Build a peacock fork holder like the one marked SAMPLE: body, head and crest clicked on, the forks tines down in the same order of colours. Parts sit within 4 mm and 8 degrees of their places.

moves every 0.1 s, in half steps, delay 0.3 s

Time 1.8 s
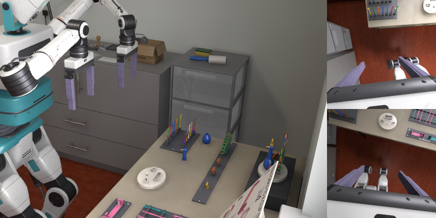C525 R432651584500600500469500405128e402605519 L466663668500600500469500405128e423574726

hold
B500500505
B498500517
B497500533
L498500504 B495500548
R500500502 B494500559
R500500502 B494499566
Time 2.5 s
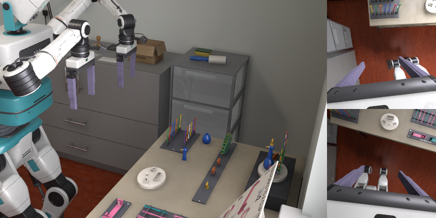C525 R433651587500600500472500404128e404605520 L465663672500600500473500404128e421574728

R500500502 B494499569
L500500500 B494500567
B494500560
B495500550
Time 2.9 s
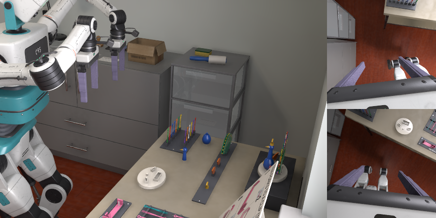C525 R437651604500600500491500400128e419605531 L452663693500600500491500400128e401574739

B496500537
L502500498 B498500521
R500500498 L502500498 B502500508
B512500506
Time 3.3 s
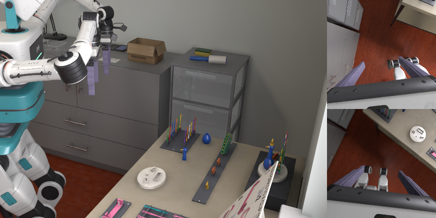C525 R437651620500600500508500400128e434605547 L437663711500600500508500400128e377574747

L502500498 B526500514
B540501524
B551501531
L502502502 B557502534
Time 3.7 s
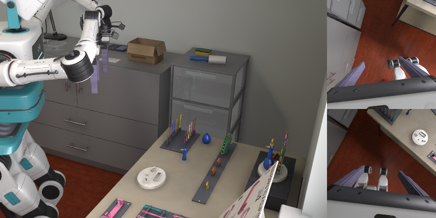C525 R440651623500600500511500401128e438605551 L436663714501600500511500401128e373574749

B559502536
B558502535
B553501532
B543501527
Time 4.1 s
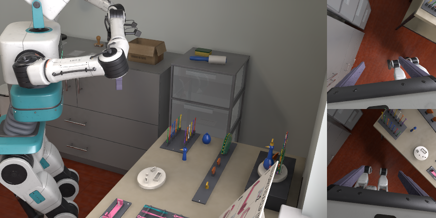C525 R463651636500600500521500402128e465605562 L451663726500600500521500402128e383574753

B531501520
B517501511
L498498498 B507500500
R498498498 B507500485
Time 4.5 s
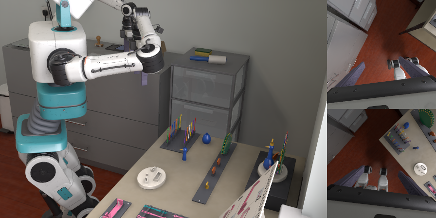C525 R483651650500600500529500404128e494605578 L463664738500600500530500405128e393574760

B515499469
L506502500 B525499455
R506502498 B533498443
B537498435
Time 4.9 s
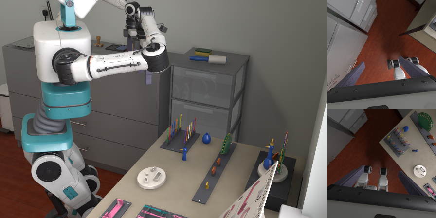C525 R487651649500600500528500404128e500605580 L468663738500600500528500404128e399574762

B538498432
L500500498 B537498433
R498500500 B534498438
B529498448
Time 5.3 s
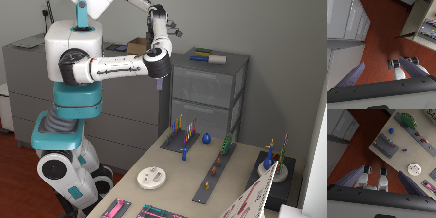C525 R502651635500600500510500401128e501605566 L500663726500600500510500401128e432574762

R498500500 B521499462
B512500478
L496498504
R498498504
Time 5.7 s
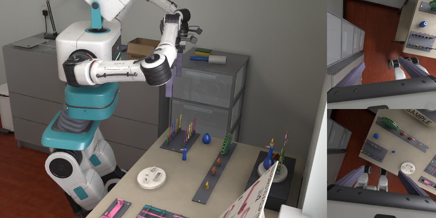C525 R514651619500600500493500400128e500605550 L527663709500600500493500400128e469574755

hold
hold
hold
R529534512500510500460e503494510
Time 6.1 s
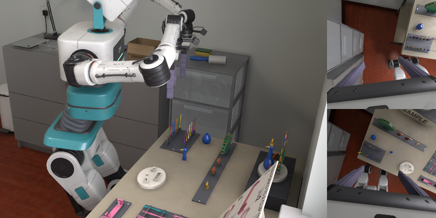C525 R514651617500600500490500400128e500605547 L530663707500600500490500400128e476574754

R559566526500518500460e513506523
R572580531500522500460e520524533
R572580531500522500500
R570580528500522498460
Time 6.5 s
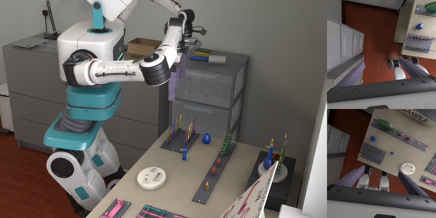C525 R519656619500600500485500401128e500604548 L530663707500600500490500400128e476574754

R570580528502522496462
R572580531502522496500
R572580531500522498500
R572580531500522498500
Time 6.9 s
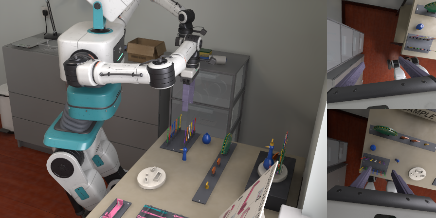C525 R534673626499600499469499405066e504611556 L530663707500600500490500400128e476574754

R570578528500522498500
R555572523500518496500
R539564516500512496500
R521546509
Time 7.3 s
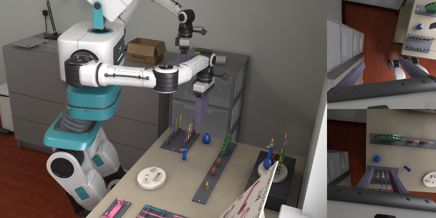C525 R549691632498600500454499411057e508620568 L530663707500600500490500400128e476574754

R508530504
R502516500
R500506500
hold
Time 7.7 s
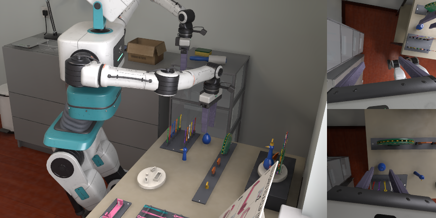C525 R557702635499600500447499415057e509627578 L530663707500600500490500400128e476574754

hold
R498518500
R498538498
R500546498
R500542498
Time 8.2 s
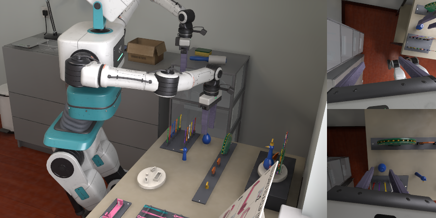C525 R557704635500600500448500415057e509628578 L530663707500600500490500400128e476574754

R498528500
R500512500
hold
hold
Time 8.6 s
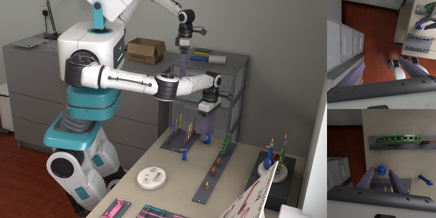C525 R556713635500600500447500415057e508632579 L530663707500600500490500400128e476574754

R500500500500500500460
R500500500500500500460
R500500500500500500460
R500500500500500500460
R500500500500500500490
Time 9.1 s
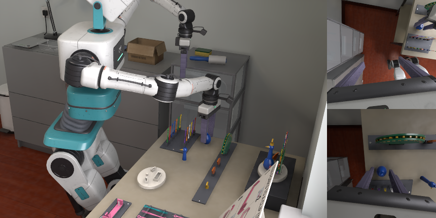C525 R556714635500600500448500415057e508633579 L530663707500600500490500400128e476574754

R500500500500500500490
R498494498500500500490
R491470489
R479446477500498500500
R463442456500494500500
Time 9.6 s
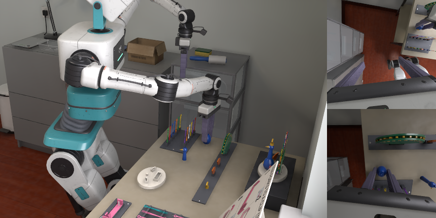C525 R556714635500600500448500415038e508633579 L530663707500600500490500400128e476574754

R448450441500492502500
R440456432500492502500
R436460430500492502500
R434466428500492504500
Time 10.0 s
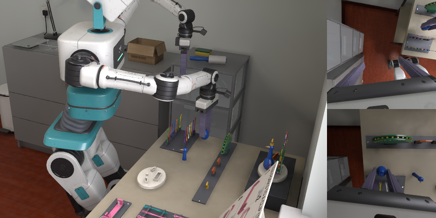C525 R552705629501600500449500414038e508628569 L530663707500600500490500400128e476574754

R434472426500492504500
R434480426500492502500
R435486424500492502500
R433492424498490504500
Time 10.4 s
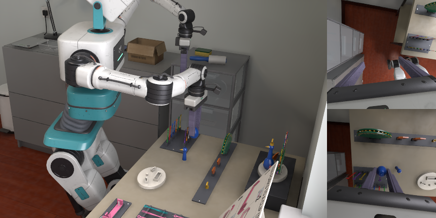C525 R538696614501600500455501411038e502623548 L530663707500600500490500400128e476574754

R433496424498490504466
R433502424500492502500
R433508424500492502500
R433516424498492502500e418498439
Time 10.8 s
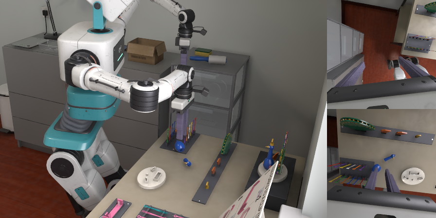C525 R524693598501600500461501408028e491621530 L530663707500600500490500400128e476574754

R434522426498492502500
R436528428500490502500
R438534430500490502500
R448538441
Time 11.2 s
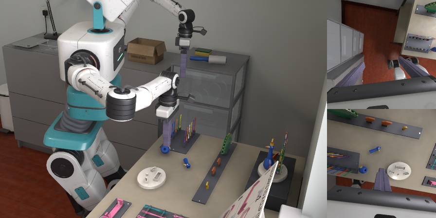C525 R510694581501600500467500406000e473621515 L530663707500600500490500400128e476574754

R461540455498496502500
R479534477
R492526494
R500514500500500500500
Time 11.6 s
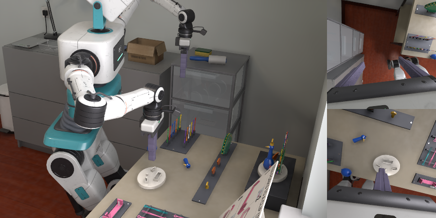C525 R497701567500600501472501404000e453623506 L530663707500600500490500400128e476574754

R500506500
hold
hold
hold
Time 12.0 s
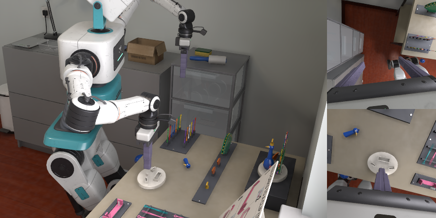C525 R494707564500600500474500403000e449624505 L530663707500600500490500400128e476574754

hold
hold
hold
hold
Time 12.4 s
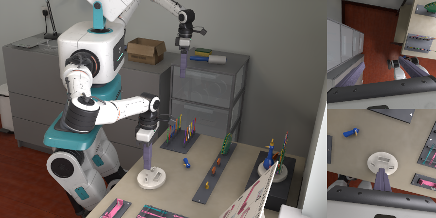C525 R494707564500600500474500403000e449624505 L530663707500600500490500400128e476574754

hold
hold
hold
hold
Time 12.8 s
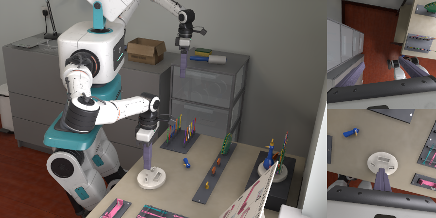C525 R494707564500600500474500403000e449624505 L530663707500600500490500400128e476574754

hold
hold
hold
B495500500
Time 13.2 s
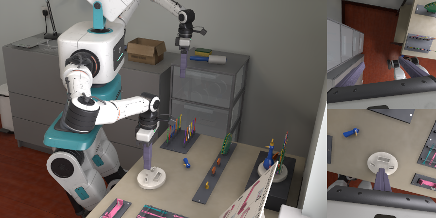C525 R494707564500600500474500403000e449624505 L530663707500600500490500400128e476574754

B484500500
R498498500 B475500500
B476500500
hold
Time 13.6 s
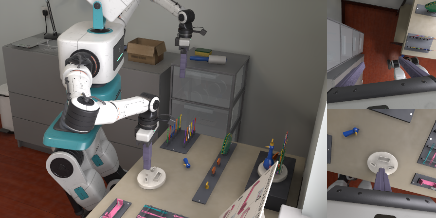C525 R494708564500600500474500403000e449624505 L530663707500600500490500400128e475574754

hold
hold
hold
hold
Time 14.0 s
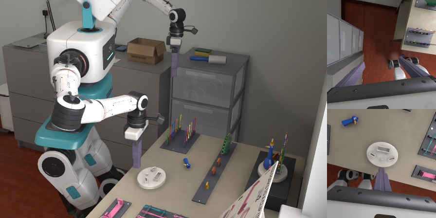C525 R485707564500600500474500403000e440624506 L521663708501600500490500400128e466574755

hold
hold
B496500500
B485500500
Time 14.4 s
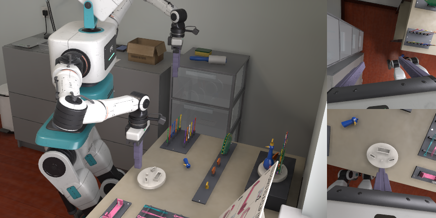C525 R485707564500600500474500403000e441624506 L522663707500600500490500400128e467574755

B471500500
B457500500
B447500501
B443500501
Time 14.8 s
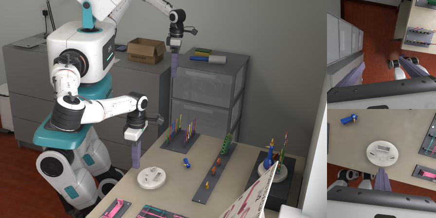C525 R482708565499600500474500403000e438624506 L518664708500600500490500400128e465574755

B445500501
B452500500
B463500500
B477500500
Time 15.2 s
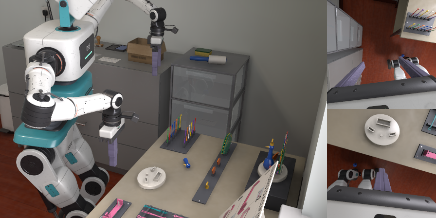C525 R459707567500600500474500403000e417624509 L494663710500600500491500400128e443574757

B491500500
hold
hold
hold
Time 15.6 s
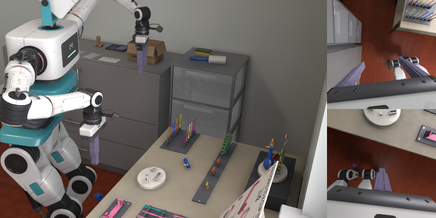C525 R444707569500600500474500403000e400624510 L480663712501600500491500400128e426574759

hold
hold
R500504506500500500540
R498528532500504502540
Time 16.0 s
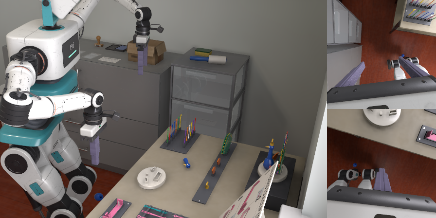C525 R445707568500600500474500403000e400624510 L481663712500600500491500400128e426574759

R498552562502508504540
R497564576502510504540
R497566578502512502537
R497564576504512502500
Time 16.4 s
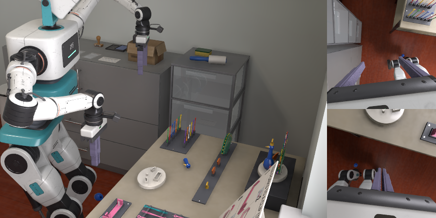C525 R444711573499600500472500404016e403626511 L481663712500600500491500400128e426574759

R497564576504510504500
R497564576504510504500
R495564578504510502500
R495564576504510502500e544550559
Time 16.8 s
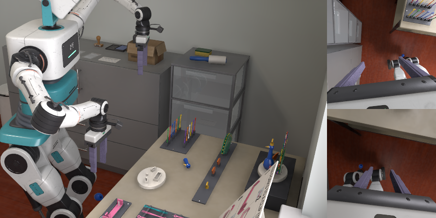C525 R444726590496600502464500407064e420636520 L481663712500600500491500400128e426574759

R493566574502510502500
R492568572502510502500
R490570569504512502500
R488572567504512502500
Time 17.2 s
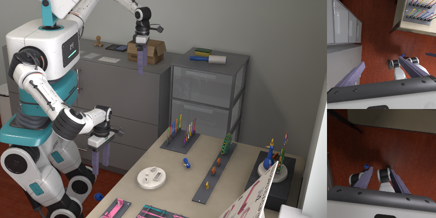C525 R443738605493600504458500409064e432647533 L481663712500600500491500400128e426574759

R486574565504512504500
R482574563504512504500
R480576561504512502500
R478578559504512502500
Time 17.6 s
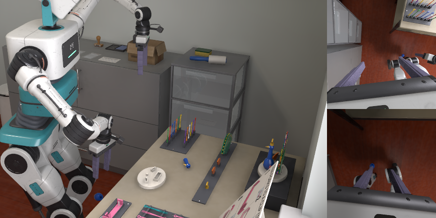C525 R440756622491599506449500414064e436660547 L481663712500600500491500400128e426574759

R478578557504510504500
R479578555504510502500
R481580549502510502500
R486576533502508502500
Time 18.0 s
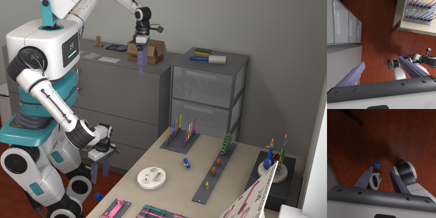C525 R436773635488599509441500419064e434672561 L481663712500600500491500400128e426574759

R493568520
R498550508502502498500
R500530502
R502514498
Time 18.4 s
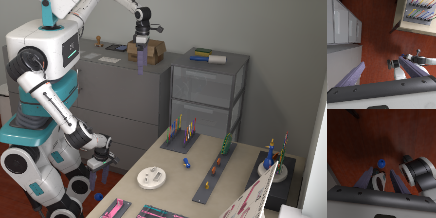C525 R432789644486598510437499423064e429681575 L481663712500600500491500400128e426574759

hold
hold
hold
hold
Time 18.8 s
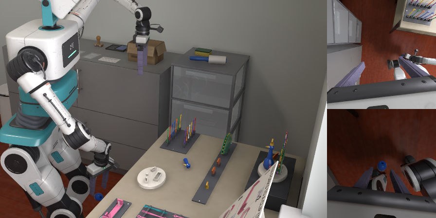C525 R432796644487598511436500423064e426684579 L481663712500600500491500400128e426574759

hold
hold
R502500500
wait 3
R502520500
R502540498
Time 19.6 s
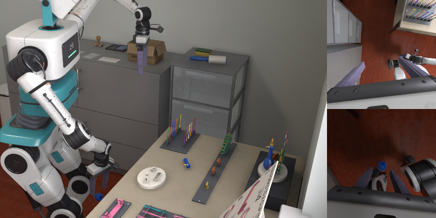C525 R432796644487598511436500423064e426684579 L481663712500600500491500400128e426574759

R502548496
R502544496
R502530498
R500516500
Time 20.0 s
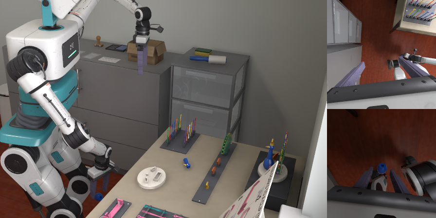C525 R432802644487598511436500423064e425685582 L481663712500600500491500400128e426574759

hold
hold
R500500500500500500460
R502500500500500500460
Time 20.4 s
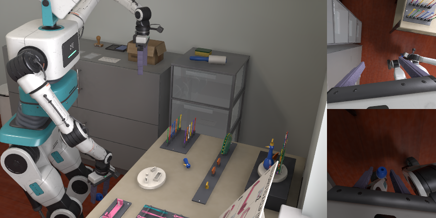C525 R433808644487598511436500423064e422687588 L481663712500600500491500400128e426574759

R502500500500500500460
R500500500
R500500500500500500460
R500500500500500500462
R500496500
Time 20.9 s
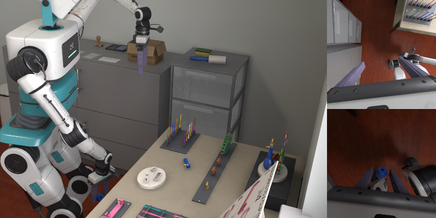C525 R433808644487598511436500423059e421687588 L481663712500600500491500400128e426574759

R500484500
R500470498
R500462498
R500462500
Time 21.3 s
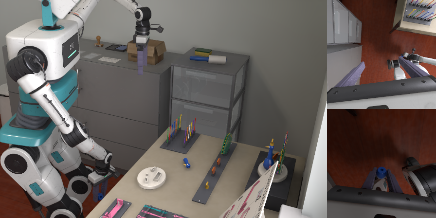C525 R433807644487598511436500423038e422687588 L481663712500600500491500400128e426574759

R500462500
R498464500
R500478500
hold
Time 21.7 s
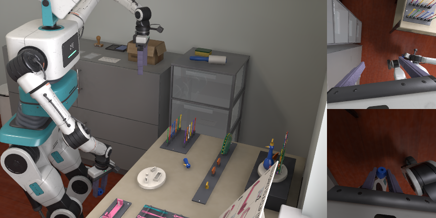C525 R433799644487598511436500423038e425685581 L481663712500600500491500400128e426574759

hold
R511460487
R520418471
R522402461500504500500
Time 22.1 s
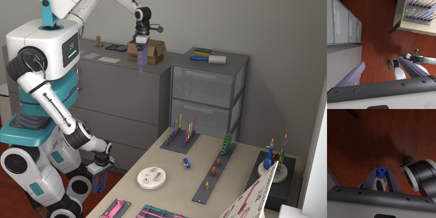C525 R433795644487598511436500423038e427683578 L481663712500600500491500400128e426574759

R516404461500508502500
R515406455498514502500
R513408451498520502500
R509410448500526502500
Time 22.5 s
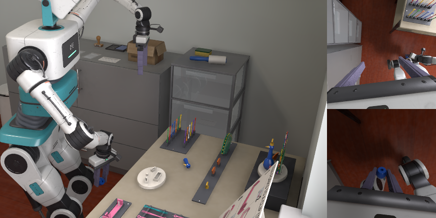C525 R437778638488599512435501424038e432677567 L481663712500600500491500400128e426574759

R507410446500530502500
R505410444500532502500
R505410444500532502500
R507410444498530502500
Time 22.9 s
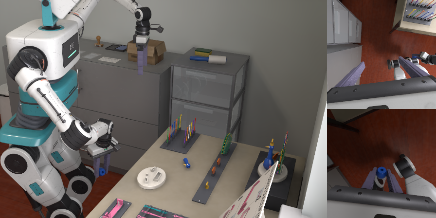C525 R439758627489598514423501436038e433667551 L481663712500600500491500400128e426574759

R505410444498530502500
R505412444500530502500
R508412442500532500500
R512412443500532502500
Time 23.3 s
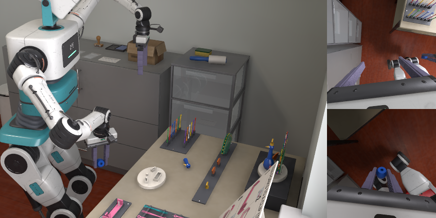C525 R441739615493598516410500456038e428657535 L481663712500600500491500400128e426574759

R516414441500532502500
R526420437498532502500
R536426436500532500500
R548434433500534500500
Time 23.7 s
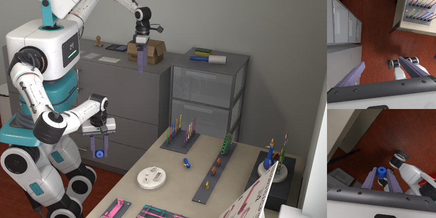C525 R443719603496598518402500478038e420646523 L481663712500600500491500400128e426574759

R558444431500534500500
R566454434498530502500
R572462434498530502500
R578468435500530500500
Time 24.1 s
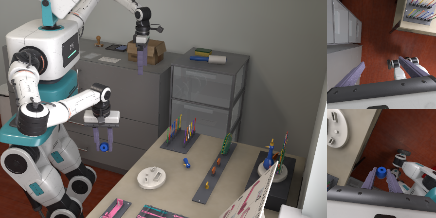C525 R452704589501598518400500503038e411635515 L481663712500600500491500400128e426574759

R578470437500528498500e510484503
R570474442498524498500
R559480454498520498500
R540486468498514498500
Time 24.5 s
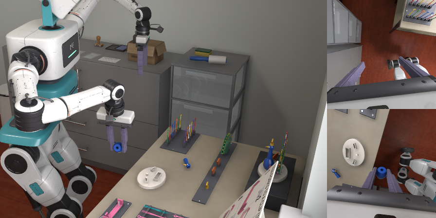C525 R468696574504598518403499526038e409631513 L481663712500600500491500400128e426574759

R523492479498508500500
R511496491500504500500
R504498498
hold
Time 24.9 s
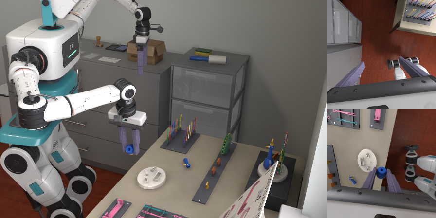C525 R479691566506598516408500538038e411629514 L481663712500600500491500400128e426574759

hold
B504500500
B514500500
B528500500
B542500499
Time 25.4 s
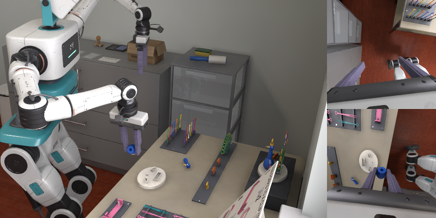C525 R480691565507598516408500539038e412629514 L481663712500600500491500400128e426574759

B552500499
B558500500
B559500500
B557500499
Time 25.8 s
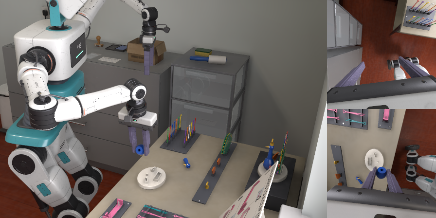C525 R491691564507598516408500539038e423629513 L491663711500600500491500400128e437574758

R500500500 B551500499
B542500500
B529500500
B515500500
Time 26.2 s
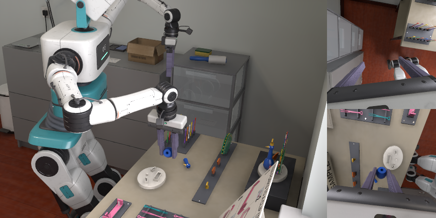C525 R516691561506598516408499539038e448629511 L517663708500600500490500400128e463574755

hold
hold
hold
hold
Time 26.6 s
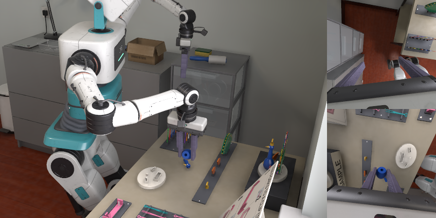C525 R530692560506598516408499539038e462629510 L531663706500600500490500400128e477574754

hold
hold
R500504500
R500526500
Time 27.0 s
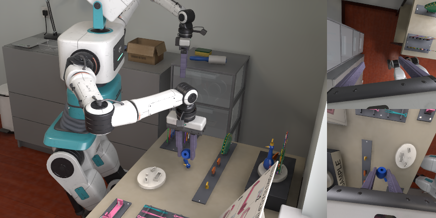C525 R529691560507598516408500539038e461629510 L530663707500600500490500400128e476574754

R500550500
R500560500
R498560500
R498564498
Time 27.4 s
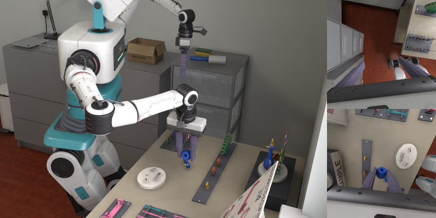C525 R530693560506598516408500539038e461629510 L531663707500600500490500400128e476574754

R500566498
R500552500
R498534500
R500518500
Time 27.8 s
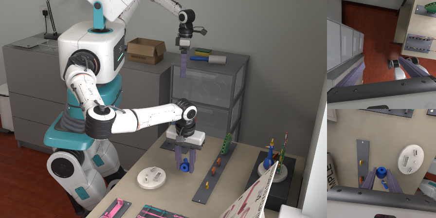C525 R529707560506598516408499539038e461634510 L531663707500600500490500400128e476574754

R500512500500500500521
hold
hold
hold
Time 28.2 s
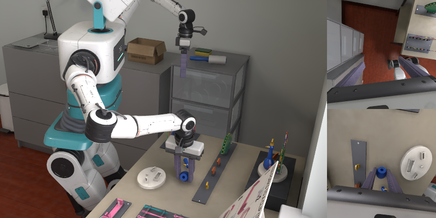C525 R529716560506598516408500539038e461637511 L531663707500600500490500400128e476574754

hold
hold
R500500500498500500500
R500500500486500505500
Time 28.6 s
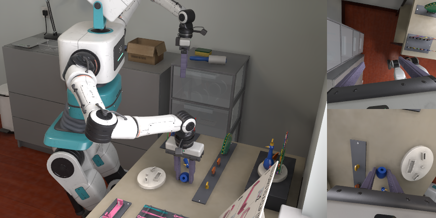C525 R529716560506598516408499539052e461637511 L531663707500600500490500400128e476574754

R498500500473498512500
R500500498467498514500
R500500498465500514500
R498500498465500514500
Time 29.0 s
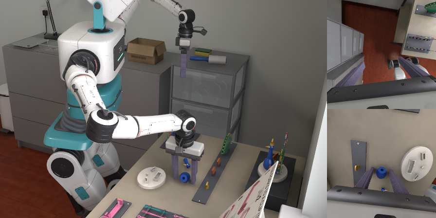C525 R529716560506599514408500539059e463637512 L531663707500600500490500400128e476574754

R500498498465500514500
R500498498465500514500
R500498498467500514500
R498498498467500514500e555498555
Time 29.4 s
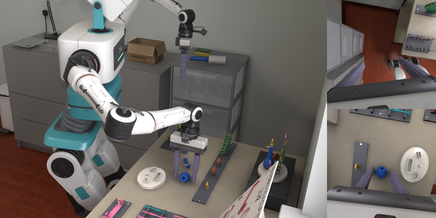C525 R529716559495599487408500539059e476639520 L531663707500600500490500400128e476574754

R500498500465500514500e556490562
R500498500467498516500e554488565
R498498498467498514500e546492565
R498498498471500512500e538490560
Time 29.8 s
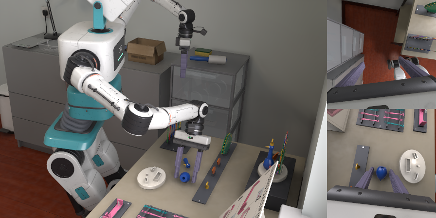C525 R529716559484591462408500539059e488639531 L531663707500600500490500400128e476574754

R500498500475500509500e533490556
R502498500484500507500
R500500500490500503500e512494525
R498500500496500502500
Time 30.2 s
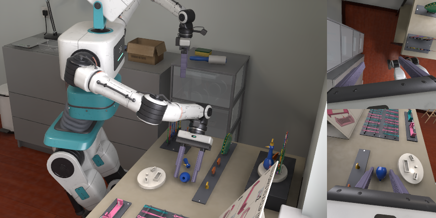C525 R529716559477579443408500538059e499637545 L531663707500600500490500400128e476574754

hold
hold
hold
hold
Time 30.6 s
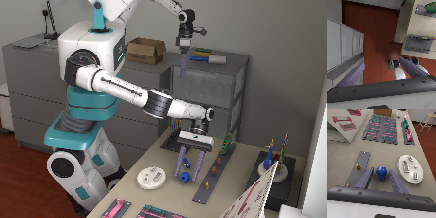C525 R529715558473571435408500538059e502636552 L531663707500600500490500400128e476574754

hold
R498502500
hold
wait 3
R502500500500500500460e506490506
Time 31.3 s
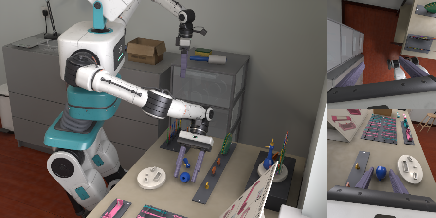C525 R529715559473571435408500538059e502636552 L531663707500600500490500400128e476574754

R502500500500500500460
R500500502500500500460
hold
R500500500
R500500500500500500462
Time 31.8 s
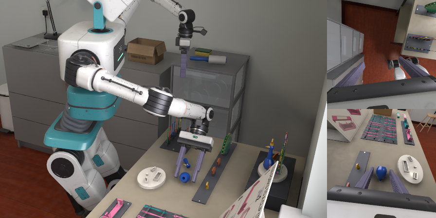C525 R529715559473571435408500538059e502634552 L531663707500600500490500400128e476574754

R500498500502500498500
R500488500512500495500e494474474
R502480500525500489500e485454451
R500484502531500488500e474458438
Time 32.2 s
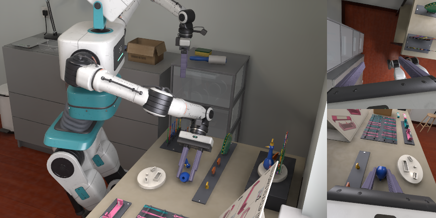C525 R529716559473571435408500538038e502634552 L531663707500600500490500400128e476574754

R500494502533500486500
R502498502535502486500
R502496504535502486500
R500498504535500486500
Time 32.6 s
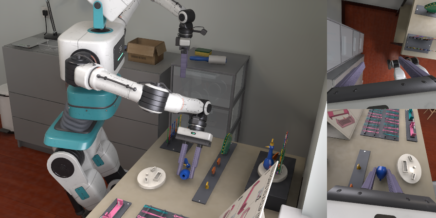C525 R529713559479582446407500538038e499627543 L531663707500600500490500400128e476574754

R502498502533500486500e444504440
R502498502533500486500
R500500502535500486500
R502498504535500486500
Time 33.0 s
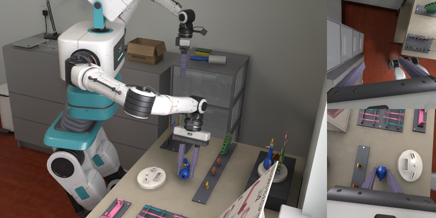C525 R529712560489596473408501538038e489625528 L531663707500600500490500400128e476574754

R502498504535500486500
R502498502535500486500
R500498502535500486500
R500498502533500486500
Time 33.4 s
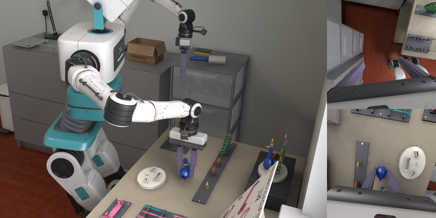C525 R529712560498600495408500538038e475626517 L531663706500600500490500400128e476574754

R502500504533500486500
R500500504535500486500
R500500502535500486500
R502498500535500486500
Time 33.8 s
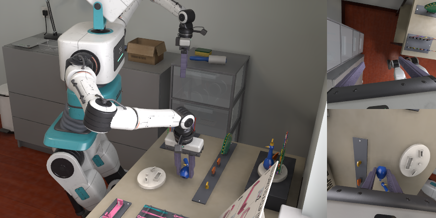C525 R530711561510597524408500538038e461627509 L531663707500600500490500400128e476574754

R502498502535500486500
R500500502533500486500
R500500502533500484500
R500502502535500484500
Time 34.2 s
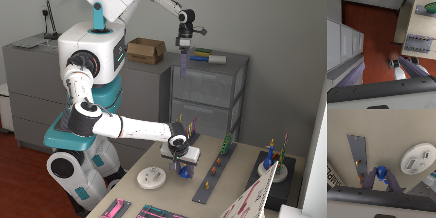C525 R530711562519585548408499538038e451629506 L531663707500600500490500400128e476574754

R502504502535500486500
R502504502533500486500
R500502502533500486500
R500502500531500486500
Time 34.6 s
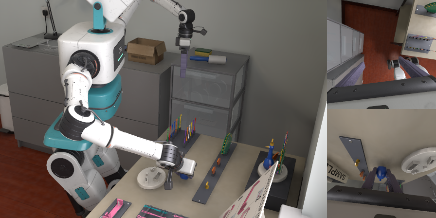C525 R530712562528568568408500538038e445631505 L531663707500600500490500400128e476574754

R502502500525500488500
R500500500516500493500
R500500500510500497500
hold
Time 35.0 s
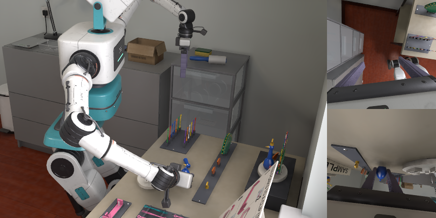C525 R530712562534547582408500538038e445637506 L531663707500600500490500400128e476574754

R500500502
hold
hold
hold
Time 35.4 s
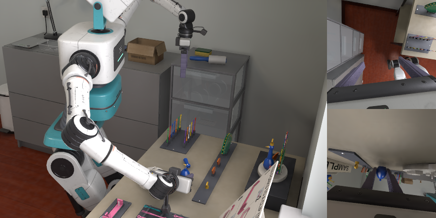C525 R530712562535540585408500538038e446641507 L531663707500600500490500400128e476574754

R500506500500500498500
R500510500
R500512500500500498500
R498512500500500498500
R498510500
R500506500500500500523
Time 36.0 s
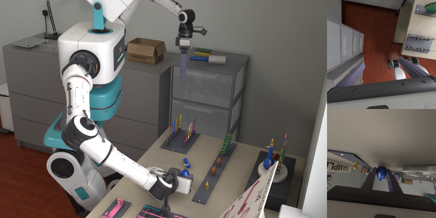C525 R530713562535540584408501538038e446641507 L531663707500600500490500400128e476574754

R500506500
hold
hold
R500500500498500502500
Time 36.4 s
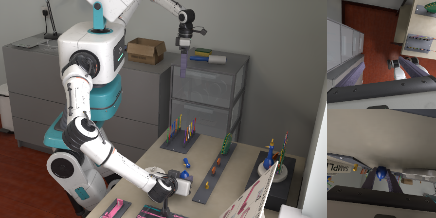C525 R530715562536540585408501538038e447642508 L531663707500600500490500400128e476574754

R500492500488502507500
R498482500475502512500
R498478500471502514500
R498480498469504514500
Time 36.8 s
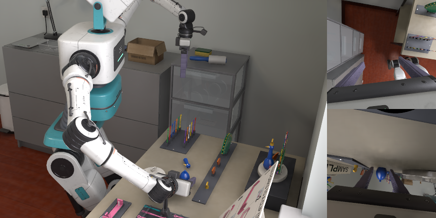C525 R530716562535540584408501538061e447642508 L531663707500600500490500400128e476574754

R500484498469504516500e498462494
R500484498471504516500
R500486498471504516500
R498488498469502516500
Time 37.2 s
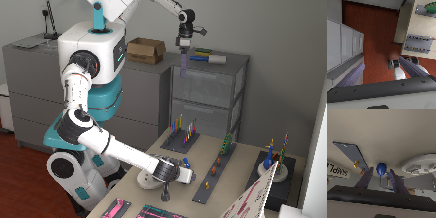C525 R530712562532560573408500540061e443634505 L531663707500600500490500400128e476574754

R498488498469502516500
R498488496469504516500
R498490496469504516500
R500492498471504516500
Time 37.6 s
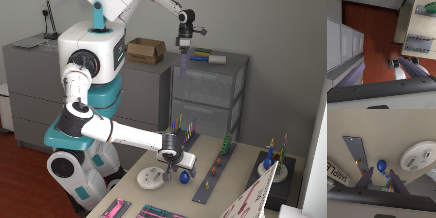C525 R529708562526578557410499543061e445628505 L531663707500600500490500400128e476574754

R500494498471504516500
R498494496469504514500
R498494496469504514500
R498496498469504516500e559488522
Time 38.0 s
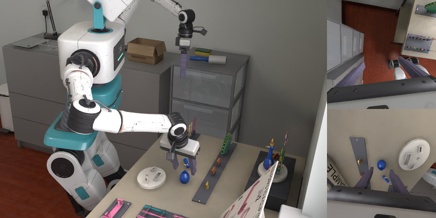C525 R529706561517592536411498545061e452626506 L531663707500600500490500400128e476574754

R500496498473502514500
R500494498477502511500
R498496498483502509500
R498496498490502505500
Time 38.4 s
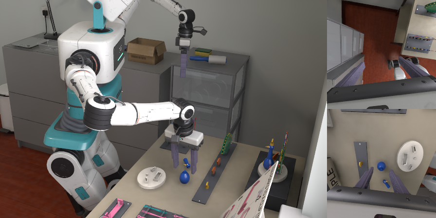C525 R529705560507599514413499549061e463625510 L531663707500600500490500400128e476574754

hold
R500500500
hold
hold
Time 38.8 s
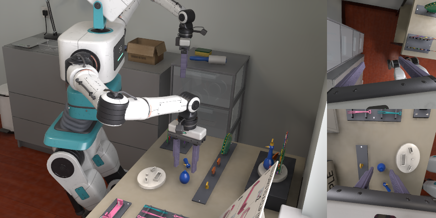C525 R529704560501600501413500550061e470624513 L531663707500600500490500400128e476574754

R500522502
R500542500
R500550500500500502500
R502544500
R502528500
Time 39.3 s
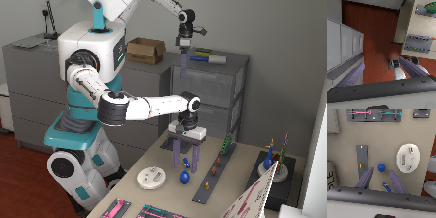C525 R529706560501600500413500550061e471624514 L531663707500600500490500400128e476574754

R500512500500500498460
R500504500500500498460
R498502500500500500460
R500500500500500500460
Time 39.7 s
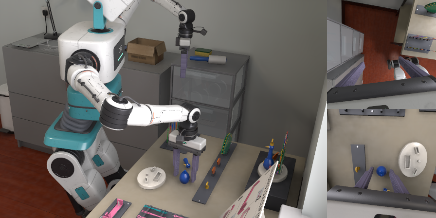C525 R529715560500600500413499550061e472628515 L531663707500600500490500400128e476574754

R500500500500500500490
R500500500500500500490
R498494500500498500490
R492472502500490500500
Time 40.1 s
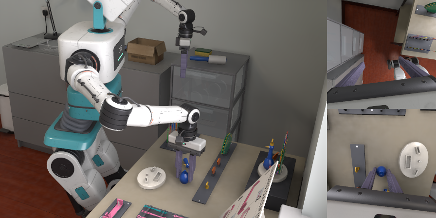C525 R529715560500600500413500550038e472628515 L531663707500600500490500400128e476574754

R486448501500478500500
R474448502500458500500
R464462504500442502500
R460472504500438502500e477480487
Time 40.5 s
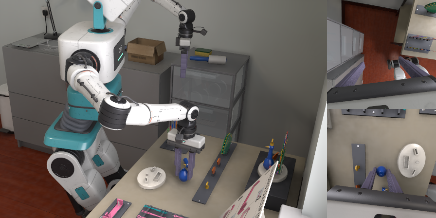C525 R528711560500600500411500545038e471627514 L531663707500600500490500400128e476574754

R458476503500436500500
R458480505500436500500
R458486505500436502500
R458490503500436502500
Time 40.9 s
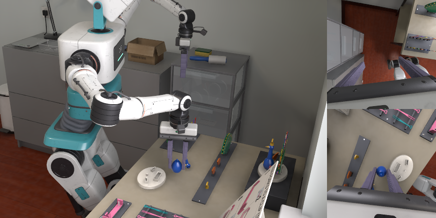C525 R520703561501600500400500504038e466623511 L531663707500600500490500400128e476574754

R460492504500436502500
R460494504500436500500
R458498503500436500500
R458504505500436500500
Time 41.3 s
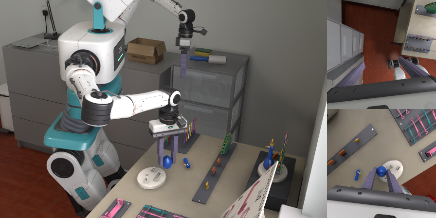C525 R511700561500600500410500456038e459622508 L531663707500600500490500400128e476574754

R460508506500436502500
R458512503500436502500
R460516504500440500500e476500495
R470522502500454500500e486498497
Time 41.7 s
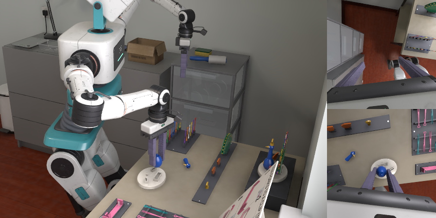C525 R503700562501600500436501423038e453622506 L531663707500600500490500400128e476574754

R482524501500470500500
R492526502500486500500
R496524502
hold
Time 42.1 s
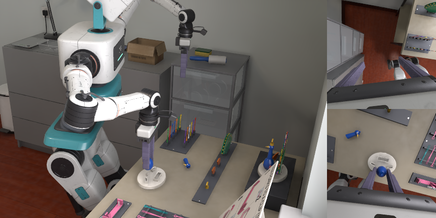C525 R494704563500600500477500403038e449622505 L531663707500600500490500400128e476574754

R500504500500500500500
hold
hold
hold
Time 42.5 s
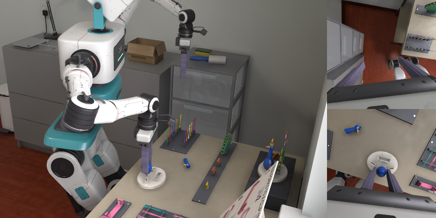C525 R493708563500600500480500402038e449623505 L531663707500600500490500400128e476574754

R502502500500498502500
R504506502500498504500
R502510500500498504500
R500510500
R500512500
R500514500
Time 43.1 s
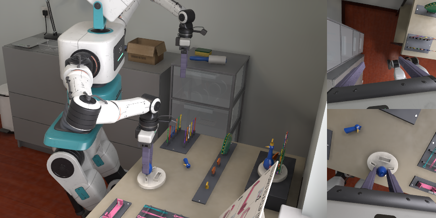C525 R494709563498600500482500402038e450623505 L531663707500600500490500400128e476574754

R500514500
R500512500
hold
hold
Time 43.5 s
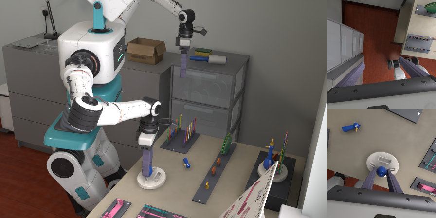C525 R494711563498600500482500402038e451624506 L531663707500600500490500400128e476574754

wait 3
R500500500
R500494500
R500492500
R500492500
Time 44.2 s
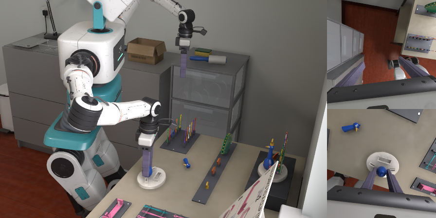C525 R494712563498600500482500402038e451624506 L530663707500600500490500400128e476574754

hold
hold
hold
R500502500
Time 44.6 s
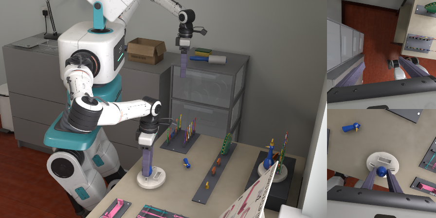C525 R494711563497600500482500402038e451624506 L531663707500600500490500400128e476574754

R500506500
hold
R502502500500500498518
hold
hold
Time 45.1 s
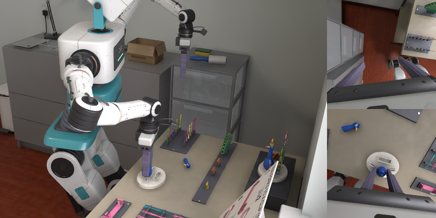C525 R494712563497600500482500402038e451624506 L531663707500600500490500400128e476574754

hold
hold
hold
R500494500
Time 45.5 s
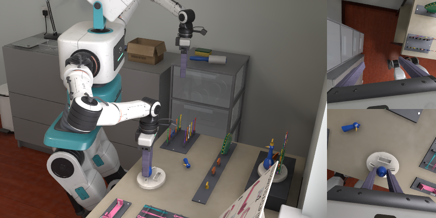C525 R494712563498600500482500402038e451624506 L531663707500600500490500400128e476574754

R500462500
R504432502500504502480
R519440515507520508500
R538466528515536515500
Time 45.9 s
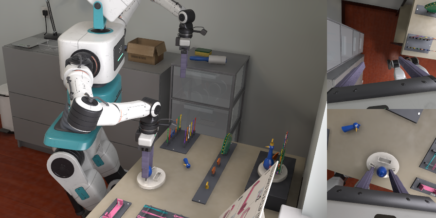C525 R494711563498600500482500402056e451624506 L531663707500600500490500400128e476574754

R556490539519550521500
R563506548523558521500e561504522
R565512550525560522500e553504521
R567510548525560522500e545512521
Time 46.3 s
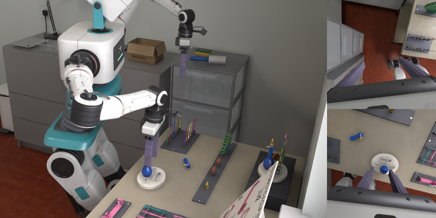C525 R498700566493600506468504405044e454622506 L531663707500600500490500400128e476574754

R567510548523560521500
R569510548523562521500
R571510548523562521500
R567512544523558519500
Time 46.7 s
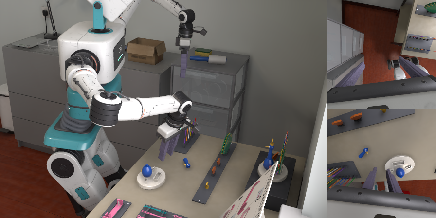C525 R512702577483594529429509430036e466623511 L531663707500600500490500400128e476574754

R550518533517544513500
R531526520510526507500
R513528509504512502500
R504524502
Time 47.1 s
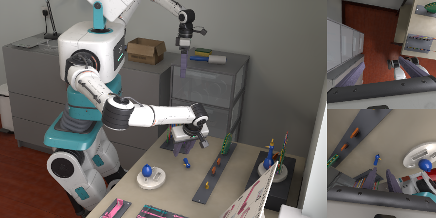C525 R527704588486585551405502469036e474629516 L531663707500600500490500400128e476574754

R500514498
hold
hold
hold
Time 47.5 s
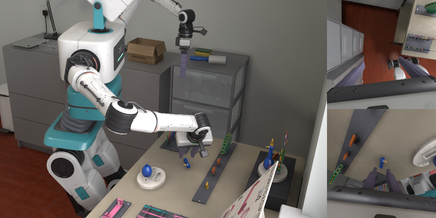C525 R532709590489582556402500482036e476633518 L531663707500600500490500400128e476574754

hold
R502514500
R502526502
R502530502
R502528500
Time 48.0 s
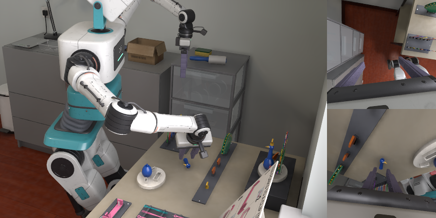C525 R532710590490582556402500482036e475633518 L531663707500600500490500400128e476574754

R502520498
R500512500
hold
R500502500
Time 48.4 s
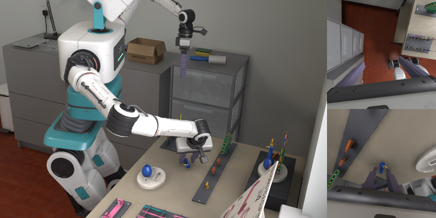C525 R532715590490582556402500481036e476635519 L531663707500600500490500400128e476574754

R500502500500500500464
hold
hold
hold
hold
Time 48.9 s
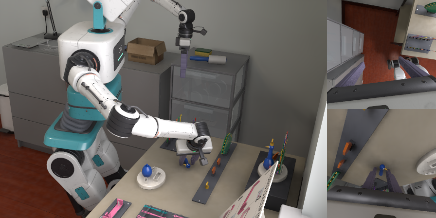C525 R532717590489582556402500482036e477636520 L531663707500600500490500400128e476574754

hold
R502500500
R502490500
R502480500
R500474500e500482496
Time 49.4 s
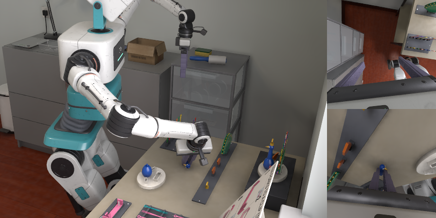C525 R532717590489582556402500481014e477636520 L531663707500600500490500400128e476574754

R500476500
R500486500
hold
hold
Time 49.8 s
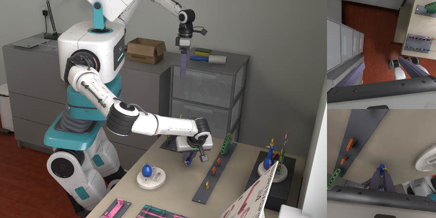C525 R532713590490582556402500482014e476634519 L531663707500600500490500400128e476574754

R498480498496500500500
R496460498490500499500
R490454493478502497500
R485458491468502496500
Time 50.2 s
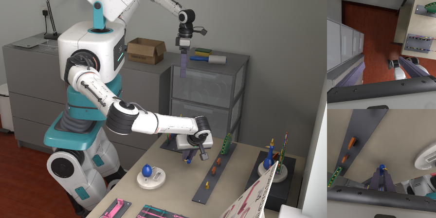C525 R532712590489582556402500481014e476633519 L531663707500600500490500400128e476574754

R483460487464502496500
R479462485462502496500
R473470480462502496500
R467476478464502496500
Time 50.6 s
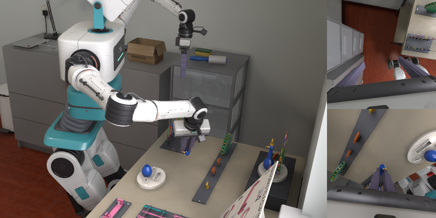C525 R530702589493591540401500483014e476626517 L531663707500600500490500400128e476574754

R463480476464502496500
R462480474462502496500
R462480474462502496500e517466515
R462480474464502496500e521466521
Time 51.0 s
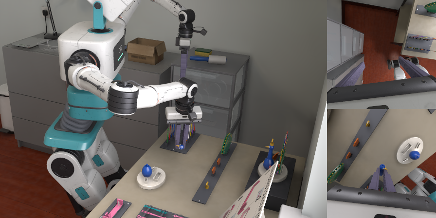C525 R523695584497599514401499485014e477617518 L531663707500600500490500400128e476574754

R462484472464502496500
R460490469462502498500
R458494471462502498500
R456498471464502496500
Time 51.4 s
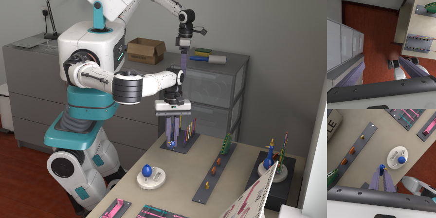C525 R515691578502599486401500487014e480610521 L531663707500600500490500400128e476574754

R456498469464502496500
R458498469462502496500e541490549
R462502474462502496500e548480565
R463508478464504496500e549484575
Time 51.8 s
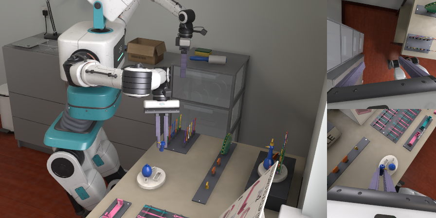C525 R506690571505591459401500488014e487607527 L531663707500600500490500400128e476574754

R467516480464504496500e551492585
R473520482464502496500e550510593
R479518485468502496500e539526577
R483518489476502497500e528522566
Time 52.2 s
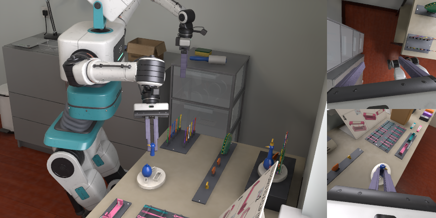C525 R498691566507576436400501490014e496604541 L531663707500600500490500400128e476574754

R488518493486502499500e517514551
R494518498494500500500e510506533
R498512500498500500500e505502514
hold
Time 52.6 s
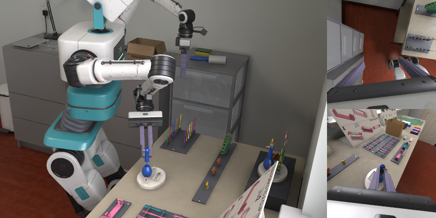C525 R493695563509560420400503491014e505608559 L531663707500600500490500400128e476574754

hold
hold
hold
R502500500502502502500
R502500500502502504500
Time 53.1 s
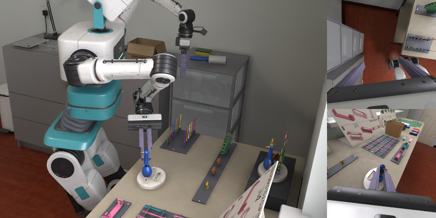C525 R493697562509558419400502491014e506609563 L531663707500600500490500400128e476574754

R504502502502502504500
R504502502502502504500
hold
hold
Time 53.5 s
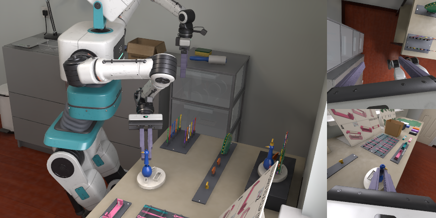C525 R493697563507559420400500492014e506608562 L531663707500600500490500400128e476574754

R500504500
R500508500
R500512500
R500514498
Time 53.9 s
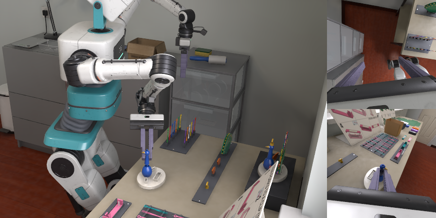C525 R494697563505560420400499493014e506608561 L531663707500600500490500400128e476574754

R500516498
R500516496
R500514496
hold
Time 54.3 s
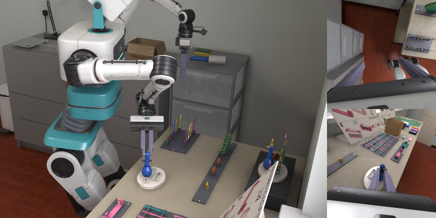C525 R494699563505559420400499493014e506610562 L531663707500600500490500400128e476574754

hold
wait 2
R500502498
R500494500
hold
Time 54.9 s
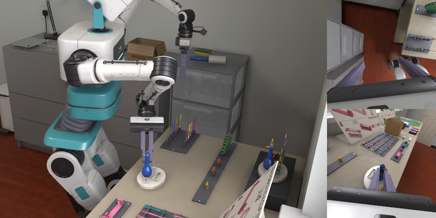C525 R494700563505559419400499493014e507611563 L530663707500600500490500400128e476574754

R500494500
hold
hold
hold
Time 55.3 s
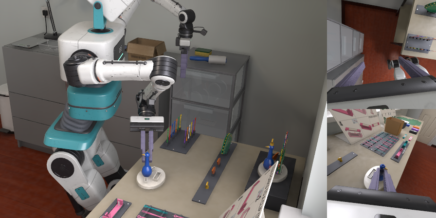C525 R494700563505560420400499493014e506610562 L531663706500600500490500400128e476574754

R500502502
R500506502
R500506500
R500504500500500500528
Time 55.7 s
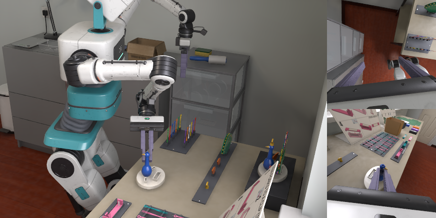C525 R494699563505560420400499493014e506610562 L531663707500600500490500400128e476574754

hold
hold
hold
hold
hold
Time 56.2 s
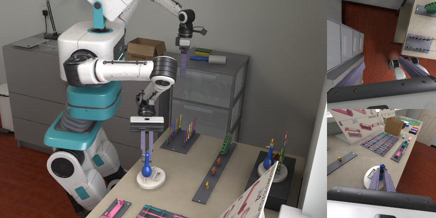C525 R494700563505560420400499493014e506611562 L531663707500600500490500400128e476574754

R500500500
hold
hold
hold
L502498506500498500500
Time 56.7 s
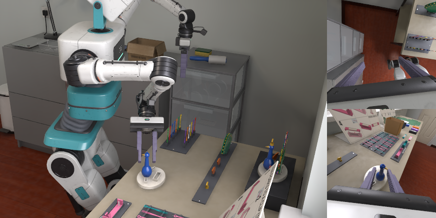C525 R494700563505560420400499493042e506611562 L531663707500600500490500400128e476574754

L503494516500494498500
L504492526500492496500
L504488534500488496500
L503486544502484496500
L503484552500482496500
L502484558500480494500e460510526
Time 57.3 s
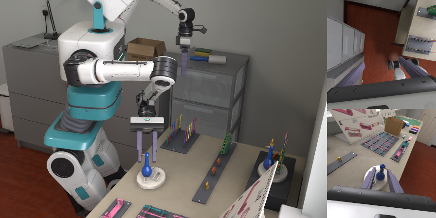C525 R494700563505560420400499493042e506611562 L531662710502600500494500400128e474574756

L500486564500478494500e456512525
L494488566498476496500
L490492566496474498500
L488496565496472498500
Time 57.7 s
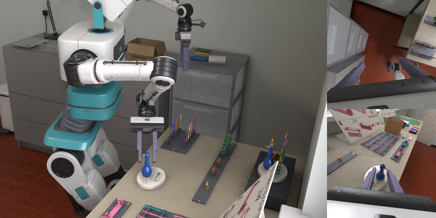C525 R494700563505560420400499493042e506611562 L532659721505600500508500400128e467577761

L486502559494474498500
L485510553492476500500
L485518545492476502500e472558528
L486524533490478503500e480566527
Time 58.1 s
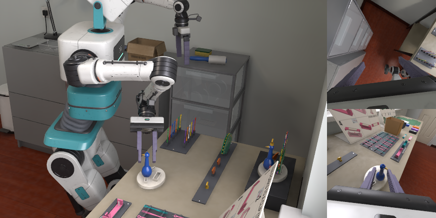C525 R494700563505560420400499493042e506611562 L530657735508600498527496404128e457584768

L489530521490482503500e489568521
L493532510490486505500e497570518
L496532500492490505500e509568513
L503532490492492505500e519570509
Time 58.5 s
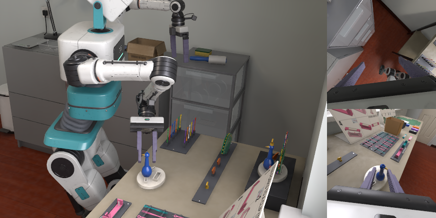C525 R494700563505560420400499493042e506611562 L527660745509599492543489411128e450597775

L507532478494496508500e530566504
L514528471496500508500
L516522467498502506500e544552495
L518516465500504504500e549542491
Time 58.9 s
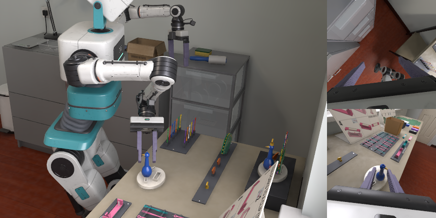C525 R494700563505560420400499493042e506611562 L526667745507599485552484416128e451612778

L522510463502506504500e553530487
L524504461506506504500e557520483
L524498463508506502500e555510481
L524492467508508500500e549508481
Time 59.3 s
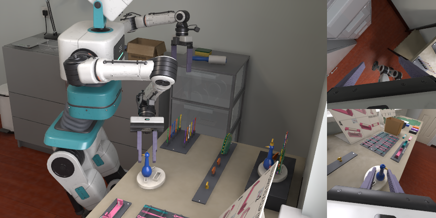C525 R494700563505560420400499493042e507611562 L529672738502598482551484416128e460623776

L522490471508508498500e545502481
L522490475510506499500e539500482
L519488479510506499500e537496482
L517486483510506499500e535490482
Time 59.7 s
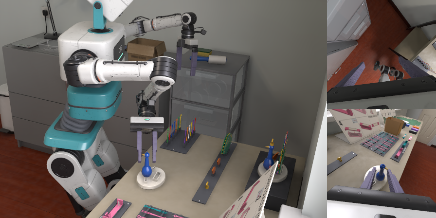C525 R494700563505560420400499493042e506611562 L535672730499599488547490412128e472627772

L515486485508504498500e525488488
L511488489508502498500e521488489
L508492493506502498500
L504494496
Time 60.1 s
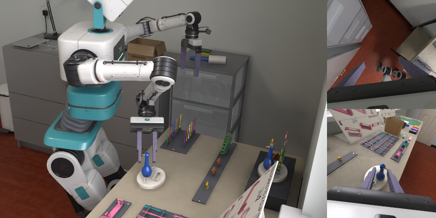C525 R494700563505560420400499493042e506611562 L539669726499600495543496410128e481626769

L502498498
hold
hold
hold
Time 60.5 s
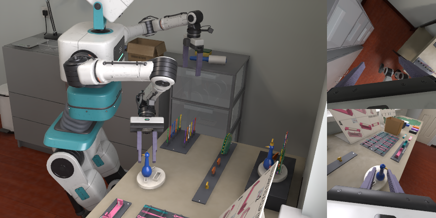C525 R494700563505560420400499493042e506611562 L541667724500600500541500409128e484624767

R498478530 L481516519502500498460
R501456554502500500480 L462532538502500498460
R526448536512504497500 L453538547500500500460
R550456497524508493500 L457536541
R564466474533510492500 L468526528500500500460
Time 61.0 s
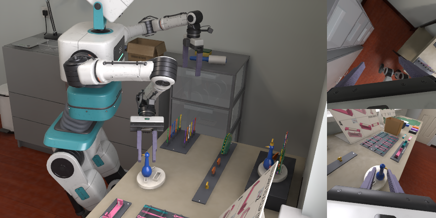C525 R494699565505560420400499493042e507610564 L540669725500600500541500409128e482624768

R568472470533510492500 L481516519500500500460
R568480470533512492500 L491508509500500500460
R568492470533512492500e441488416 L498504504500500500460
R568502470532512494500e448500431 L500500500502500502473
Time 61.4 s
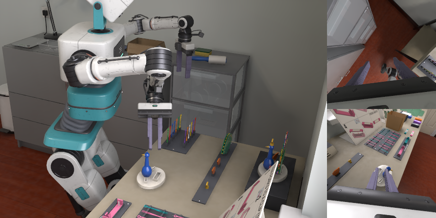C525 R503689568504572431400503498022e500599551 L531676734501600500541500409081e469624774

R568506470532512494500e454512441
R568514472532512494500 L500500500500500500500
R568520472532512494500
R566528470530514496500
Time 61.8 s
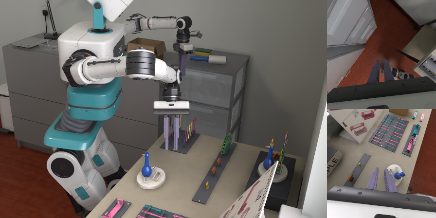C525 R516686562502585448401507508022e488596533 L530677735501600500541500409014e467623775

R568538470532514496500
R568548472532514496500
R566554474530514498500
R553556479526510498500
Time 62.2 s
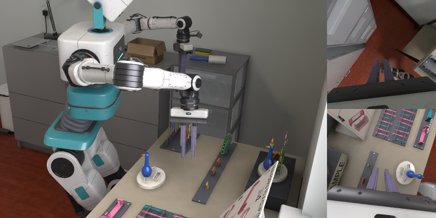C525 R530690556501596471402507519022e481602523 L530677735501600500541500409014e467623775

R539554484518506497500
R520544493510504499500
R506530500
R500514502
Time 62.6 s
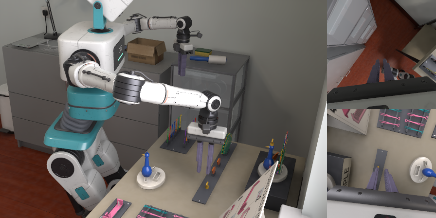C525 R546702549500600496405501531022e481612522 L530677735500600500541500409014e467623775

hold
hold
hold
hold
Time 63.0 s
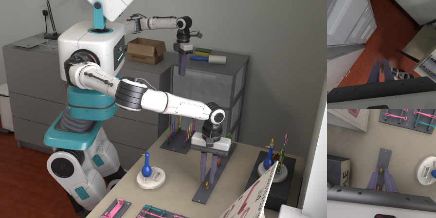C525 R549709548500600500406500533022e483616522 L530677735500600501541500409014e467623775

hold
R502522500500502500500
R502540498e511514509
R500532498e508506506
R500512498
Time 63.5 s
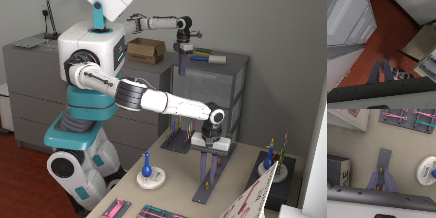C525 R548709548500600500406500533022e483616522 L530677735500600501541500409014e467623775

R500502500
hold
R500500500500500500478
R500500500
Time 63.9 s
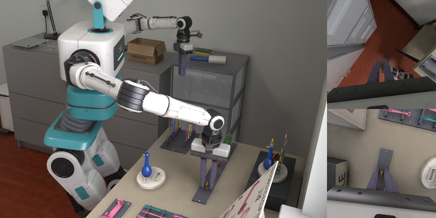C525 R549715548500600500406500534022e484617524 L530677735500600501541500409014e467623775

hold
hold
hold
hold
R498496500
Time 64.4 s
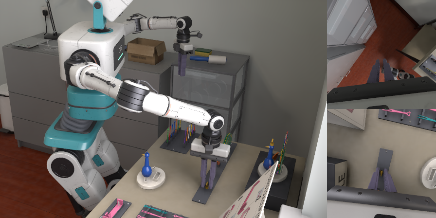C525 R549715548500600500406500534006e484618524 L530677735500600501541500409014e467623775

R488472503
R474446506
R449442513
R427452518
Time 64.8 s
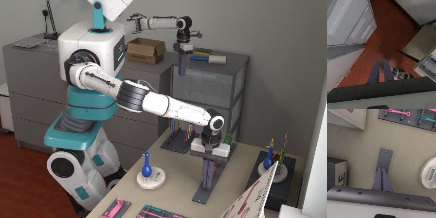C525 R548714548500600500406500534003e484617523 L530677735500600501541500409014e467623775

R417458521500498502500
R415458521
R415456521
R415456521500498502500
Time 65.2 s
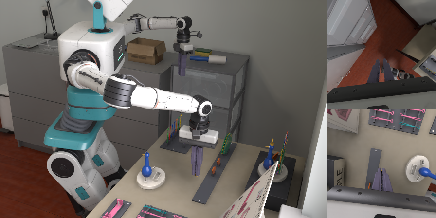C525 R536702551501600500406501534003e475612517 L530677735500600500541500409014e467623775

R417458521e445494479
R417458521e445496481
R415456521502498504500e445502483
R417458521e447504485
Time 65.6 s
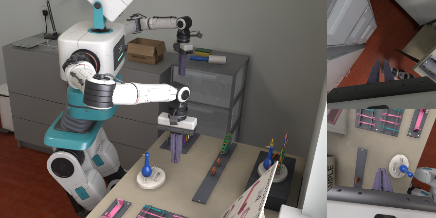C525 R518692556501600500405502532003e461610510 L530677735500600500541500409014e467623775

R427472518e457508489
R439488514500500502500e464510492
R463504510
R488516503
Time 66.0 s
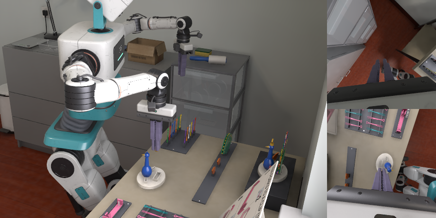C525 R500683560501600500405501531003e449610506 L530677735500600500541500409014e467623775

R498514500
hold
hold
hold
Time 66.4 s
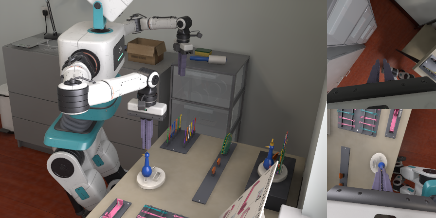C525 R493685561500600500405500531003e444612505 L530677735500600500541500409014e467623775

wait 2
R500506502
R500510502
R500512502
R500512500
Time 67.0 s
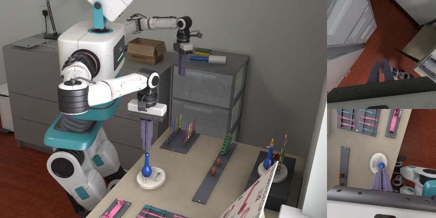C525 R493685561500600500405500531003e444612505 L530677735500600501541500409014e467623775

R500512500
R500510500
R500510500
R500512500
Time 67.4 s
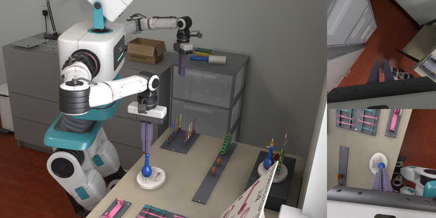C525 R493688562500600500405500531003e445612505 L530677735500600501541500409014e467623775

hold
hold
hold
hold
hold
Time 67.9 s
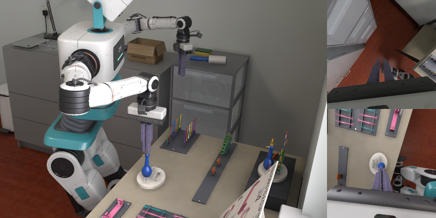C525 R493688562500600500405500531003e445612505 L529677735501600500541500409014e467623775

R500502498
R500496498
R500494500
hold
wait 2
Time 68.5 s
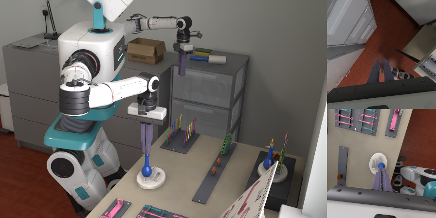C525 R493688562500600500405500531003e445613505 L530677735500600501541500409014e467623775

hold
R500502500
R500504500
R502504500
R502504500500500498519
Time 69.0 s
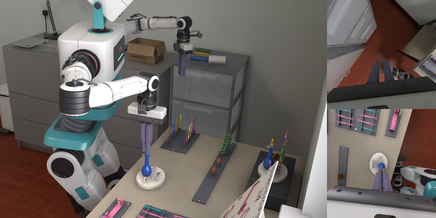C525 R493688562500600500405500531003e445613505 L530677735500600501541500409014e467623775

hold
hold
hold
R500496500500500500496 L500500500
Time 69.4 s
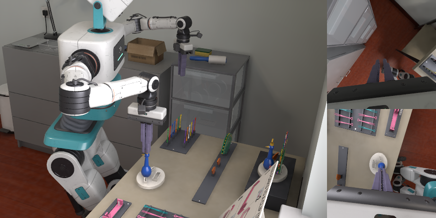C525 R493688562500600500405500531003e445613505 L530677735500600500541500409014e467623775

R506470500500508500500
R516448503500518500500
R529466510500538500506
R543498517500558502500e551470515
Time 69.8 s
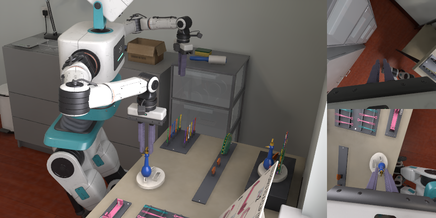C525 R493688562500600500405500531022e445613505 L530677735500600501541500409014e467623775

R551514519500566502500
R553514517500568500500
R551514517500568498500
R551514517500566498500
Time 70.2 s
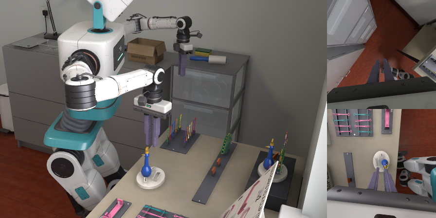C525 R499682564500600500417500556018e451608507 L530677735500600501541500409014e467623775

R551514519500566498500
R551514519500568498500e545486525
R551514517500568498500
R551514517500566500500
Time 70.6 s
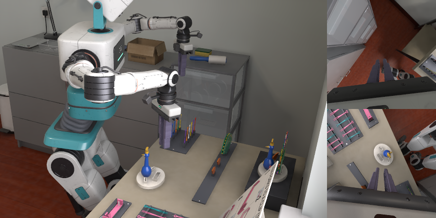C525 R509685567500600500450500587018e463605511 L530677735500600501541500409014e467623775

R551514517500566500500
R553514517500566498500
R551514517500566498500e538496530
R551514517500568498500e538496532
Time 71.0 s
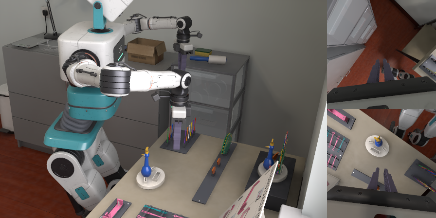C525 R522688572499600500505500600018e473603518 L530677735500600501541500409014e467623775

R551514517500568498500e538500534
R551514519500566500500
R551512519500566500500
R551514517500568498500
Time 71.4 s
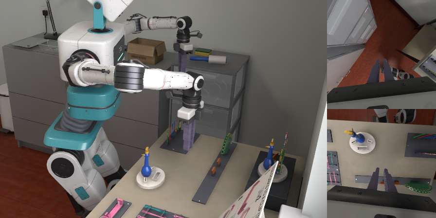C525 R533692576500600500553500585018e482603525 L530677735500600501541500409014e467623775

R551514517500568498500
R551514517500566500500
R551514517500566498500
R551514517500566498500
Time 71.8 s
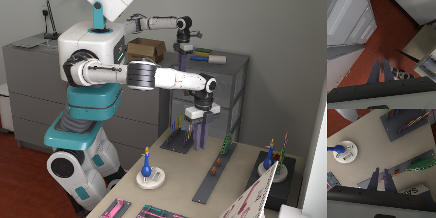C525 R544695580499600500588501548018e491604533 L530677735500600501541500409014e467623775

R551514517500566498500
R549514517500564500500
R537520512500548500500
R521526509500528498500
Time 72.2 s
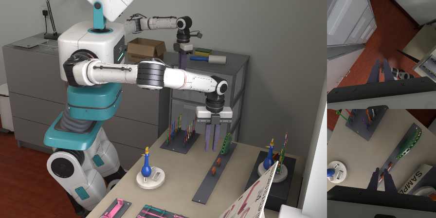C525 R555698583500600500600500499018e497607542 L530677735500600501541500409014e467623775

R510528503498512498500
R504524500
R502514500
hold
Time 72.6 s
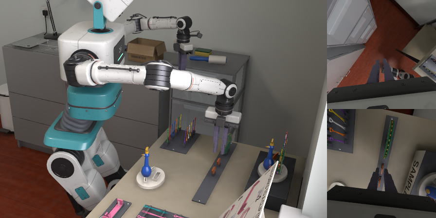C525 R563702586499600501593501463018e502611550 L530677735500600501541500409014e467623775

hold
R498500498
hold
R500500500
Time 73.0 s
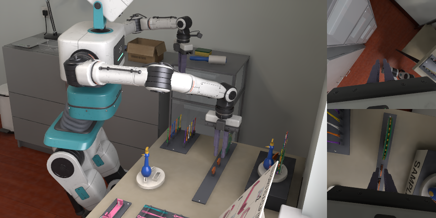C525 R564705587500600500593500462018e503613551 L530677735500600501541500409014e467623775

hold
hold
R500514500e504502506
R500528500500502500500
R502534500
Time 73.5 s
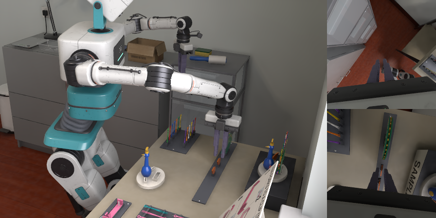C525 R564705587500600500593500462018e503613551 L530677735500600501541500409014e467623775

R502532498
R502522498
R500510500500500500482
R500502500
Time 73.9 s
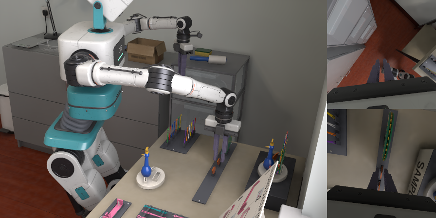C525 R564711587500600500592500461018e504615552 L530677735500600501541500409014e467623775

hold
hold
hold
hold
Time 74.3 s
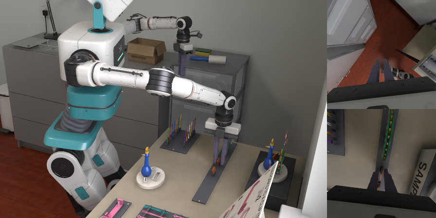C525 R564713586500600500592500461018e504617553 L530677735500600501541500409014e467623775

R500498500
R500486500
R496472500500496500500
R482464497500478500500
R466468494500456500500
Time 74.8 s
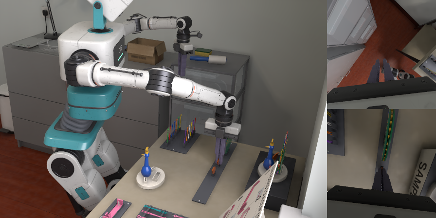C525 R564713586500600500592500461003e504617552 L530677735500600501541500409014e467623775

R454478491502442500500
R449490489500436502500
R449496489500434502500
R449498489500432502500
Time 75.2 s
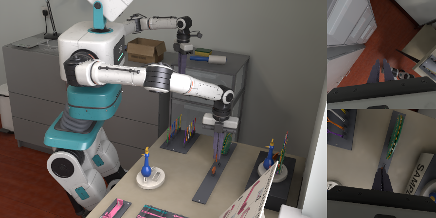C525 R561707586500600500596500473003e501612548 L530677735500600500541500409014e467623775

R447496489500432500500
R447496489500432500500
R449496489500432502500e474486470
R448498491500434502500
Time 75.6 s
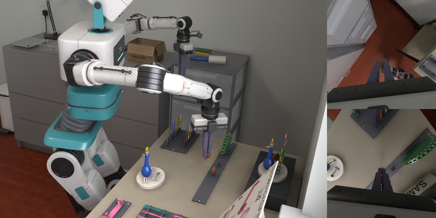C525 R549705583500600500596500527003e496609538 L530677735500600500541500409014e467623775

R446498491500434502500
R447496489500432502500
R447496489500432500500
R449496489500432500500
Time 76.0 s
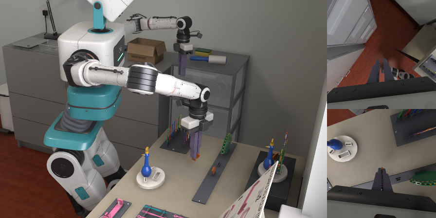C525 R538704581500600500570500571003e490607531 L530677735500600500541500409014e467623775

R449498489500432502500
R447498489500434502500e469494476
R447498489500434500500
R449496489500432500500
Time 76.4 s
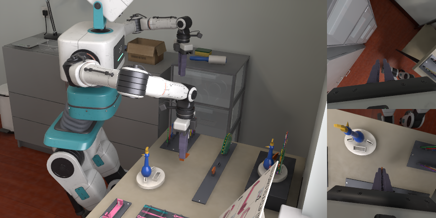C525 R527704579501600500532500595003e483607524 L530677735500600500541500409014e467623775

R447496489500432502500
R447496489500432502500
R449498489500432500500e461516476
R450500491500436500500e463518478
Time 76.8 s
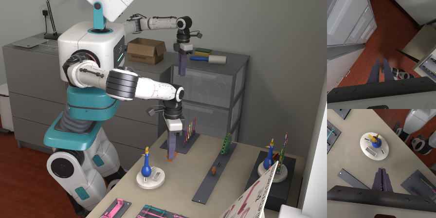C525 R515703576501600500475500597003e475607518 L530677735500600500541500409014e467623775

R462506494500452502500e477514485
R476514495498470502500
R488522497
R496524500500496500500
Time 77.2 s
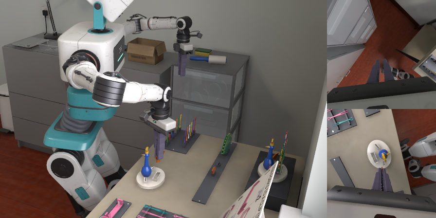C525 R503702574501600500431500572003e467609513 L530677735500600500541500409014e467623775

R500514500
hold
R500500500
hold
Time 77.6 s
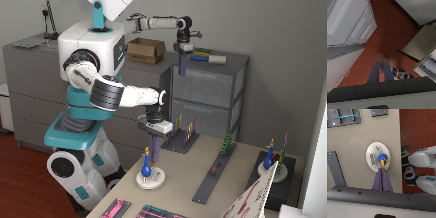C525 R500706573500600500421500562003e466611512 L530677735500600501541500409014e467623775

hold
R498504498502502500500
R496508496e488512493
R496512498e490520493
R500512500500500498500
R502512500
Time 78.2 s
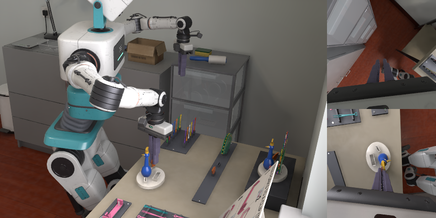C525 R500707573500600500422500562003e466612512 L530677735500600500541500409014e467623775

R500512500
R500510500
R500506500
hold
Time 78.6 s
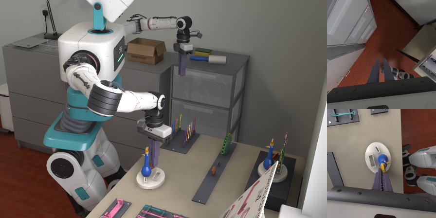C525 R500710572501600501422500562003e465615511 L530677735500600500541500409014e467624775

hold
R500502500500500500515
hold
hold
hold
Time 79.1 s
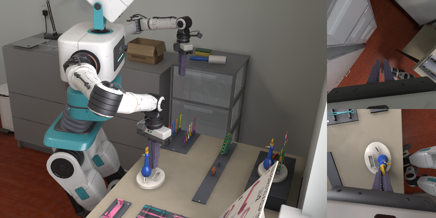C525 R500711572501600501422500562003e465616511 L530677735500600501541500409014e467624775

R500494500
R500464500
R506438498
R538448498500494500500
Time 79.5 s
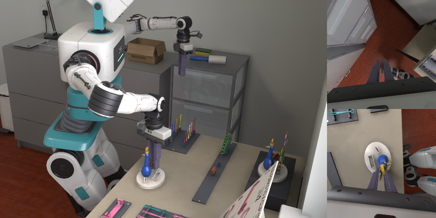C525 R500711572501600501422500562018e465616511 L530677735500600501541500409014e467624775

R572474496500488502500
R592492498500488502500
R594498498498488500500e558490534
R594498496498486498500e554488535
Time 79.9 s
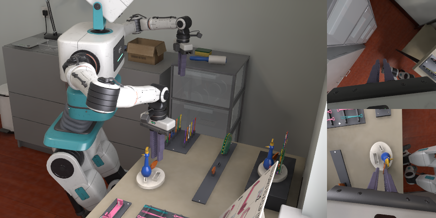C525 R505701572501600501420500560018e464613511 L529677735501600501541500409014e467624775

R594498496500486498500
R594498496500486500500
R594498496500486500500
R592498496500488498500
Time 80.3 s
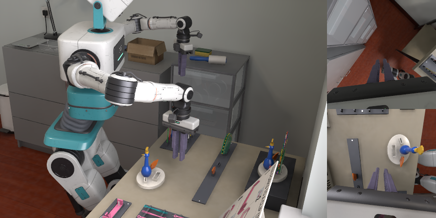C525 R526701571500600500414500552018e476610518 L530677735500600501541500409014e467623775

R590500498500488498500
R578510497498488498500
R562520498498490498500
R536524496
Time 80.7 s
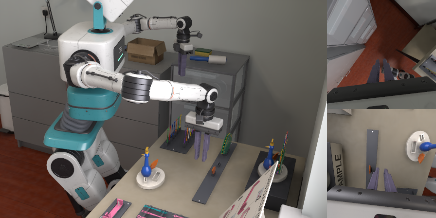C525 R546700571499600501410499543018e487612527 L530677735500600501541500409014e467623775

R512524497
hold
R500506500
R500500500
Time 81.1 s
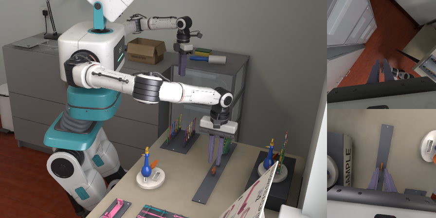C525 R557704570499600500407499538018e494616535 L530677735500600501541500409014e467623775

hold
hold
hold
R500514498
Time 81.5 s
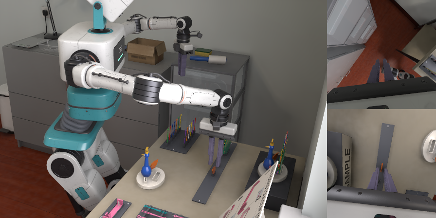C525 R557705570500600500407500538018e494617535 L530677735500600500541500409014e467623775

R500528494
R500536496
R498534498
R500522500
R500510500
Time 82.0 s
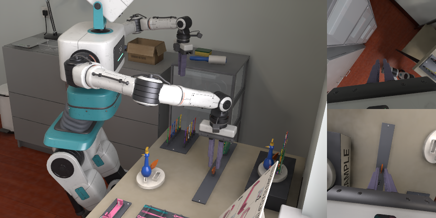C525 R557708570500600500407500538018e495618535 L530677735500600500541500409014e467623775

hold
hold
hold
R500500500500502500482
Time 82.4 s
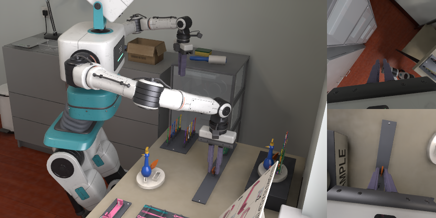C525 R557713570500600500407500538018e495621536 L530677735500600501541500409014e467623775

hold
hold
hold
hold
hold
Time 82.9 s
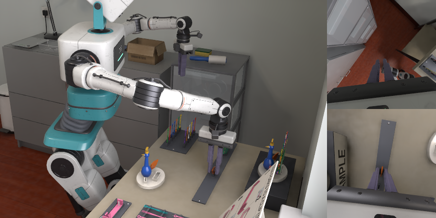C525 R557713570500600500408500539018e495621536 L530677735500600501541500409014e467623775

R500492500
R500480500e500484500
R486470495500496500500
R463464490500492500500
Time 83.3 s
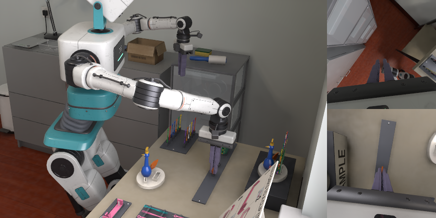C525 R557713570500600500408500539003e495621536 L530677735500600501541500409014e467623775

R439468484500488500500
R419480479500486500500
R409492476502484502500
R407496476502482502500
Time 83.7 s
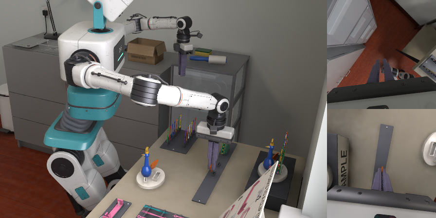C525 R553708569500600500407500536003e492616532 L530677735500600500541500409014e467623775

R407494476500482502500
R405494476500482502500e429492456
R407494474500482502500
R407494476500484502500
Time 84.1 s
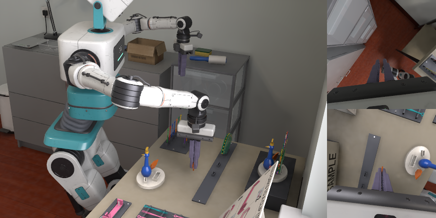C525 R535704564501600500403501524003e478614519 L530677735500600500541500409014e467623775

R407494476500484504500
R407496474500482504500
R413500477498484502500
R427508481498486500500
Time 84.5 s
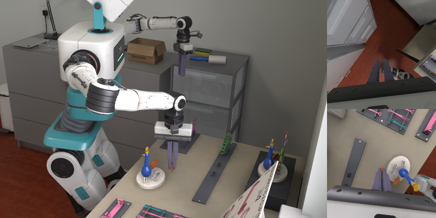C525 R514703558501600500401501511003e461614509 L530677735500600500541500409014e467623775

R451518487500490502500
R478524495
R494520498
hold
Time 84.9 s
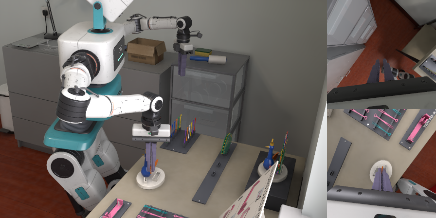C525 R496703553501600500400501499003e442618504 L530677735500600500541500409014e467623775

hold
hold
hold
hold
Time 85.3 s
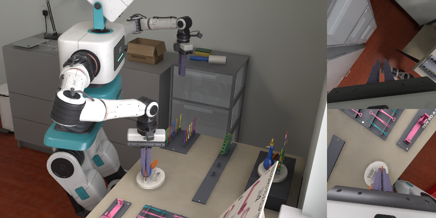C525 R493707553500600500400500497003e440619504 L530677735500600500541500409014e467623775

hold
R502504500
R500508498
R500512498
R500512498
R500514500500498498500
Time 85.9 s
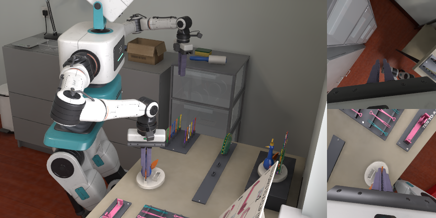C525 R493707552500600500400500497003e440619504 L530677735500600501541500409014e467623775

R500514500
R500512502500500500500
hold
R500502500
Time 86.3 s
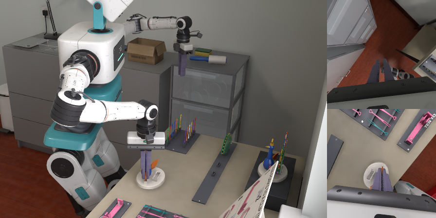C525 R493710552500600500400500497003e440620504 L530677735500600500541500409014e467623775

hold
hold
hold
R500500502500500500515
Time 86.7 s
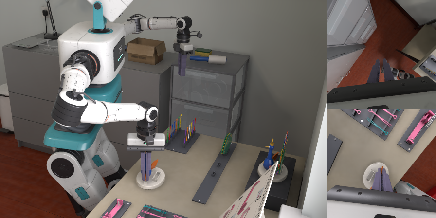C525 R493711552500600500400500497003e441620504 L530677735500600501541500409014e467623775

hold
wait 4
R500480498
R500442498
R502414500
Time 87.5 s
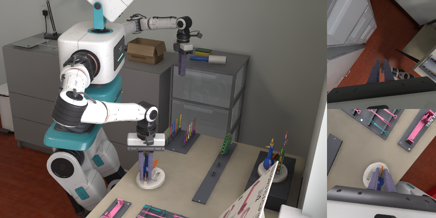C525 R493711552500600500400500497018e441620504 L530677735500600501541500409014e467623775

R502402500
R511404509500502500512
R531414522500504500500
R552432537500508502500
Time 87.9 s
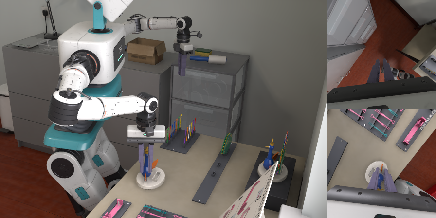C525 R493700552500600500400501497018e437619503 L530677735500600501541500409014e467623775

R569454550500510502500
R579474559500512502500e610456535
R582486561500512500500e604458542
R582494561500512498500
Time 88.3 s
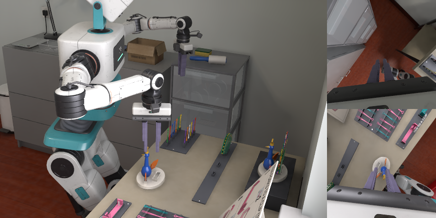C525 R499682557501600500400501500030e445614505 L530677735500600501541500409014e467623775

R584498561500512498500
R584500561500512498500
R584504561502512498500
R583506559502512498500
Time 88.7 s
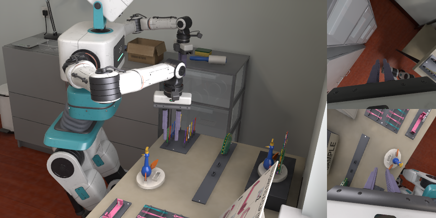C525 R517678570500600500400500509030e468605514 L530677735500600501541500409014e467623775

R585508559500512498500
R585510559500512498500
R583514559500512498500
R583518559500512498500e553508583
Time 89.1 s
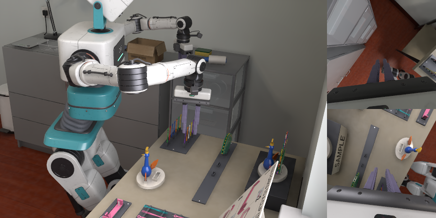C525 R535678583499600500402499518030e486604528 L530677735500600501541500409014e467623775

R583520559500512496500
R585524557500512496500
R585526555500512498500
R573532549500510498500
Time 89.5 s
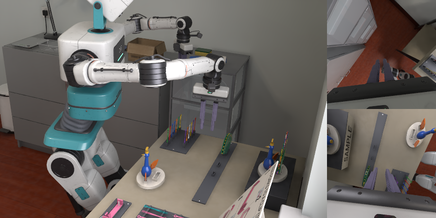C525 R553681597499600500404499527030e499605546 L530677735500600501541500409014e467623775

R558538540500508496500
R539536524
R520532507498502498500
R506522498
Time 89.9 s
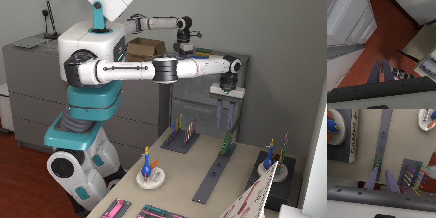C525 R570687610498600500407498536030e508612569 L530677735500600501541500409014e467623775

R502510496
hold
hold
hold
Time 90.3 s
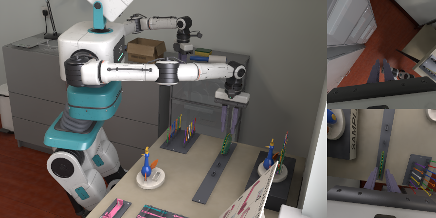C525 R574693613499600500407499538030e509618578 L530677735500600501541500409014e467623775

hold
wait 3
R502516496
R502534492
R500544494500502500500
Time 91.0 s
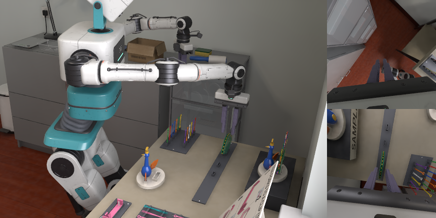C525 R575693613500600500407500538030e509618577 L530677735500600501541500409014e467623775

R500542498
R500526502
R500512502
hold
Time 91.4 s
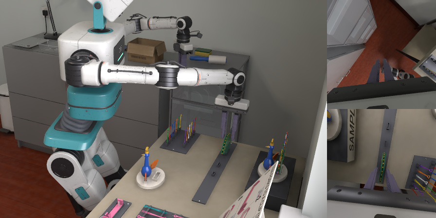C525 R575700612500600500408500539030e509621578 L530677735500600501541500409014e467623775

hold
R500500500500500500470
hold
hold
hold
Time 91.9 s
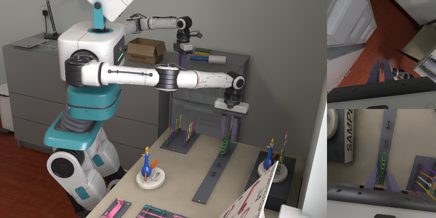C525 R575703612500600500408500538030e509623578 L530677735500600501541500409014e467623775

hold
hold
R502496500
R502484500
R496470496
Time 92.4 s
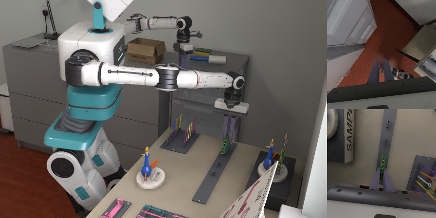C525 R575703612500600500408500538012e509623578 L530677735500600501541500409014e467623775

R475466480500498498500
R448468463
R429476448
R415488441502498502500
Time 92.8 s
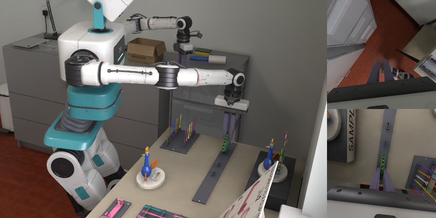C525 R574699611500600500408500538011e509621577 L530677735500600500541500409014e467623775

R410494438500496504500
R408496436
R408496436500498504500e445478412
R408496434
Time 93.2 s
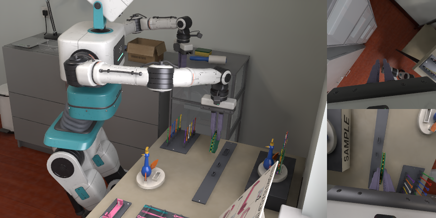C525 R558695600502600500407502537011e504613553 L530677735500600500541500409014e467623775

R408496434500498502500
R408496436500496502500
R410496436
R410496436500498504500
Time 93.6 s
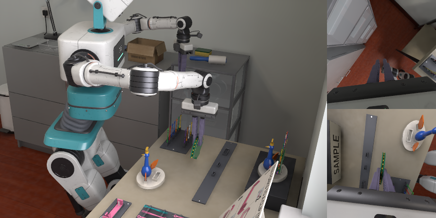C525 R539694586501600500406501535011e492609533 L530677735500600500541500409014e467623775

R410496434498496504500
R408496434
R419502443500498502500
R437512456500498502500
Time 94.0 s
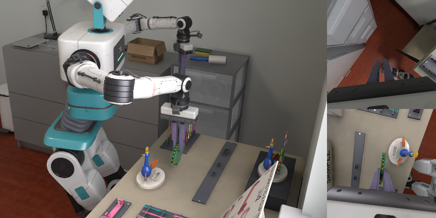C525 R522693574501600501406501533011e475609517 L530677735500600500541500409014e467623775

R462520472
R483524489
R496518498
hold
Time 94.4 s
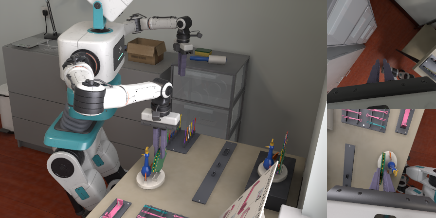C525 R504694561501600500405500531011e455613507 L530677735500600500541500409014e467623775

hold
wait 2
R500504496
R500508494500498498500
R500510496
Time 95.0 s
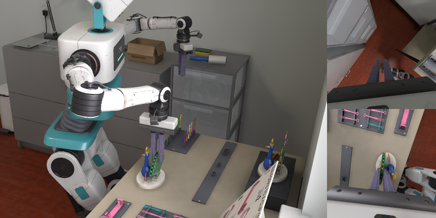C525 R503697560500600500405500531011e453615506 L530677735500600501541500409014e467623775

R498512498e502496502
R500512500
R502512500
R502510500
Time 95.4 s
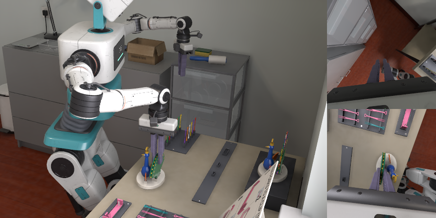C525 R503698560501600500405501530011e452615506 L530677735500600501541500409014e467623775

R502506500
hold
hold
R500500500500500498519
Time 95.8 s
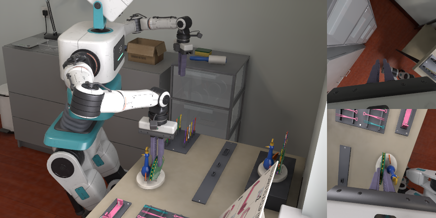C525 R503701560500600500405500530011e453615506 L530677735500600501541500409014e467623775

hold
hold
R502502500500500500500
hold
R500500500
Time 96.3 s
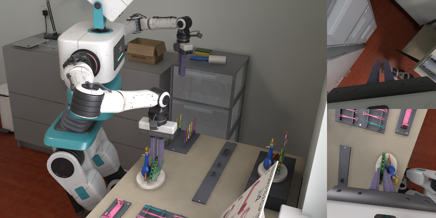C525 R503701560501600500405501530011e453615506 L530677735500600501541500409014e467623775

R498480500
R498448500
R507438514500500500484
R519450543500502500500
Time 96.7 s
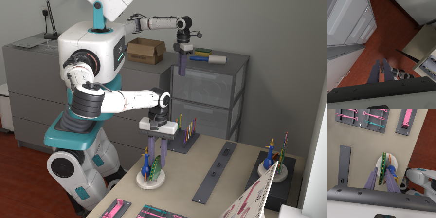C525 R503701560501600500405501530030e453615506 L530677735500600501541500409014e467623775

R532472568
R537488580500504502500e593470544
R539496587e593472552
R541498589502504500500e589478560
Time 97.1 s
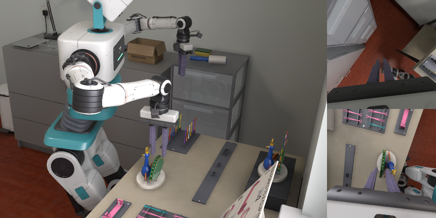C525 R505690564501600500405501531029e456611508 L530677735500600501541500409014e467623775

R541498589
R541498589500502498500
R541498589500504498500
R539498589
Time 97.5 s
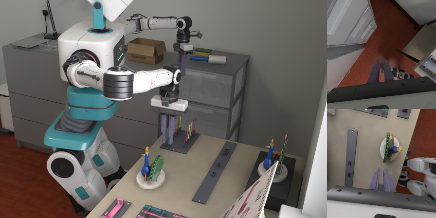C525 R513688582500600499406500534014e476606519 L530677735500600501541500409014e467623775

R541498589502504500500
R541498589e549496577
R537504580502502498500e541498575
R530514566
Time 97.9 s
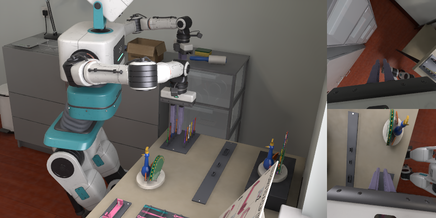C525 R522688602500600499407500536014e492604535 L530677735500600501541500409014e467623775

R519524543502502498500
R509526519
R504520502
hold
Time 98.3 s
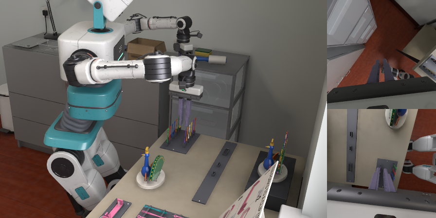C525 R530689619500600499407500538014e502605552 L530677735500600501541500409014e467623775

R500502498500500500500
hold
hold
R500520498
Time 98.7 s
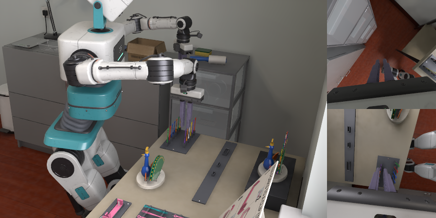C525 R531693622500600500408500538014e503607554 L530677735500600501541500409014e467623775

R500540496
R502532496
R500514498
hold
hold
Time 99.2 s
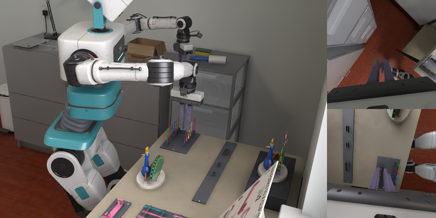C525 R531697621500600500408500538014e504609554 L530677735500600501541500409014e467623775

hold
R502498500500500500486
hold
R500500500
hold
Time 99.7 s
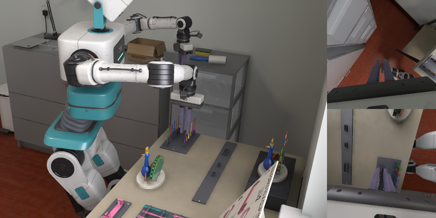C525 R531699621500600500408500538014e504610554 L530677735500600501541500409014e467623775

hold
hold
R500488500
R500466500
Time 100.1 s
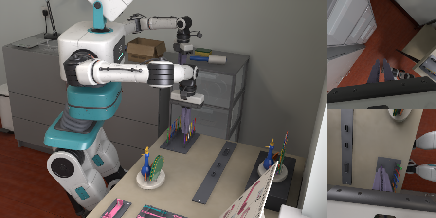C525 R531699621500600500408500538002e504610554 L530677735500600501541500409014e467623775

R501454484504500498500
R505462454514500495500
R508478428522498493500
R507496412527498492500
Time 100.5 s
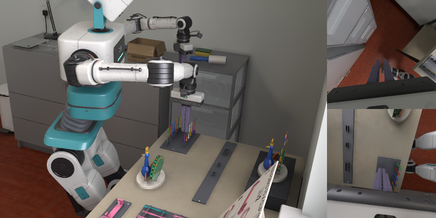C525 R531696621500600500408500538002e503609554 L530677735500600501541500409014e467623775

R504506408529498492500
R500508406529498492500e398528396
R494508407529498490500
R486506409529498490500
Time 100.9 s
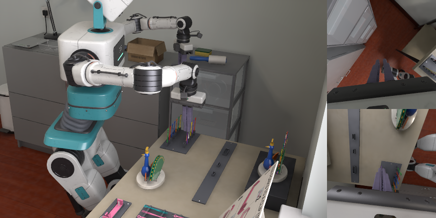C525 R533690607505599515407499537002e492609533 L530677735500600500541500409014e467623775

R478506406529498490500
R474506408529498490500
R469506410527498490500
R465504412527498490500
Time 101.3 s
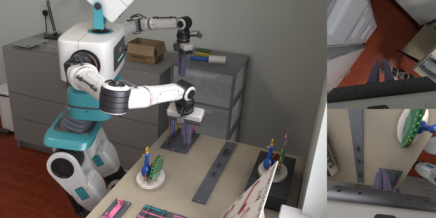C525 R531692587512592536407498535002e468617512 L530677735500600500541500409014e467623775

R459504413527496490500
R455504415527496490500
R453504417527498492500
R447504419527498492500
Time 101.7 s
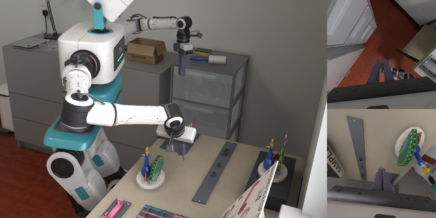C525 R526693569518583553406498534002e443622504 L530677735500600500541500409014e467623775

R443504422525498489500
R438502426525498489500
R434502428525496491500
R432502430523498491500
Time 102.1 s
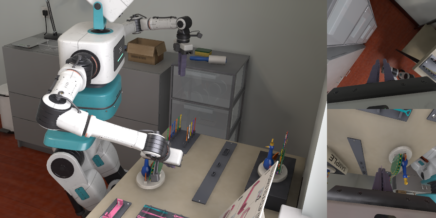C525 R514694548523567571405498532002e429622503 L530677735500600500541500409014e467623775

R438504440521498491500
R447506453519498491500
R467510478514498495500
R490512503
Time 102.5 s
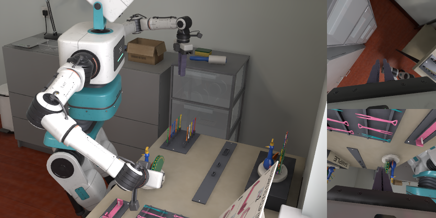C525 R500694532527550582405499531002e423622504 L530677735500600500541500409014e467623775

R501508514
R501504510
hold
hold
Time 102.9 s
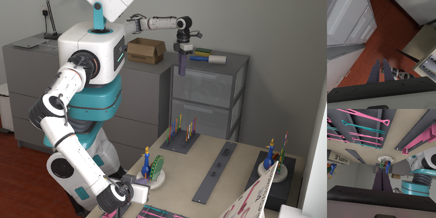C525 R493696526528540587405500531002e426623503 L530677735500600501541500409014e467623775

hold
hold
R502504502
R502508504
R502508508
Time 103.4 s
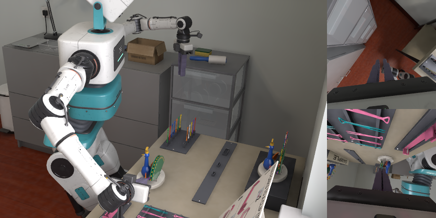C525 R493696527528541587405500530002e426623503 L530677735500600501541500409014e467623775

R503506512
R505506514
R505508516
R505510518
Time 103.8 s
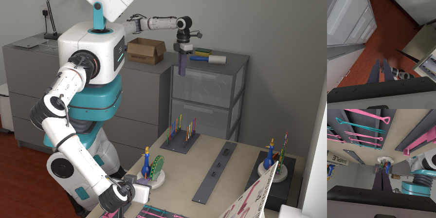C525 R493698528528541587405500530002e426623503 L530677735500600501541500409014e467623775

R505508518
R505506512
hold
R502502502
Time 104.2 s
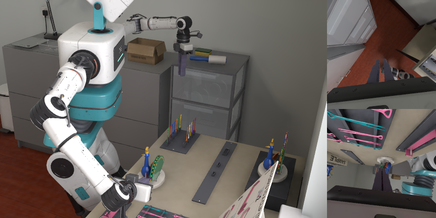C525 R494700532528541587405500530002e426624503 L530677735500600501541500409014e467623775

hold
hold
R500502502500500500514
R500502502500500500513
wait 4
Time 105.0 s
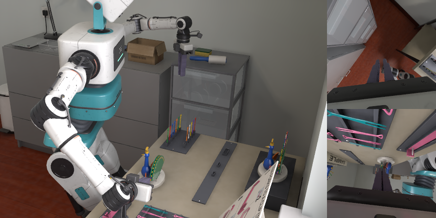C525 R495700533528540587405500530002e427624503 L530677735500600501541500409014e467623775

R497488490498500500500
R490470471496500502500
R493454486490500505500
R506448532484500507500
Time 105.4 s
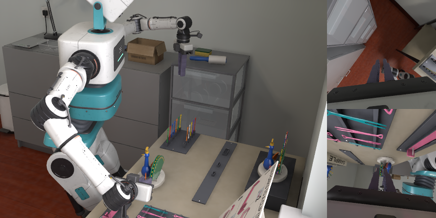C525 R495700534528541587405500530015e427624503 L530677735500600501541500409014e467623775

R516446569477500509500e433486512 Le500500498
R519446579477502509500
R519448577477502509500
R517454579477502509500
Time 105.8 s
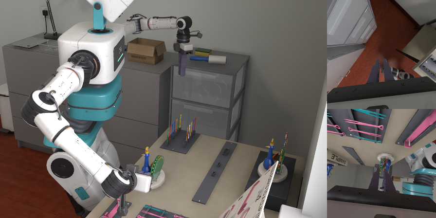C525 R494692534526548584405499530015e418620504 L530677735500600501541500409014e467623775

R519460583475502509500
R519466587475502511500
R521472589475502511500
R520478591475502511500
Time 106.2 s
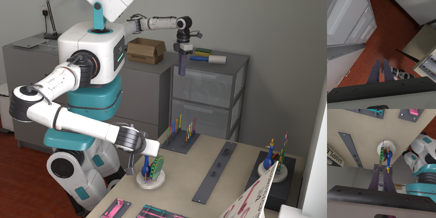C525 R498681551523564573405499532015e410618506 L530677735500600501541500409014e467623775

R520484591475502511500
R522490592473502510500
R522496592473504510500e650508505
R520502591473504510500e665494524
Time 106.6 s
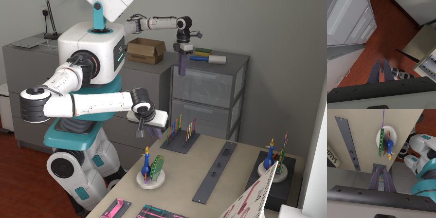C525 R502674570519579558406498533015e420619504 L530677735500600501541500409014e467623775

R520508591473504510500
R520516591473502510500
R521524589473502510500
R519532587473502508500
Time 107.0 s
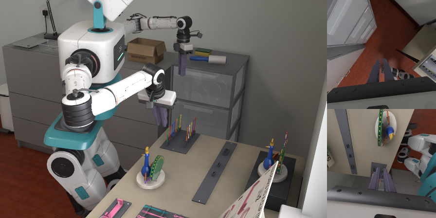C525 R507673590513591540406498535015e452620506 L530677735501600501541500409014e467623775

R517538587473502508500e621490620
R517542585473502508500e602490629
R517544575478502507500
R512546559484502505500
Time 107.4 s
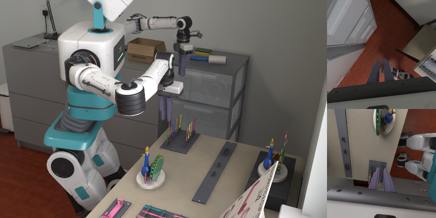C525 R511677607506597522407498536015e486619525 L530677735500600501541500409014e467623775

R506542536490500501500
R503534516
R500522504
R500508500502500500500
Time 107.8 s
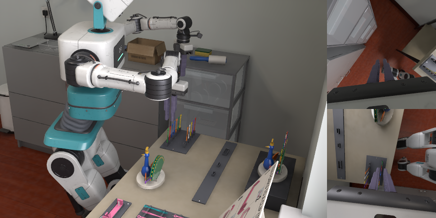C525 R515687625501600503408499538015e503619551 L530677735500600501541500409014e467623775

hold
R500500500
hold
hold
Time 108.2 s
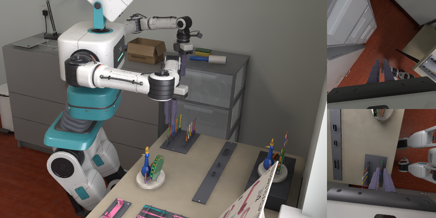C525 R515693628500600499408500538015e504621554 L530677735500600501541500409014e467623775

hold
R498522500
R498540498
R500532498
R500514500
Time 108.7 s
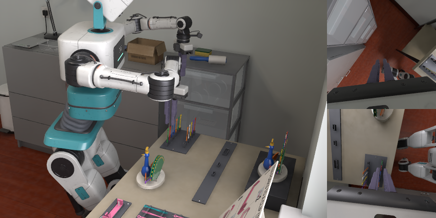C525 R515693628500600500408500538015e504621554 L530677735500600500541500409014e467623775

hold
hold
R500500500500500500486
hold
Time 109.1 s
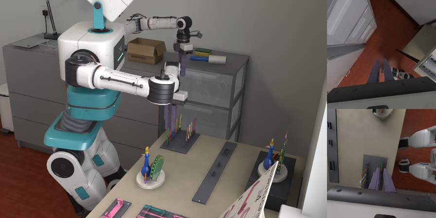C525 R515699628500600500408500538015e504624554 L530677735500600501541500409014e467623775

hold
hold
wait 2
R500496500
R500474500
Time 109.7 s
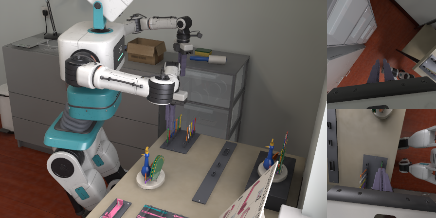C525 R515699628500600500408500538002e504624554 L530677735500600501541500409014e467623775

R502452494502500500500
R508452466508500496500
R516466435514498495500
R519480413520498493500
R520492405524498493500
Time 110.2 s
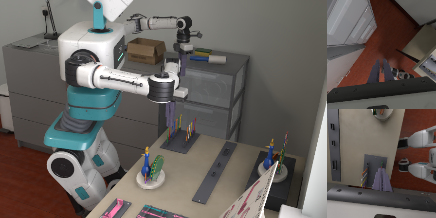C525 R515694627500600500408500538002e504622553 L530677735500600500541500409014e467623775

R516498401525498491500
R512498401523498491500
R504496400523498491500
R498496400525498491500
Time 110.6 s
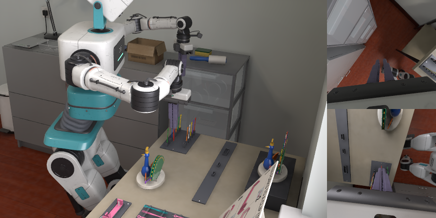C525 R519689610505599515407499537002e490622529 L530677735500600500541500409014e467623775

R490496399524498493500
R484494401523498491500
R480494403523498491500
R476496402523496491500
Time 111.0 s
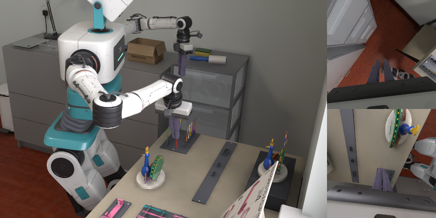C525 R520688588511594533406499535002e463625510 L530677735500600500541500409014e467623775

R472494402523496491500
R466494406523498491500
R460494407523498491500
R454494409523498491500
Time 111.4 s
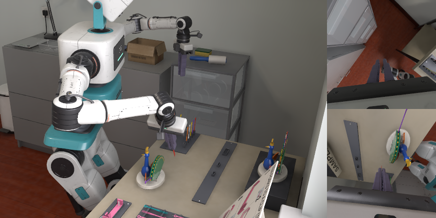C525 R516687567516585550406498533002e437623503 L530677735500600500541500409014e467623775

R447494413521498491500e449492507
R445494416521498491500e462498506
R443494418521496491500e474502504
R443498424520496493500
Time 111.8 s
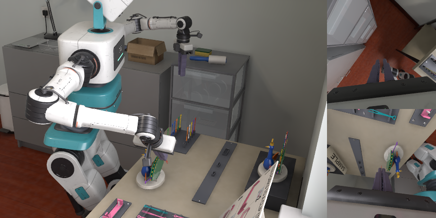C525 R508685546521574564405499532002e420618504 L530677735500600500541500409014e467623775

R462516464514498495500
R486532505508498496500
R501530524
R505518522
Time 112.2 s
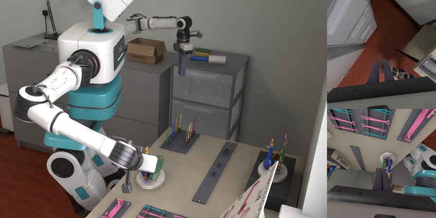C525 R495684528524561575405500531002e414618505 L530677735500600500541500409014e467623775

R503508514
hold
hold
hold
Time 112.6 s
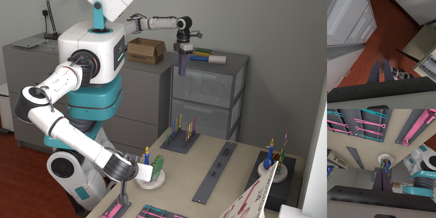C525 R494689530525558578405501530002e415618505 L530677735500600501541500409014e467623775

hold
R500506500502500500500
R500512502
R502512506
R504510508
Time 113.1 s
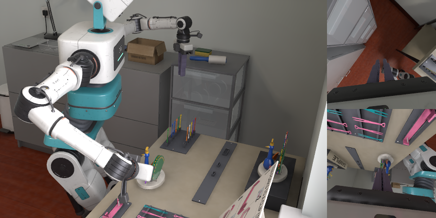C525 R494690531525558578405500530002e415618505 L530677735500600501541500409014e467623775

R503510514
R505510516
R507512516
R505512516
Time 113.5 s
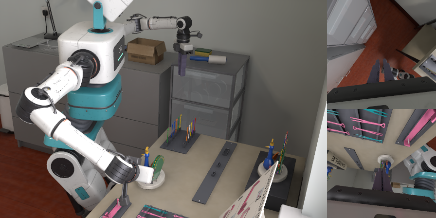C525 R494692532525557578405500530002e416619505 L530677735500600501541500409014e467623775

R503508512
R502504506
hold
hold
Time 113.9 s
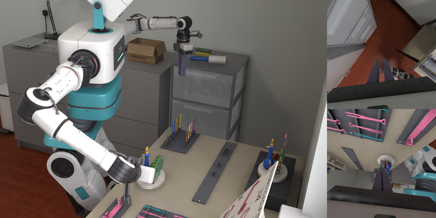C525 R496695536525557578405500530002e417619505 L530677735500600501541500409014e467623775

R502502504
R502504506
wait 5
R502504506498500502514
R502504506498500502513
hold
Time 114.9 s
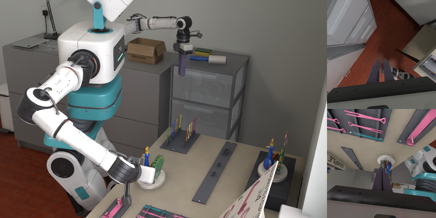C525 R496695536525557578405500530002e417619504 L530677735500600501541500409014e467623775

hold
hold
R500500500
R496488492
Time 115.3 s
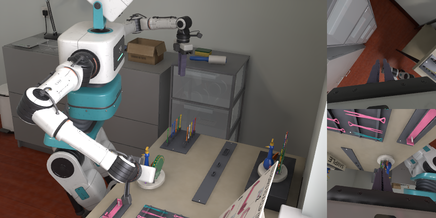C525 R496695537524558578405500530013e417619505 L530677735500600501541500409014e467623775

R495466478496500502500
R504460496490500503500
R521470545482500507500
R535478580477502509500
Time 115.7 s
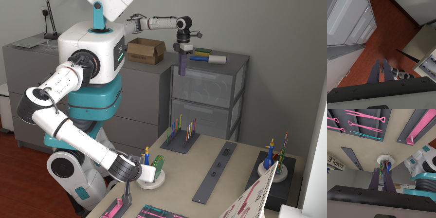C525 R495693536524558578405500530015e417619505 L530677735500600501541500409014e467623775

R539480589477502509500
R537484588477502509500
R537488590477502509500
R537490590477504509500
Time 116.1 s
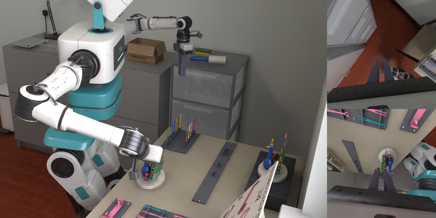C525 R500687547521570568405499531015e414617505 L530677735500600501541500409014e467623775

R539490589477504509500
R539492589477502509500
R539496589477502509500e628518510
R539498589475504509500
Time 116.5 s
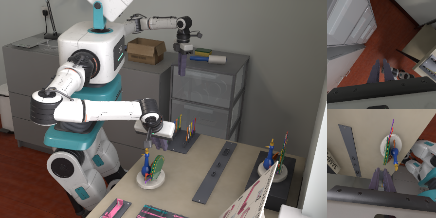C525 R508684566517582554405498532015e425620503 L530677735500600501541500409014e467623775

R537498588475504509500
R537502590477504509500
R537504590477504509500
R537506588475502509500
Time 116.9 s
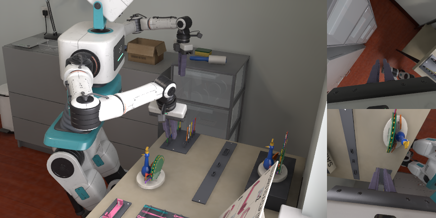C525 R517683586512592538406498534015e452624506 L530677735500600501541500409014e467623775

R537508588476502507500
R537510590478502507500
R537512590478502507500e591480624
R533518580478502507500
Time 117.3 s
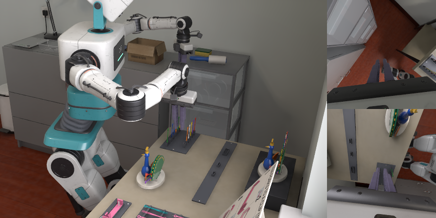C525 R525685605506598520407498536015e483624522 L530677735500600501541500409014e467623775

R526526564482502505500
R516530541490500501500
R507528516
R502520504
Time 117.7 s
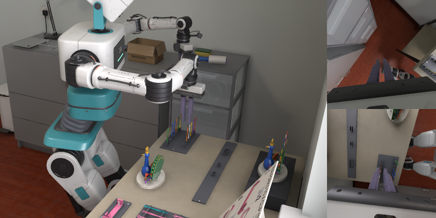C525 R532687622501600504408499538015e503621549 L530677735500600501541500409014e467623775

hold
hold
hold
R498522498
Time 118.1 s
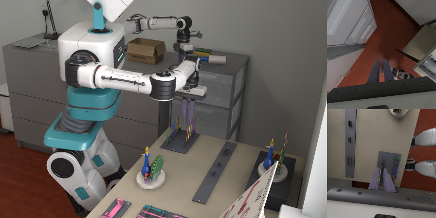C525 R534693627500600500408500538015e506622558 L530677735500600501541500409014e467623775

R498542496
R500534498
R502514500
hold
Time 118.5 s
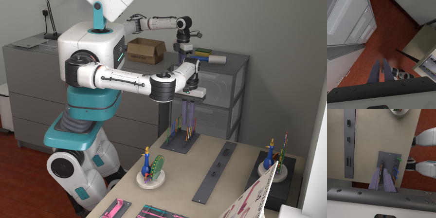C525 R533696627500600500408500538015e506624557 L530677735500600500541500409014e467623775

hold
R500500500500500500486
hold
hold
hold
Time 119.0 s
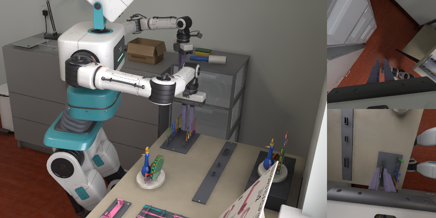C525 R534699627500600500408500538015e505626557 L530677735500600501541500409014e467623775

R500494500
R500474500
R500452494502500500500
R504450464508500498500
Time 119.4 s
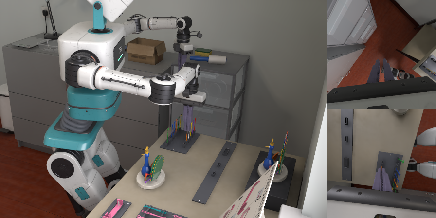C525 R534699627500600500408500538002e505626557 L530677735500600501541500409014e467623775

R508462430514498495500
R508478408518498493500
R506488402520498493500
R498492400522498493500
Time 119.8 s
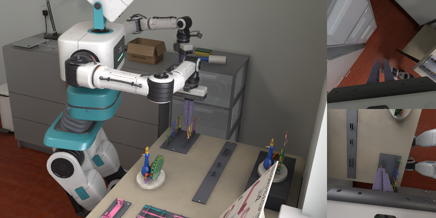C525 R534690622501600504407500538002e504622553 L530677735500600500541500409014e467623775

R490492399522496493500
R480492401522496493500
R474492402520498493500
R468492404520498493500
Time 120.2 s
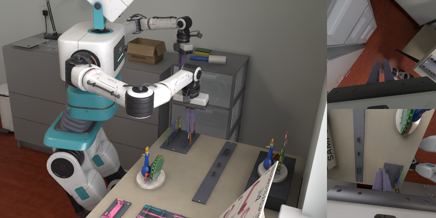C525 R535687600507598520407499536002e489624528 L530677735500600500541500409014e467623775

R462492405520498493500
R456492407520498493500
R454492409518498493500
R449492413518498493500
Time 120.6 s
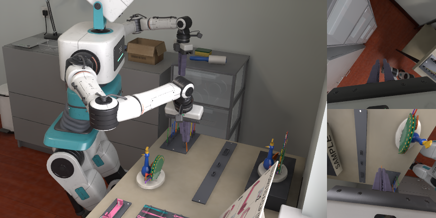C525 R530686581511593534406499534002e464626510 L530677735500600500541500409014e467623775

R443492414518498493500
R437492416518498493500
R433492420516496495500
R429492423516496495500
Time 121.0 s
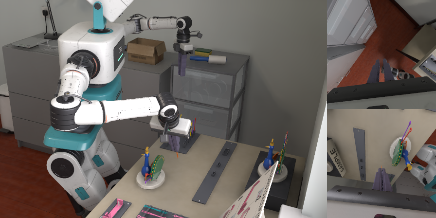C525 R518684559517585550405499533002e438623503 L530677735500600500541500409014e467623775

R430494428516498495500
R439500442514498495500e449492511
R454506461510498495500
R477512487
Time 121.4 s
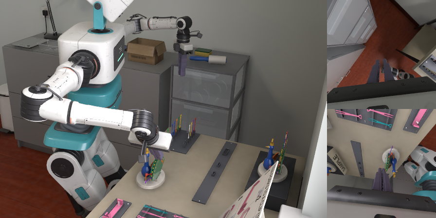C525 R503682541520577561405500531002e418617504 L530677735500600500541500409014e467623775

R494518506
R501512510500498502500
hold
hold
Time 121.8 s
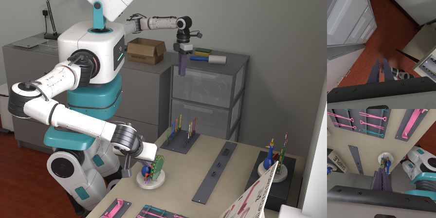C525 R495683535522572566405501530002e409616506 L530677735500600500541500409014e467623775

hold
R502500500
hold
hold
hold
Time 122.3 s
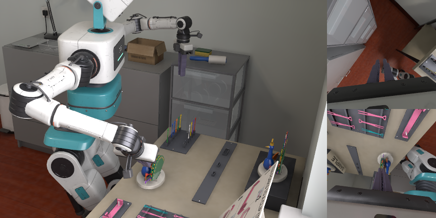C525 R495684536521572566405500530002e410616506 L530677735500600501541500409014e467623775

R500504500
R500510500
R502512504
R504510508
R503512510
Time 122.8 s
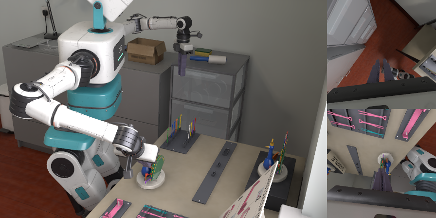C525 R496685536521572566405500530002e411616506 L530677735500600501541500409014e467623775

R503514512
R503516514
R505514514
R503510510
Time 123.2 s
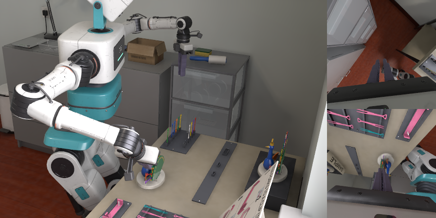C525 R496688537521572566405500530002e412616506 L530677735500600501541500409014e467623775

R502506504
hold
hold
R500500500500500500515
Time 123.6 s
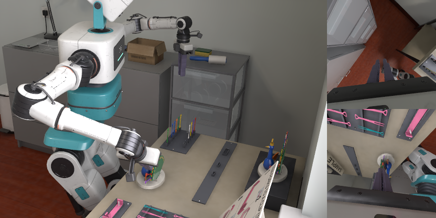C525 R497690540521572566405500530002e413616506 L530677735500600501541500409014e467623775

R500500500500500500513
hold
hold
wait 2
R500496498
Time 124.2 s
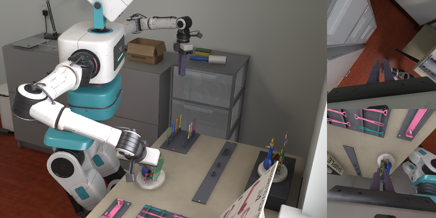C525 R497690540521572566405500530015e413617506 L530677735500600501541500409014e467623775

R498476492498500500500
R502460494494502502500
R516472533488502505500
R533494576484502507500
R540504597482502507500
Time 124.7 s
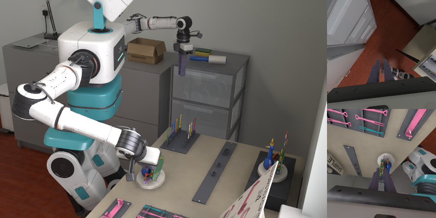C525 R497688539521573566405501530015e412616506 L530677735500600501541500409014e467623775

R540504597482502507500
R540502597482502507500
R542504597482504507500
R542504597482504507500
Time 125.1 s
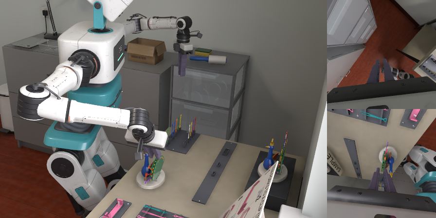C525 R503685552518581556405500531015e417617505 L530677735500600501541500409014e467623775

R540502595482504507500e627528514
R540502595482504507500e635518526
R540502595482502507500
R540504595482502507500
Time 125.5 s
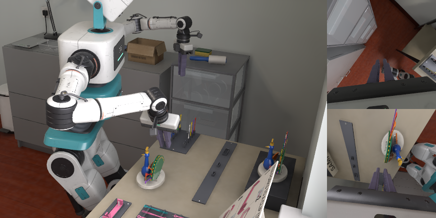C525 R512686574514589544405499533015e439624504 L530677735500600501541500409014e467623775

R540502597482504507500
R540502597482504505500
R540502597482502505500
R540502597482502507500
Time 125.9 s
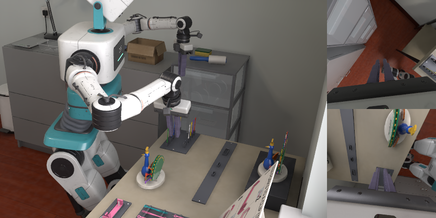C525 R520687594510595530406499534015e470627513 L530677735500600501541500409014e467623775

R538502595482502507500
R538502597482502505500
R538502593484502505500
R531510578486502503500
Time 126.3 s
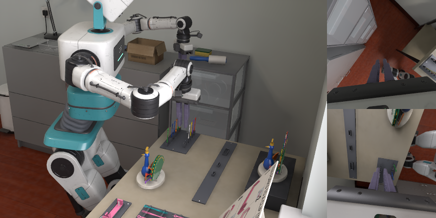C525 R529687615505599515407499537015e495626537 L530677735500600501541500409014e467623775

R525522558490500501500
R514526531
R504524508500500500500
R500516498
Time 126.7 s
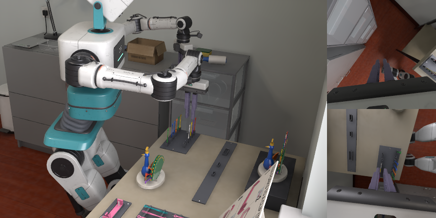C525 R536688633501600503408499538015e507624564 L530677735500600501541500409014e467623775

hold
hold
hold
R500520498
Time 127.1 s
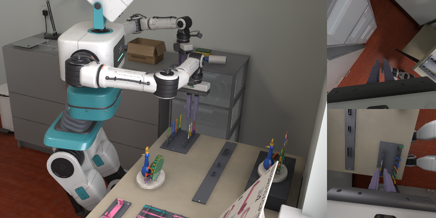C525 R538693639500600500408500539015e508626570 L530677735500600501541500409014e467623775

R500540496
R500532496
R500514500
hold
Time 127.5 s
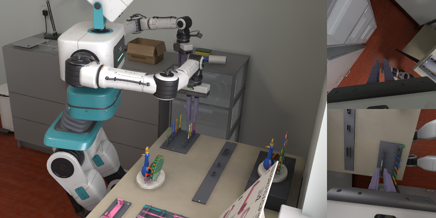C525 R538696638500600500408500538015e508627570 L530677735500600500541500409014e467623775

hold
R500500500500500500486
hold
hold
hold
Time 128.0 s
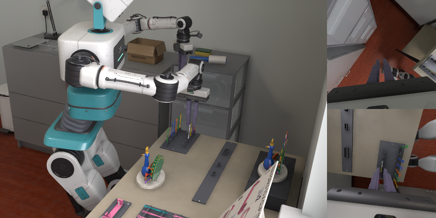C525 R539699638500600500408500539015e508629570 L530677735500600501541500409014e467623775

R500494500
R500474500
R500446500
R500418500
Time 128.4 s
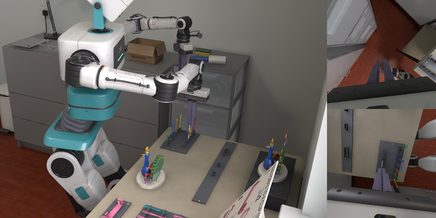C525 R538699638500600500408500539001e508629570 L530677735500600501541500409014e467623775

R500400498
R496394496
R493398486502500500500
R482414461506498498500
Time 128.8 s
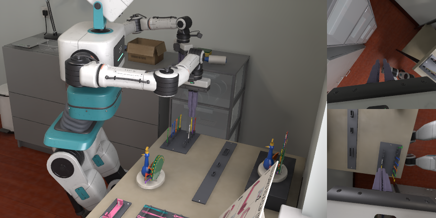C525 R539685638500600500408500539002e508623569 L530677735500600501541500409014e467623775

R472438434510498497500
R465468416512498497500
R462494407512498497500
R458512403514496497500
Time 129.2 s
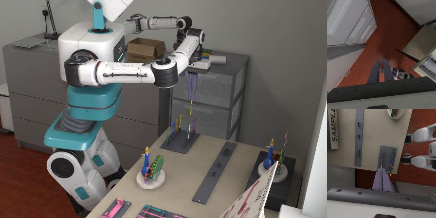C525 R537667634501600502408500538002e507613564 L530677735500600500541500409014e467623775

R458518403514496495500e421526379
R458518403514498495500
R458516405514498497500
R458518405514496497500
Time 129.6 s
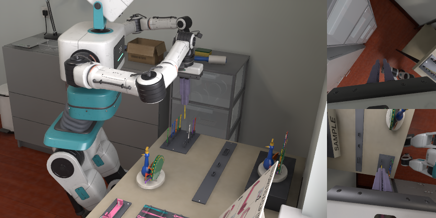C525 R528664612506599514407500536002e497616539 L530677735500600500541500409014e467623775

R460518405514496497500
R460516405512498497500
R460516405512498497500
R460516405514498497500
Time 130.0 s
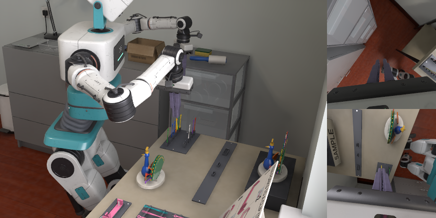C525 R519667591510596526406500534002e474621516 L530677735500600500541500409014e467623775

R460514405514498495500
R458514403514498495500
R458516403514496495500
R460516405512496495500
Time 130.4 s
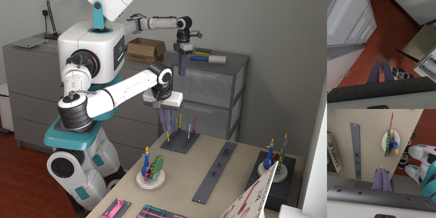C525 R510671570512592536405500533002e445622504 L530677735500600500541500409014e467623775

R461516409512498495500e425486513
R467520424512498497500
R475524444508498496500
R487524477504498498500
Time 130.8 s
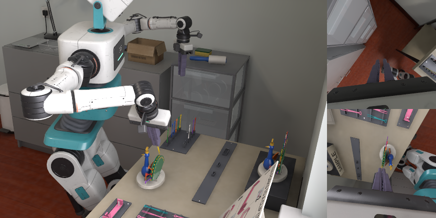C525 R501674549516587546405501531002e419616504 L530677735500600500541500409014e467623775

R498520502
R504514506
hold
hold
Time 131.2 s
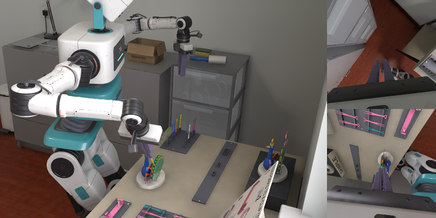C525 R497679540517584552405501530002e410615506 L530677735500600500541500409014e467623775

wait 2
R500504502
R500508502498498502500
R500510504
R502512506
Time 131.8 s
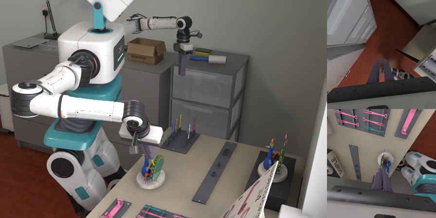C525 R497680541517584552405501530002e411615506 L530677735500600501541500409014e467623775

R502514508
R503516510
R503518512
R503518510
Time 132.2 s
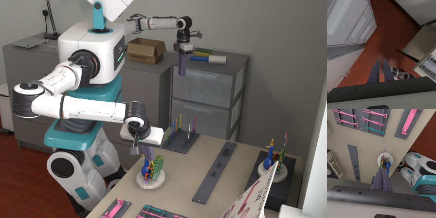C525 R497682542516585551404500529002e412615506 L530677735500600501541500409014e467623775

R504512506
R502506504
hold
hold
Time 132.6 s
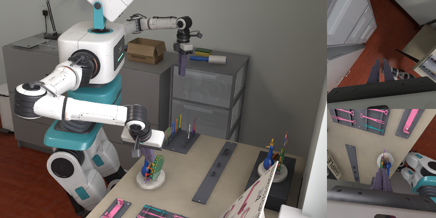C525 R498686544516585551404500529002e413616505 L530677735500600501541500409014e467623775

hold
R500500500500500500515
R500500500500500500513
hold
hold
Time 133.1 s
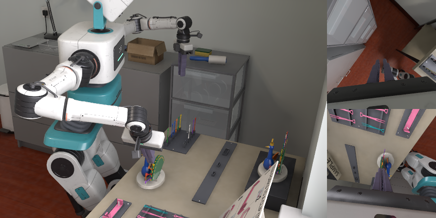C525 R498686545516585551404500529002e414616505 L530677735500600501541500409014e467623775

R500496498
R498470494498500500500
R496448498496502502500
R504456536490502505500
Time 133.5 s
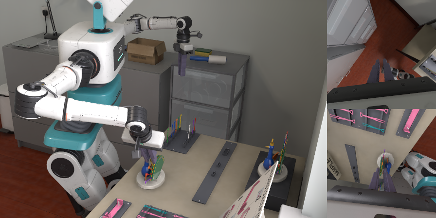C525 R498686545516585551404500529015e414616505 L530677735500600501541500409014e467623775

R513476577484502507500
R520490595484502507500
R520494597484504507500
R520498597484504507500
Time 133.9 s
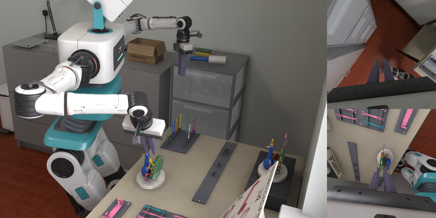C525 R499678549514588546405500530015e414616505 L529677735500600501541500409014e467623775

R520500597484504507500e626528502
R520504597484504507500e641524519
R520508597482504507500e648520533
R518512597484504507500e649518553
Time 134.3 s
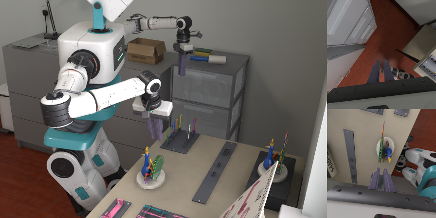C525 R503677571510594533405499532015e433621503 L530677735500600501541500409014e467623775

R518516597484504505500e644514571
R520518595484504505500e635508586
R520520595484502505500
R518526595484502505500
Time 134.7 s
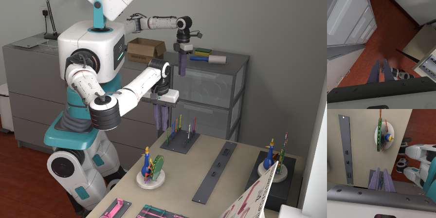C525 R506679589506597521406499535015e465625511 L530677735500600501541500409014e467622775

R516532591484504505500
R513536575486502505500
R509538555492500504500
R504534528498500500500
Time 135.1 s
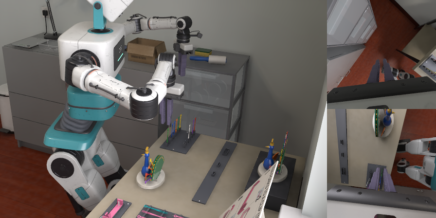C525 R511684612502600506407500537015e492627532 L530677735500600501541500409014e467623775

R502526508
R500514500
R500504500500500500500
hold
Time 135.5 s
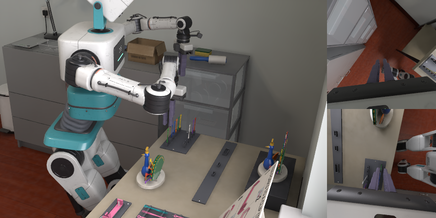C525 R513692622500600500408500538015e501630548 L530677735500600501541500409014e467623775

hold
hold
R498522498
R498542498
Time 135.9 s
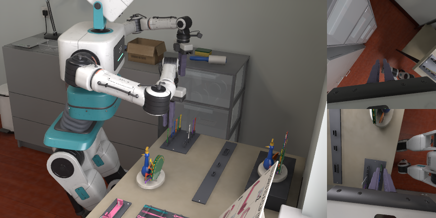C525 R513693622500600500408500538015e501631548 L530677735500600500541500409014e467623775

R498534498
R500512500
R500502500
hold
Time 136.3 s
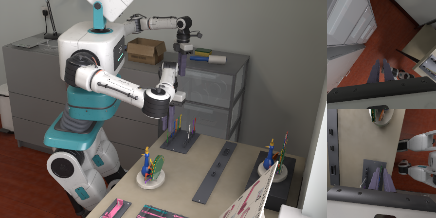C525 R512699622500600500408500538015e501633548 L530677735500600501541500409014e467623775

R500500500500500500486
hold
hold
hold
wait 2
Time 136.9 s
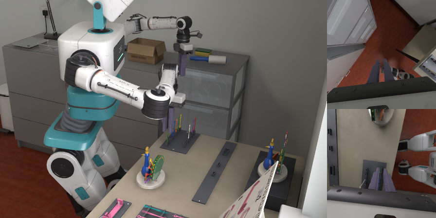C525 R512699622500600500408500538015e501634548 L530677735500600501541500409014e467623775

R500496500
R500476500
R498454496
R494442474504500498500
R491438447508498496500
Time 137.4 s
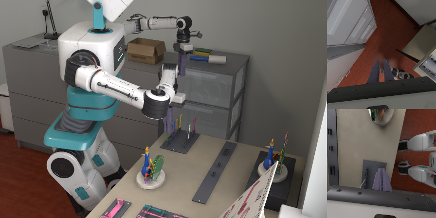C525 R512699622500600500408500538002e501634548 L530677735500600501541500409014e467623775

R487446423510498497500
R483454413510496497500
R481462411510496497500
R482466409512496497500
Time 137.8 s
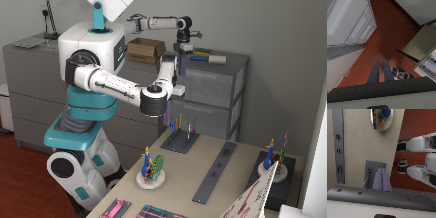C525 R511687616502600503407500538002e497628540 L530677735500600500541500409014e467623775

R482470407512496497500
R482474405510498497500
R482478405510498497500
R482482405512496497500
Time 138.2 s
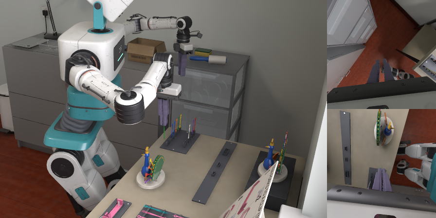C525 R508678597505599512406500535002e479626519 L530677735500600500541500409014e467623775

R482486403512496497500
R482488403512496495500
R482494403512496495500
R482500405510496497500
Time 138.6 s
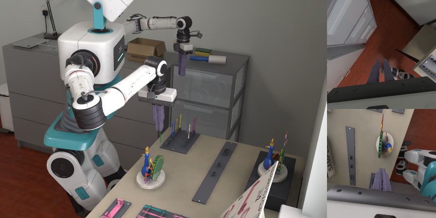C525 R504673576508597522406500533002e450623506 L530677735500600500541500409014e467623775

R485510419508498496500
R490520441506498496500
R496522472504498498500
R500522496
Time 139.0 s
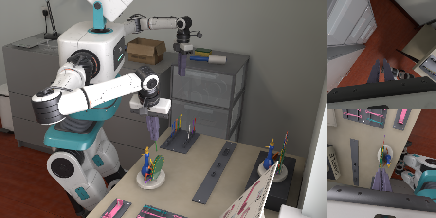C525 R500671555511594532405500530002e425618503 L530677735500600500541500409014e467623775

R502514502
hold
hold
hold
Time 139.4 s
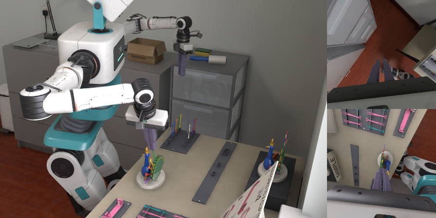C525 R499676547512593536404501529002e418617504 L530677735500600500541500409014e467623775

hold
R500504500
R500510500
R500512502
R502512504
R502514506
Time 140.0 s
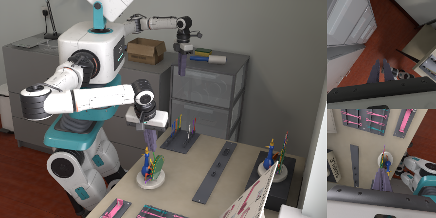C525 R499677547512593535404501529002e418617504 L530677735500600501541500409014e467623775

R502518506
R504520506
R504520508
R502514506
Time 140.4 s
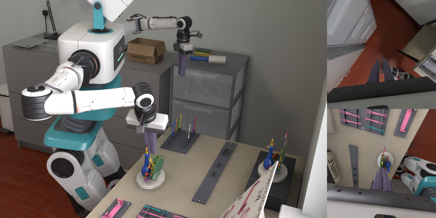C525 R499680548512593535404501529002e419617504 L530677735500600501541500409014e467623775

R502506502
hold
hold
hold
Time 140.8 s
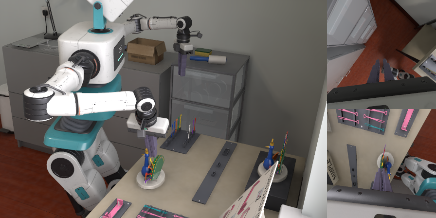C525 R500684549512593535404501529002e420617504 L530677735500600501541500409014e467623775

R500500500500500500514
R500500500500500500513
hold
hold
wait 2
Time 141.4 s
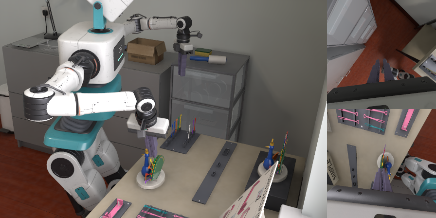C525 R500684549512593535404501529011e420617504 L530677735500600501541500409014e467623775

R500486502498500500500
R498458504
R504456528494502502500
R514484567490502503500
R522508596490502505500
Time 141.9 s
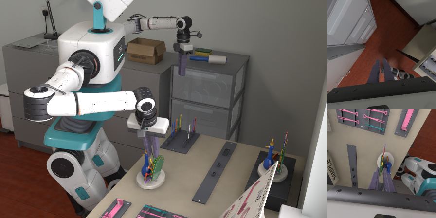C525 R500683549512593535404501529015e420617504 L530677735500600501541500409014e467623775

R524514602490504505500e616528501
R522514602490504505500e624522512
R522512602490504503500
R522514602488504503500
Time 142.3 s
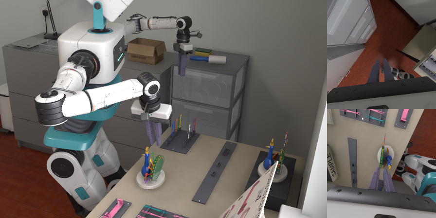C525 R502678562510595529405501531015e432621503 L530677735500600501541500409014e467623775

R522514602488504505500
R522514602490504505500
R522514602490502503500
R522512602490502503500e608500595
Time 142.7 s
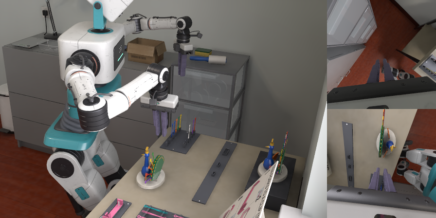C525 R507681584507598519406500533015e461626509 L530677735500600501541500409014e467623775

R522512602490504503500
R522512602490504503500
R522512602490502503500
R520516591492502504500
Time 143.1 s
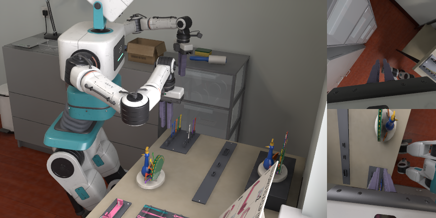C525 R511684604504599511406500535015e488628528 L530677735500600501541500409014e467623775

R516526571494502502500
R509530545496500500500
R505528520500500500500
R502520504
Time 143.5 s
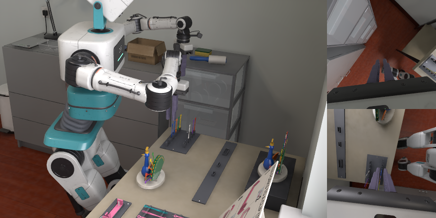C525 R516687628500600501407500538015e504628553 L530677735500600501541500409014e467623775

hold
hold
hold
R498522500
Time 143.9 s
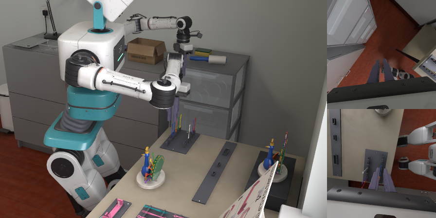C525 R517693634500600499408500538015e506631560 L530677735500600501541500409014e467623775

R498540498
R500532496
R500514498
hold
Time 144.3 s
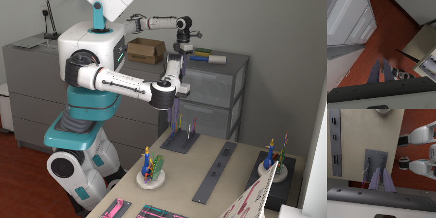C525 R517695634500600500408500538015e505632560 L530677735500600500541500409014e467623775

hold
R500500500500500500486
hold
hold
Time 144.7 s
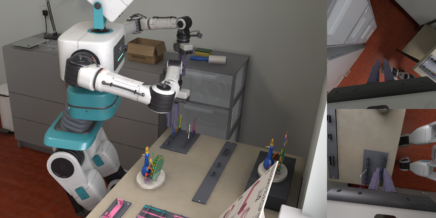C525 R517699633500600500408500538015e505634559 L530677735500600501541500409014e467623775

hold
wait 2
R500496500
R500474500
R500452496
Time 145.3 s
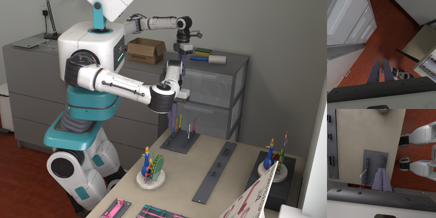C525 R517699633500600500408500538002e505634559 L530677735500600501541500409014e467623775

R494446468502498498500
R486452437504498498500
R481462415504498498500
R480472405504498498500
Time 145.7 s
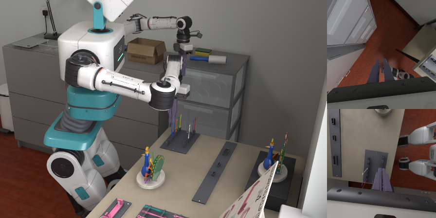C525 R517692632500600500408500538002e505631559 L530677735500600500541500409014e467623775

R480476401506496498500
R478476400506496500500
R478476400504496500500
R478476400504496498500
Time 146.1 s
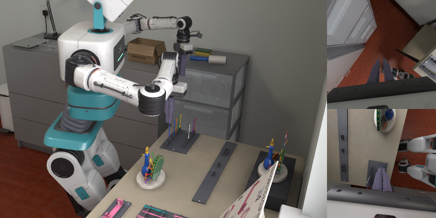C525 R513684613503600505407501536002e498627540 L530677735500600500541500409014e467623775

R478478400504498498500
R480478401504498498500
R480476403504496498500
R480476403504496500500
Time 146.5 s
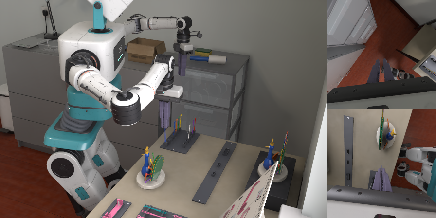C525 R509679592505599509406501534002e479626520 L530677735500600500541500409014e467623775

R478476400504496500500
R480478403504498498500
R483488417504498498500
R488500437504498500500
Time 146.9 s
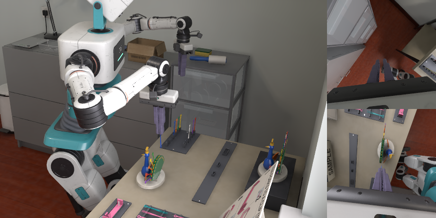C525 R504674570505599514405501531002e455623507 L530677735500600500541500409014e467623775

R494514468502498500500
R498520492
R500514502
hold
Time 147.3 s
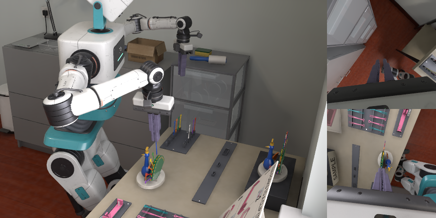C525 R501672554507598518405501530002e435620503 L530677735500600500541500409014e467623775

hold
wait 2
R500504498
R500510498
R500512498
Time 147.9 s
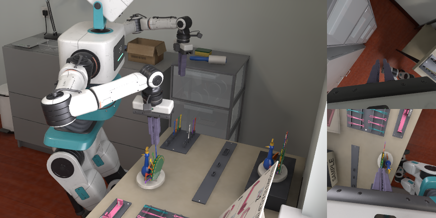C525 R501674554506598517404501530002e434620503 L530677735500600501541500409014e467623775

R500514500
R500516502
R500520504
R502522504
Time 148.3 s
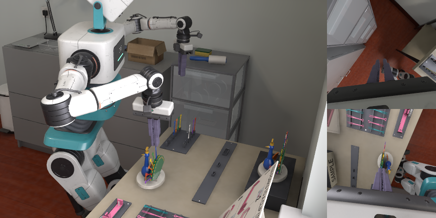C525 R501676554506598517404501530002e433620503 L530677735500600501541500409014e467623775

R502520504
R500514504
R500506502
hold
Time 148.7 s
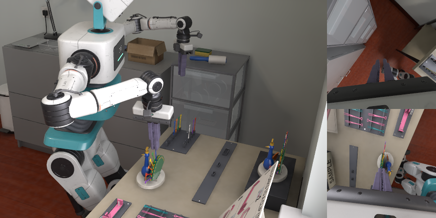C525 R501680554506598517404501530002e433621503 L530677735500600501541500409014e467623775

hold
R502500500500500500515
R500500500500500500513
R500500500
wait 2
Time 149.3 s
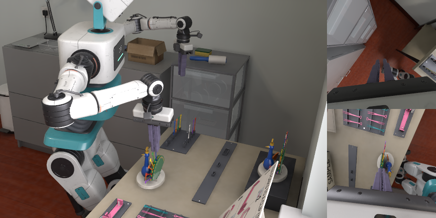C525 R501682555506598517404501530002e434621503 L530677735500600501541500409014e467623775

hold
R502484502
R504456508498500500500
R514454529496502502500
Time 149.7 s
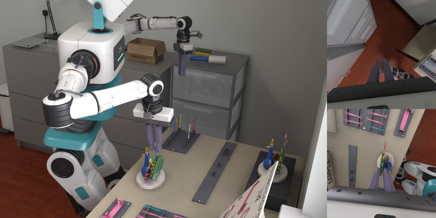C525 R501682555506598517404501530015e434621503 L530677735500600501541500409014e467623775

R528484564496502502500e588506509
R541510587496502504500e611512519
R542516593494504504500e622514532
R540518593494504502500e616514541
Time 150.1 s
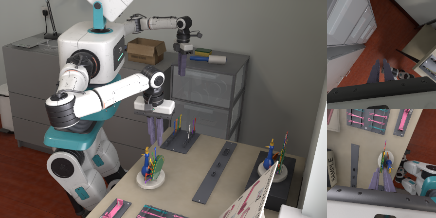C525 R503675558506599516405501530015e439622503 L530677735500600501541500409014e467623775

R542516593496504500500
R542516593496502502500
R542516591496502502500
R542514593496504502500
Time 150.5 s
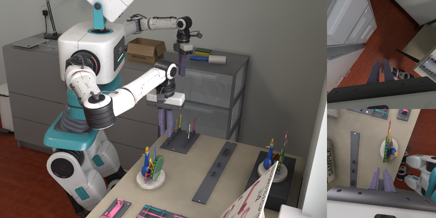C525 R512678577504599511405500532015e464624510 L530677735500600501541500409014e467623775

R540516593496504502500
R541516591494502500500
R542516591494502500500
R542516593496504500500
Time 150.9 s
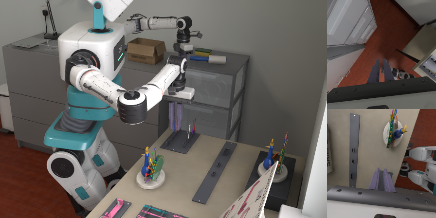C525 R521681597502600507406500535015e486627526 L530677735500600501541500409014e467623775

R542516593496504502500
R539518583
R532526566498502500500
R519530541
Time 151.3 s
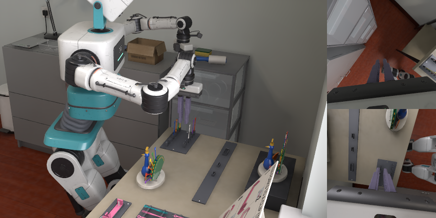C525 R529685618501600502407500537015e501628547 L530677735500600501541500409014e467623775

R509530517
R502522502
hold
hold
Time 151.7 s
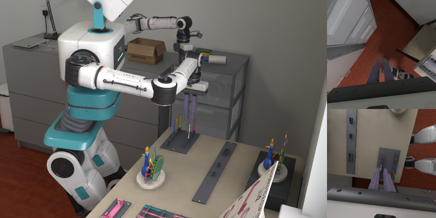C525 R536690632499600500408500539015e507629564 L530677735500600501541500409014e467623775

hold
R502522498
R500540498
R498532498
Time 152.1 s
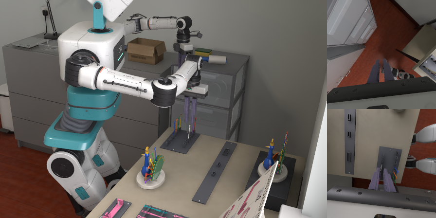C525 R536693633500600500408500538015e507630564 L530677735500600500541500409014e467623775

R500514498
hold
hold
R500500500500500500486
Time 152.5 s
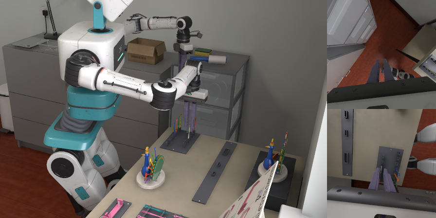C525 R536699632500600500408500538015e506633563 L530677735500600501541500409014e467623775

hold
hold
hold
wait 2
R500496500
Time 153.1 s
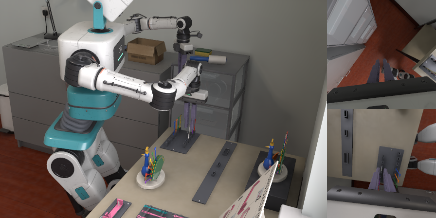C525 R536699632500600500408500538005e506633563 L530677735500600501541500409014e467623775

R500476500
R498456496
R488446473
R475448448498498500500
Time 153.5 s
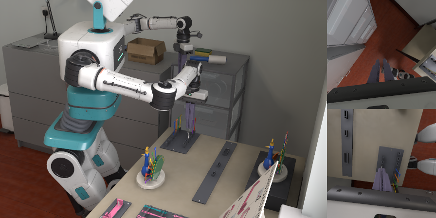C525 R536698632500600500408500538002e506633563 L530677735500600501541500409014e467623775

R466458428498496500500
R461470415
R459476411500496502500
R457476411500496502500
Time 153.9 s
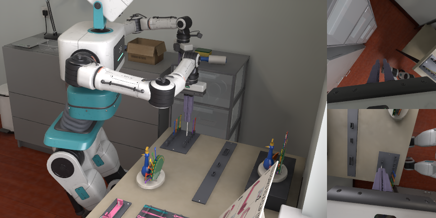C525 R532687625501600500407501537002e505628557 L530677735500600500541500409014e467623775

R457474411500496502500
R457474411498496502500
R457476411498496502500
R459476411
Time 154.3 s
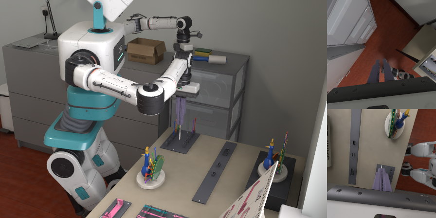C525 R524681605501600500406501535002e497626539 L530677735500600500541500409014e467623775

R459476411498496502500e426484435
R457476411498496502500e419482441
R457474411498496500500
R459478413
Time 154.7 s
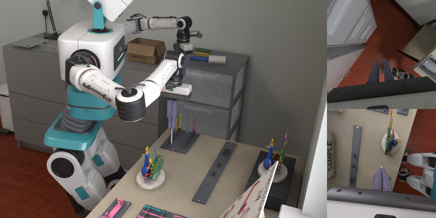C525 R515676586501600500406501533002e483624522 L530677735500600500541500409014e467623775

R465488424500498502500
R472500440500498502500
R484512467498498502500
R495520490
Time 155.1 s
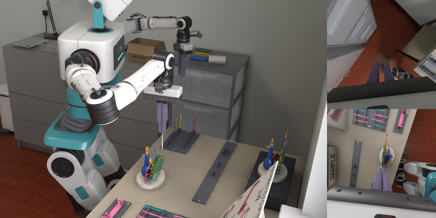C525 R506671567502600499405502530002e463621510 L530677735500600500541500409014e467623775

hold
R502506500
hold
R500500500
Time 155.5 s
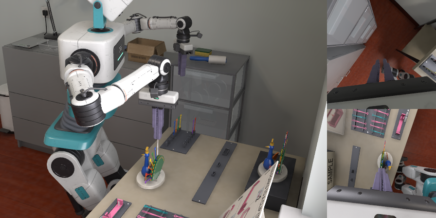C525 R503674561501600499404501529002e454621506 L530677735500600500541500409014e467623775

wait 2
R500504498
R500508496502500500500
R498510496
R498512498
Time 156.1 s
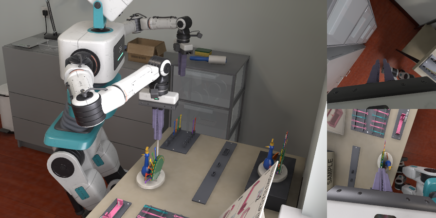C525 R503674561501600499404501529002e454621506 L530677735500600501541500409014e467623775

R500516500
R500520500
R500522500
R500520500
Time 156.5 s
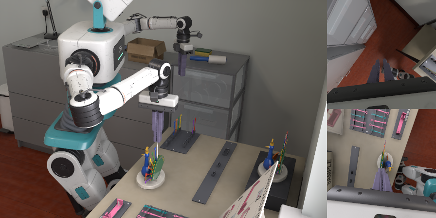C525 R503676560501600500404501529002e452622506 L530677735500600500541500409014e467623775

R502514500
R500508500
hold
hold
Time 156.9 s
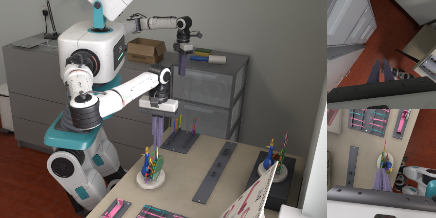C525 R503680560501600500404501529002e452623506 L530677735500600501541500409014e467623775

hold
R500500500500500500514
R500500500500500500513
hold
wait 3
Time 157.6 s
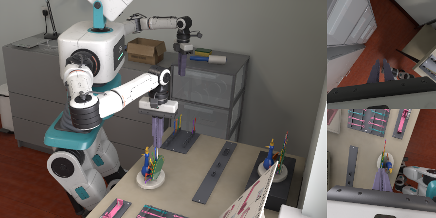C525 R503681560501600500404501529002e452623506 L530677735500600501541500409014e467623775

R502484506
R503454514
R510452541
R518484573500502502500e582494529
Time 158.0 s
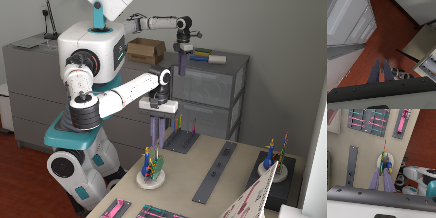C525 R503681560501600500404501529015e452623506 L530677735500600501541500409014e467623775

R524510594500504502500
R524516600500504500500
R522518602
R522518600502504500500
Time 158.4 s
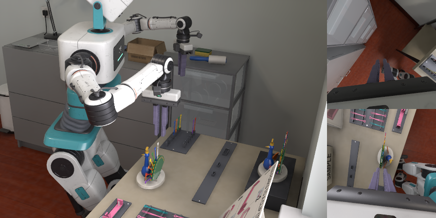C525 R506675572500600499405500530015e462622509 L529677735500600501541500409014e467623775

R524518600
R522518600502504500500
R522518600
R524516598502502498500
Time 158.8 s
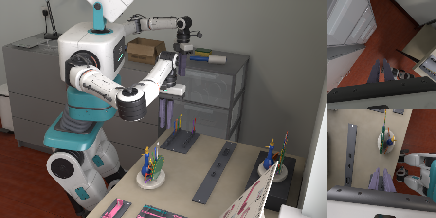C525 R511679594500600499406500533015e483623523 L530677735500600501541500409014e467624775

R524516598500504498500
R524516600
R524516600502504498500
R524518598
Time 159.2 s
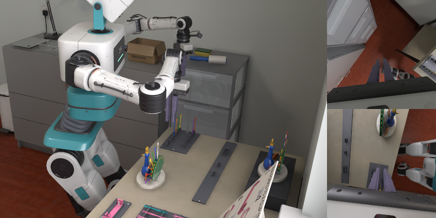C525 R516682615500600499406500535015e498626541 L530677735500600501541500409014e467624775

R521522587502502498500
R516528571
R511530545502502498500
R507528518
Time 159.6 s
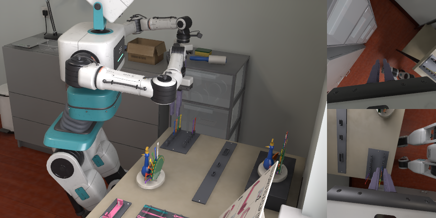C525 R520686637500600499407500537015e507627562 L530677735500600501541500409014e467624775

R502520502
hold
R500502500
hold
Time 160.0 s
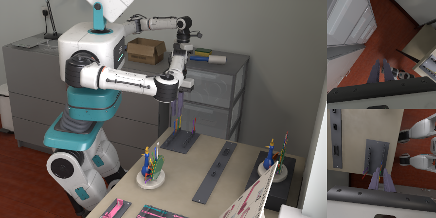C525 R522692645500600499408500539015e508630572 L530677735500600501541500409014e467624775

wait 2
R500520500
R500540498
R500532498
R500512500
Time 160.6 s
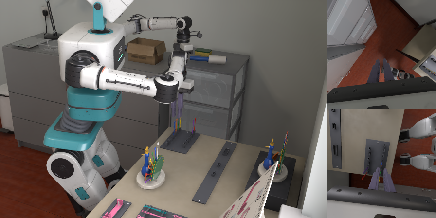C525 R522693645501600500408500538015e508630571 L530677735500600501541500409014e467624775

hold
R500502500
R500502500500500500486
R500500500
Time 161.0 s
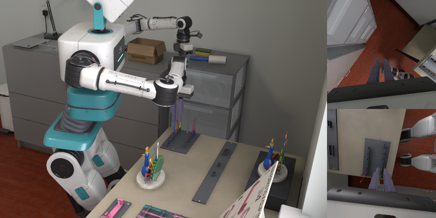C525 R522699645500600500408500539015e508633571 L530677735500600501541500409014e467624775

hold
hold
hold
hold
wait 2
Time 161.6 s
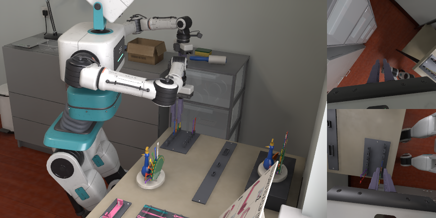C525 R522699645500600500408500539015e508633571 L530677735500600501541500409014e467624775

R500496500
R500476500
R502454494
R516444471498498502500
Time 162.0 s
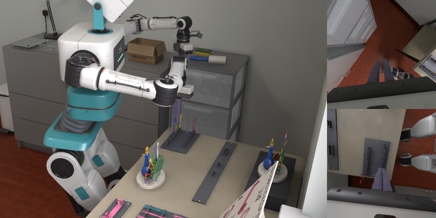C525 R522699645500600500408500538002e508633571 L530677735500600501541500409014e467624775

R530448442494498502500
R533458418492496504500
R528466406492496504500
R514470401492496504500
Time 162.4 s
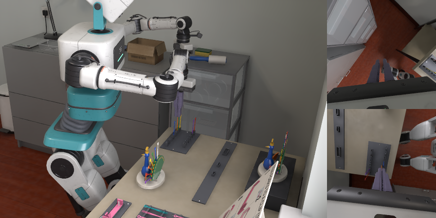C525 R525689641500600499407501538002e508629569 L530677735500600500541500409014e467624775

R500472398492496504500e476460426
R486474397492496502500e469456424
R476474398492496502500e464466428
R468476400492496504500e456464427
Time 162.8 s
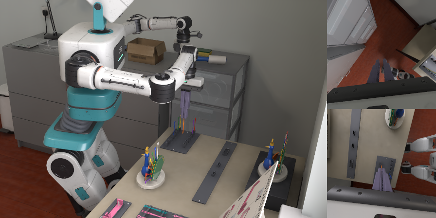C525 R529682620498600493406500535002e505624557 L530677735500600500541500409014e467624775

R462474403492498504500e452464431
R454478407492498504500e446478431
R448480409494496504500e440486432
R443480410494496504500e432476436
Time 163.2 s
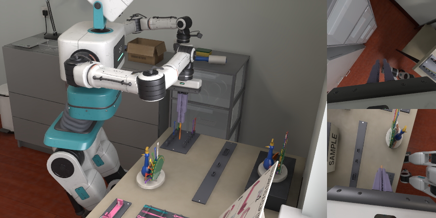C525 R524676598497599488405501532002e497615539 L530677735500600500541500409014e467623775

R441482416494498504500e429478442
R448492429494500504500e437496450
R462504442e448506463
R478516465496498502500
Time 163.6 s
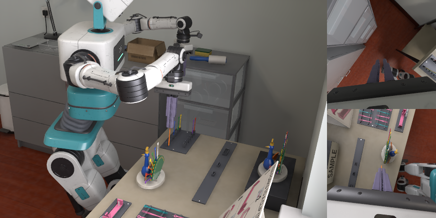C525 R512672578496599484404501530002e483610524 L530677735500600500541500409014e467623775

R491520487
R498514498
hold
hold
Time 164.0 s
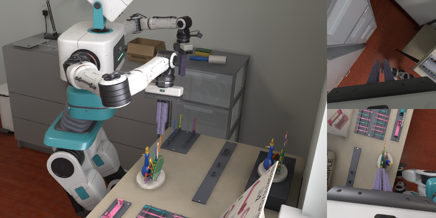C525 R505673568496598481404501529002e472610515 L530677735500600500541500409014e467623775

hold
hold
R502504498502502502500
R502508494
R500512494500502502500
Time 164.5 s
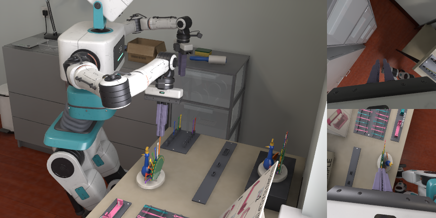C525 R505674568495598481404501529002e472611515 L530677735500600501541500409014e467623775

R500514498
R500516498
R498520496
R496522496
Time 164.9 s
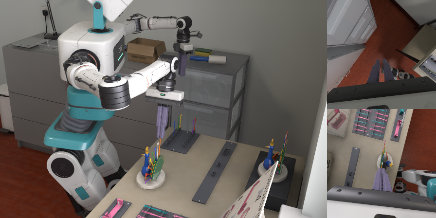C525 R505676567494598481405499530002e472612515 L530677735500600501541500409014e467623775

R498520496
R500514498
R500506498
R500502500
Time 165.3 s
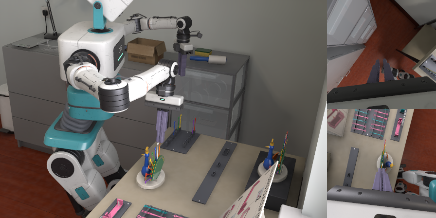C525 R505681566494598481405500530002e471614514 L530677735500600501541500409014e467623775

hold
hold
hold
R500502500502500500515
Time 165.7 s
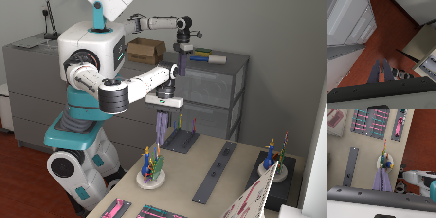C525 R505682566494598481405500530002e471614514 L530677735500600500541500409014e467623775

R500502500502500500513
hold
hold
hold
hold
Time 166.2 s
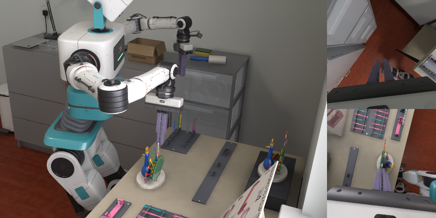C525 R505682566494598482405499530007e470615514 L530677735500600501541500409014e467623775

R504484508
R511454523
R521452549502502500500
R535484576504502498500e565480550
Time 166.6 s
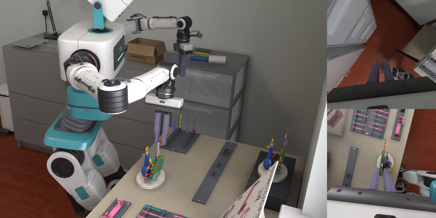C525 R505682566494598482405499530015e470615514 L530677735500600501541500409014e467623775

R542510593506502498500
R546516597506504496500
R546516597506504496500
R544518597506502496500
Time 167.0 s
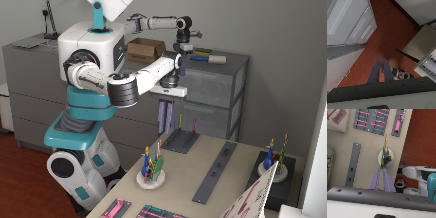C525 R510675576494598483405499531015e480611520 L530677735500600501541500409014e467623775

R544518599508502496500
R546516597508504496500
R546516597508504496500
R546516597508502495500
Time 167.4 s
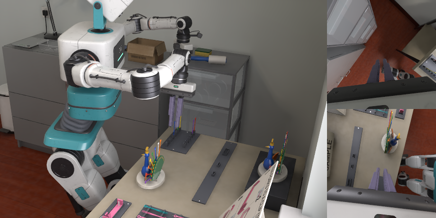C525 R519679597495599487406500533015e495611536 L530677735500600501541500409014e467623775

R546518597508502495500
R546518597506502496500
R546516597506504496500
R546518597508504495500
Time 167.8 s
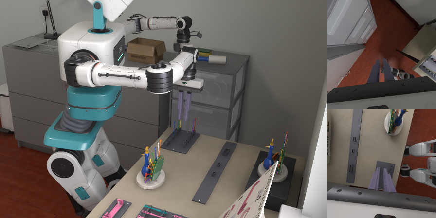C525 R529682619497600493406499535015e504614554 L530677735500600501541500409014e467623775

R543522587508502495500
R534528568
R523530544502502496500
R511528519
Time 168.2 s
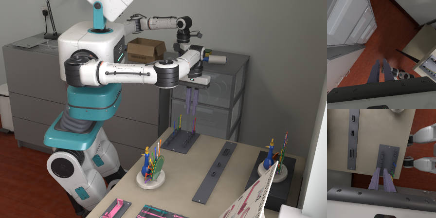C525 R538686640498600497407499538015e509617573 L530677735500600501541500409014e467623775

R504522502502500498500
hold
hold
hold
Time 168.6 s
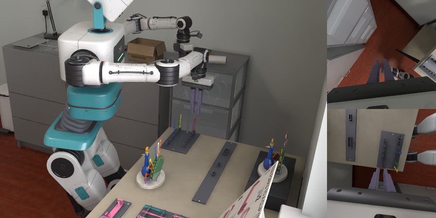C525 R543692650500600499408500539015e509621584 L530677735500600501541500409014e467623775

R500520498
R500540496
R500534496
R500514498
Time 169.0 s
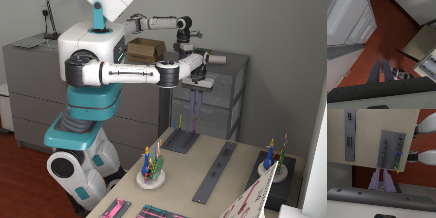C525 R543693650500600500408500538015e509621584 L530677735500600500541500409014e467623775

hold
hold
R500500500500500500486
hold
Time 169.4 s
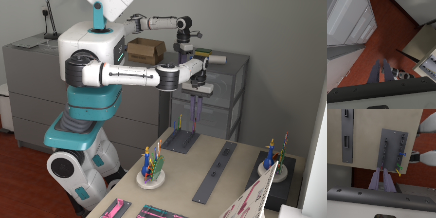C525 R543699649500600500408500538015e509624583 L530677735500600501541500409014e467623775

hold
hold
hold
hold
R502496500
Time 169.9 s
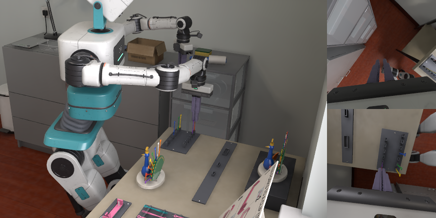C525 R543699649500600500408500538002e509624583 L530677735500600501541500409014e467623775

R502476500
R502454494
R506444466494498502500
R510446434488496503500
R507456412484496505500
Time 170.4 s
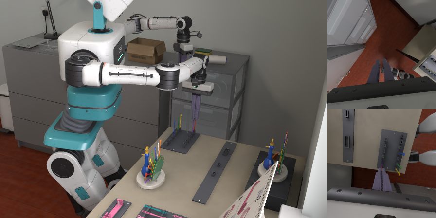C525 R543697650500600500408500538002e509624583 L530677735500600501541500409014e467623775

R496466400482496507500
R480474397484496507500
R466476400484496507500
R456478403484496507500e482474431
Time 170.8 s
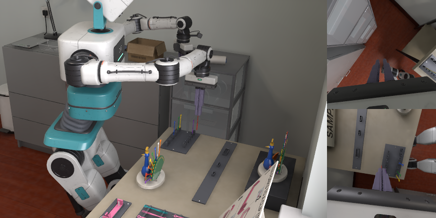C525 R545685634498600491407501536002e509617577 L530677735500600500541500409014e467623775

R450478405486498507500
R444480406486498505500e472468428
R439482410488498505500e468460434
R433482416488498507500e466462440
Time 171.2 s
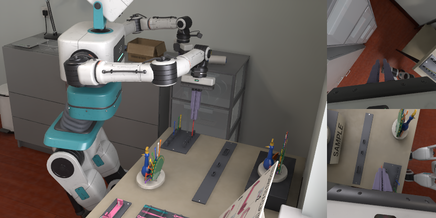C525 R537680613494598479406501533002e507612562 L530677735500600500541500409014e467623775

R431482420488498507500e460458441
R429484419490498505500e456464441
R429486423492498505500
R438496432492498505500
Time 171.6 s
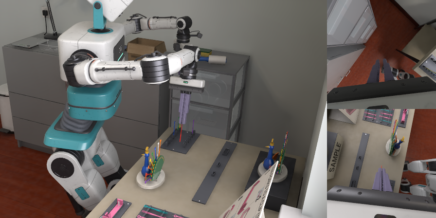C525 R524675593491595471405501531002e500604547 L530677735500600500541500409014e467623775

R451508445492500505500
R472516466
R489518483498500502500
R496512494
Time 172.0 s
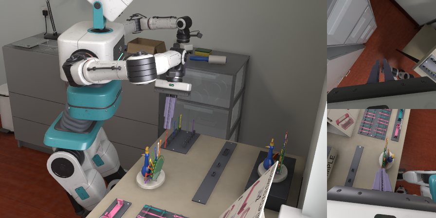C525 R510674578490593465404500529002e490599534 L530677735500600500541500409014e467623775

hold
R500502500
hold
hold
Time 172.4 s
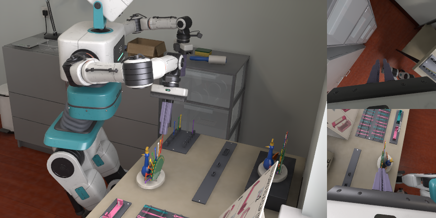C525 R508676574489592464404500529002e487601530 L530677735500600500541500409014e467623775

hold
R500504498
R498508496
R498510496
R498512496
R496514494
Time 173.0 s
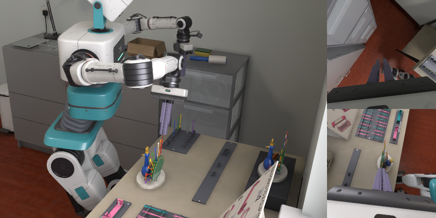C525 R508677574489592463404500529002e487601530 L530677735500600501541500409014e467623775

R496518494
R498520492
R498518492
R498514496
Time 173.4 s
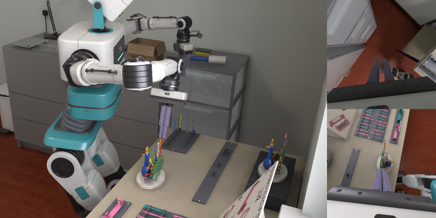C525 R507680573488592463404500529002e487603529 L530677735500600500541500409014e467623775

R500508498
hold
hold
hold
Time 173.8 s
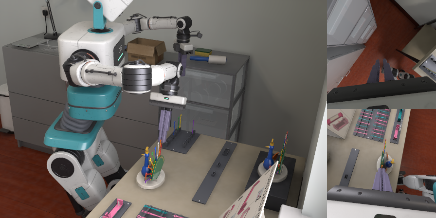C525 R507683571488592463404500529002e487605528 L530677735500600501541500409014e467623775

R500502500502500500515 L505506458500490500500
R500496500502500500540 L511510419500480500500
R504468502502500500540 L512512403500478500500
R508442500504498498540 L512510403500478500500
R506444470508494498540e454476465 L512510405500476500500
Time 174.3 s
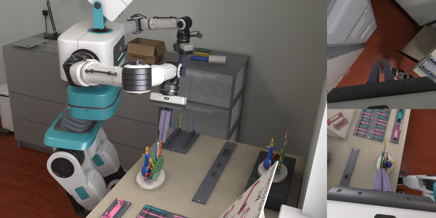C525 R507683571488592464404500529002e487605528 L530678732501600500544500410014e469624774

R502462432514490499536 L512510403500476500500
R499478412516488499500 L512510403498478500500e565514448
R500484408516488499500 L510510402498478500500e564512442
R500488408514488499500 L510512404500476500500e562510438
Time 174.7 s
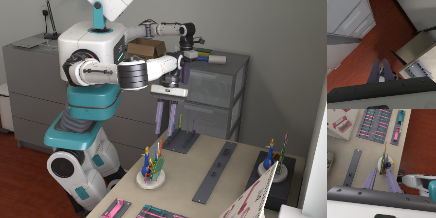C525 R508675571490593466404500528035e482601525 L532680713500600501557501418014e485629766

R502496408514488497500 L512512405500476498500e558512431
R500502408516488497500 L512510403498478498500e552500433
R500506408516488497500 L510512404498478500500e548492431
R502512410514488497500 L512512405498478500500e545496425
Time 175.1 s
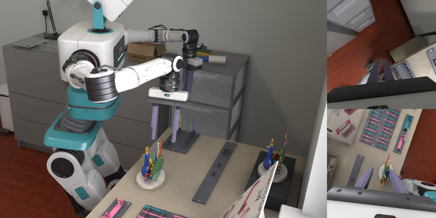C525 R508670550493597478402497518060e460606510 L535683689499600501572501431014e500632752

R501520412512488497500 L512512405498478500500
R499524420512488497500 L512510405500478498500
R500522432510490497500 L512512407500478498500
R501516452506494496500 L509520420498480498500
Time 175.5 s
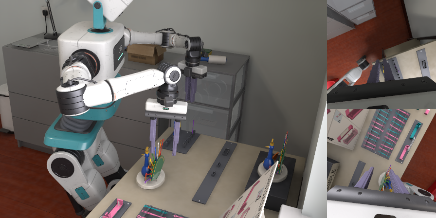C525 R508672530497600491400498509060e443613504 L538685668500600501583501444014e511631736

R500510472504496498500 L508528440498486500500
R499504488 L504528468498492500500
R500500496 L501524490
L500516500
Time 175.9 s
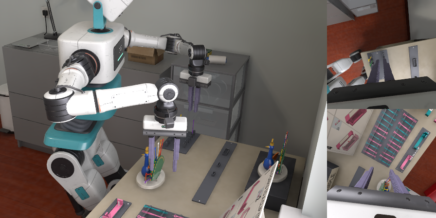C525 R508676515500600499400500502060e435617503 L540688648500600501591501459014e518633718

hold
hold
hold
hold
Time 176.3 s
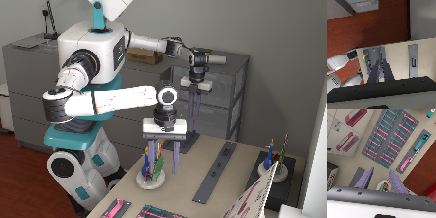C525 R508677513500600500400500501060e434617503 L541693644499600501592501462014e518636714

hold
hold
R502500502
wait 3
L500520502
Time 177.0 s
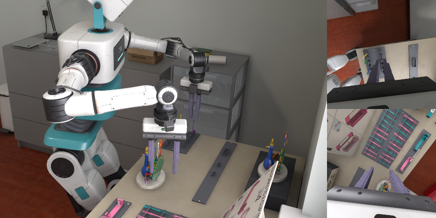C525 R508677513500600500400500501060e434617503 L541693644500600500592500462014e518636715

L500540504
L498534504
L500512502
L500502500
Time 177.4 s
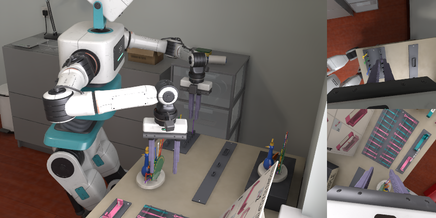C525 R508677513500600500400500501060e435617503 L541695644500600500592500462014e518637715

L500500500500500500486
hold
hold
hold
hold
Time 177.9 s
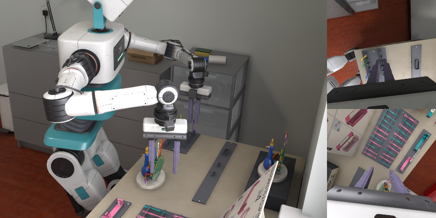C525 R508677513500600500400500501060e434617503 L541699645500600501592501462014e517639715

hold
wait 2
L500498500e502492500
L500480500e504484500
L498458496e506476496
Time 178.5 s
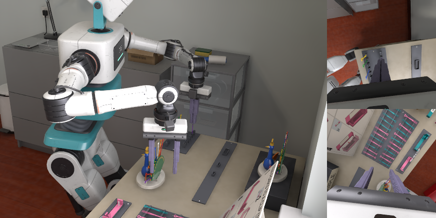C525 R508677513500600500400500501060e434617503 L541699645500600501592501462002e517639715

L488450475494500502500
L475452450488498505500
L464464430484496507500
L457476415480496507500
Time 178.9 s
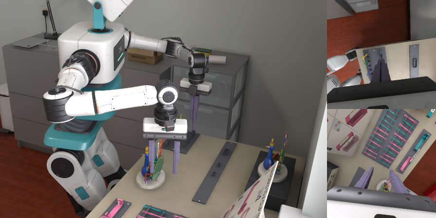C525 R508677513500600500400500501060e435617503 L541695645500600501592500462002e518636715

L453482411475496509500
L455482411475496509500
L456482409475496509500
L454482409477496509500e498512464
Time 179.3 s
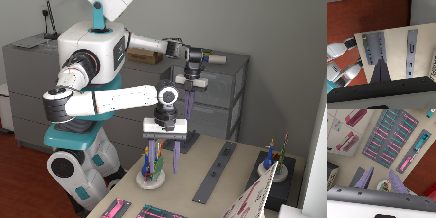C525 R508677513500600500400500501060e435617503 L532686628495599486593500464002e519636709

L455480411477496509500
L455480411475496509500
L455480411475496509500
L457480413477498509500
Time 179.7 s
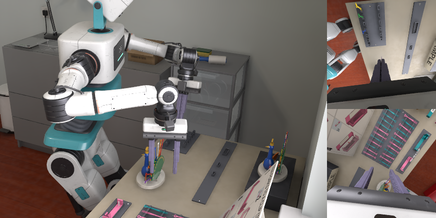C525 R508677513500600500400500501060e435617503 L523682608490595469594500467002e519639701

L461488421480498507500
L468502434484498505500
L481512457490498503500
L491516477
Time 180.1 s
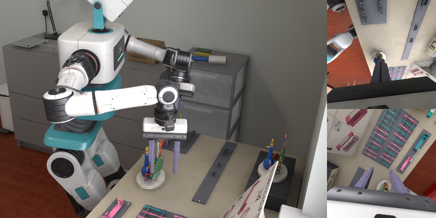C525 R508677513500600500400500501060e435617503 L513678589485587453595500469002e517643692

L498512492
hold
hold
hold
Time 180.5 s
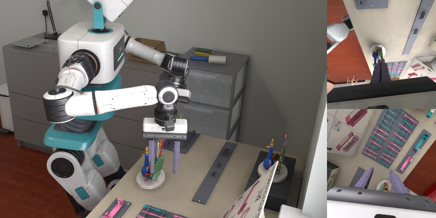C525 R508677513500600500400500501060e435617503 L509680580483584448595500470002e515647687

hold
L500502500
L500506498
L500510496
L498510494
L496512492
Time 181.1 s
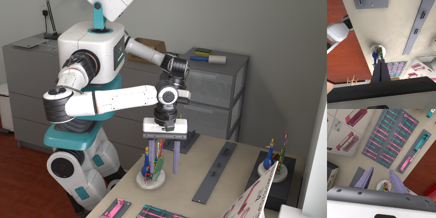C525 R508677513500600500400500501060e435617503 L509681580484584448595500470002e515647687

L497516490e498500494
L497518490
L497516490
L498514492
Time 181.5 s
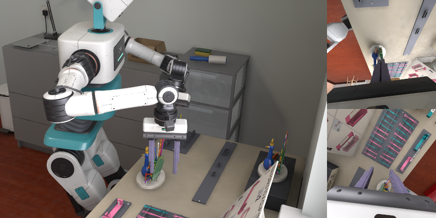C525 R508677513500600500400500501060e435617503 L509683579483584448595500470002e514648686

hold
L498502498
L498500500
hold
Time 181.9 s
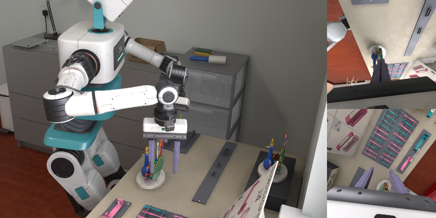C525 R508677513500600500400500501060e435617503 L509687577484584448595500470002e514649685

hold
hold
L500500500500500500514
L500500500500500500513
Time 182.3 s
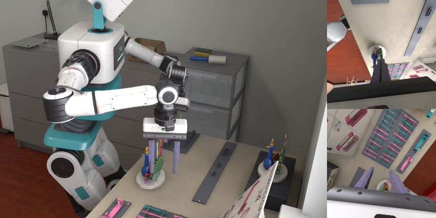C525 R508677513500600500400500501060e435617503 L508687577484584448595500470002e514649685

hold
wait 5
L502496504
L508474527504502500500
L515456557508502498500
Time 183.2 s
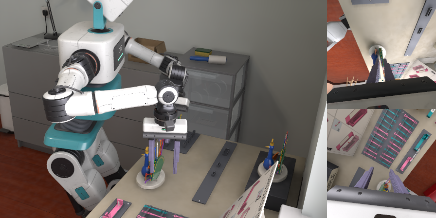C525 R508677513500600500400500501060e434617503 L508687577484584448595500470016e514649685

L519474585516502493500
L518502603525504489500
L519516611531506490500e513474549
L519518613533506490500e511472547
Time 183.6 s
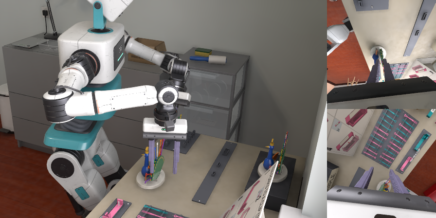C525 R508677513500600500400500501060e434617503 L510682583484585450595500469015e515646688

L521518614533506490500e509472547
L521518614533506488500e507472549
L519516613533506488500
R500500500 L519516609531504490500
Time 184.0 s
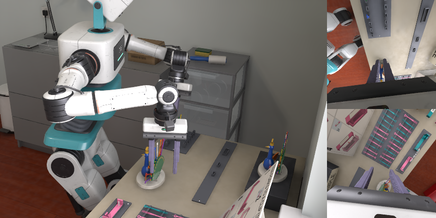C525 R508677513500600500400500501060e434617503 L514683606490594469594499466015e518641699

L516524593527504492500
L514530569520504493500
L508530537512502497500
L501526514
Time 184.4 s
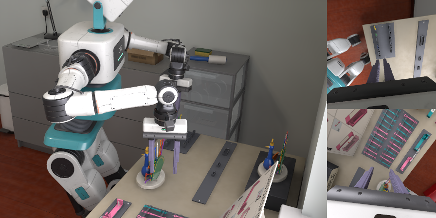C525 R508677513500600500400500501060e434617503 L518687630497600491593499463015e519636710

L500514502
hold
hold
hold
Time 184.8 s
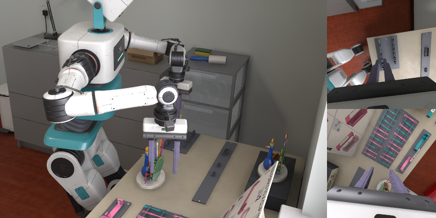C525 R508677513500600500400500501060e434617503 L520693640500600501592500461015e518637714

L500522500
L500542500
L500534500
L500514500
hold
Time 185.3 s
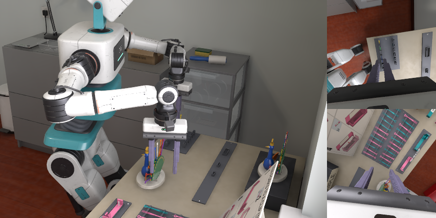C525 R508677513500600500400500501060e434617503 L520695640500600501592500461015e518638714

hold
L500498500500500500486
hold
hold
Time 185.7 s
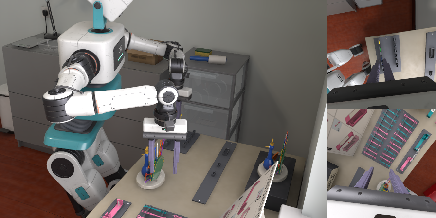C525 R508677513500600500400500501060e434617503 L520700640500600501592500461015e517641714

hold
hold
hold
L500496500
L500474500
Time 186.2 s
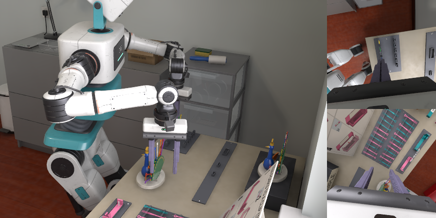C525 R508677513500600500400500501060e434617503 L520699640500600501592500461002e517641714

L498452494498500500500
L494450468488498505500
L490462441475496511500
L489474423469496512500e498512492
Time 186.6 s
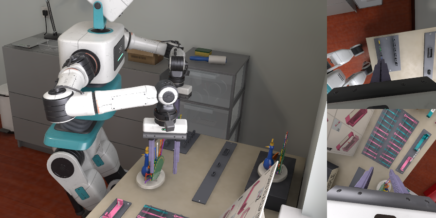C525 R508677513500600500400500501060e434617503 L520696640500600501592500461002e517640714

L487484417465496512500e497518490
L485486415465496514500
L487488413465496514500
L487486413463496512500
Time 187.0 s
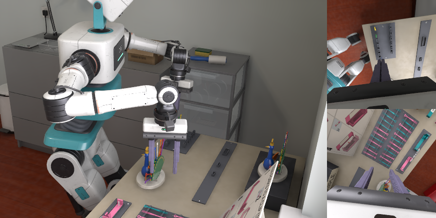C525 R508677513500600500400500501060e434617503 L518688629494599485593500463002e518639712

L487484415463496512500
L487484415463496514500
L487486417465494514500
L489492425469496510500
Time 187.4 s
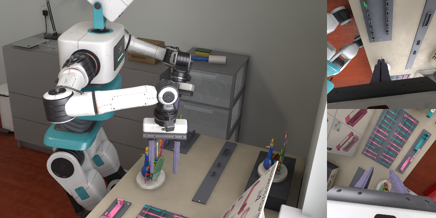C525 R508677513500600500400500501060e434618503 L515685608485589457594500466002e516646709

L490500437478498507500
L491510457488498503500
L493516476e495508492
L497510490
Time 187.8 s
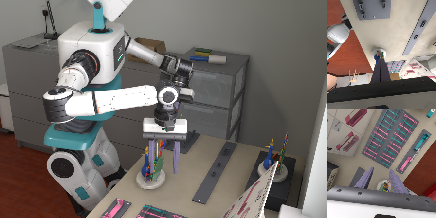C525 R508677513500600500400500501060e434618503 L512683591479575437595501469002e513654704

hold
hold
hold
hold
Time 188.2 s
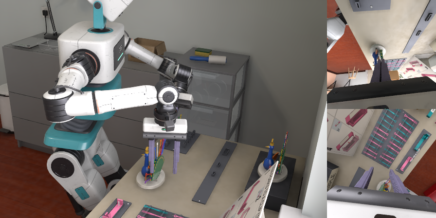C525 R508677513500600500400500501060e435617503 L511685586479572434595500470002e512657701

L500504498498500500500
L498508496
L498510494
L498508492
L497512490500498500500
L495514488
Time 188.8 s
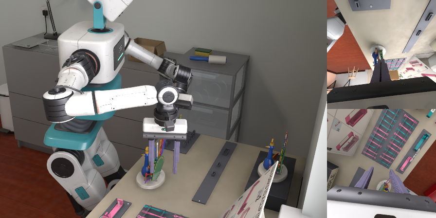C525 R508677513500600500400500501060e434617503 L511685586479572434595500470002e511658701

L495516486
L497514486
L499510490
L498506496
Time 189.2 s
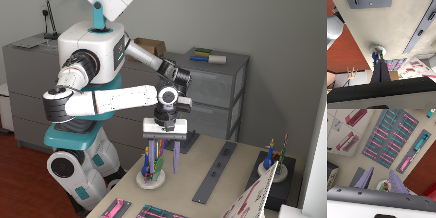C525 R508677513500600500400500501060e434617503 L510688583479572434596500470002e511659699

hold
hold
hold
L500500500500500500514
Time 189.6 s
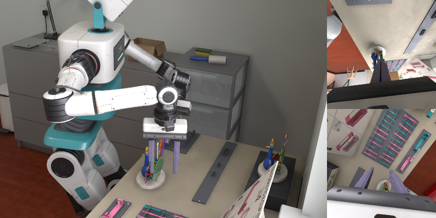C525 R508677513500600500400500501060e434617503 L510690581479572434596500471002e510660698

L500500500500500500513
hold
hold
hold
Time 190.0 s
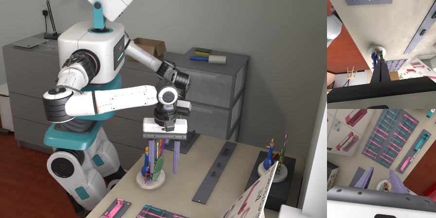C525 R508677513500600500400500501060e434617503 L510691581479572434596500471002e510660698

hold
L505488516
L513466545504502498500
L520464573512502495500
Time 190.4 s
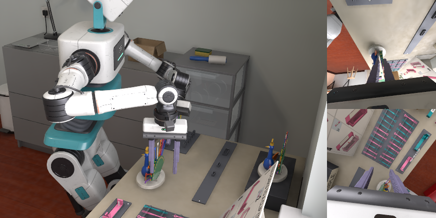C525 R508677513500600500400500501060e434617503 L510691581479572434596500471015e510660698

L521486589525504491500
L522502600531504490500e519454541
L520508601535504490500
L522508604535504488500
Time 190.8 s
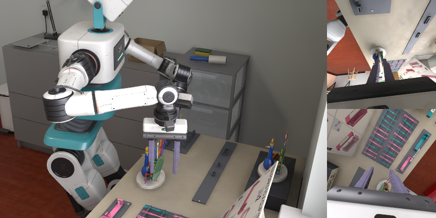C525 R508677513500600500400500501060e434617503 L512685590480575437595499470015e512656703

L520508603535506488500
L520506603535506488500
L522506604535504488500
L524504604535504488500
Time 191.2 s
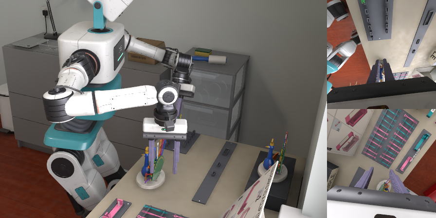C525 R508677513500600500400500501060e434617503 L517686612486589457594499467015e515647712

L522504604535504488500e502464528
L520510593533504490500e503466524
L517518577527504492500e499482520
L511524551518502493500
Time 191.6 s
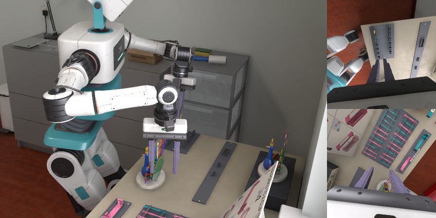C525 R508677513500600500400500501060e434617503 L521687634493598480593499464015e516640720

L505526522
L500520504
L500510500
hold
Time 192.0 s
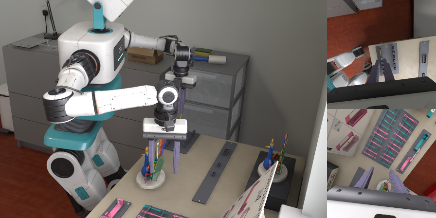C525 R508677513500600500400500501060e434618503 L525691651500600499592500462015e515636725

hold
L500520500
L500538500
L500532500
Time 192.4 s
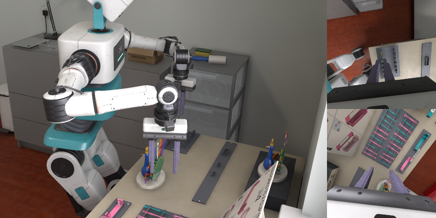C525 R508677513500600500400500501060e434618503 L525693652500600500592500462015e515638725

L500514498
hold
hold
L500500500500500500486
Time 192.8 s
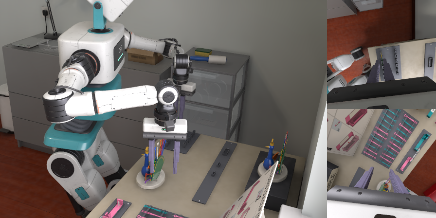C525 R508677513500600500400500501060e435618503 L525699652500600500592500462015e514640725

hold
hold
hold
hold
hold
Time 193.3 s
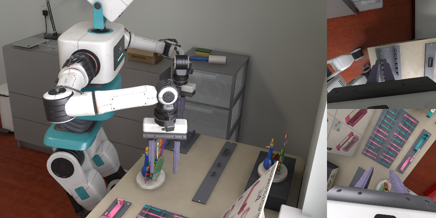C525 R508677513500600500400500501060e435618503 L525699651500600500592500462007e514640725

L500496500
L500478500
L498458496
L495454478490500503500
L491464455479498509500
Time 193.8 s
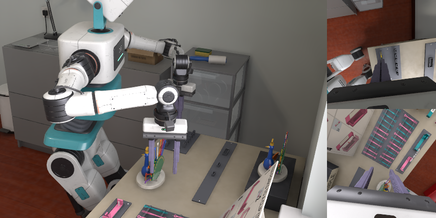C525 R508677513500600500400500501060e434618503 L525699651500600500592500462002e514640725

L488480441473498510500
L486494431469498512500
L486500429469496512500
L486500429467496512500
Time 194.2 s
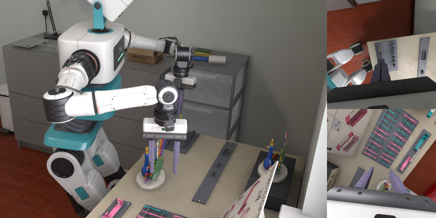C525 R508677513500600500400500501060e434618503 L523690645496599490593500463002e515638724

L484498427467498512500e490530497
L486498429467498512500e490530497
L486496429467496512500
L486496429467496512500
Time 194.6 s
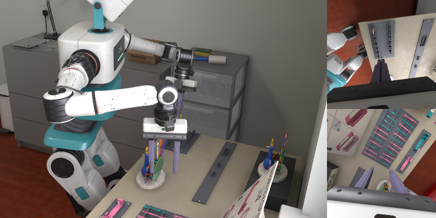C525 R508677513500600500400500501060e434618503 L520690629488594467594499465002e514645723

L486496429467496512500
L486496429467496512500
L486496431467496512500
L486494431467498510500
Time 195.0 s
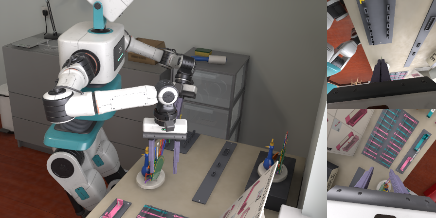C525 R508677513500600500400500501060e434618503 L517689613481582445594500467002e511652721

L488500437471498508500
L487506443478498507500
L490510459488498505500
L492512473
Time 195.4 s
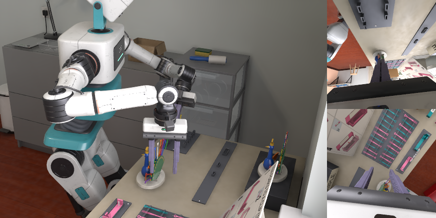C525 R508677513500600500400500501060e435618503 L514688598476565428595500469002e507662717

hold
hold
hold
L500500500
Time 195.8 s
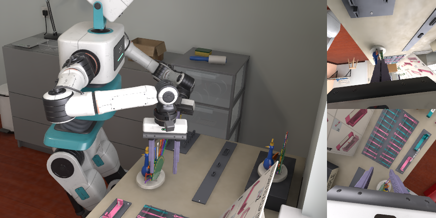C525 R508677513500600500400500501060e435618503 L512690590475558423595501469002e504667712

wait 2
L500504498498500500500
L500508494
L500508492
L499508490
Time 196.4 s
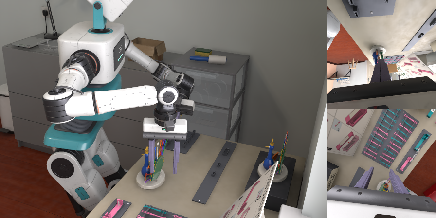C525 R508677513500600500400500501060e435618503 L512690590475558423595501470002e504667712

L495510488
L493512486
L495512484
L495512484
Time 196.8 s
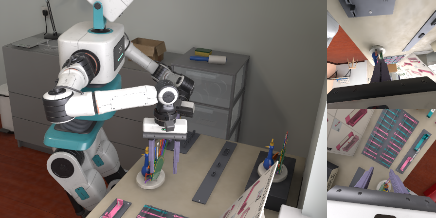C525 R508677513500600500400500501060e435618503 L512692589475557422595500470002e504668710

L497508488
L498504494
hold
hold
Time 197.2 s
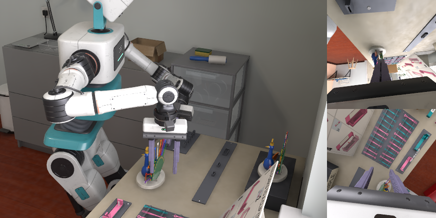C525 R508677513500600500400500501060e435618503 L511694585475557422595500470002e503669707

hold
L500500500500498500515
L500500500500498500513
hold
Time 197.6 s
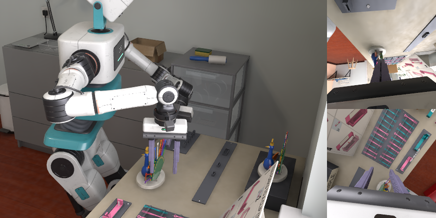C525 R508677513500600500400500501060e435618503 L511695584475557422595500470002e503669707

hold
hold
L500500500
L505490518502502498500
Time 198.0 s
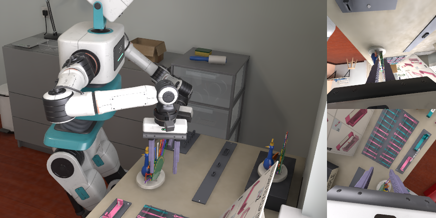C525 R508677513500600500400500501060e435618503 L511695584476557422596500470017e503670707

L515472551504502496500e514474541
L521470577514502495500
L521484587527502492500
L519496587533502488500
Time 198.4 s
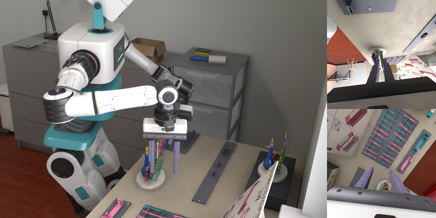C525 R508677513500600500400500501060e434618503 L511694586475558422595500470015e503669708

L519502587535504488500
L519502587537504488500
L519500587537504488500
L519498587537504486500
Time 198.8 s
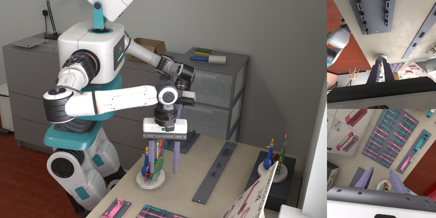C525 R508677513500600500400500501060e435617503 L516690606480574435595499469015e508660719

L521498589537504488500
L521496589537504488500
L520496591537504488500e511452515
L519496589537504486500
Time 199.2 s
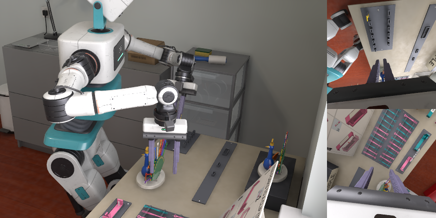C525 R508677513500600500400500501060e434617503 L520690625486590458594498466015e511650724

L519496589537504486500
L519500581533504490500
L516510565527502492500
L509520543518502493500
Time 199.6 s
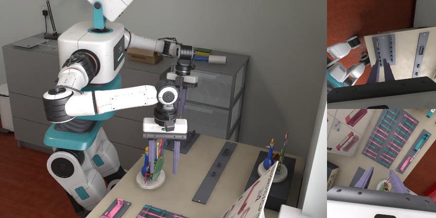C525 R508677513500600500400500501060e434617503 L524689645495598483593499463015e513640728

L503524518
L500520504
hold
hold
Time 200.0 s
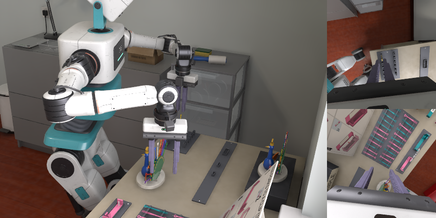C525 R508677513500600500400500501060e434617503 L527691657500600500592500461015e513637730

L500500498
hold
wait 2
L500522500
L500540500
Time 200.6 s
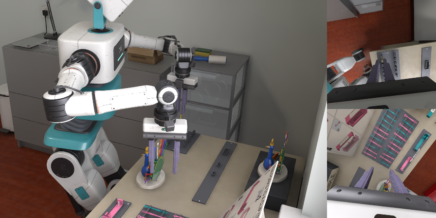C525 R508677513500600500400500501060e434617503 L527693657500600500592500461015e513638730

L502532500
L502514498
hold
hold
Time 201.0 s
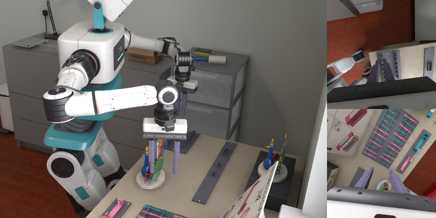C525 R508677513500600500400500501060e434617503 L527699657500600501592500461015e512640730

L500498500500500500486
hold
L500500500
hold
L500496500
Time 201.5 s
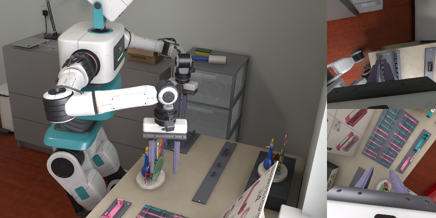C525 R508677513500600500400500501060e434617503 L527699657500600501592500461015e512641730

L500476500
L498456496498500500500
L493450478490498503500
L491456457477498509500e502490500
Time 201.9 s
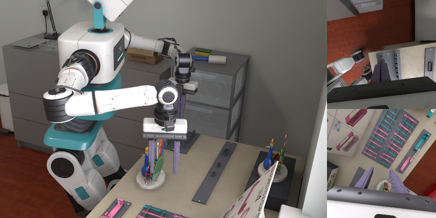C525 R508677513500600500400500501060e434617503 L527699657500600501592500461002e512641730

L489470443469498512500e498502504
L488484437467498512500
L486492433467498512500
L486494433465496512500
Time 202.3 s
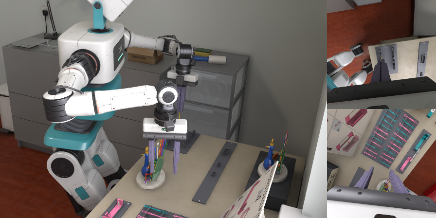C525 R508677513500600500400500501060e434617503 L526689651496599489593499462002e513638730

L486498433465496512500
L486500435465498512500
L486502435465498512500
L486506435465496512500
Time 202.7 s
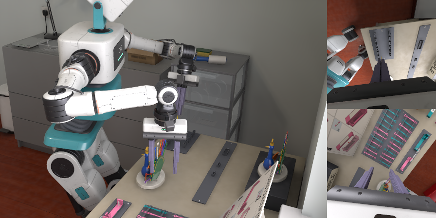C525 R508677513500600500400500501060e434617503 L523687636488593465594498465002e512643730

L486508435465498512500
L488510437465498514500
L488512437465498514500
L486516437465498512500
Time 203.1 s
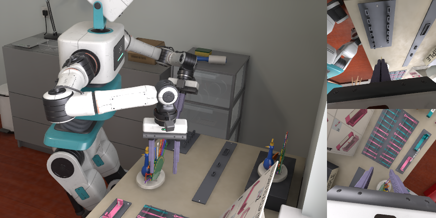C525 R508677513500600500400500501060e434617503 L520688622481579442594498467002e508652729

L486520437465496512500
L488522439467496512500
L487522443471498510500e472544470
L487522447477498509500
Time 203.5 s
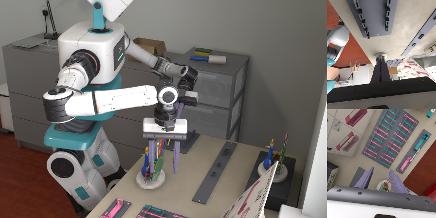C525 R508677513500600500400500501060e434617503 L517691608475559424595499468002e503663726

L488518459
L494512474
L497506488500500500500
hold
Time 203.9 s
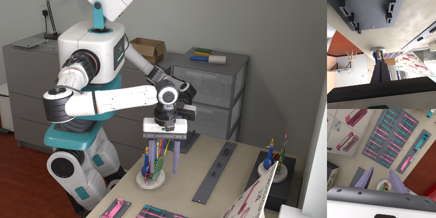C525 R508677513500600500400500501060e434617503 L514696596472542413595501470002e496674720

hold
hold
hold
L500502498498500500500
L498506496
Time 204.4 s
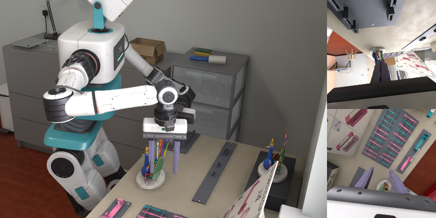C525 R508677513500600500400500501060e434617503 L514697593472541413595501470002e496675717

L496506494
L496506492
L497506488
L493508484
L493510480
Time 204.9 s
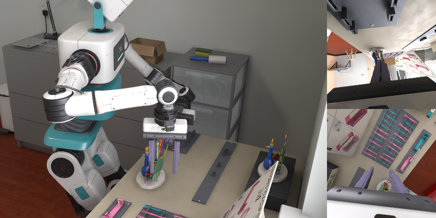C525 R508677513500600500400500501060e434617503 L513697593472541413595500470002e495676716

L493508482
L495506488
L498504494
hold
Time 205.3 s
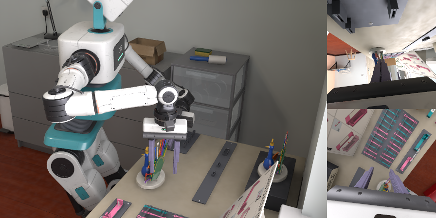C525 R508677513500600500400500501060e434617503 L512699590472541413595500469002e495677713

hold
L502500500500500500515
L502500500500500500513
hold
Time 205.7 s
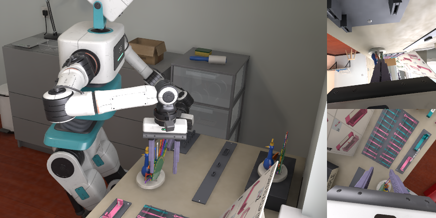C525 R508677513500600500400500501060e434617503 L512700587472541413595500470002e495677712

hold
hold
hold
hold
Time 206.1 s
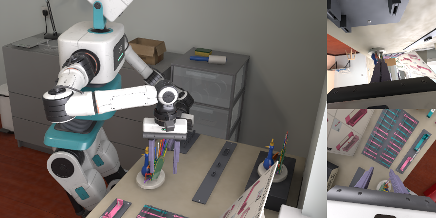C525 R508677513500600500400500501060e434617503 L512700587472541413595500469002e495677712

hold
L500498506500500500536
L498486528502500498500
L493474550506500498500
L460476538512500497500
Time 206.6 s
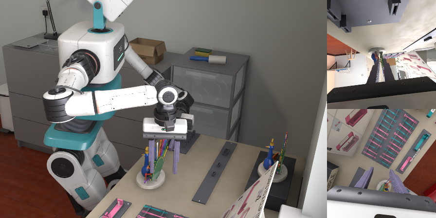C525 R508677513500600500400500501060e434617503 L512700587472541413595500469015e495677712

L421486515518502493500
L404490502522502493500
L406490500522500493500
R500500500 L414490501520500493500
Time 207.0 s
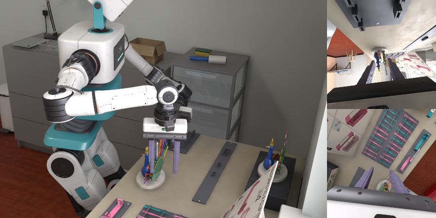C525 R508677514500600500400500501060e435617503 L508696595473545415595500470051e495675720

L426490501516500495500
L448496501512500499500e511496479
L468498500508502498500
L486498501
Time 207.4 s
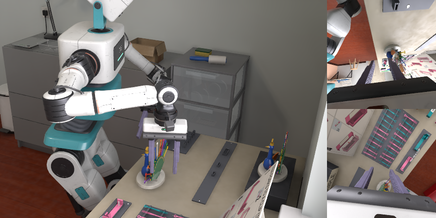C525 R508677513500600500400500501060e434617503 L488694595476560423595499470051e498672719

hold
L500500500
hold
hold
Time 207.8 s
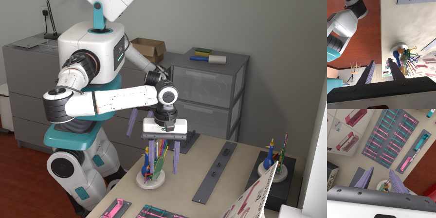C525 R508677513500600500400500501060e434618503 L480693595477565428595500469051e500672715

hold
hold
hold
hold
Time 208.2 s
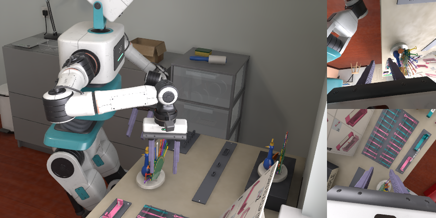C525 R508677513500600500400500501060e434618503 L480693595477565428595500469051e500672715

hold
hold
hold
hold
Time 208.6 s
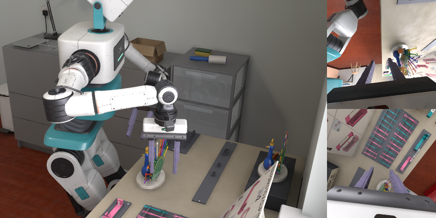C525 R508677513500600500400500501060e434618503 L480693595477565428595500469051e500672715

done
